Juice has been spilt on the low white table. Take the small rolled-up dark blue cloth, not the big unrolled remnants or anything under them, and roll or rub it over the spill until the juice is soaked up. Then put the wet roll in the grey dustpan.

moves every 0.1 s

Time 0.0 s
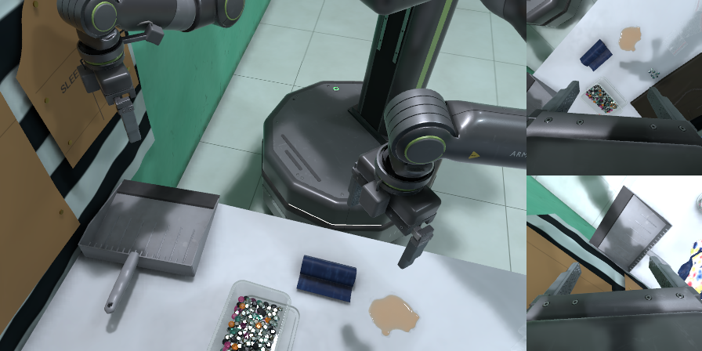C551 R439645400500600500550500413110e480616455 L546645340500600500550500413110e619597344

R500499501 L501499501500500500462
R499494494497499501500 L500506503500503503500
R498485484493497502500 L499516507499508507500
R497473473488496504500 L498528511498514511500
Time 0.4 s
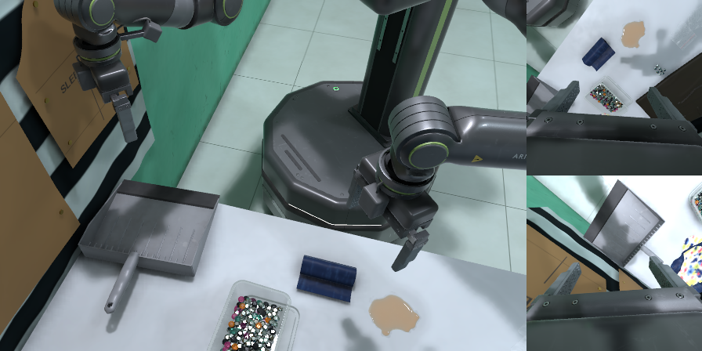C551 R439641395498600493552495415110e480615454 L546650342493600500542503409109e621598346

R497463463483495505500 L497539514498518515500
R498456458481493505500 L496544517498520517500
R500453459481493505500 L496544518498521517500
R503451461481493505500 L496544517497521518500
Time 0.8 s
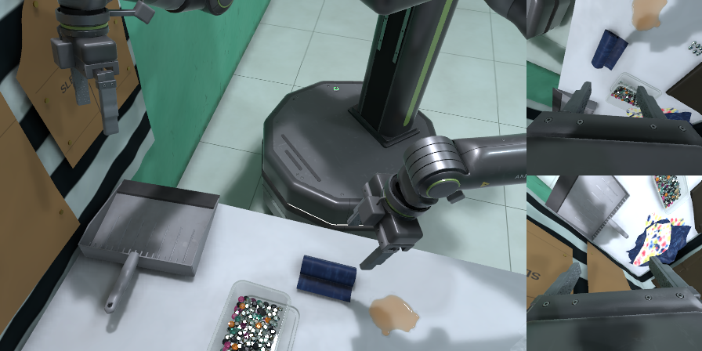C551 R438624379493595468560479423110e477607450 L544668348471596502515507401072e632609360

R506449462481493504500 L497543517497521518500
R508451466483494504500 L498539517498520516500
R508457473485495503500 L498534515498517513500
R507465480487495502500 L498527512498514511500
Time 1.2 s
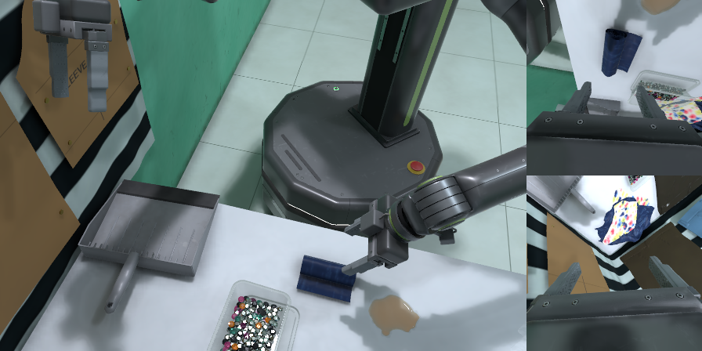C551 R441603363492583445569464437110e475598447 L543686355451586511484503401072e636622377

R506472486490496502500 L498520509498511509500
R505481491494498501500 L499512506499507505500
hold
hold
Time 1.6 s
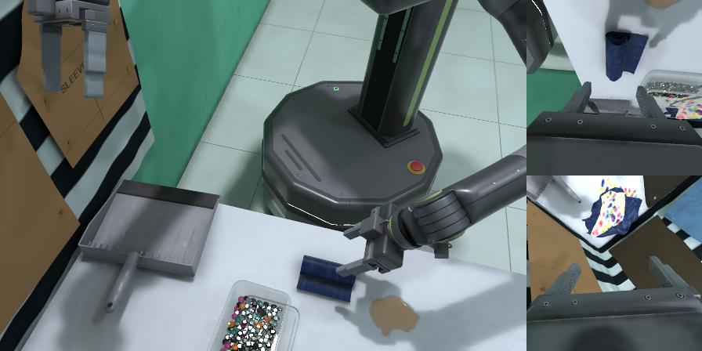C551 R443595359493577437571459443110e475595446 L542692357445582516473500404072e635627382

hold
L500499501
hold
R501498503
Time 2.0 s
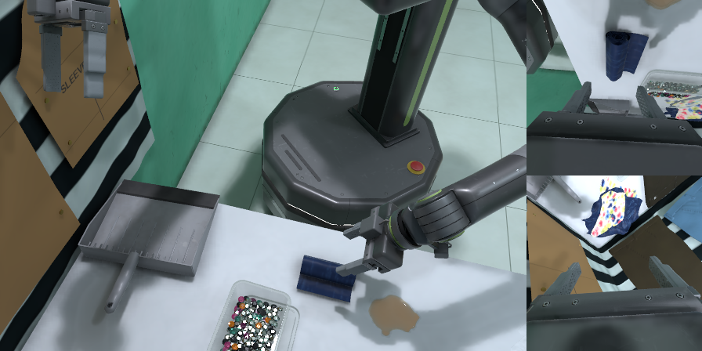C551 R443595359493577437571459443110e475596446 L542692358445582516473500404072e635627382

hold
R500499502
hold
hold
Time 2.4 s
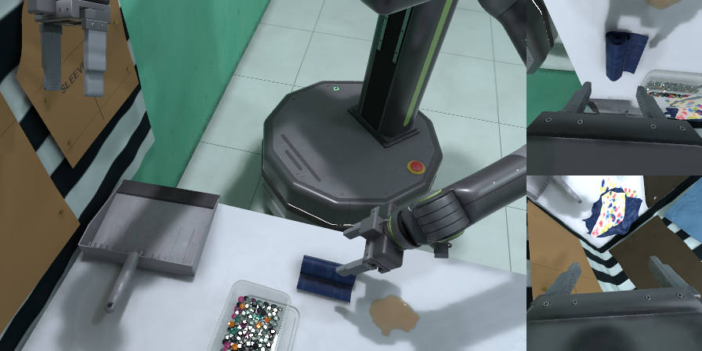C551 R443595359493577437571459443110e475596446 L542692358445582516473500404072e635627382

L501507500500500501492
L501517500
L501526500
L502531500
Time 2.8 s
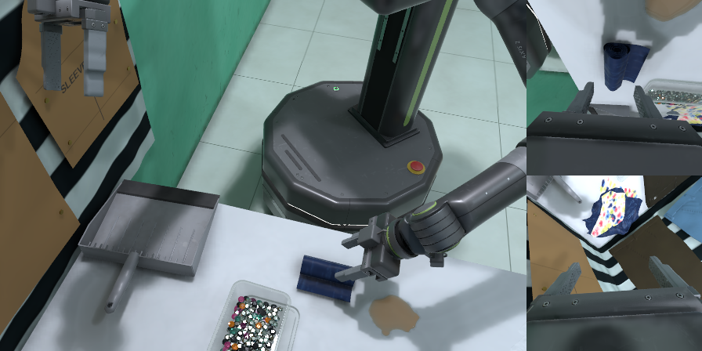C551 R443595359493577437571459443110e475596446 L542701357444581516473500404064e632631385

L502530500
L501525500
L501519500
L501514500
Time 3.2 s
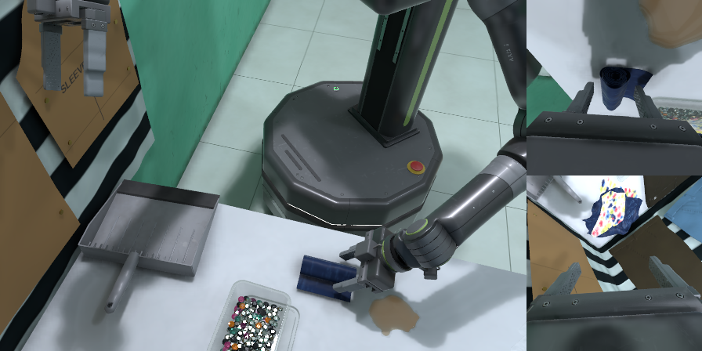C551 R443595359493577437571459443110e475596446 L543712357444581516473500404064e627637389

L501507500
hold
hold
L500499501499500500460
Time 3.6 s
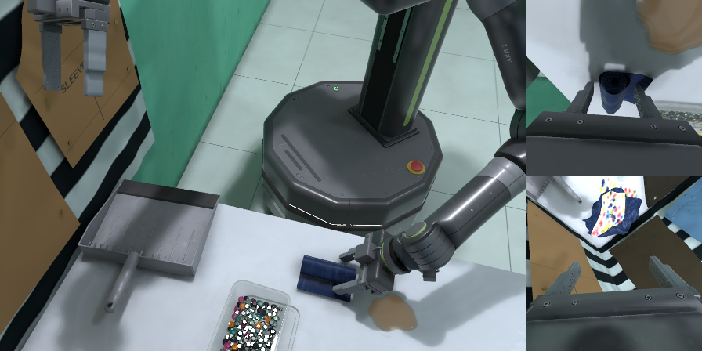C551 R443595359493577437571459443110e475596446 L543713357444582516473500404064e626638390

L500499501499500500460
L500499500500500500460
hold
hold
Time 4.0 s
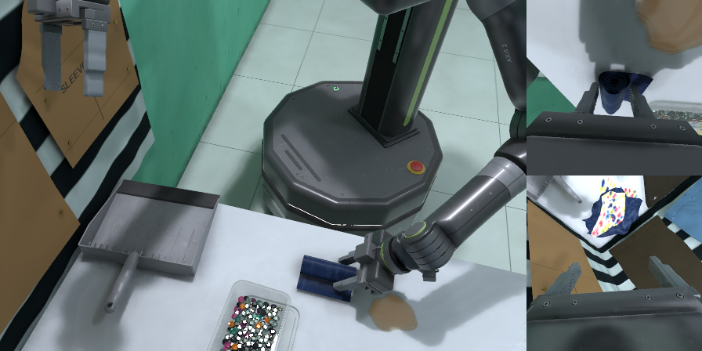C551 R443595359493577437571459443110e475596446 L543713357444582516473500404048e626638390

L501499501500500500461
hold
hold
hold
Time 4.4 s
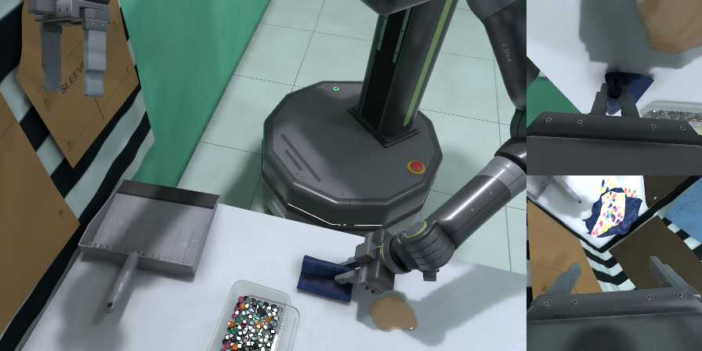C551 R443595359493577437571459443110e475596446 L543713357444582516473500404018e626638390

hold
hold
hold
L500501500500500499496
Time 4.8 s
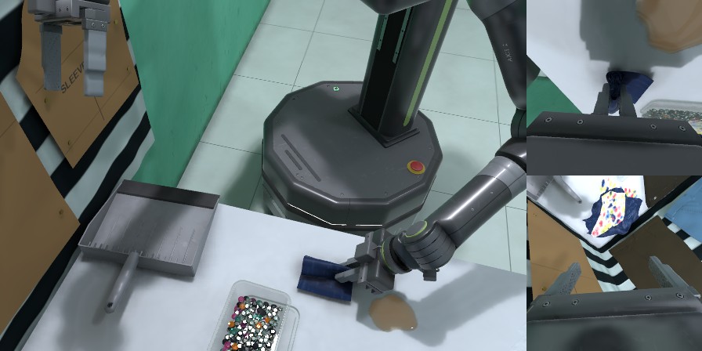C551 R443595359493577437571459443110e475596446 L543712357444581516473500404013e626637390

hold
hold
L503489498
L506477493
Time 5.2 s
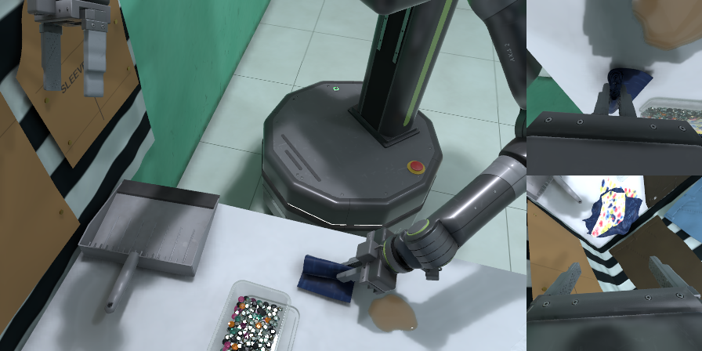C551 R443595359493577437571459443110e475596446 L544709356445582516473500404012e627636389

L511468485502500498500
L518466476505500496500
L524477467506500496500
L527491461506499496500
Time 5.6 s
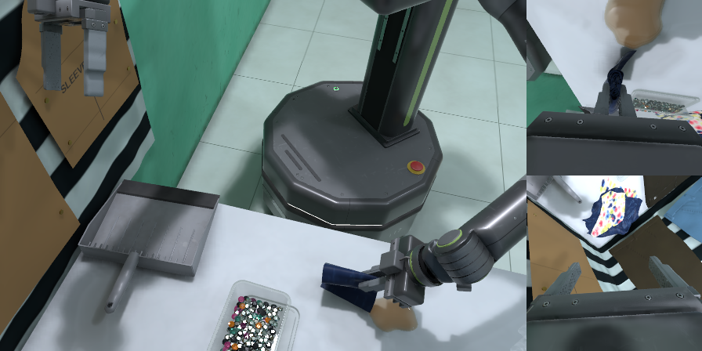C551 R443595359493577437571459443110e475596446 L553698344449584522473509404012e633624375

L527498460506499496500
L526500463505500496500
L524500467504500496500
L521502472504500497500
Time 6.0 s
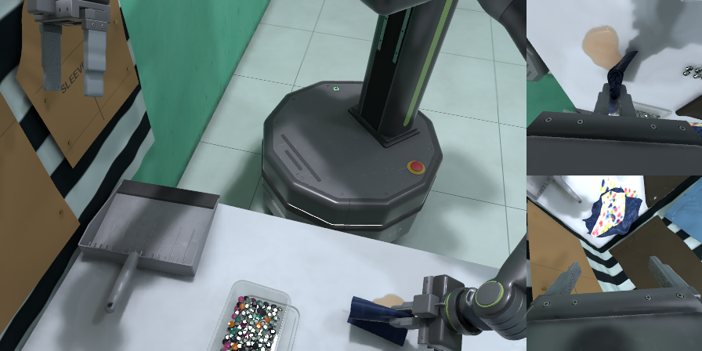C551 R443595359493577437571459443110e475596446 L564699327454584528475518405012e629618365

L513511488502500498500
L506521504
L503524511
L503522511
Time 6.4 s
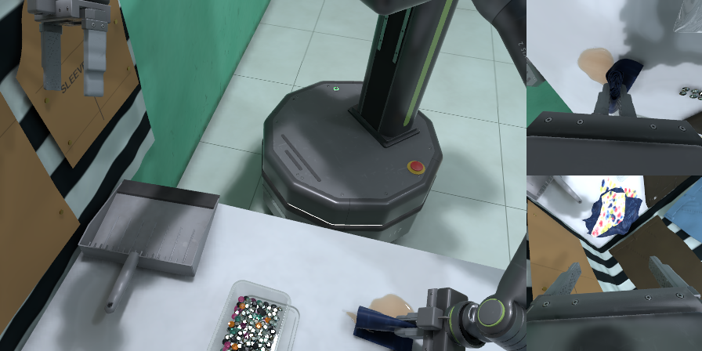C551 R443595359493577437571459443110e475596446 L567708328455584529475519405012e625623366

L503517511
L503512510
L502506507
hold
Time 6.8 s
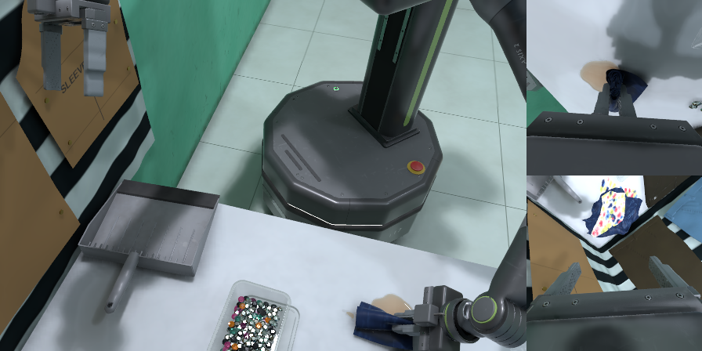C551 R443595359493577437571459443110e475596446 L568712331455584529475519405012e624626369

hold
hold
hold
L500500504501500500500
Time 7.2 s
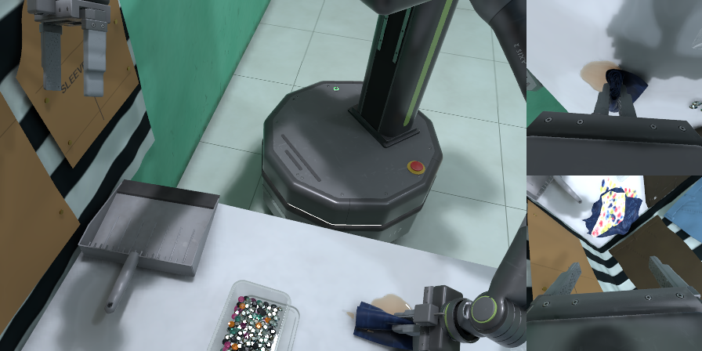C551 R443595359493577437571459443110e475596446 L568712331455584529475519405012e624626369

L501500507
L502500508501500500500
L502500508
L502500509
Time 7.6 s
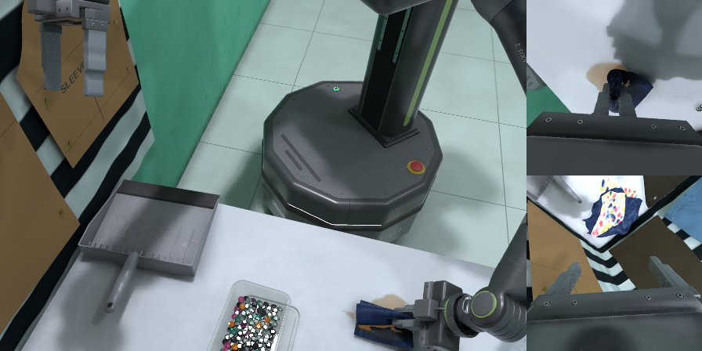C551 R443595359493577437571459443110e475596446 L568712334455584530475520405012e626626370

L503500509
L502500509
L502500509
L503500509
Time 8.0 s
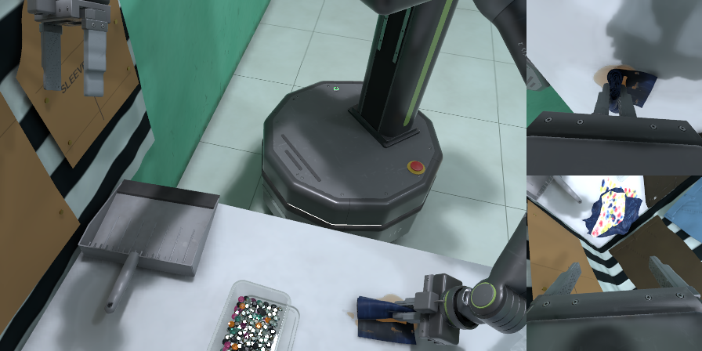C551 R443595359493577437571459443110e475596446 L569712337455584530475520405012e628626372

L503500508
L503500508
L502500509
L502500509
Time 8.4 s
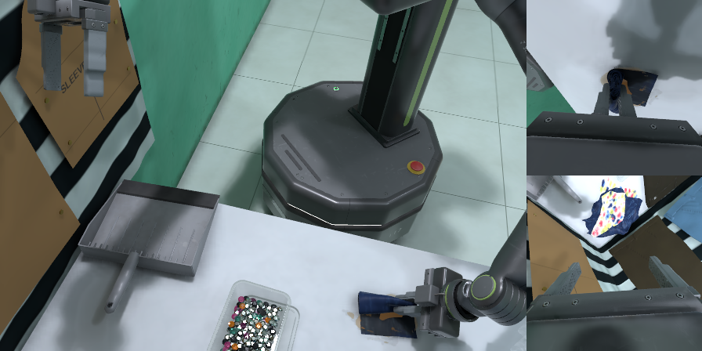C551 R443595359493577437571459443110e475596446 L570712341455584530475520405012e630625374

L502500509
L503500509
L503500509
L502500508
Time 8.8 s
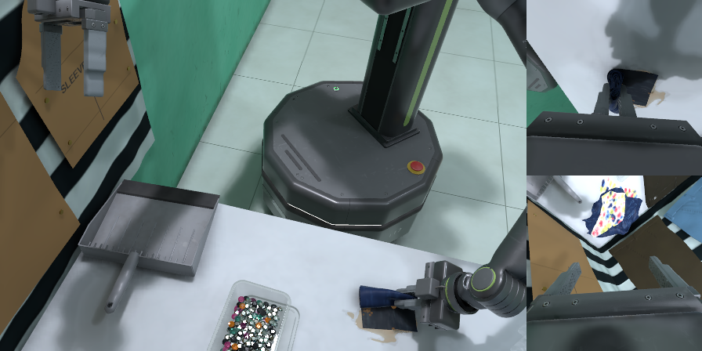C551 R443595359493577437571459443110e475596446 L571712344455584530475520405012e633625376

L502500508
L503500509
L503500508
L501500505
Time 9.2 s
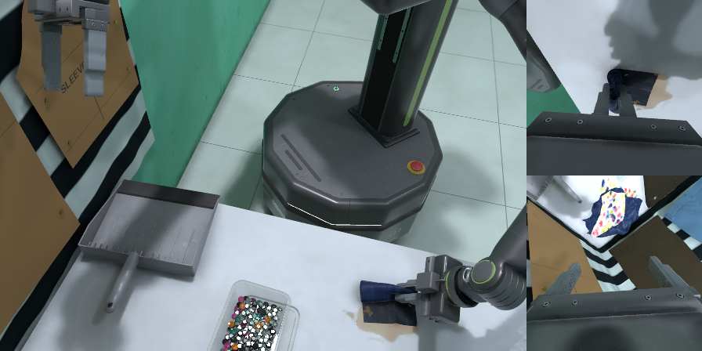C551 R443595359493577437571459443110e475596446 L572712347455584530475520405012e634624377

L501500503
hold
hold
hold
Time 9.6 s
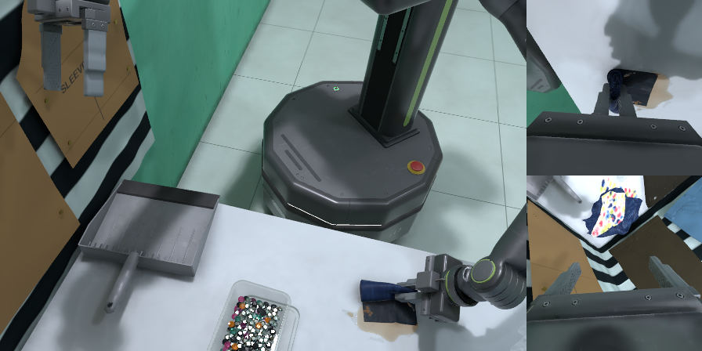C551 R443595359493577437571459443110e475596446 L572712347455584530475520405012e635624378

hold
hold
hold
hold
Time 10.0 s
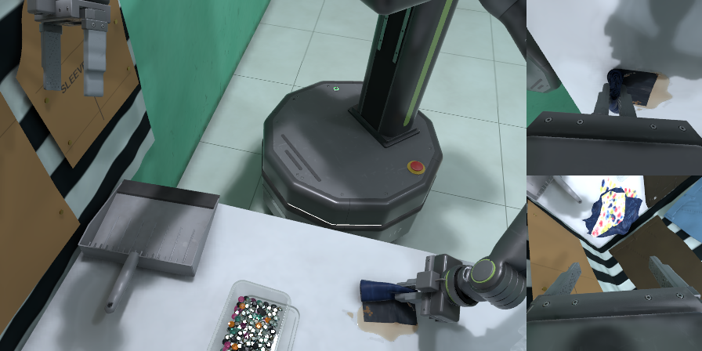C551 R443595359493577437571459443110e475596446 L572712347455584530475520405012e635624378

hold
L500494501496503495500
L500487500491507490500
L499479499486511485500
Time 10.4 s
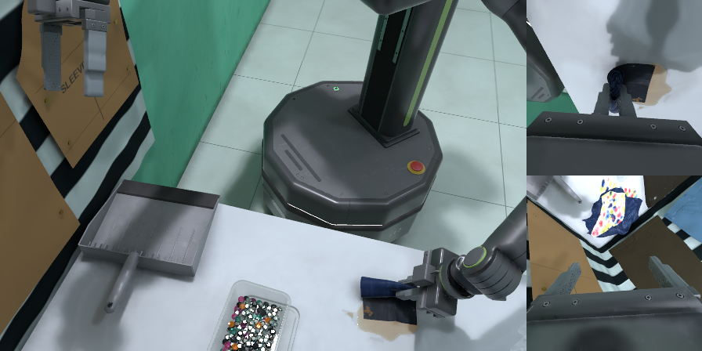C551 R443595359493577437571459443110e475596446 L572709347466591525470514406012e636622377

L499474499483513482500
L499474498481514480500
L499476497480515480500
L499479496480515480500
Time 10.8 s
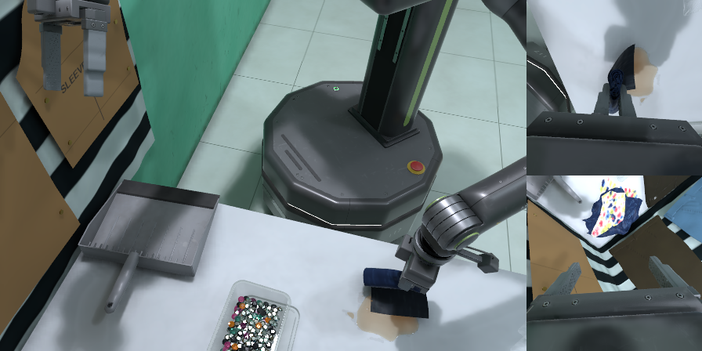C551 R443595359493577437571459443110e475596446 L571699346494600504454501411012e636622377

L500483496480514480500
L499487496480514480500
L498490496479514479500
L499494497479514479500
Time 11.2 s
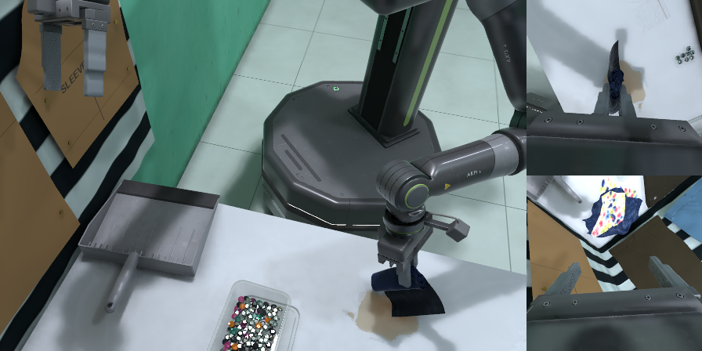C551 R443595359493577437571459443110e475596446 L571692344525591467433492426012e626638389

L499498498480515479500
L499502498480515479500
L498505498481514479500
L498507498484513482500
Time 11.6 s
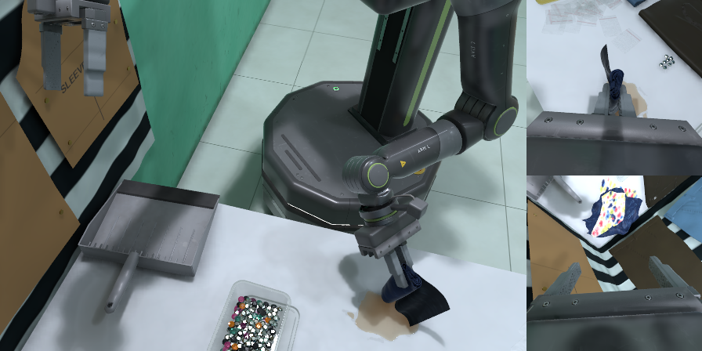C551 R443595359493577437571459443110e475596446 L570693343540567438418496443012e611650413

L498508499487511486500
L499508500493507492500
L499508501
L496507502
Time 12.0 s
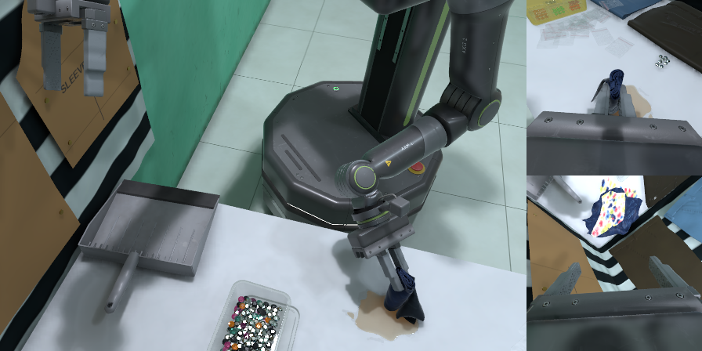C551 R443595359493577437571459443110e475596446 L569697342541557429413500450012e607652421

L491505502
L489502500
L489500497
L491499494
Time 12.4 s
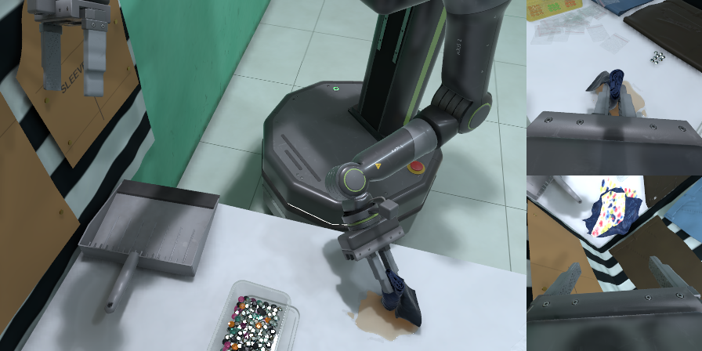C551 R443595359493577437571459443110e475596446 L564698342541558429413500450012e603653421

L493500492
L495499490
L499499489499500500500
L503499489
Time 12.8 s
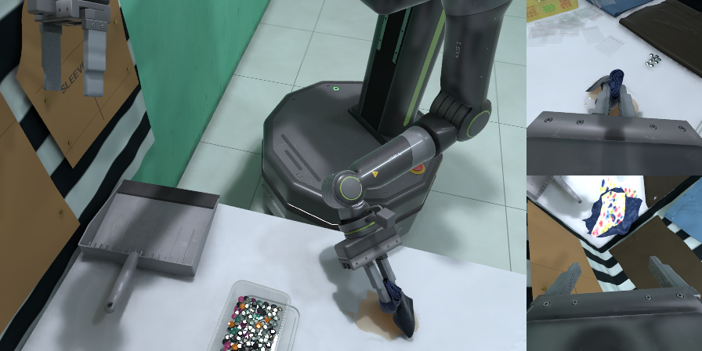C551 R443595359493577437571459443110e475596446 L563698337541557429413500450012e601654416

L505499490
L508499492
L510499494
L512499497
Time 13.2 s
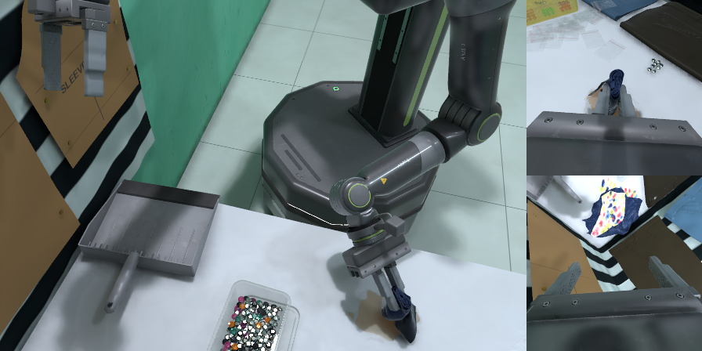C551 R443595359493577437571459443110e475596446 L567698333541557429413500450012e604653412

L513499501
L512499504
L511499507
L508499511
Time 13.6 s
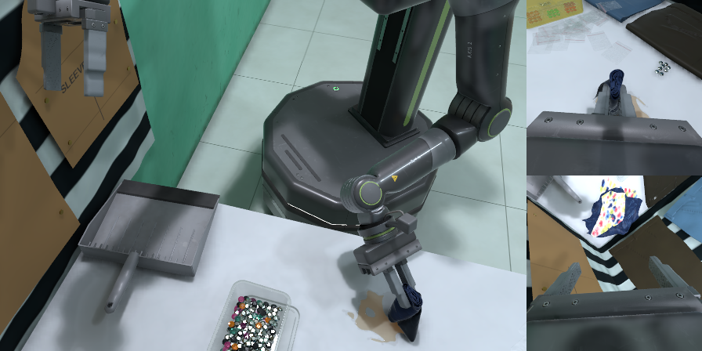C551 R443595359493577437571459443110e475596446 L572698336541557429413500450012e609651413

L505499513
L502499513
L498499514
L494499512
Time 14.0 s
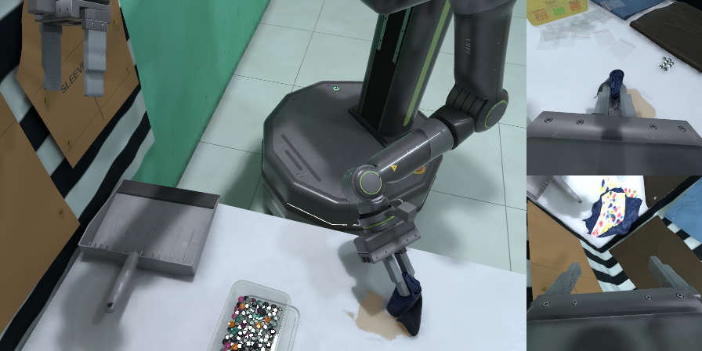C551 R443595359493577437571459443110e475596446 L572698341541557429413500450012e609651420

L491500510
L488499507
L487499505
L487499500
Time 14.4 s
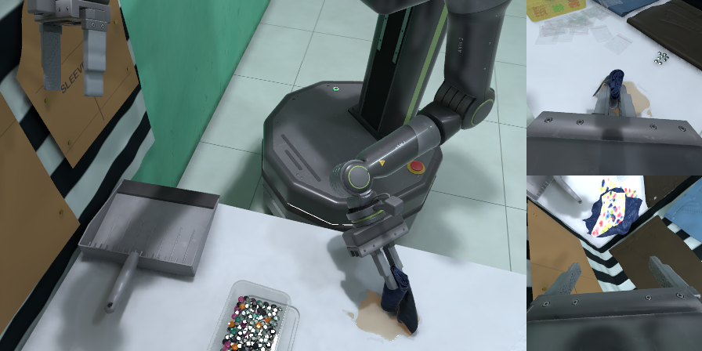C551 R443595359493577437571459443110e475596446 L567698344541557429413500450012e604652423

L487500496
L488499493
L491499490
L495499487
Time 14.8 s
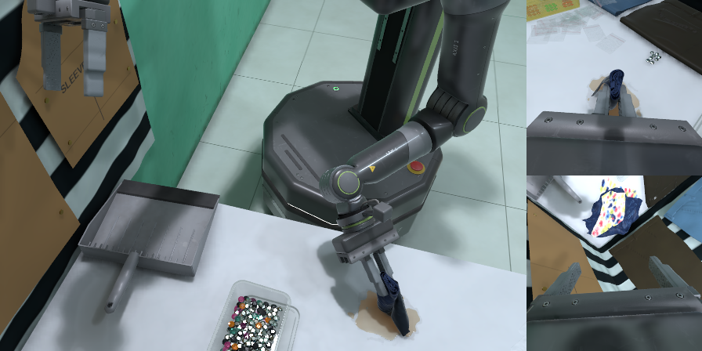C551 R443595359493577437571459443110e475596446 L562698340541557429413500450012e600654419

L498499487
L499499492
L500499498
hold
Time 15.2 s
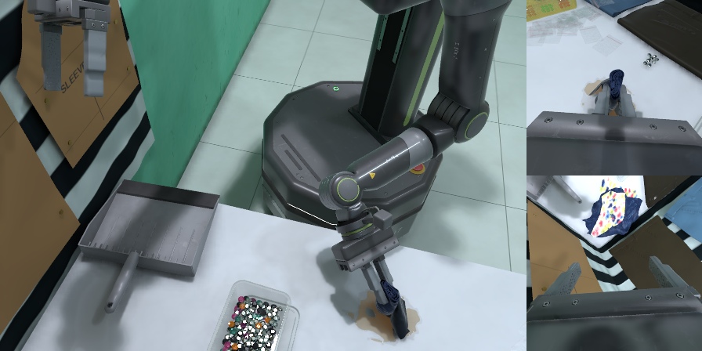C551 R443595359493577437571459443110e475596446 L562698337541557429413500450012e600654415

hold
hold
hold
hold
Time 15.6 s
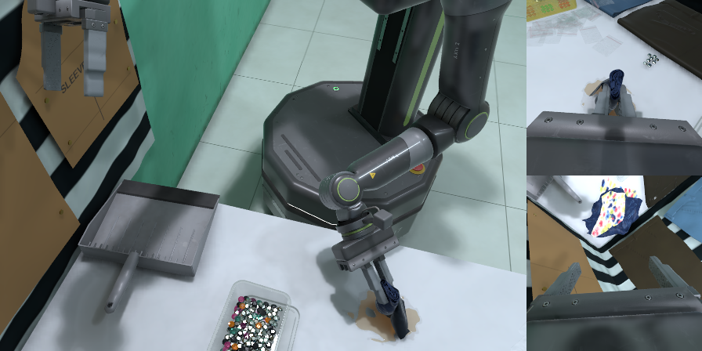C551 R443595359493577437571459443110e475596446 L562698337541557429413500450012e600654415

L501498501
hold
hold
hold
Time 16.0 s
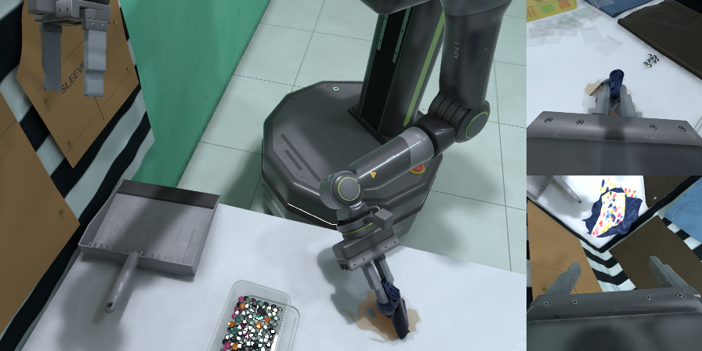C551 R443595359493577437571459443110e475596446 L562698337541557429413500450012e600654415

hold
hold
L500499498
L501499495
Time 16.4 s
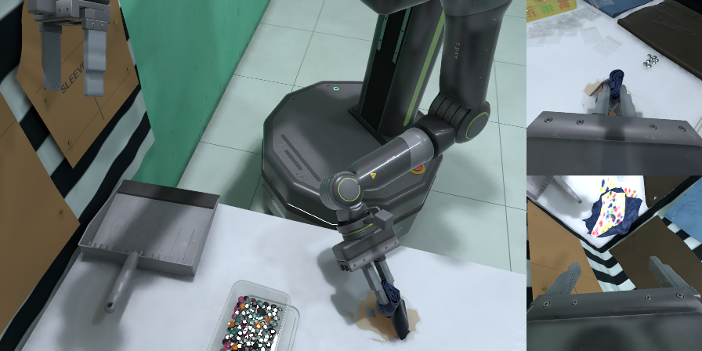C551 R443595359493577437571459443110e475596446 L562698336541557429413500450012e600654415

L503499493501500500500
L504499494
L504499495
L505499495
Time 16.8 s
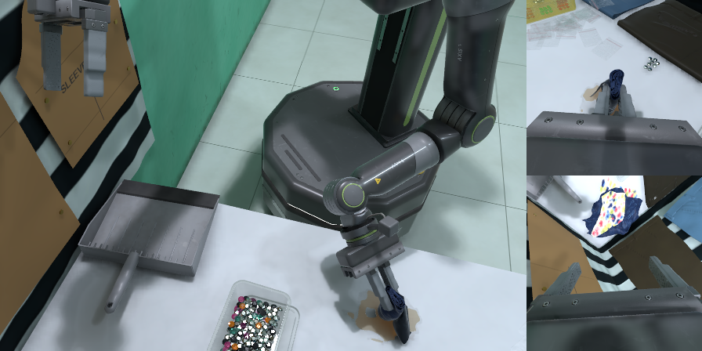C551 R443595359493577437571459443110e475596446 L564698333541558429413500450012e602653411

L506499496
L507499497
L508499498
L508499498
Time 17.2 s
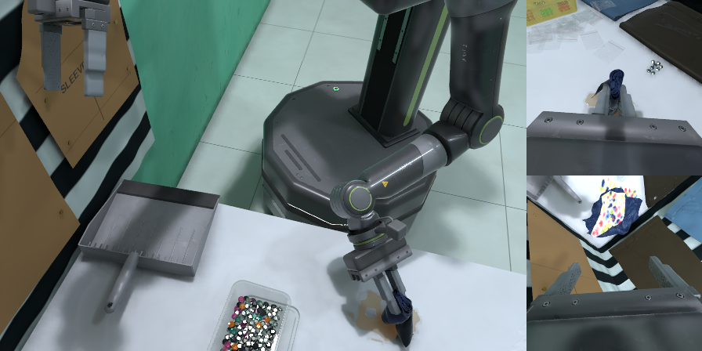C551 R443595359493577437571459443110e475596446 L567698332541558429413500450012e604652410

L508499499
L508499501
L508499502
L509499503
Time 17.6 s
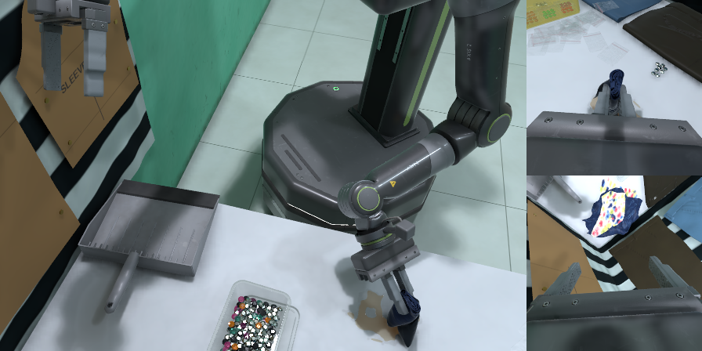C551 R443595359493577437571459443110e475596446 L570698332541558429413500450012e608651410

L508499505
L507499506
L507499507
L506499507
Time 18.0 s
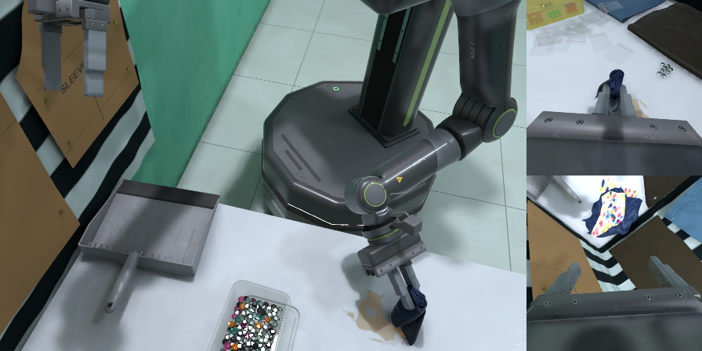C551 R443595359493577437571459443110e475596446 L573698334541558429413500450012e611650412

L504499508
L504499509
L503499509
L501499509
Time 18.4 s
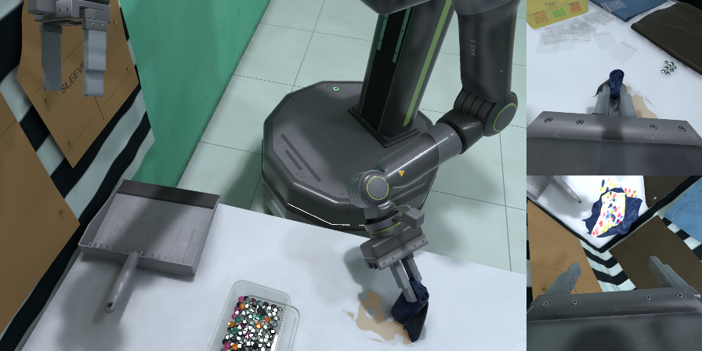C551 R443595359493577437571459443110e475596446 L575698338541558429413500450012e612650416

L500500510
L499500510
L497499509
L496499509
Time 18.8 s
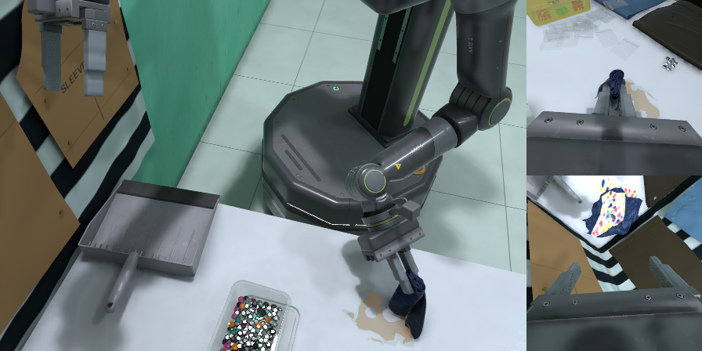C551 R443595359493577437571459443110e475596446 L574698342541558429413500450012e611650420

L495499509
L494499508
L493499507
L492499506500501500500
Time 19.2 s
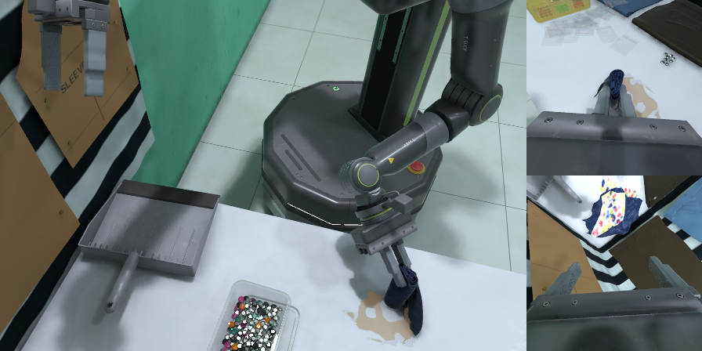C551 R443595359493577437571459443110e475596446 L571698345541558429413500450012e608651424

L491499505
L491499504
L491499502
L490499501
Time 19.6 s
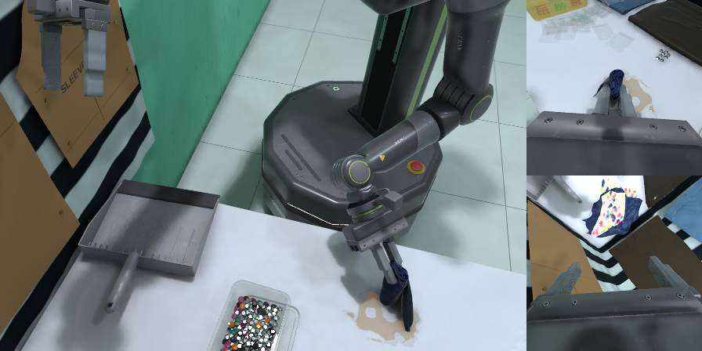C551 R443595359493577437571459443110e475596446 L567698347541558429413500450012e605652426

L489499500
L490500498
L491500497
L491499495
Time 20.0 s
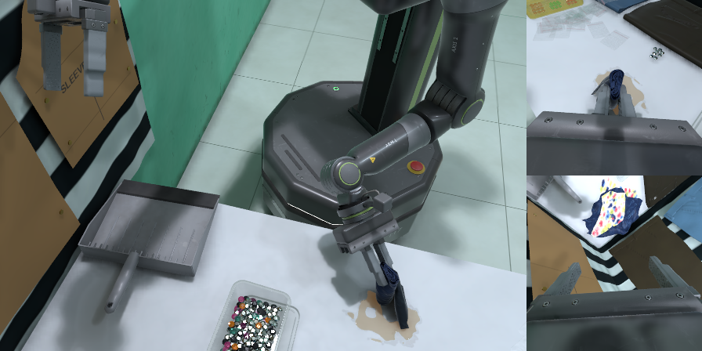C551 R443595359493577437571459443110e475596446 L562698345541558429413500450012e600653425

L492499494
L493499493
L494499492
L494499491
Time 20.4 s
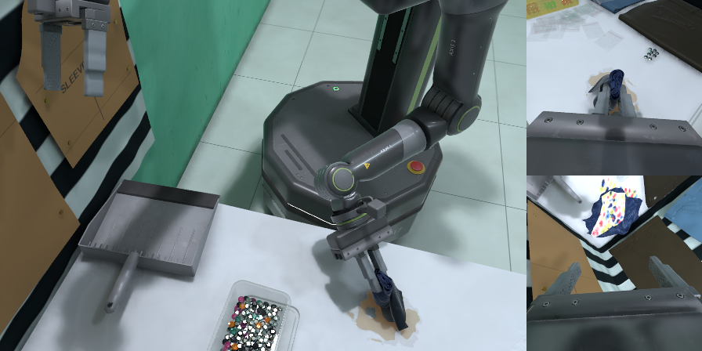C551 R443595359493577437571459443110e475596446 L559698342541558429413501450012e598654421

L495499490
L498499490
L499498490
L500499490
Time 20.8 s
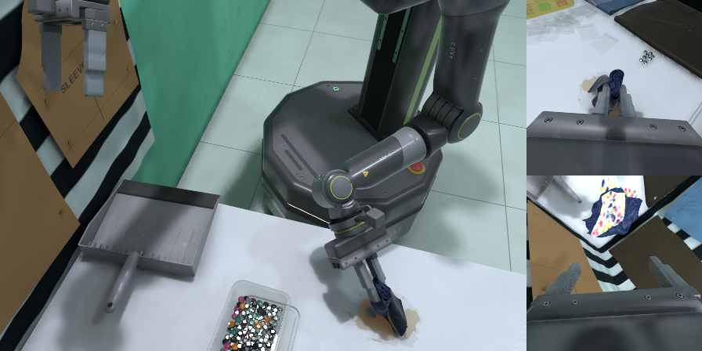C551 R443595359493577437571459443110e475596446 L558698337541558429413500451012e597654415

L502499489
L503499490
L502499495
L501499499
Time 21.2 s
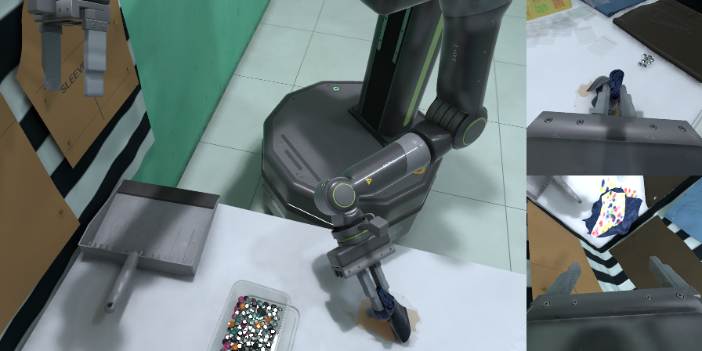C551 R443595359493577437571459443110e475596446 L559698334541558429413501450012e598654411

hold
hold
hold
hold
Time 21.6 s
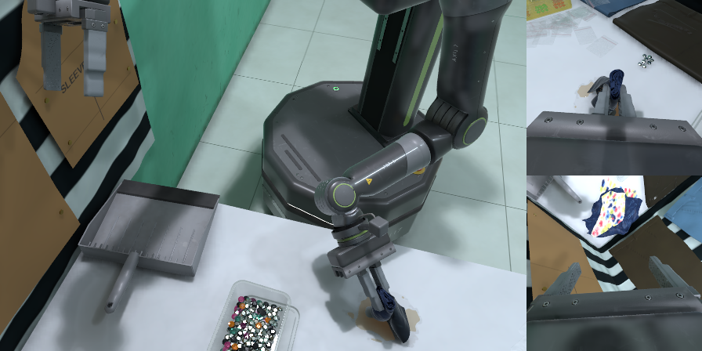C551 R443595359493577437571459443110e475596446 L559698333541558429413500450012e598654411

hold
hold
hold
hold
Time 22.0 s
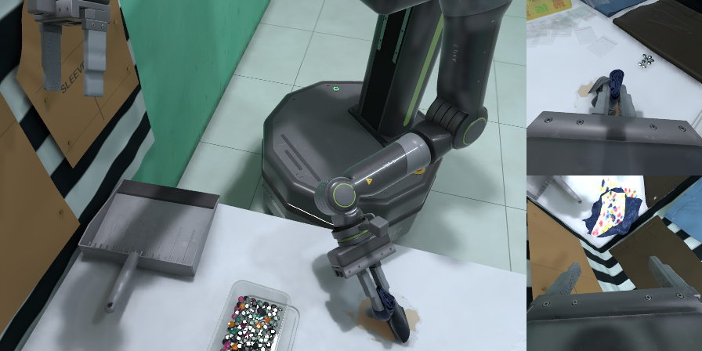C551 R443595359493577437571459443110e475596446 L559698333541558429413500450012e598654411

L503499497499500500500
L506498493
L508499492
L508499493
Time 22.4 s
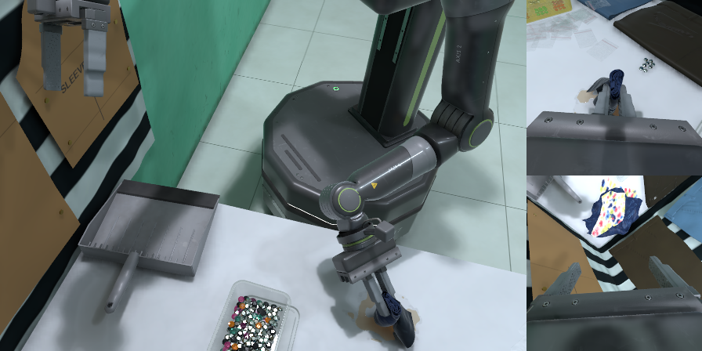C551 R443595359493577437571459443110e475596446 L562698331541557429413500450012e600653409

L509499494
L510499495
L511499497
L512499498
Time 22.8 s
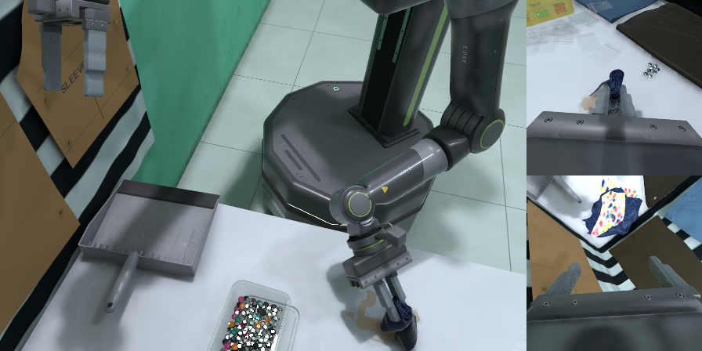C551 R443595359493577437571459443110e475596446 L566698329541557429413500450012e604652407

L512499500
L512499502
L511499503
L511499504
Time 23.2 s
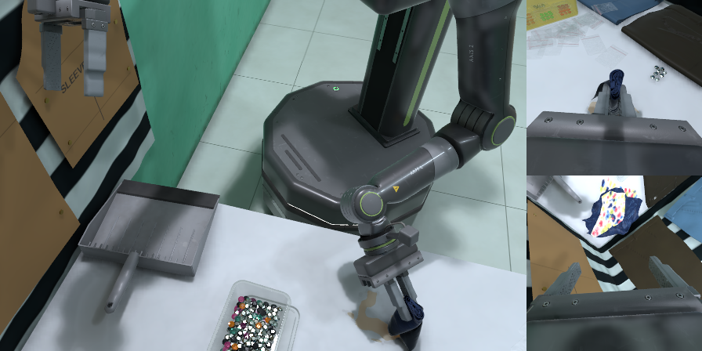C551 R443595359493577437571459443110e475596446 L571698329541557429413500450012e608651407

L511499506
L510499507
L509499508
L508499509
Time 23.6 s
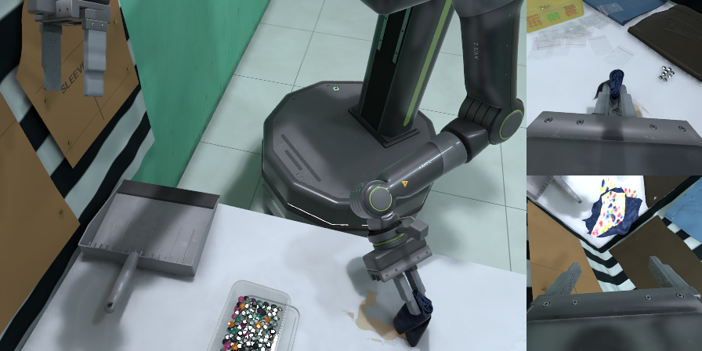C551 R443595359493577437571459443110e475596446 L576698332541557429413500450012e613649410

L507499510
L506499511
L504499512
L502499513
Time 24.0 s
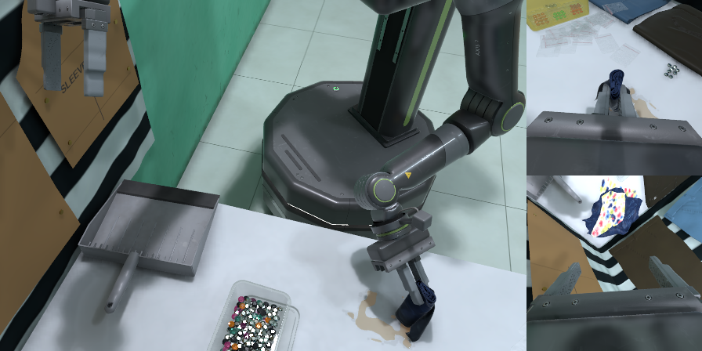C551 R443595359493577437571459443110e475596446 L578698336541557429413500450012e615649415

L501499513
L499499513
L498499512
L496499512
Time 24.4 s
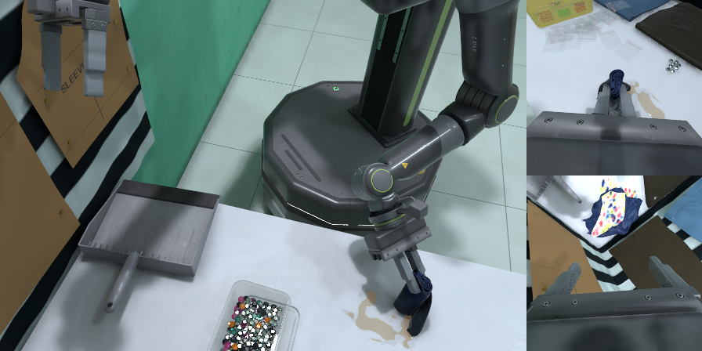C551 R443595359493577437571459443110e475596446 L577698343541557429413500450012e614649421

L494499512
L493499511
L492499510
L491500509
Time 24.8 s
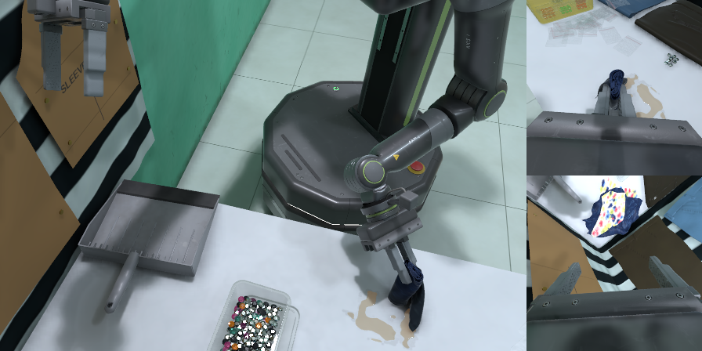C551 R443595359493577437571459443110e475596446 L574698347541557429413500450012e611650427

L489499507
L488499506
L488500505
L488500503
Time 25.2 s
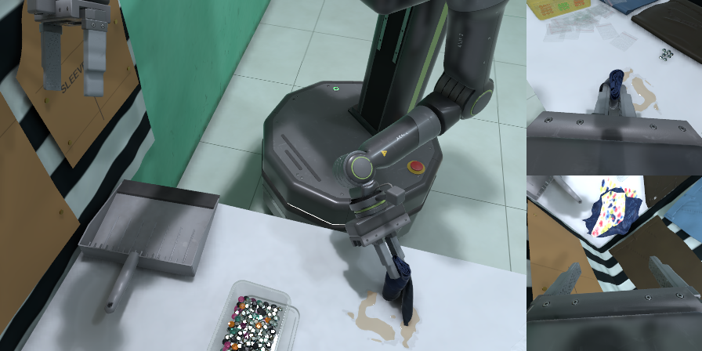C551 R443595359493577437571459443110e475596446 L569698349541557429413500450012e606651429

L487499501
L487499500
L488499498
L488499496
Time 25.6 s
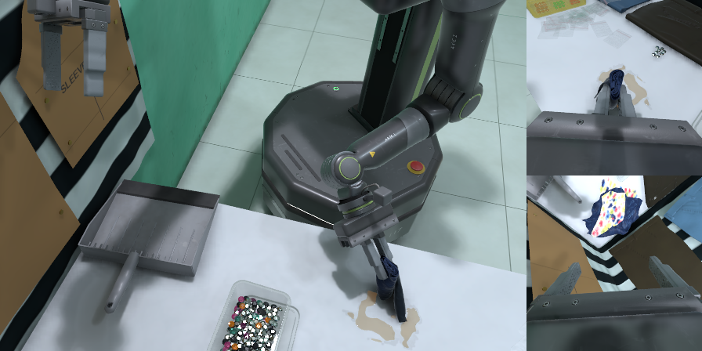C551 R443595359493577437571459443110e475596446 L563698349541557429413500450012e600653429

L489499495
L489499493
L490499491
L491499490
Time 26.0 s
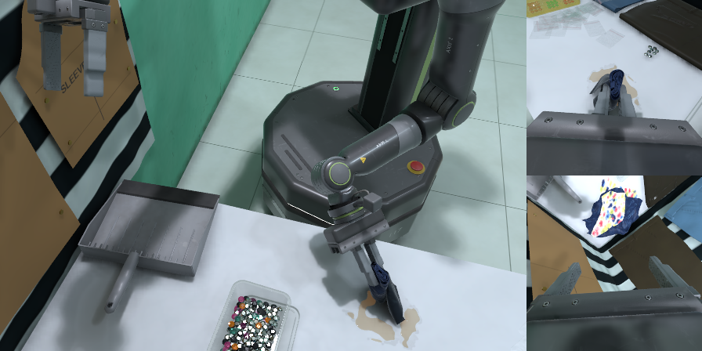C551 R443595359493577437571459443110e475596446 L558698345541557429413500450012e596654424

L493499490
L494499489
L496499488
L498499487
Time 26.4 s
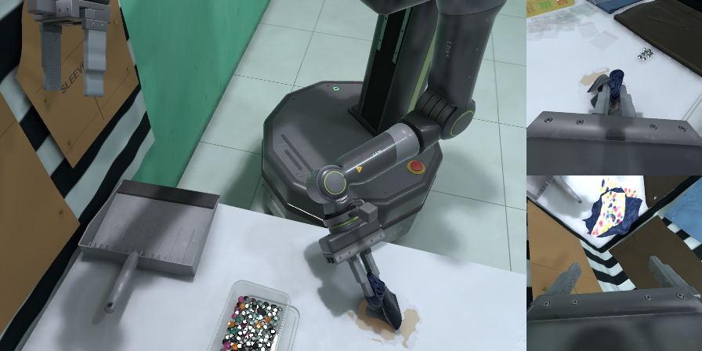C551 R443595359493577437571459443110e475596446 L556698340541557429413500450012e594655418

L500499487
L501499487
L502498487
L504499488
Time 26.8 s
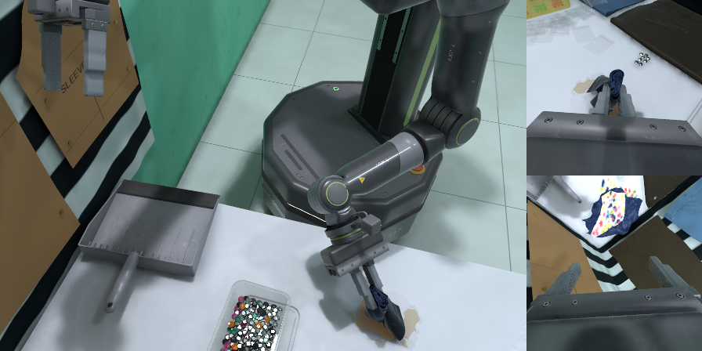C551 R443595359493577437571459443110e475596446 L556698334541557429413500450012e595655412

L503499493
hold
hold
hold
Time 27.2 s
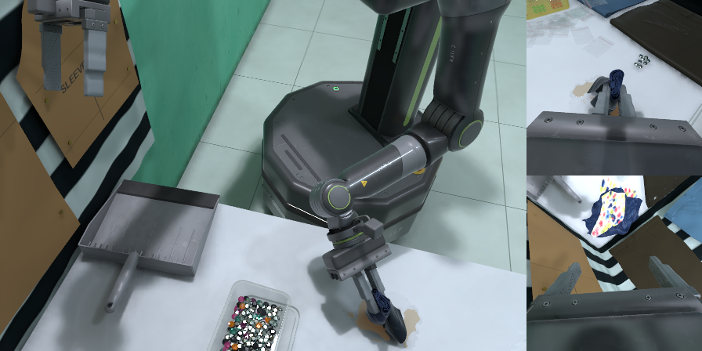C551 R443595359493577437571459443110e475596446 L557698332541557429413500450012e596654410

hold
hold
hold
hold
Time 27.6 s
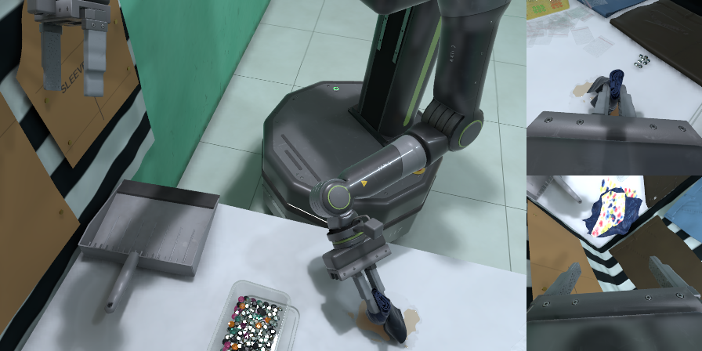C551 R443595359493577437571459443110e475596446 L557698332541557429413500450012e596654410

hold
hold
hold
hold
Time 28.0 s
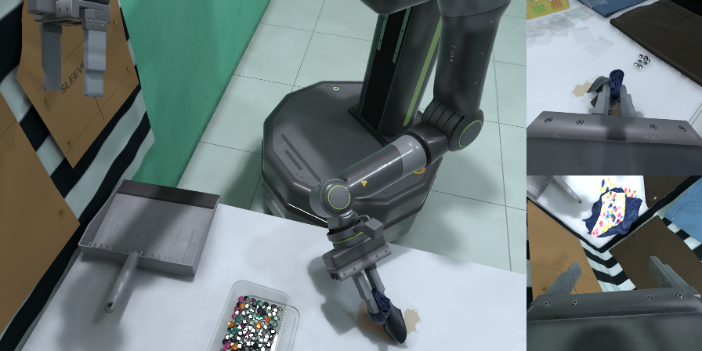C551 R443595359493577437571459443110e475596446 L557698332541557429413500450012e596654410

hold
hold
hold
hold
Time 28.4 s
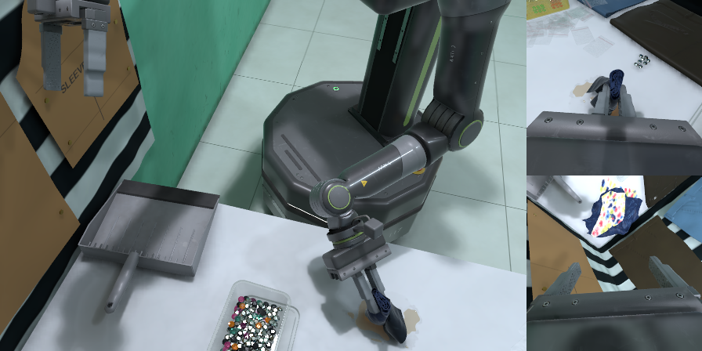C551 R443595359493577437571459443110e475596446 L557698332541557429413500450012e596654410

hold
hold
hold
hold
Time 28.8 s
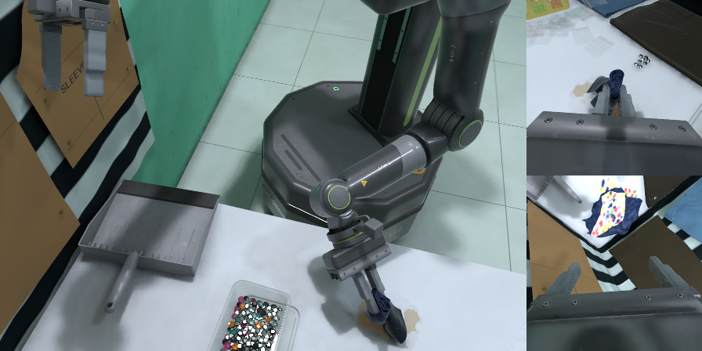C551 R443595359493577437571459443110e475596446 L557698332541557429413500450012e596654410

hold
hold
hold
hold
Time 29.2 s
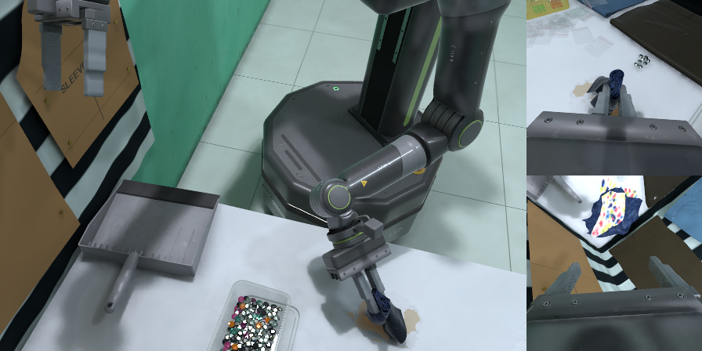C551 R443595359493577437571459443110e475596446 L557698332541557429413500450012e596654410

hold
hold
hold
hold
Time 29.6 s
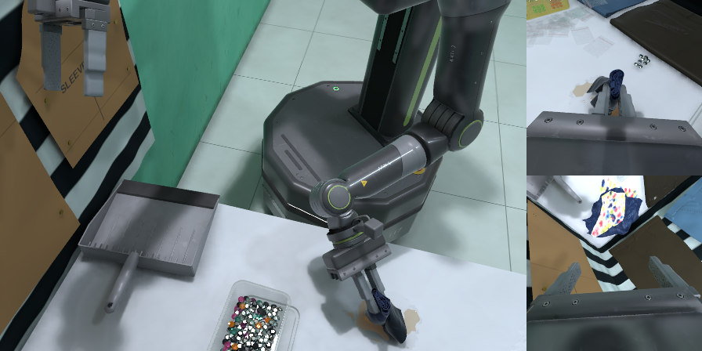C551 R443595359493577437571459443110e475596446 L557698332541557429413500450012e596654410

hold
L501498501500500501500
L503495503503497504500
L507492505508494509500
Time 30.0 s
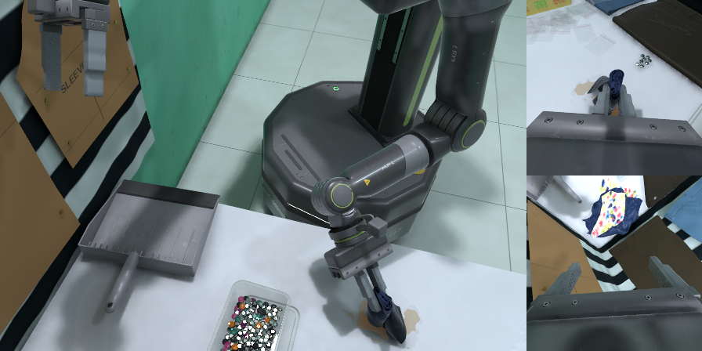C551 R443595359493577437571459443110e475596446 L558697333540562432415498447012e597654409

L510489506513491514500
L512487509518488518500
L512488510519486520500
L512490511519486520500
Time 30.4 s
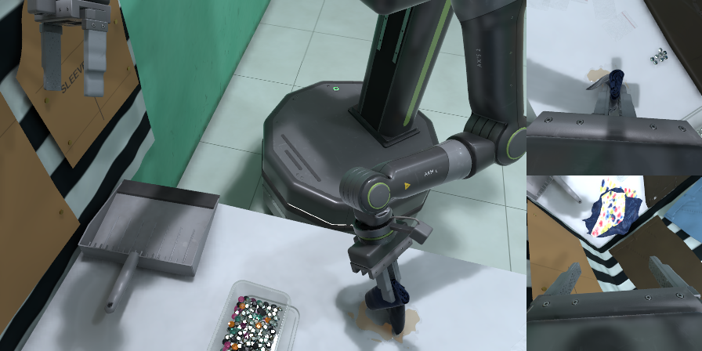C551 R443595359493577437571459443110e475596446 L563692337530586458428491431012e610648395

L512493511520487519500
L513496511520486520500
L512499511520486520500
L512502511520486520500
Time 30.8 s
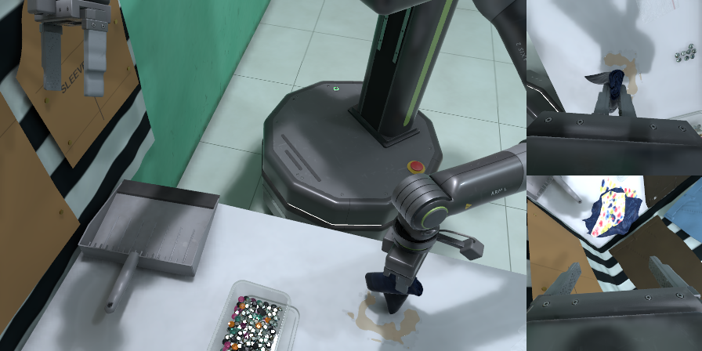C551 R443595359493577437571459443110e475596446 L568691341507599490445496416012e629628376

L512505511520485520500
L512507511520485521500
L512510510520485521500
L512511509519486520500
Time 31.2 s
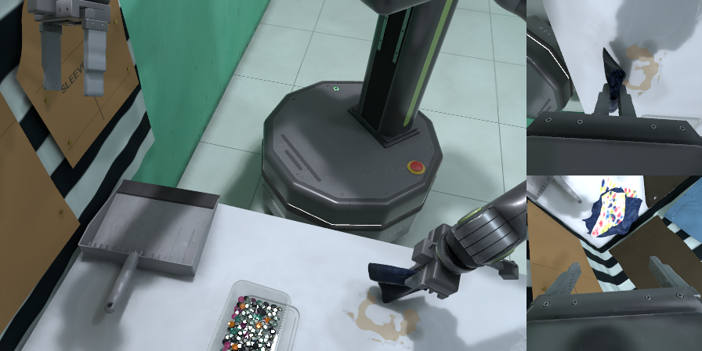C551 R443595359493577437571459443110e475596446 L574695346475595519465509407012e641610371

L511511508517487518500
L509511506514488515500
L504516500508492509500
L499521495
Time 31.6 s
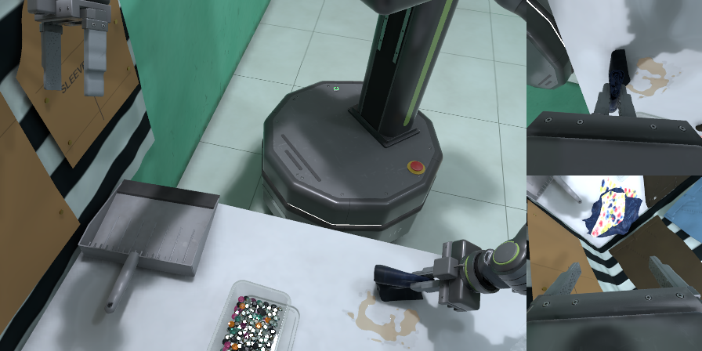C551 R443595359493577437571459443110e475596446 L577701347456585529475519405012e643612375

L497522493
L498521493500500500500
L498516493
L497512492
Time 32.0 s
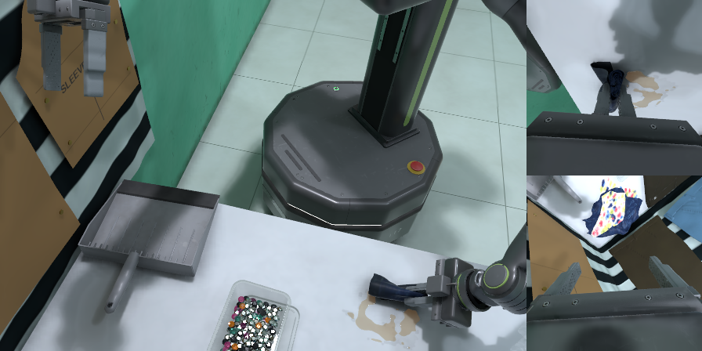C551 R443595359493577437571459443110e475596446 L575711343455584529475520405012e636621376

L498507493
L499503494
L498500493
L498500492
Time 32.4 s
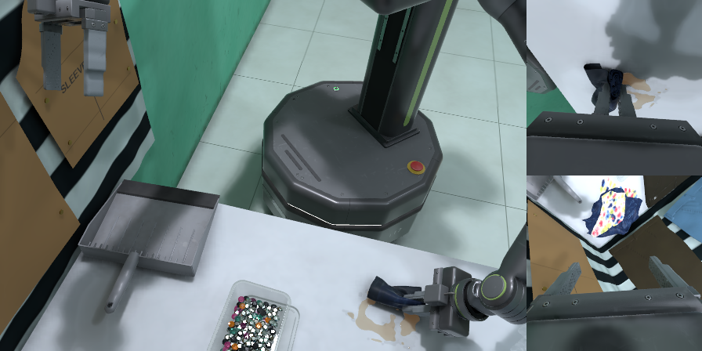C551 R443595359493577437571459443110e475596446 L574712340455584530475520405012e633624374

L498500491
L497499491
L498499491
L498499492
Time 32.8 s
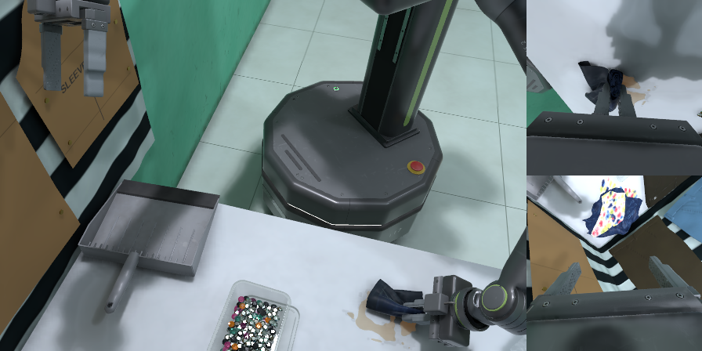C551 R443595359493577437571459443110e475596446 L573712336455584529475520405012e630624372

L497499492
L497500492
L497500492
L498499492
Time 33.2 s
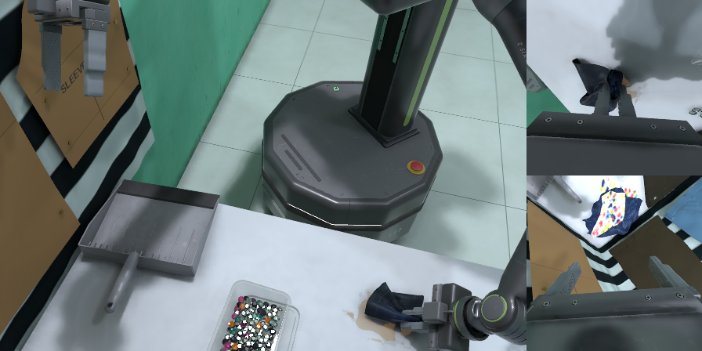C551 R443595359493577437571459443110e475596446 L572712332455584530475520405012e627625370

L498499491
L497499491
L498500492
L498499492
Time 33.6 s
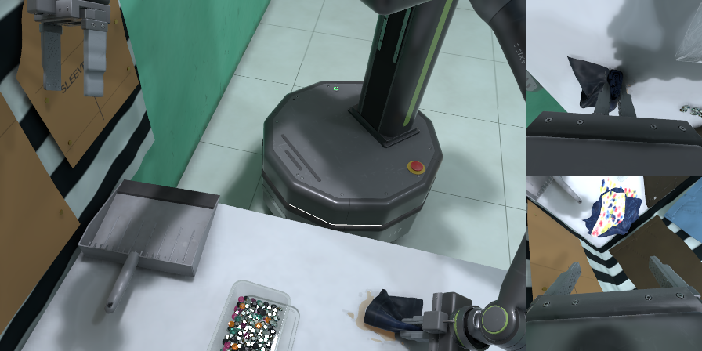C551 R443595359493577437571459443110e475596446 L571712329455584530475520405012e623626367

L498499492
L497499492
L497500492
L498499492
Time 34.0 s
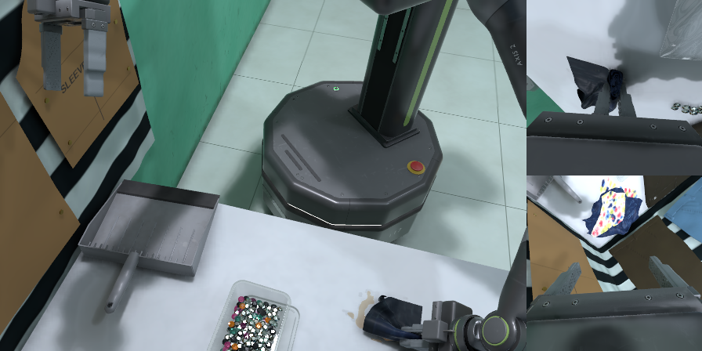C551 R443595359493577437571459443110e475596446 L570712324455584530475520405012e620626365

L497492492
L498485492
L498477493
L498471493
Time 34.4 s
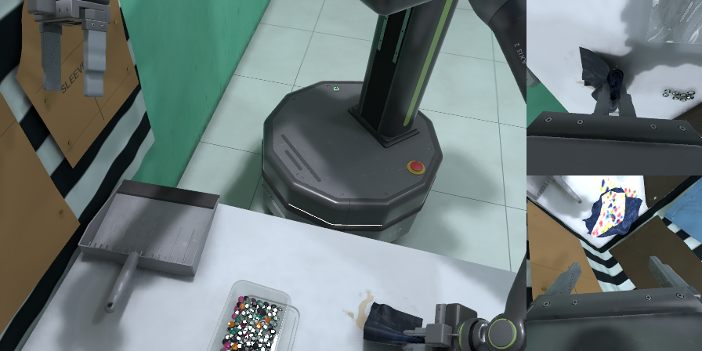C551 R443595359493577437571459443110e475596446 L569707321455585529475520405012e621623362

L498471495
L499476497
L500486499
hold
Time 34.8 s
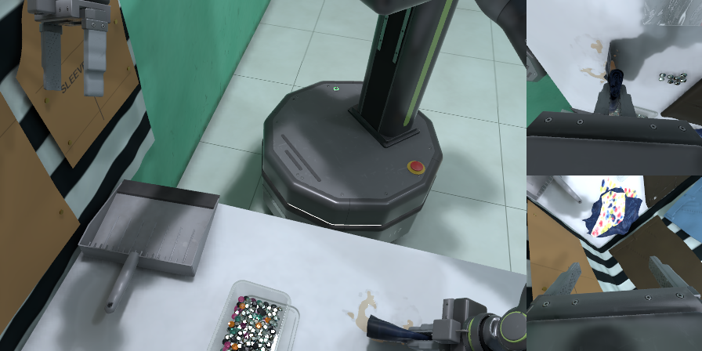C551 R443595359493577437571459443110e475596446 L568697319455585529475520405012e625616360

hold
hold
hold
hold
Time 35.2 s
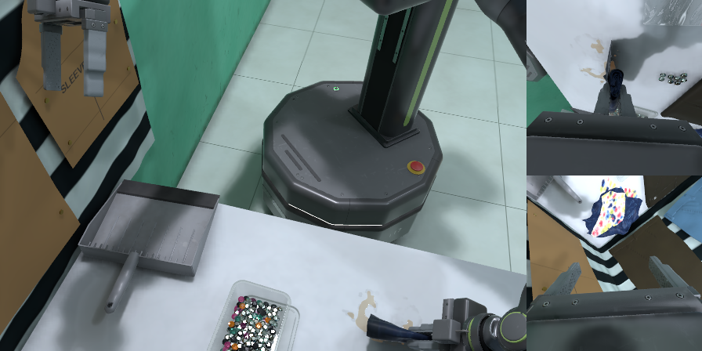C551 R443595359493577437571459443110e475596446 L568697319455584529475520405012e625616360

L499499513
L498500527
L498501540
L498502548501500501500
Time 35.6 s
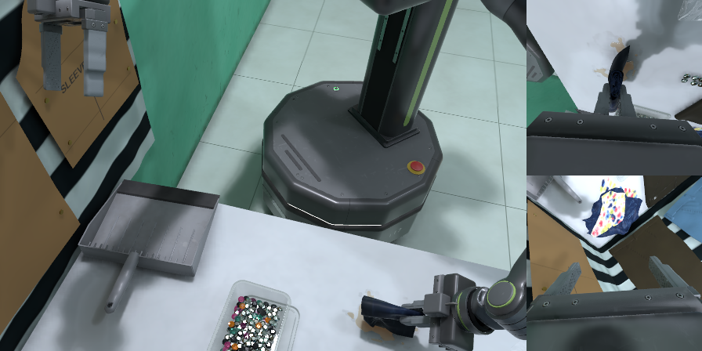C551 R443595359493577437571459443110e475596446 L568698330455585529475520405012e632616365

L498502548
L497501543
L497501538
L498502531
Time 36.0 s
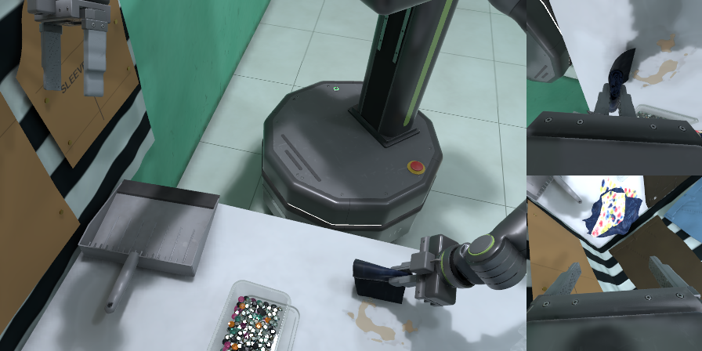C551 R443595359493577437571459443110e475596446 L566699351455584530475520405012e640616374

L499511515
L498520499
L497523493
L498521493
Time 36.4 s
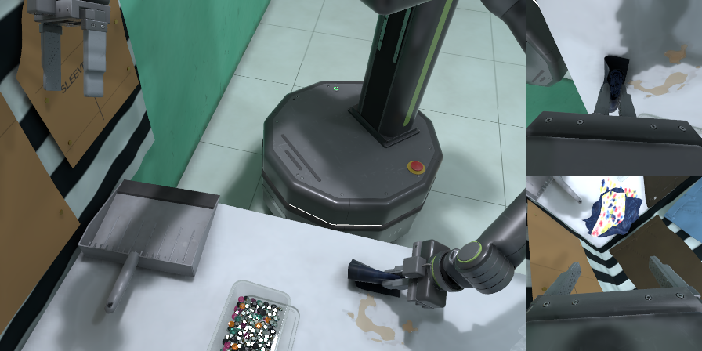C551 R443595359493577437571459443110e475596446 L565708351454584530475520405012e636623378

L498516492
L498511492
L498507493
L499503493
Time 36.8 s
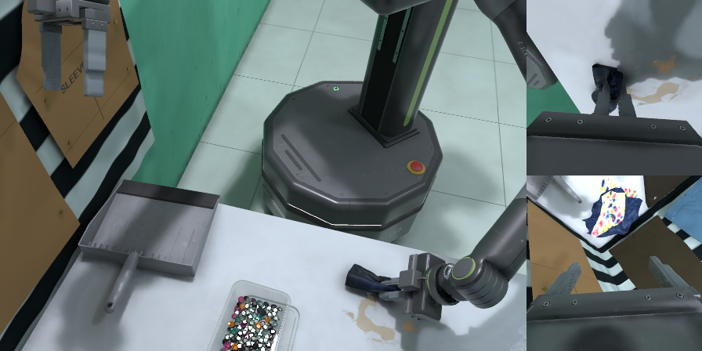C551 R443595359493577437571459443110e475596446 L564712348455584530475520405012e631628378

L498500493501500500500
L498500493502500499500
L499500493503499498500
L499499493503499499500
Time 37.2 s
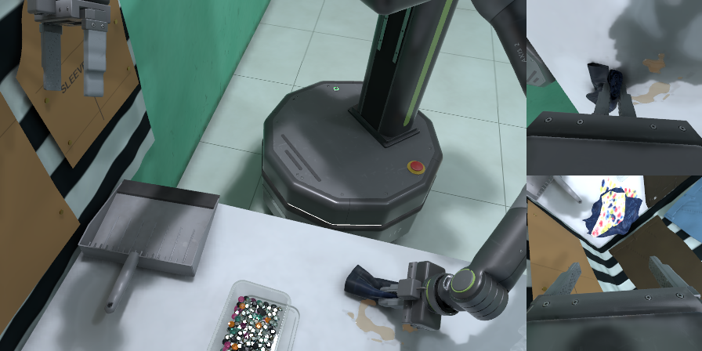C551 R443595359493577437571459443110e475596446 L563713344455583534475525406012e628629375

L498499493503500499500
L498499493503500499500
L498499493503499499500
L499499493503499499500
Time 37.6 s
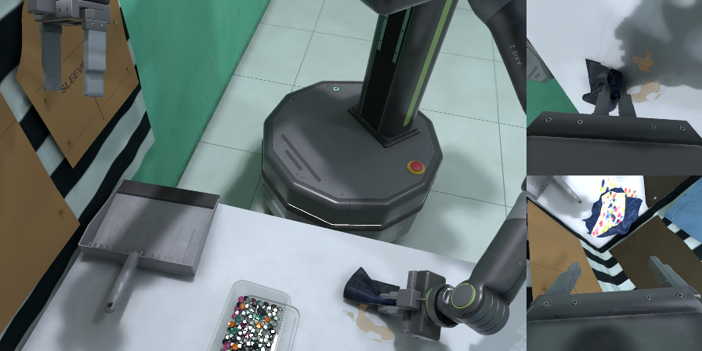C551 R443595359493577437571459443110e475596446 L563712341456582538476530408012e623629372

L499499493503500499500
L498499493503500499500
L498500494503499498500
L499500493503499498500
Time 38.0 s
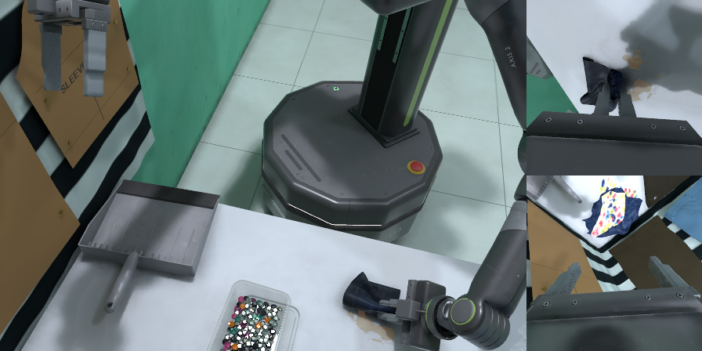C551 R443595359493577437571459443110e475596446 L562713338457581541477534409012e619630369

L499499493503500499500
L499499493503500499500
L499499493503500499500
L499499494503500499500
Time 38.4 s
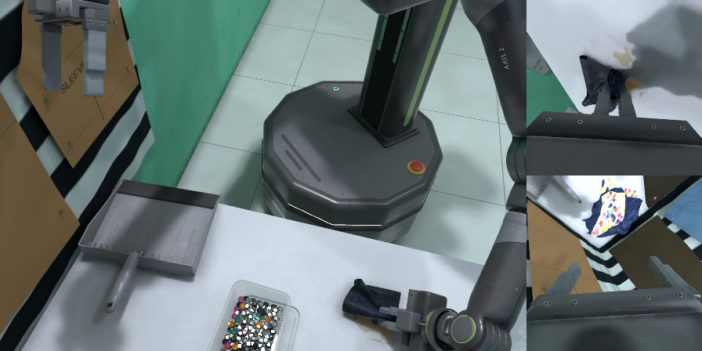C551 R443595359493577437571459443110e475596446 L561712335458579545477539411012e613630365

L499499494502499499500
L498499493502499499500
L499499493503500499500
L499499494504500499500
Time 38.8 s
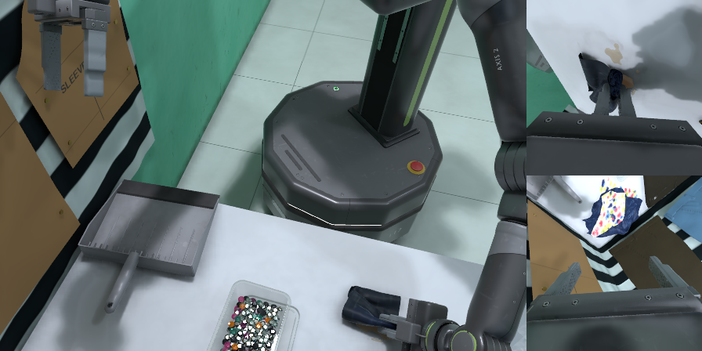C551 R443595359493577437571459443110e475596446 L561712331459577549478544413012e608631362

L499499494503500499500
L499499493503500499500
L499499493503499498500
L499499493503499498500
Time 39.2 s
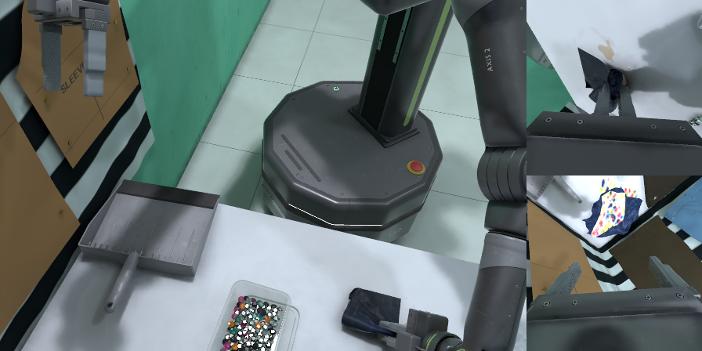C551 R443595359493577437571459443110e475596446 L560713328460575553480549415012e599630358

L500499493503500499500
L499497494502500499500
L498492494499500500500
L499486492495500501500
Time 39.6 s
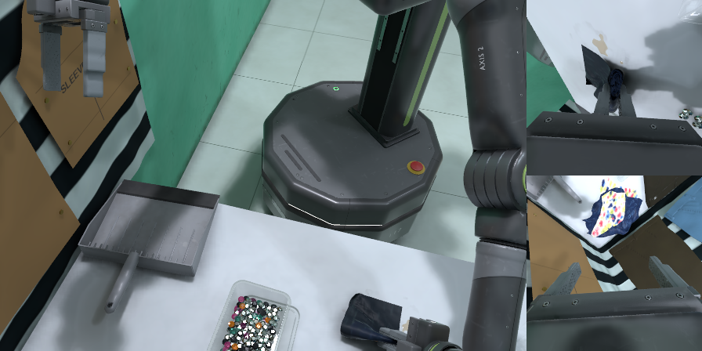C551 R443595359493577437571459443110e475596446 L560711324461575554480550416012e592628354

L499480493490500502500
L498476494487501504500
L498475495485501505500
L498476496483501505500
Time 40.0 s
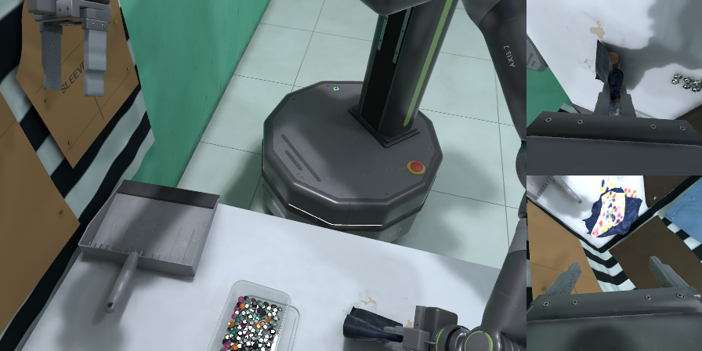C551 R443595359493577437571459443110e475596446 L559701321457582537476530408012e612625358

L499480498486501505500
L499489499493501503500
L500497500
hold
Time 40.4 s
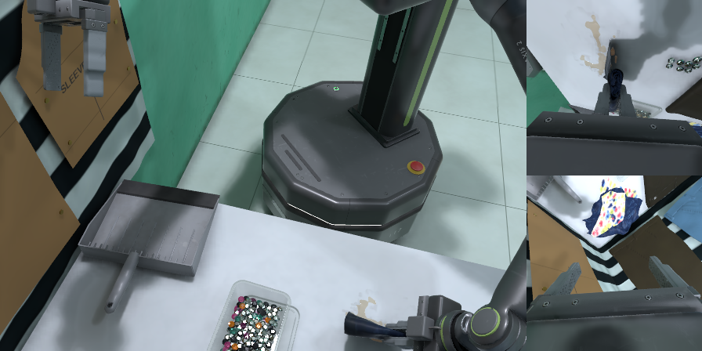C551 R443595359493577437571459443110e475596446 L559697320455584530474520405012e621620360

hold
L500495504496503496500
L500492509491506491500
L501488513486510486500
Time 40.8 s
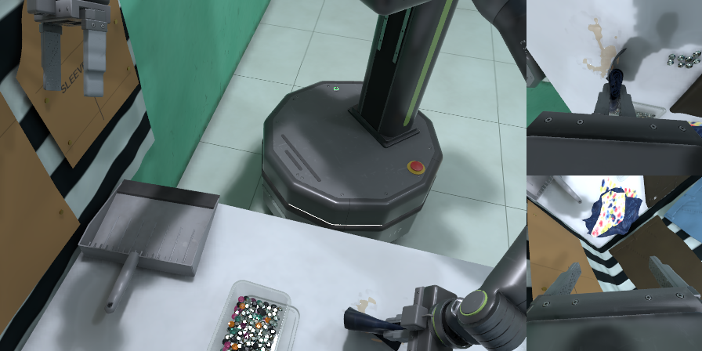C551 R443595359493577437571459443110e475596446 L559696322462589526471516406012e623619360

L500486515482513482500
L500486516480514480500
L500488516480514480500
L501490515480515480500
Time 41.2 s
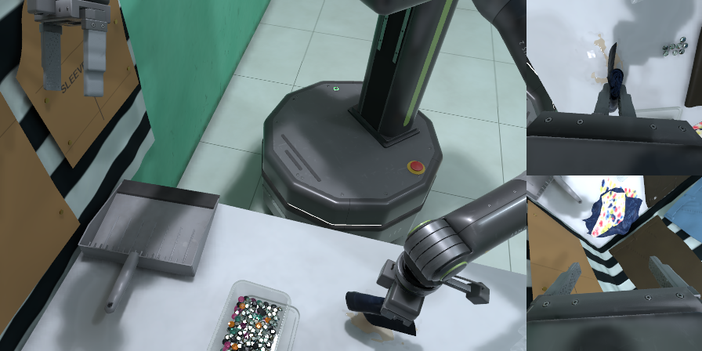C551 R443595359493577437571459443110e475596446 L559690330497600500451498413012e624621363

L500493515480515480500
L500496515480514480500
L500498514480514480500
L500502515480514479500
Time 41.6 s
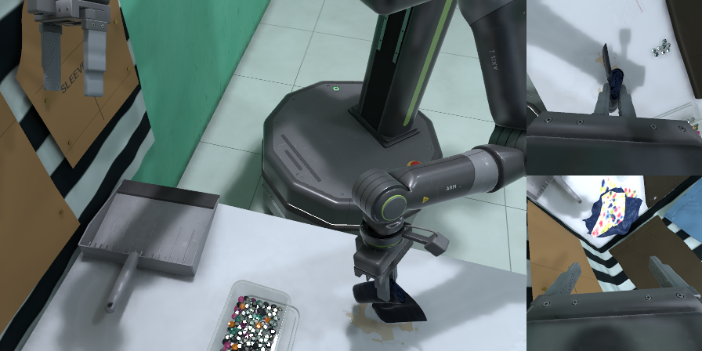C551 R443595359493577437571459443110e475596446 L559688336524592468432492427012e614640380

L499506515480514479500
L499509516480514479500
L500511516480514479500
L500511513483513482500
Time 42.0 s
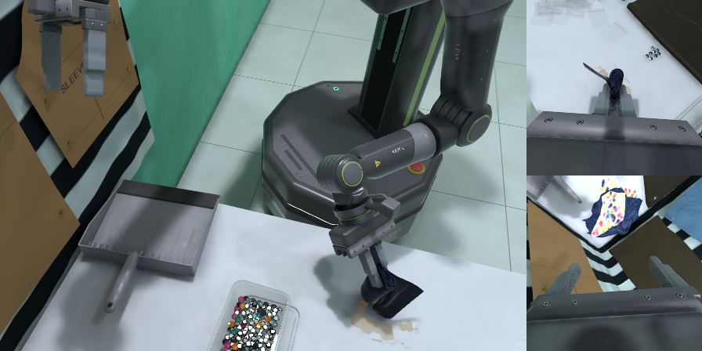C551 R443595359493577437571459443110e475596446 L558693343539568438418496443012e600654412

L499511510487511486500
L500510506493506492500
L500509502
L497507499499501500500
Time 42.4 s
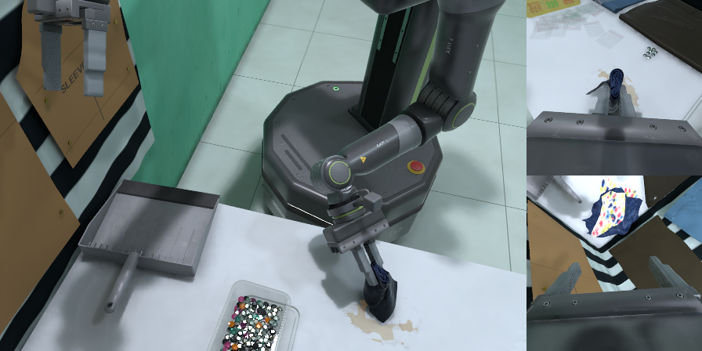C551 R443595359493577437571459443110e475596446 L558697345541558429414500450012e596654424

L494504499
L492502499
L493500498
L493499498
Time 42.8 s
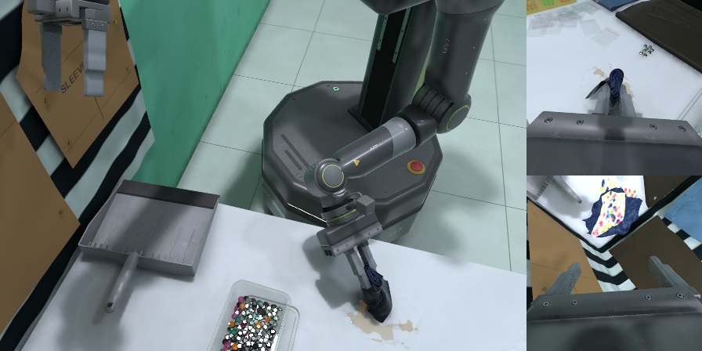C551 R443595359493577437571459443110e475596446 L555698344541557429413500450012e593655423

L493499497
L494499497
L495499496
L495499495
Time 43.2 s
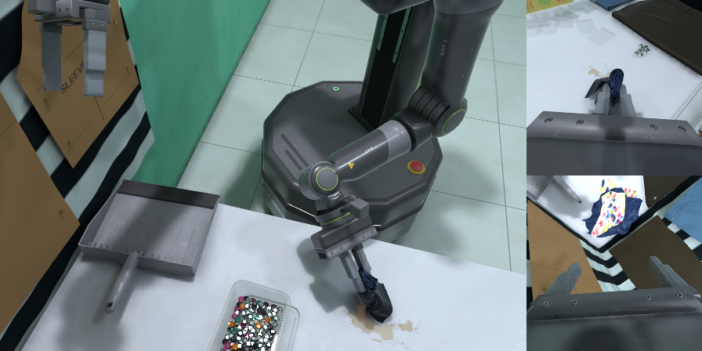C551 R443595359493577437571459443110e475596446 L552698342541558429413500450012e591655420

L495499495
L497499494
L497499493
L497499494
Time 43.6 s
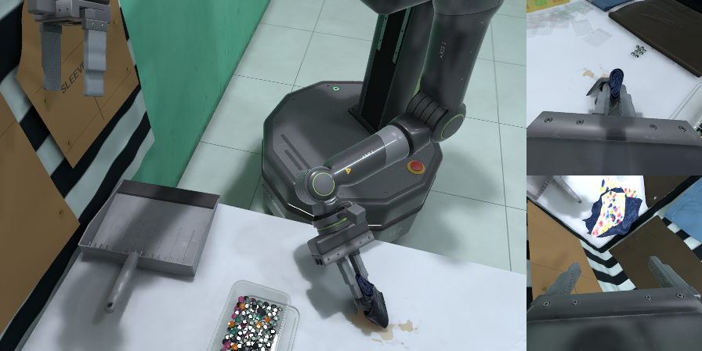C551 R443595359493577437571459443110e475596446 L550698339541558429413500450012e590656417

L497499494
L496499494
L496499494
L497499494
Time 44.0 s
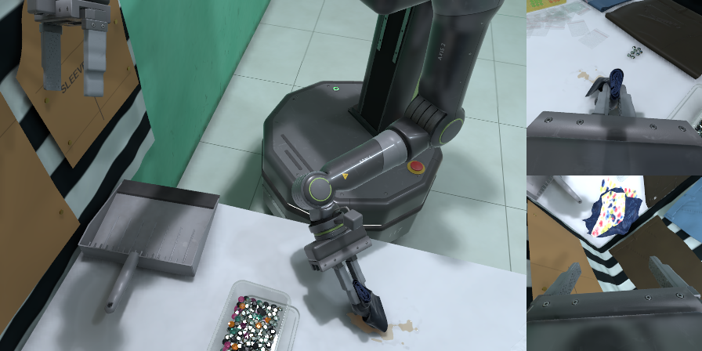C551 R443595359493577437571459443110e475596446 L549698336541558429413500450012e588656414

L498499494
L501499494
L504499495
L505499496500501500500
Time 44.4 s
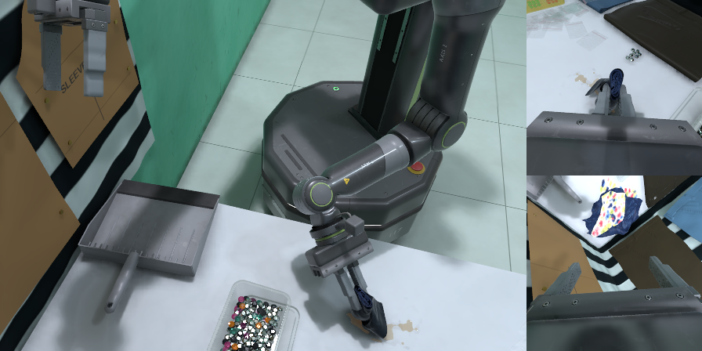C551 R443595359493577437571459443110e475596446 L549698333540558429413500450012e588655411

L506499498
L508499499
L508499500
L508499500
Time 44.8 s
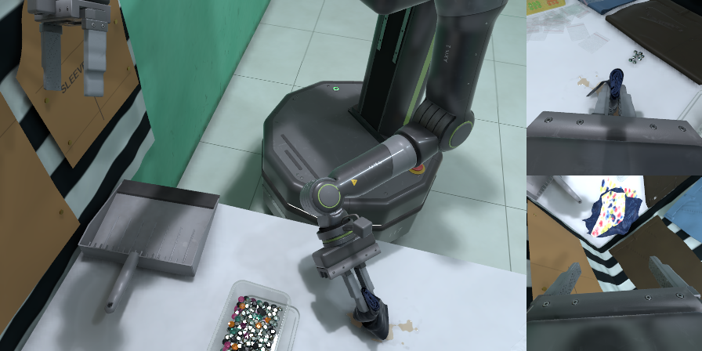C551 R443595359493577437571459443110e475596446 L553698333540558429413500451012e592655410

L508499501
L508499502
L508499502
L507499502
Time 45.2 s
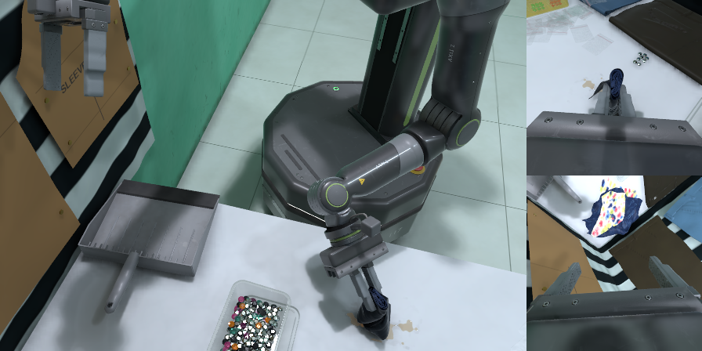C551 R443595359493577437571459443110e475596446 L556698333540558429413500451012e595655411

L506499502
L504499501
hold
hold
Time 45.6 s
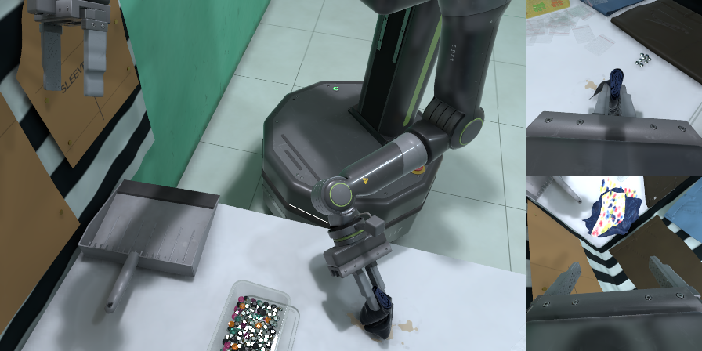C551 R443595359493577437571459443110e475596446 L557698334540558429413500451012e596654411

hold
L495492501
L488486502500499499500
L482490502
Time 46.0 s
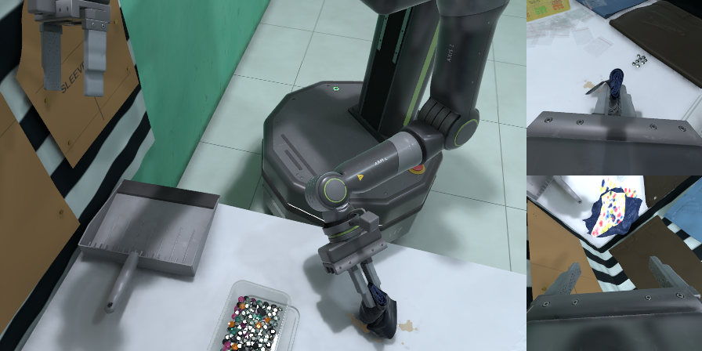C551 R443595359493577437571459443110e475596446 L554695334541558429414500450012e594655411

L480497502
L487503501
L496506501
L499506501
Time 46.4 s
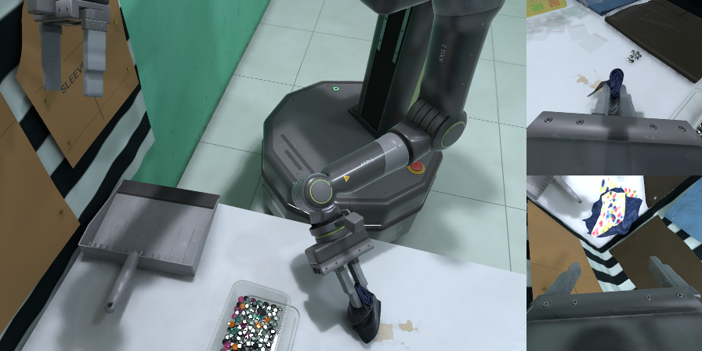C551 R443595359493577437571459443110e475596446 L549697334541557429414500450012e588655411

L498505500
L499502497
L501500496
L506499498
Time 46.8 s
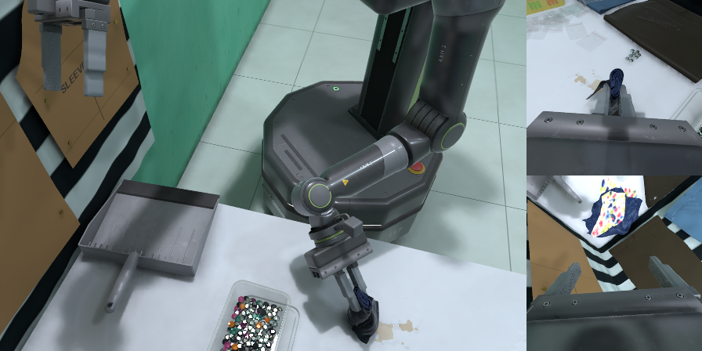C551 R443595359493577437571459443110e475596446 L549698333541557429414500450012e588655410

L508499502
L505499507
L499499510
L493499507
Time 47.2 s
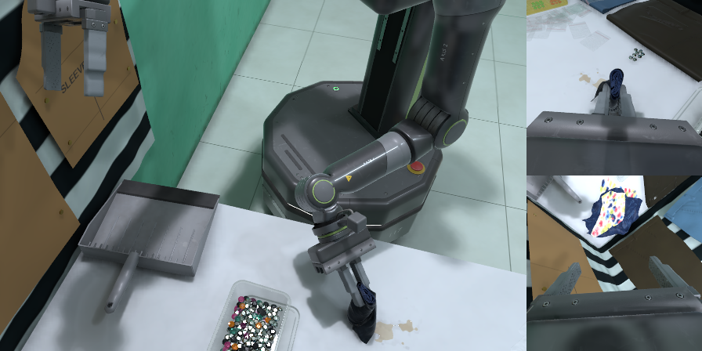C551 R443595359493577437571459443110e475596446 L550698336541558429414500450012e589655412

L491498501
L500493495
L513488491
L524490487
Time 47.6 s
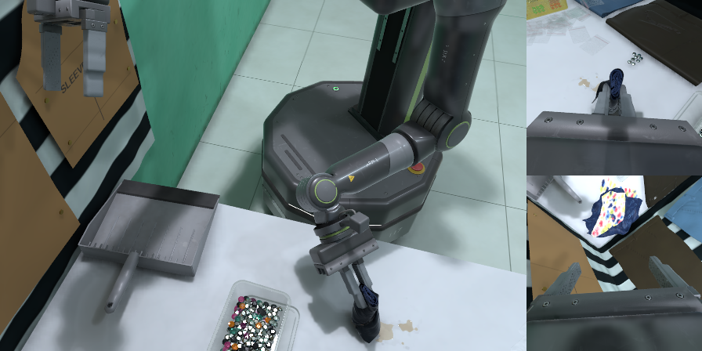C551 R443595359493577437571459443110e475596446 L552695333541558429414500450012e590655410

L528497485
L518503490
L506506497
L501506500
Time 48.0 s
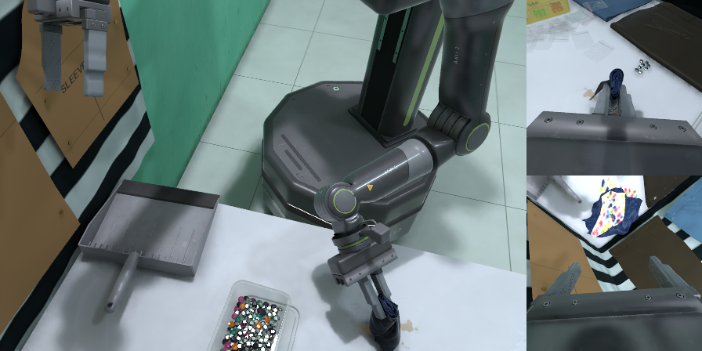C551 R443595359493577437571459443110e475596446 L559697329541557429414501450012e598654406

L501505500
L502502502
L501500505
L497499506
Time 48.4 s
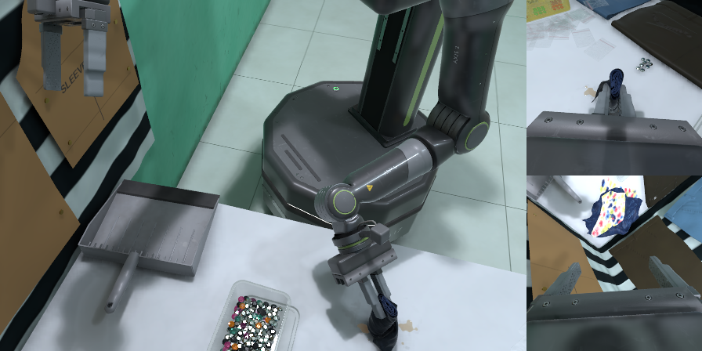C551 R443595359493577437571459443110e475596446 L559698330541557429414500450012e598654407

L492499503
L493499497
L497499491
L504499491
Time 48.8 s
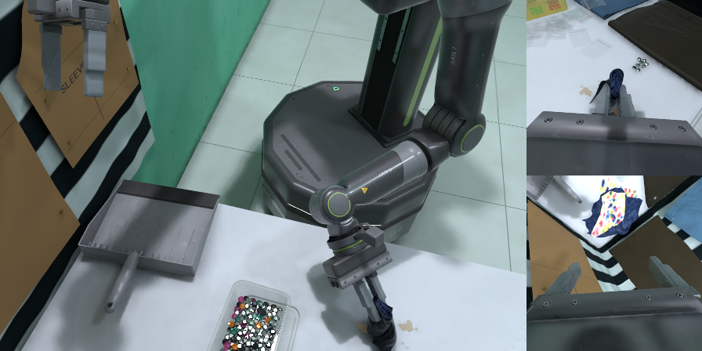C551 R443595359493577437571459443110e475596446 L557698328541557429414500450012e595654406

L510498495
L512492501
L511487504
L513490506
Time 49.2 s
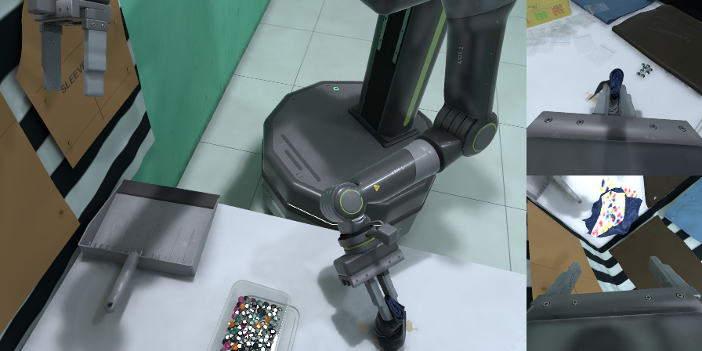C551 R443595359493577437571459443110e475596446 L562694328541558429413500450012e600653405

L515497507
L510503505
L503507502
L501507502
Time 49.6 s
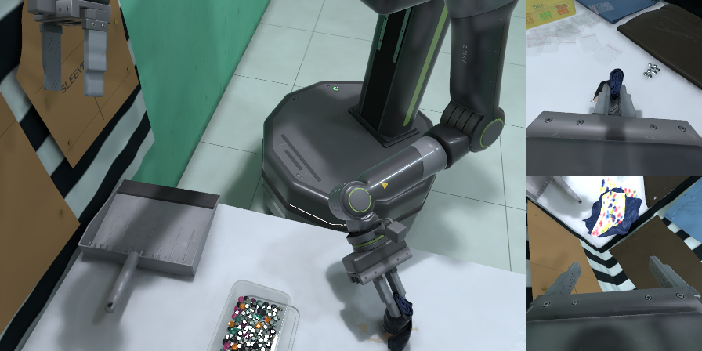C551 R443595359493577437571459443110e475596446 L566696330541557429414500450012e604652407

L501505502
L500502504
L497500504
L494499500
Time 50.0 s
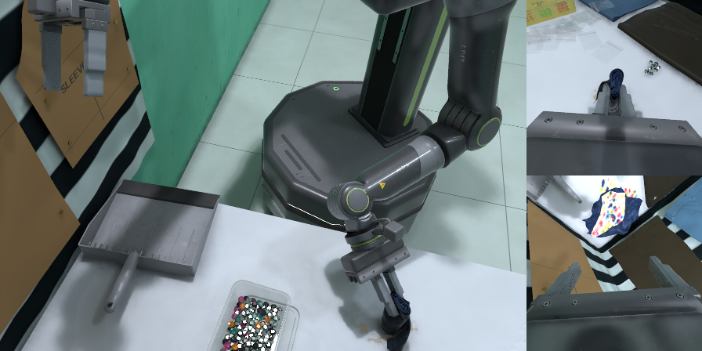C551 R443595359493577437571459443110e475596446 L565698331541557429414500450012e603653409

L493499495
L499499493
L506499493
L510499499
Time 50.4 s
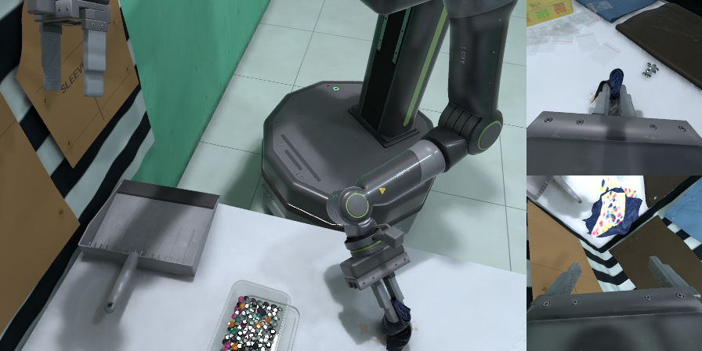C551 R443595359493577437571459443110e475596446 L565698328541557429414501450012e603652406

L510499505
L506499505
L502499502
hold
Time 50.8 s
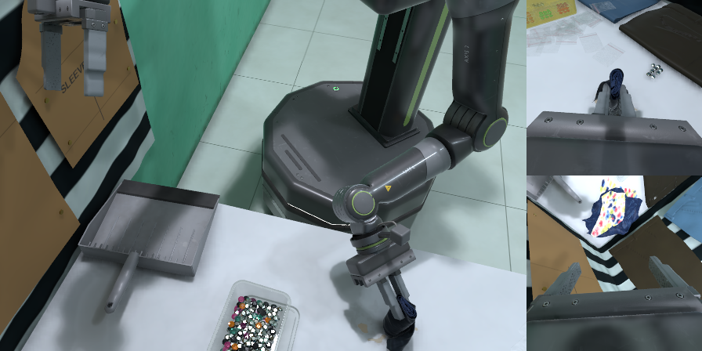C551 R443595359493577437571459443110e475596446 L568698329541557429414500450012e605652407

hold
hold
hold
hold
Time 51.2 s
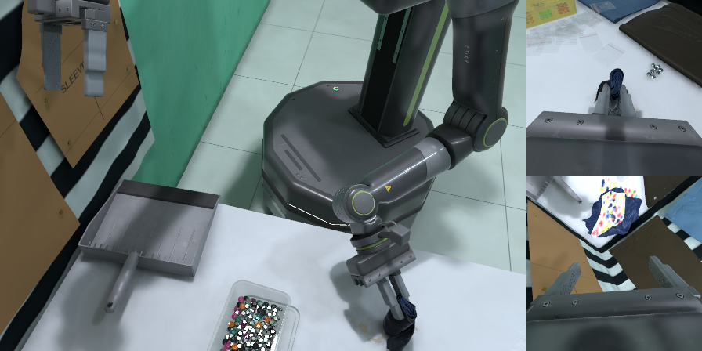C551 R443595359493577437571459443110e475596446 L568698329541557429414500450012e605652407

hold
hold
hold
L505492501
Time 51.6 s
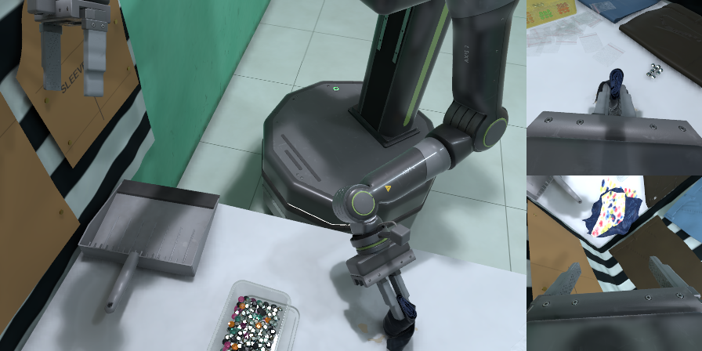C551 R443595359493577437571459443110e475596446 L568697329541558429414500450012e605652407

L511487502
L516490504
L517497504
L510503502
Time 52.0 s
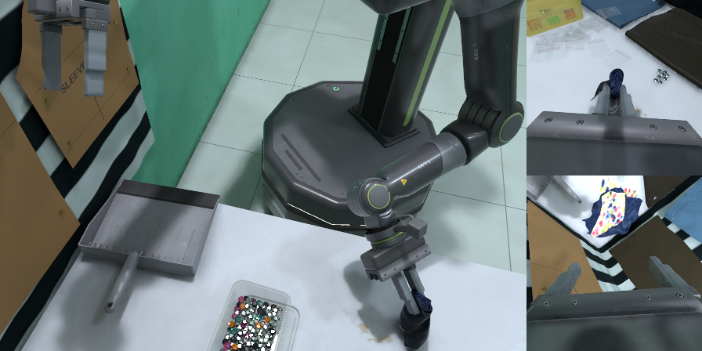C551 R443595359493577437571459443110e475596446 L574695331541558429414500450012e612650408

L504507501
L502507501
L502505502
L500502504
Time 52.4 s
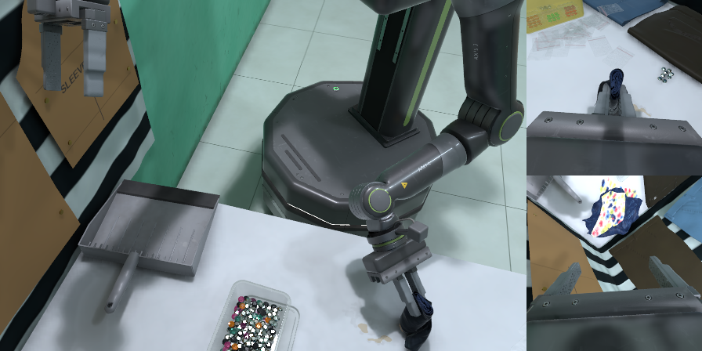C551 R443595359493577437571459443110e475596446 L575698331541557429414500450012e612650409

L497500505
L494499501
L492498497
L497499493
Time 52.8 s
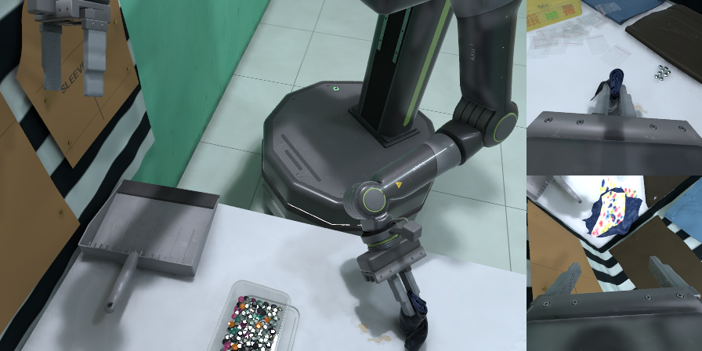C551 R443595359493577437571459443110e475596446 L572698331541557429414500450012e610650409

L504499491
L504499494
L502499499
hold
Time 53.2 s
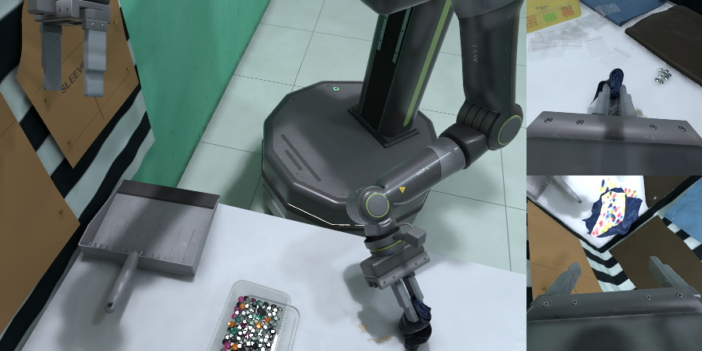C551 R443595359493577437571459443110e475596446 L574698329541557429414500450012e611650406

hold
hold
hold
hold
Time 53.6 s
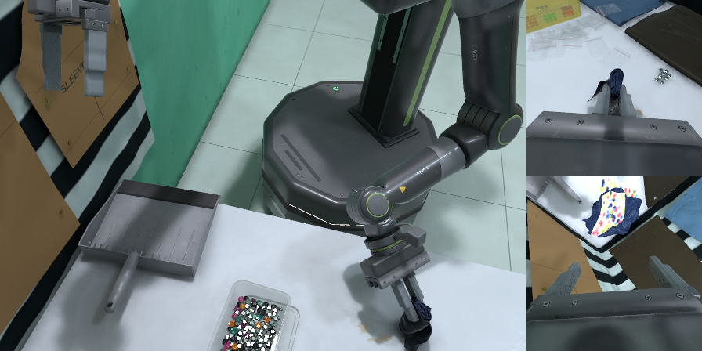C551 R443595359493577437571459443110e475596446 L574698329541557429414500450012e611650406

hold
hold
hold
hold
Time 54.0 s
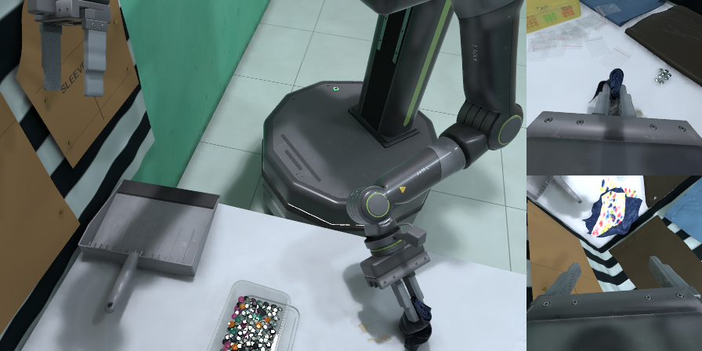C551 R443595359493577437571459443110e475596446 L574698329541557429414500450012e611650406

hold
hold
hold
L491493497499501500500
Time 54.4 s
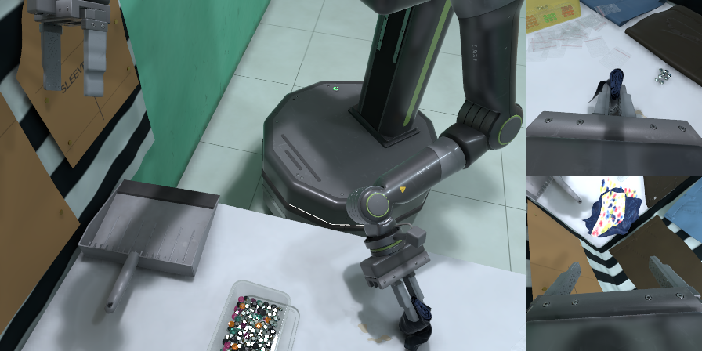C551 R443595359493577437571459443110e475596446 L574697328541557429414501450012e611650406

L481487493
L473490490
L471497489
L481503493
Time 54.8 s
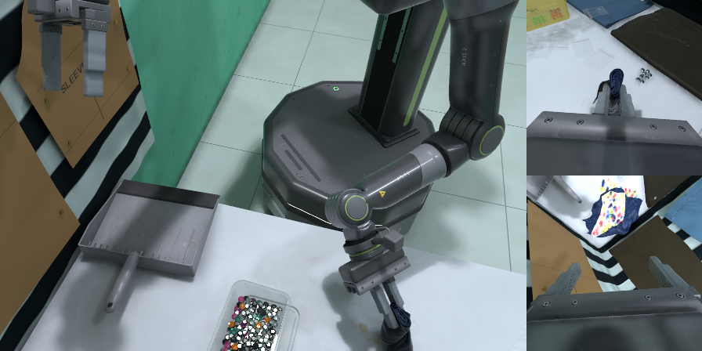C551 R443595359493577437571459443110e475596446 L562695324541557429413500450012e602652402

L494507498500501501500
L499507500
L498504500
L500502498
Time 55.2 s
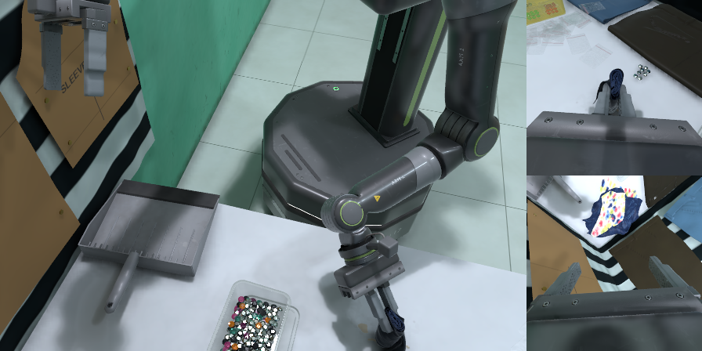C551 R443595359493577437571459443110e475596446 L561698323540557429413500451012e600652402

L504500497
L507499500
L507499505
L501499509
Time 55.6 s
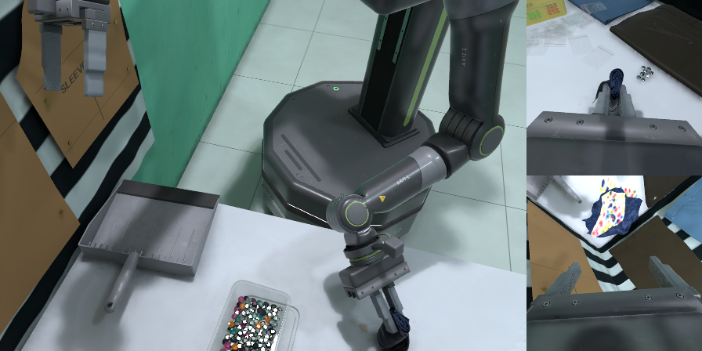C551 R443595359493577437571459443110e475596446 L564698324540557428413499451012e602652402

L494499509
L491499503
L490498497
L490493499
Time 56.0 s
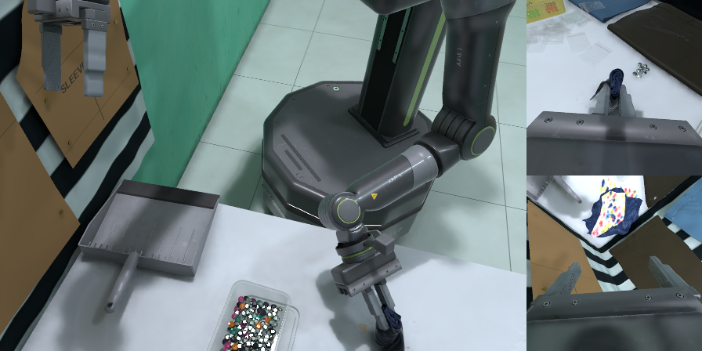C551 R443595359493577437571459443110e475596446 L559697325540557429413500451012e599653403

L490487505500500500500
L490490509
L489497509
L493503506
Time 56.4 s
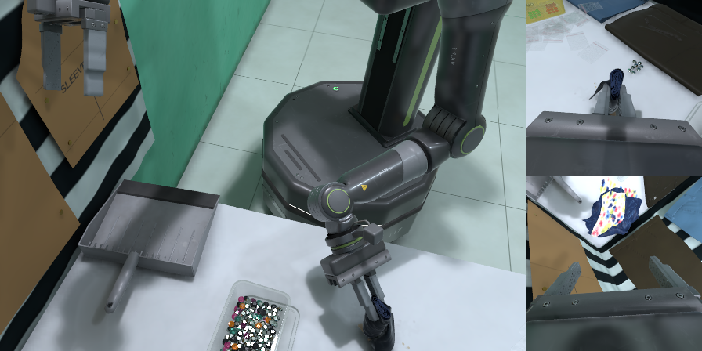C551 R443595359493577437571459443110e475596446 L555695328540557429413500451012e595654405

L497507503
L499507501
L498504501
L497501499
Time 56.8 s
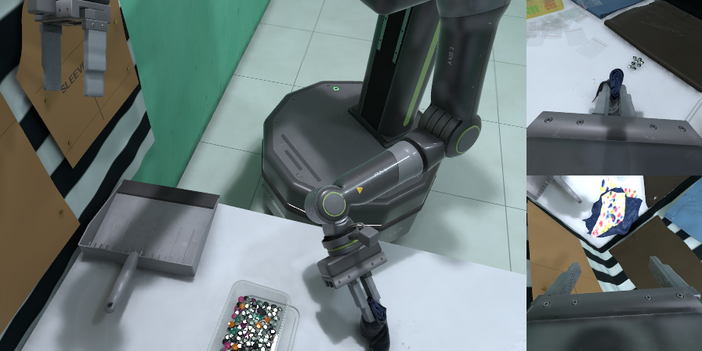C551 R443595359493577437571459443110e475596446 L554698328540557429413500451012e593654406

L499500496
L504500495
L508499497
L508499504
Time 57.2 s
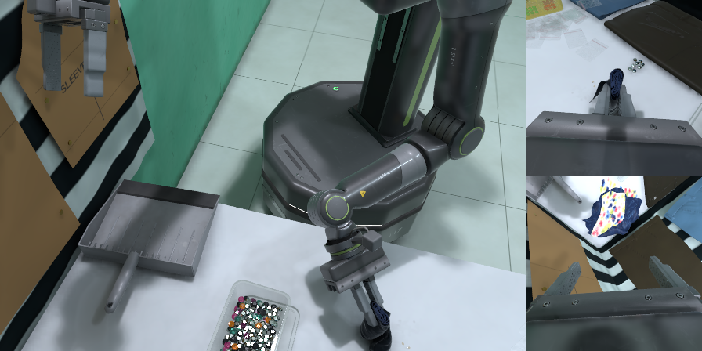C551 R443595359493577437571459443110e475596446 L556698326540557429413500451012e594654404

L504499510
L497499510
L492499507
L494499504
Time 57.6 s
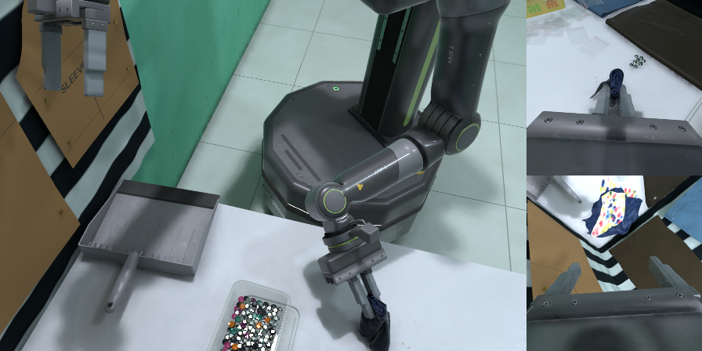C551 R443595359493577437571459443110e475596446 L554698330540557429413500451012e594654408

hold
hold
hold
hold
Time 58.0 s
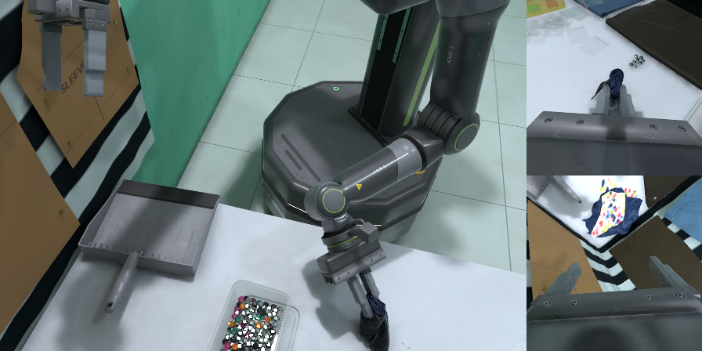C551 R443595359493577437571459443110e475596446 L554698330540557429413500451012e593655408

hold
hold
hold
hold
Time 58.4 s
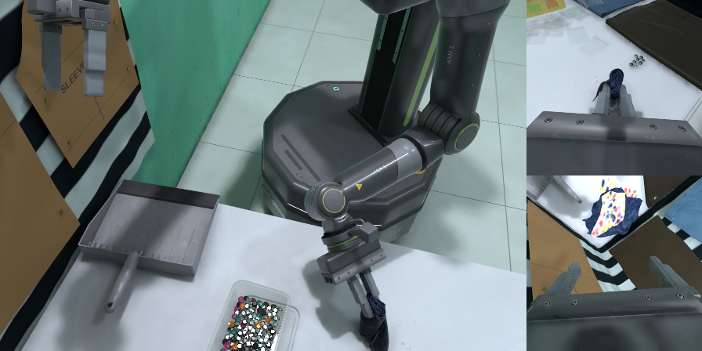C551 R443595359493577437571459443110e475596446 L554698330540557429413500451012e593655408

hold
hold
hold
hold
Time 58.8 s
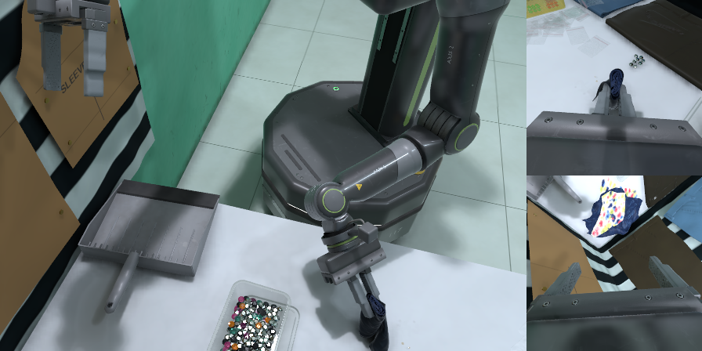C551 R443595359493577437571459443110e475596446 L554698330540557429413500451012e593655408

hold
hold
hold
hold
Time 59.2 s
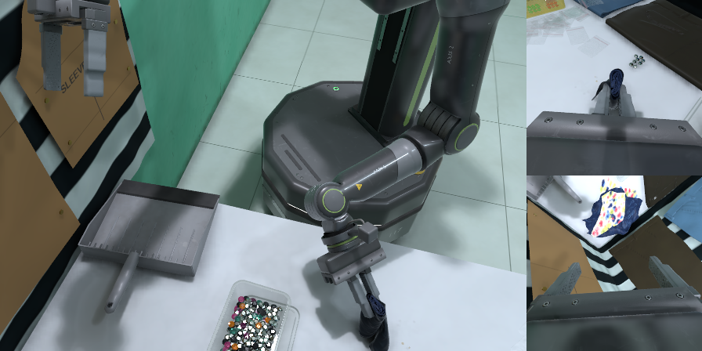C551 R443595359493577437571459443110e475596446 L554698330540557429413500451012e593655408

hold
hold
hold
L500493501
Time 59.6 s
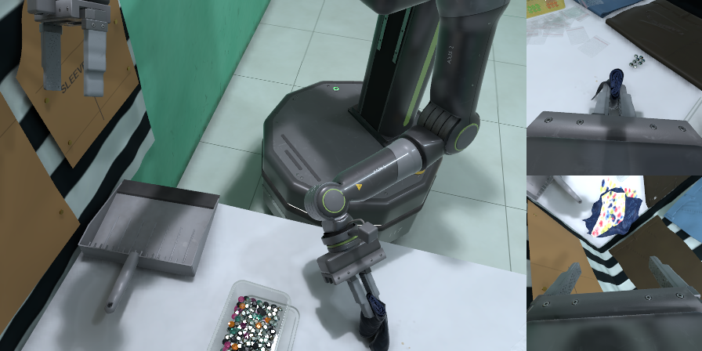C551 R443595359493577437571459443110e475596446 L554697330540557429413500451012e593655408

L500486501501500501500
L499481501509500505500
L498479503518500510500
L497478505524500514500
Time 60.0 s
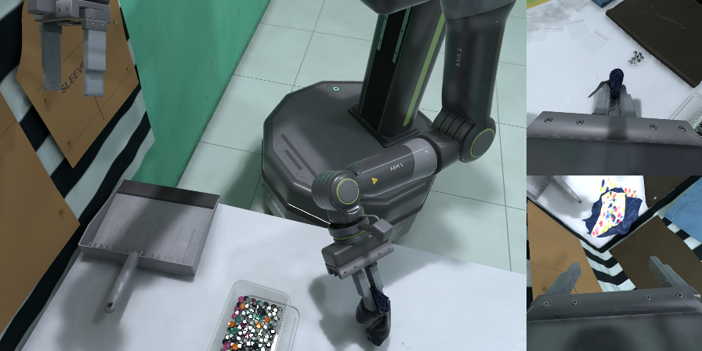C551 R443595359493577437571459443110e475596446 L553689331533574441413499450012e598653401

L495478508527500515500
L490479511528501516500
L486479514529501516500
L483481518530500516500
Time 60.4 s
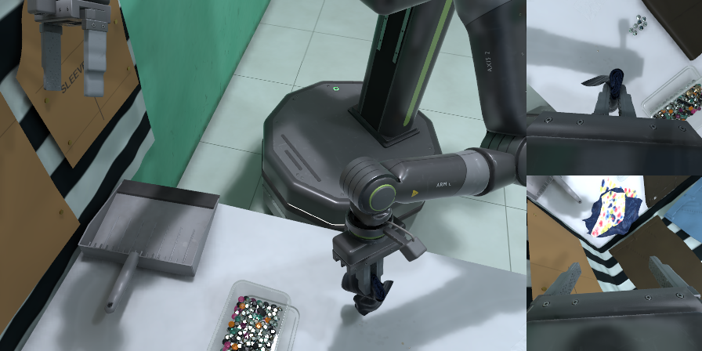C551 R443595359493577437571459443110e475596446 L549680336512597478413499451012e609640376

L479484521530500516500
L476488523530499516500
L474489523530499517500
L474489523529500517500
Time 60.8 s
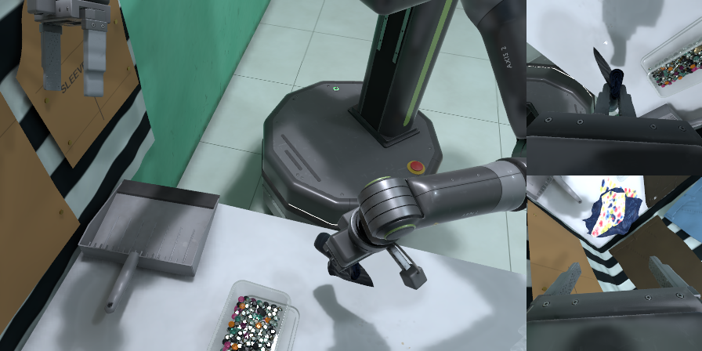C551 R443595359493577437571459443110e475596446 L539676345491598517413500451012e613628361

L473489522527499516500
L463494521517493511500
L452499521506487504500
L447502522501485500500
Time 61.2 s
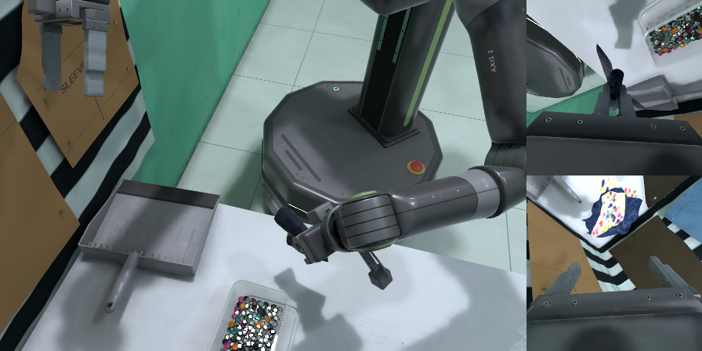C551 R443595359493577437571459443110e475596446 L520674355471588539420500440012e604633363

L446502521499485499500
L446502521499484499500
L447502521499484499500
L448502520499484499500
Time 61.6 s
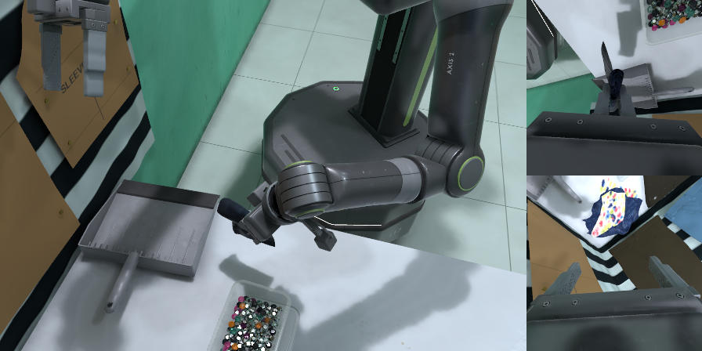C551 R443595359493577437571459443110e475596446 L496676364465589530437501422012e582646375

L448502520499484499500
L448502521499485499500
L447502521498485499500
L447502520498484499500
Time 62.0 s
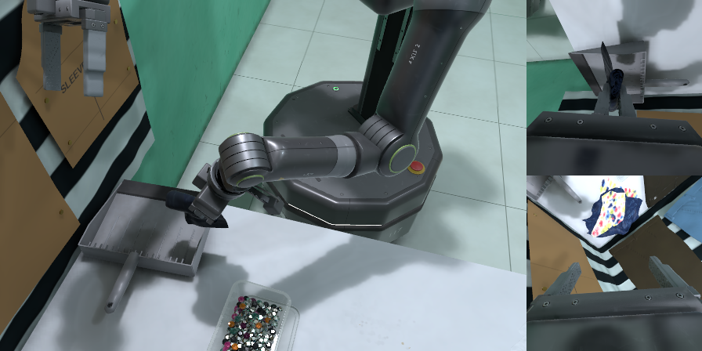C551 R443595359493577437571459443110e475596446 L475677372461590521455501411012e559650390

L449502520499484499500
L455501518499486500500
L462500515499488500500
L470500512499491500500
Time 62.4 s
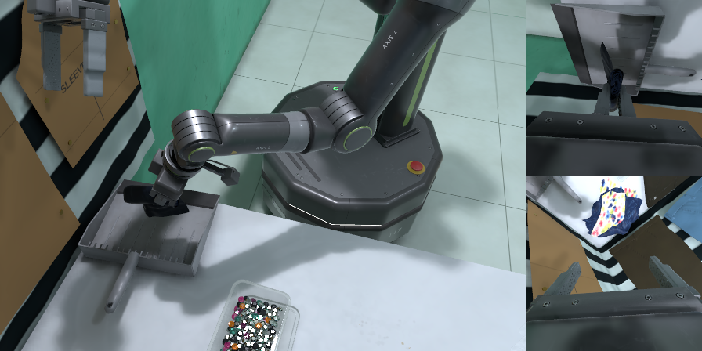C551 R443595359493577437571459443110e475596446 L452678380458590511476501403012e542647402

L477500509499493500500
L488500505
hold
R501499501 L500499500500499500500
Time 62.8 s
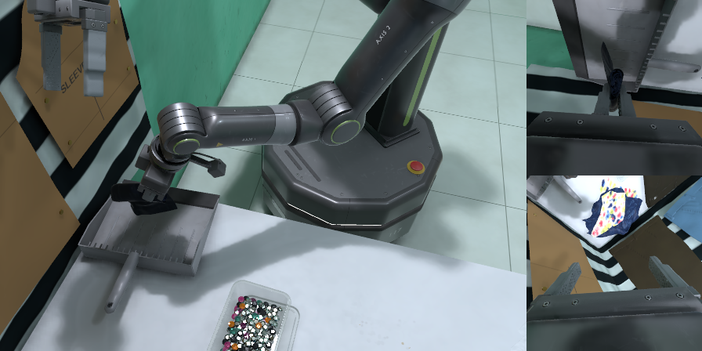C551 R443595359493577437571459443110e475596446 L448678382458590508481500402012e537645405

hold
hold
L501499501
hold
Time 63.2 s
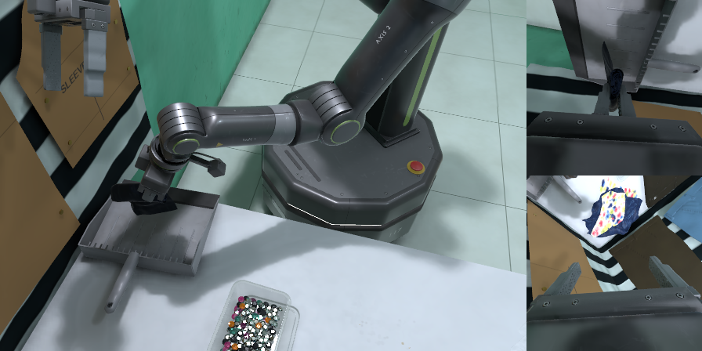C551 R443595359493577437571459443110e475596446 L448678382458591508481500402012e537645405

hold
hold
hold
hold
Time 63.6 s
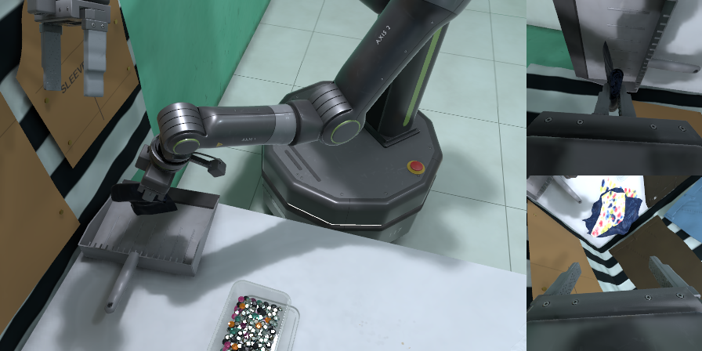C551 R443595359493577437571459443110e475596446 L448678382458591508481500402012e537645405

hold
hold
hold
hold
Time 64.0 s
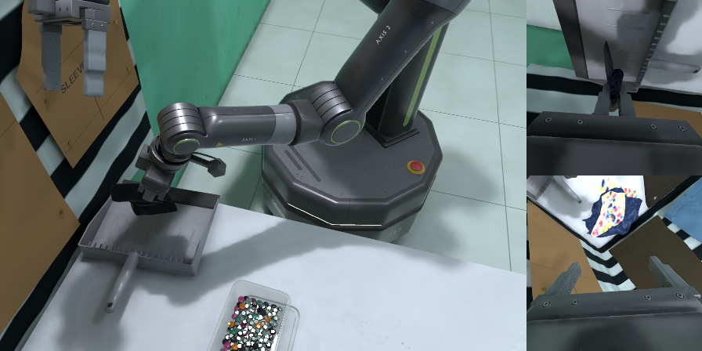C551 R443595359493577437571459443110e475596446 L448678382458591508481500402012e537645405

hold
L500508500
L500518500
L501528501
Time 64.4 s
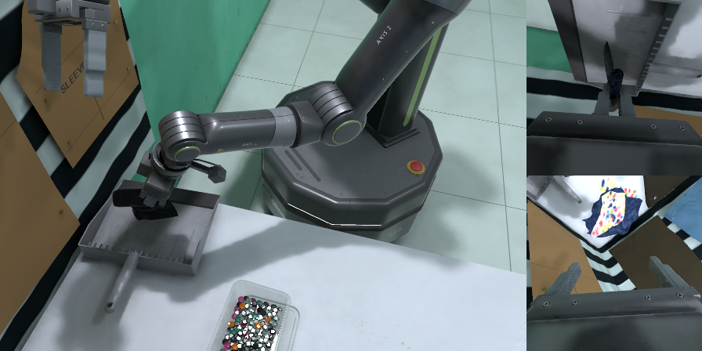C551 R443595359493577437571459443110e475596446 L448684382458591508481500402012e537645405

L501534501
L501537501
L500536500
L500531500
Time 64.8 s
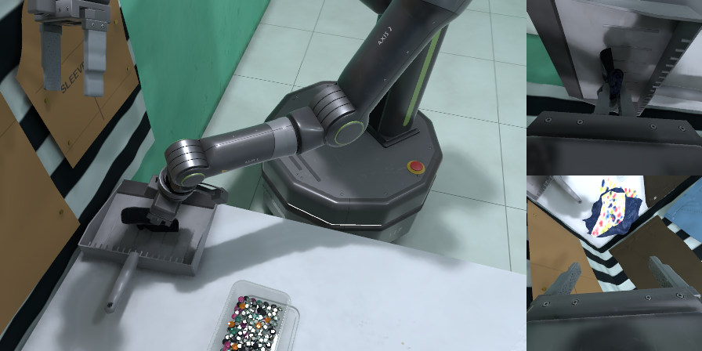C551 R443595359493577437571459443110e475596446 L448701382459591508481500402012e539646405

L501526500
L501520501
L501515501499500500540
L500507500500500500540
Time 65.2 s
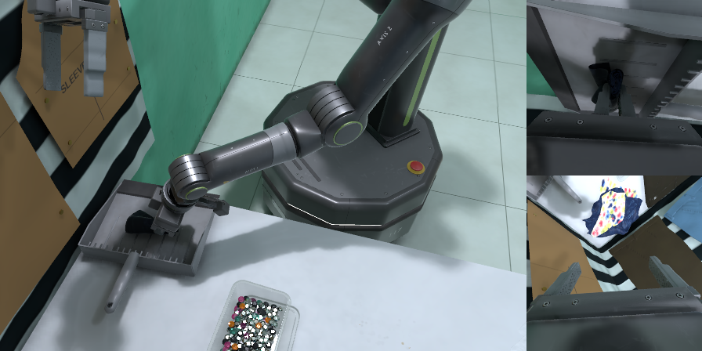C551 R443595359493577437571459443110e475596446 L448710382459591508481500402012e538645404

L500501500500500500540
L501499501500500500540
L501499502500500500528
hold
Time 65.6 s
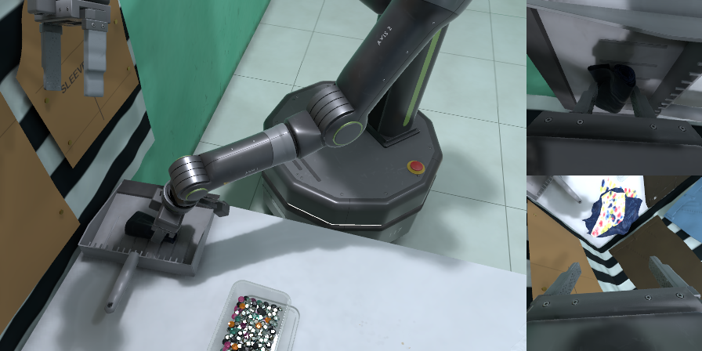C551 R443595359493577437571459443110e475596446 L448710382458591508481500402052e538645404

hold
hold
hold
hold
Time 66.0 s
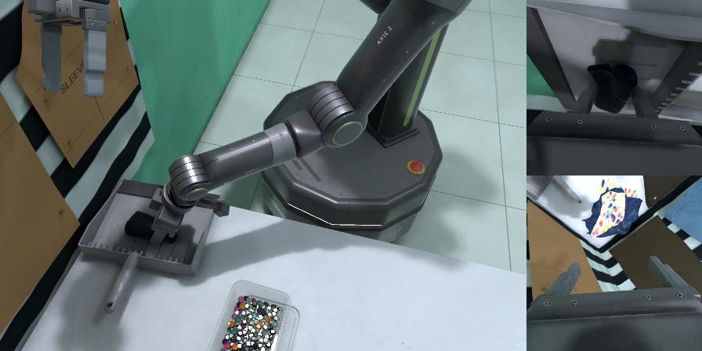C551 R443595359493577437571459443110e475596446 L448710382458591508481500402056e538645404

hold
L500480500
L500461500
L500448500
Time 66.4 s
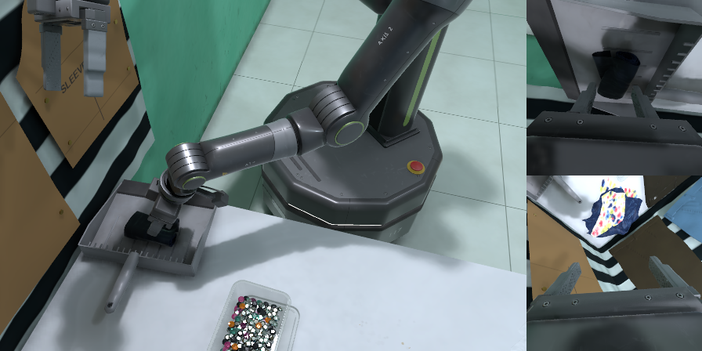C551 R443595359493577437571459443110e475596446 L448698382458591508481500402056e539646405

L500444500
L500449501
L500460501
L500478501
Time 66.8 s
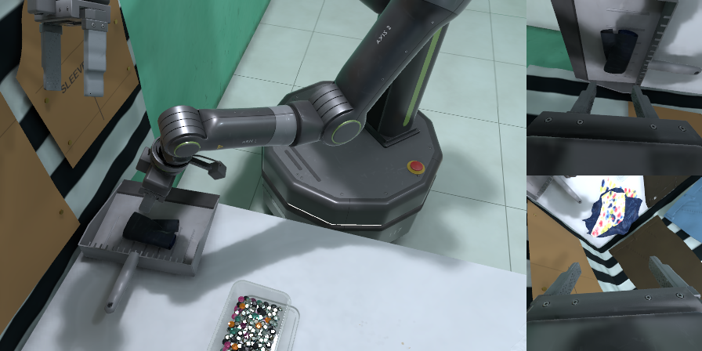C551 R443595359493577437571459443110e475596446 L448680382458591508481500402056e537645405

hold
hold
hold
hold
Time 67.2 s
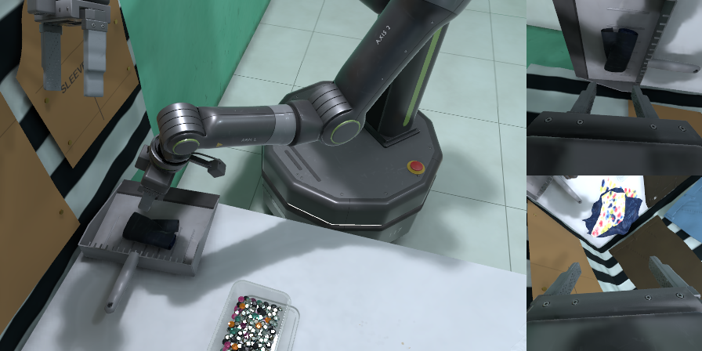C551 R443595359493577437571459443110e475596446 L448678382459591508481500402056e537645404

hold
L500499500
hold
hold
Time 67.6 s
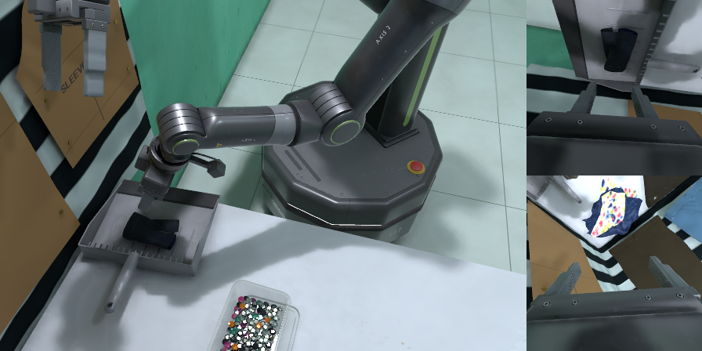C551 R443595359493577437571459443110e475596446 L448678382458591508481500402056e537645404

hold
hold
hold
hold
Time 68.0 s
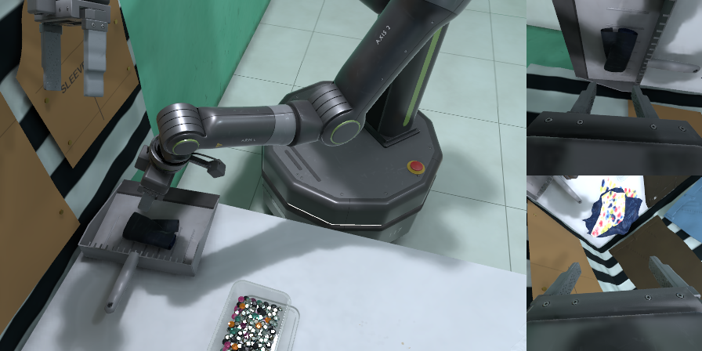C551 R443595359493577437571459443110e475596446 L448678382458591508481500402056e537645404

hold
hold
hold
hold
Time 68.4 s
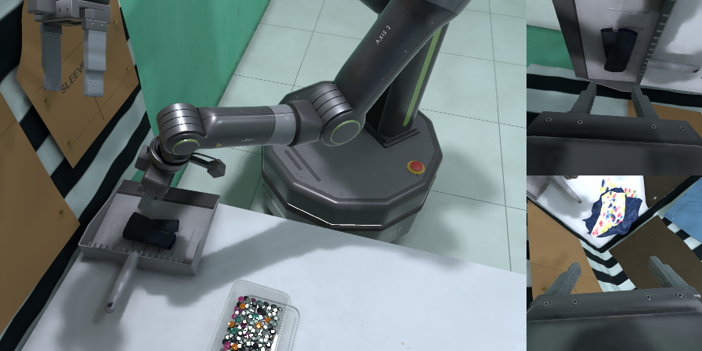C551 R443595359493577437571459443110e475596446 L448678382458591508481500402056e537645404

done
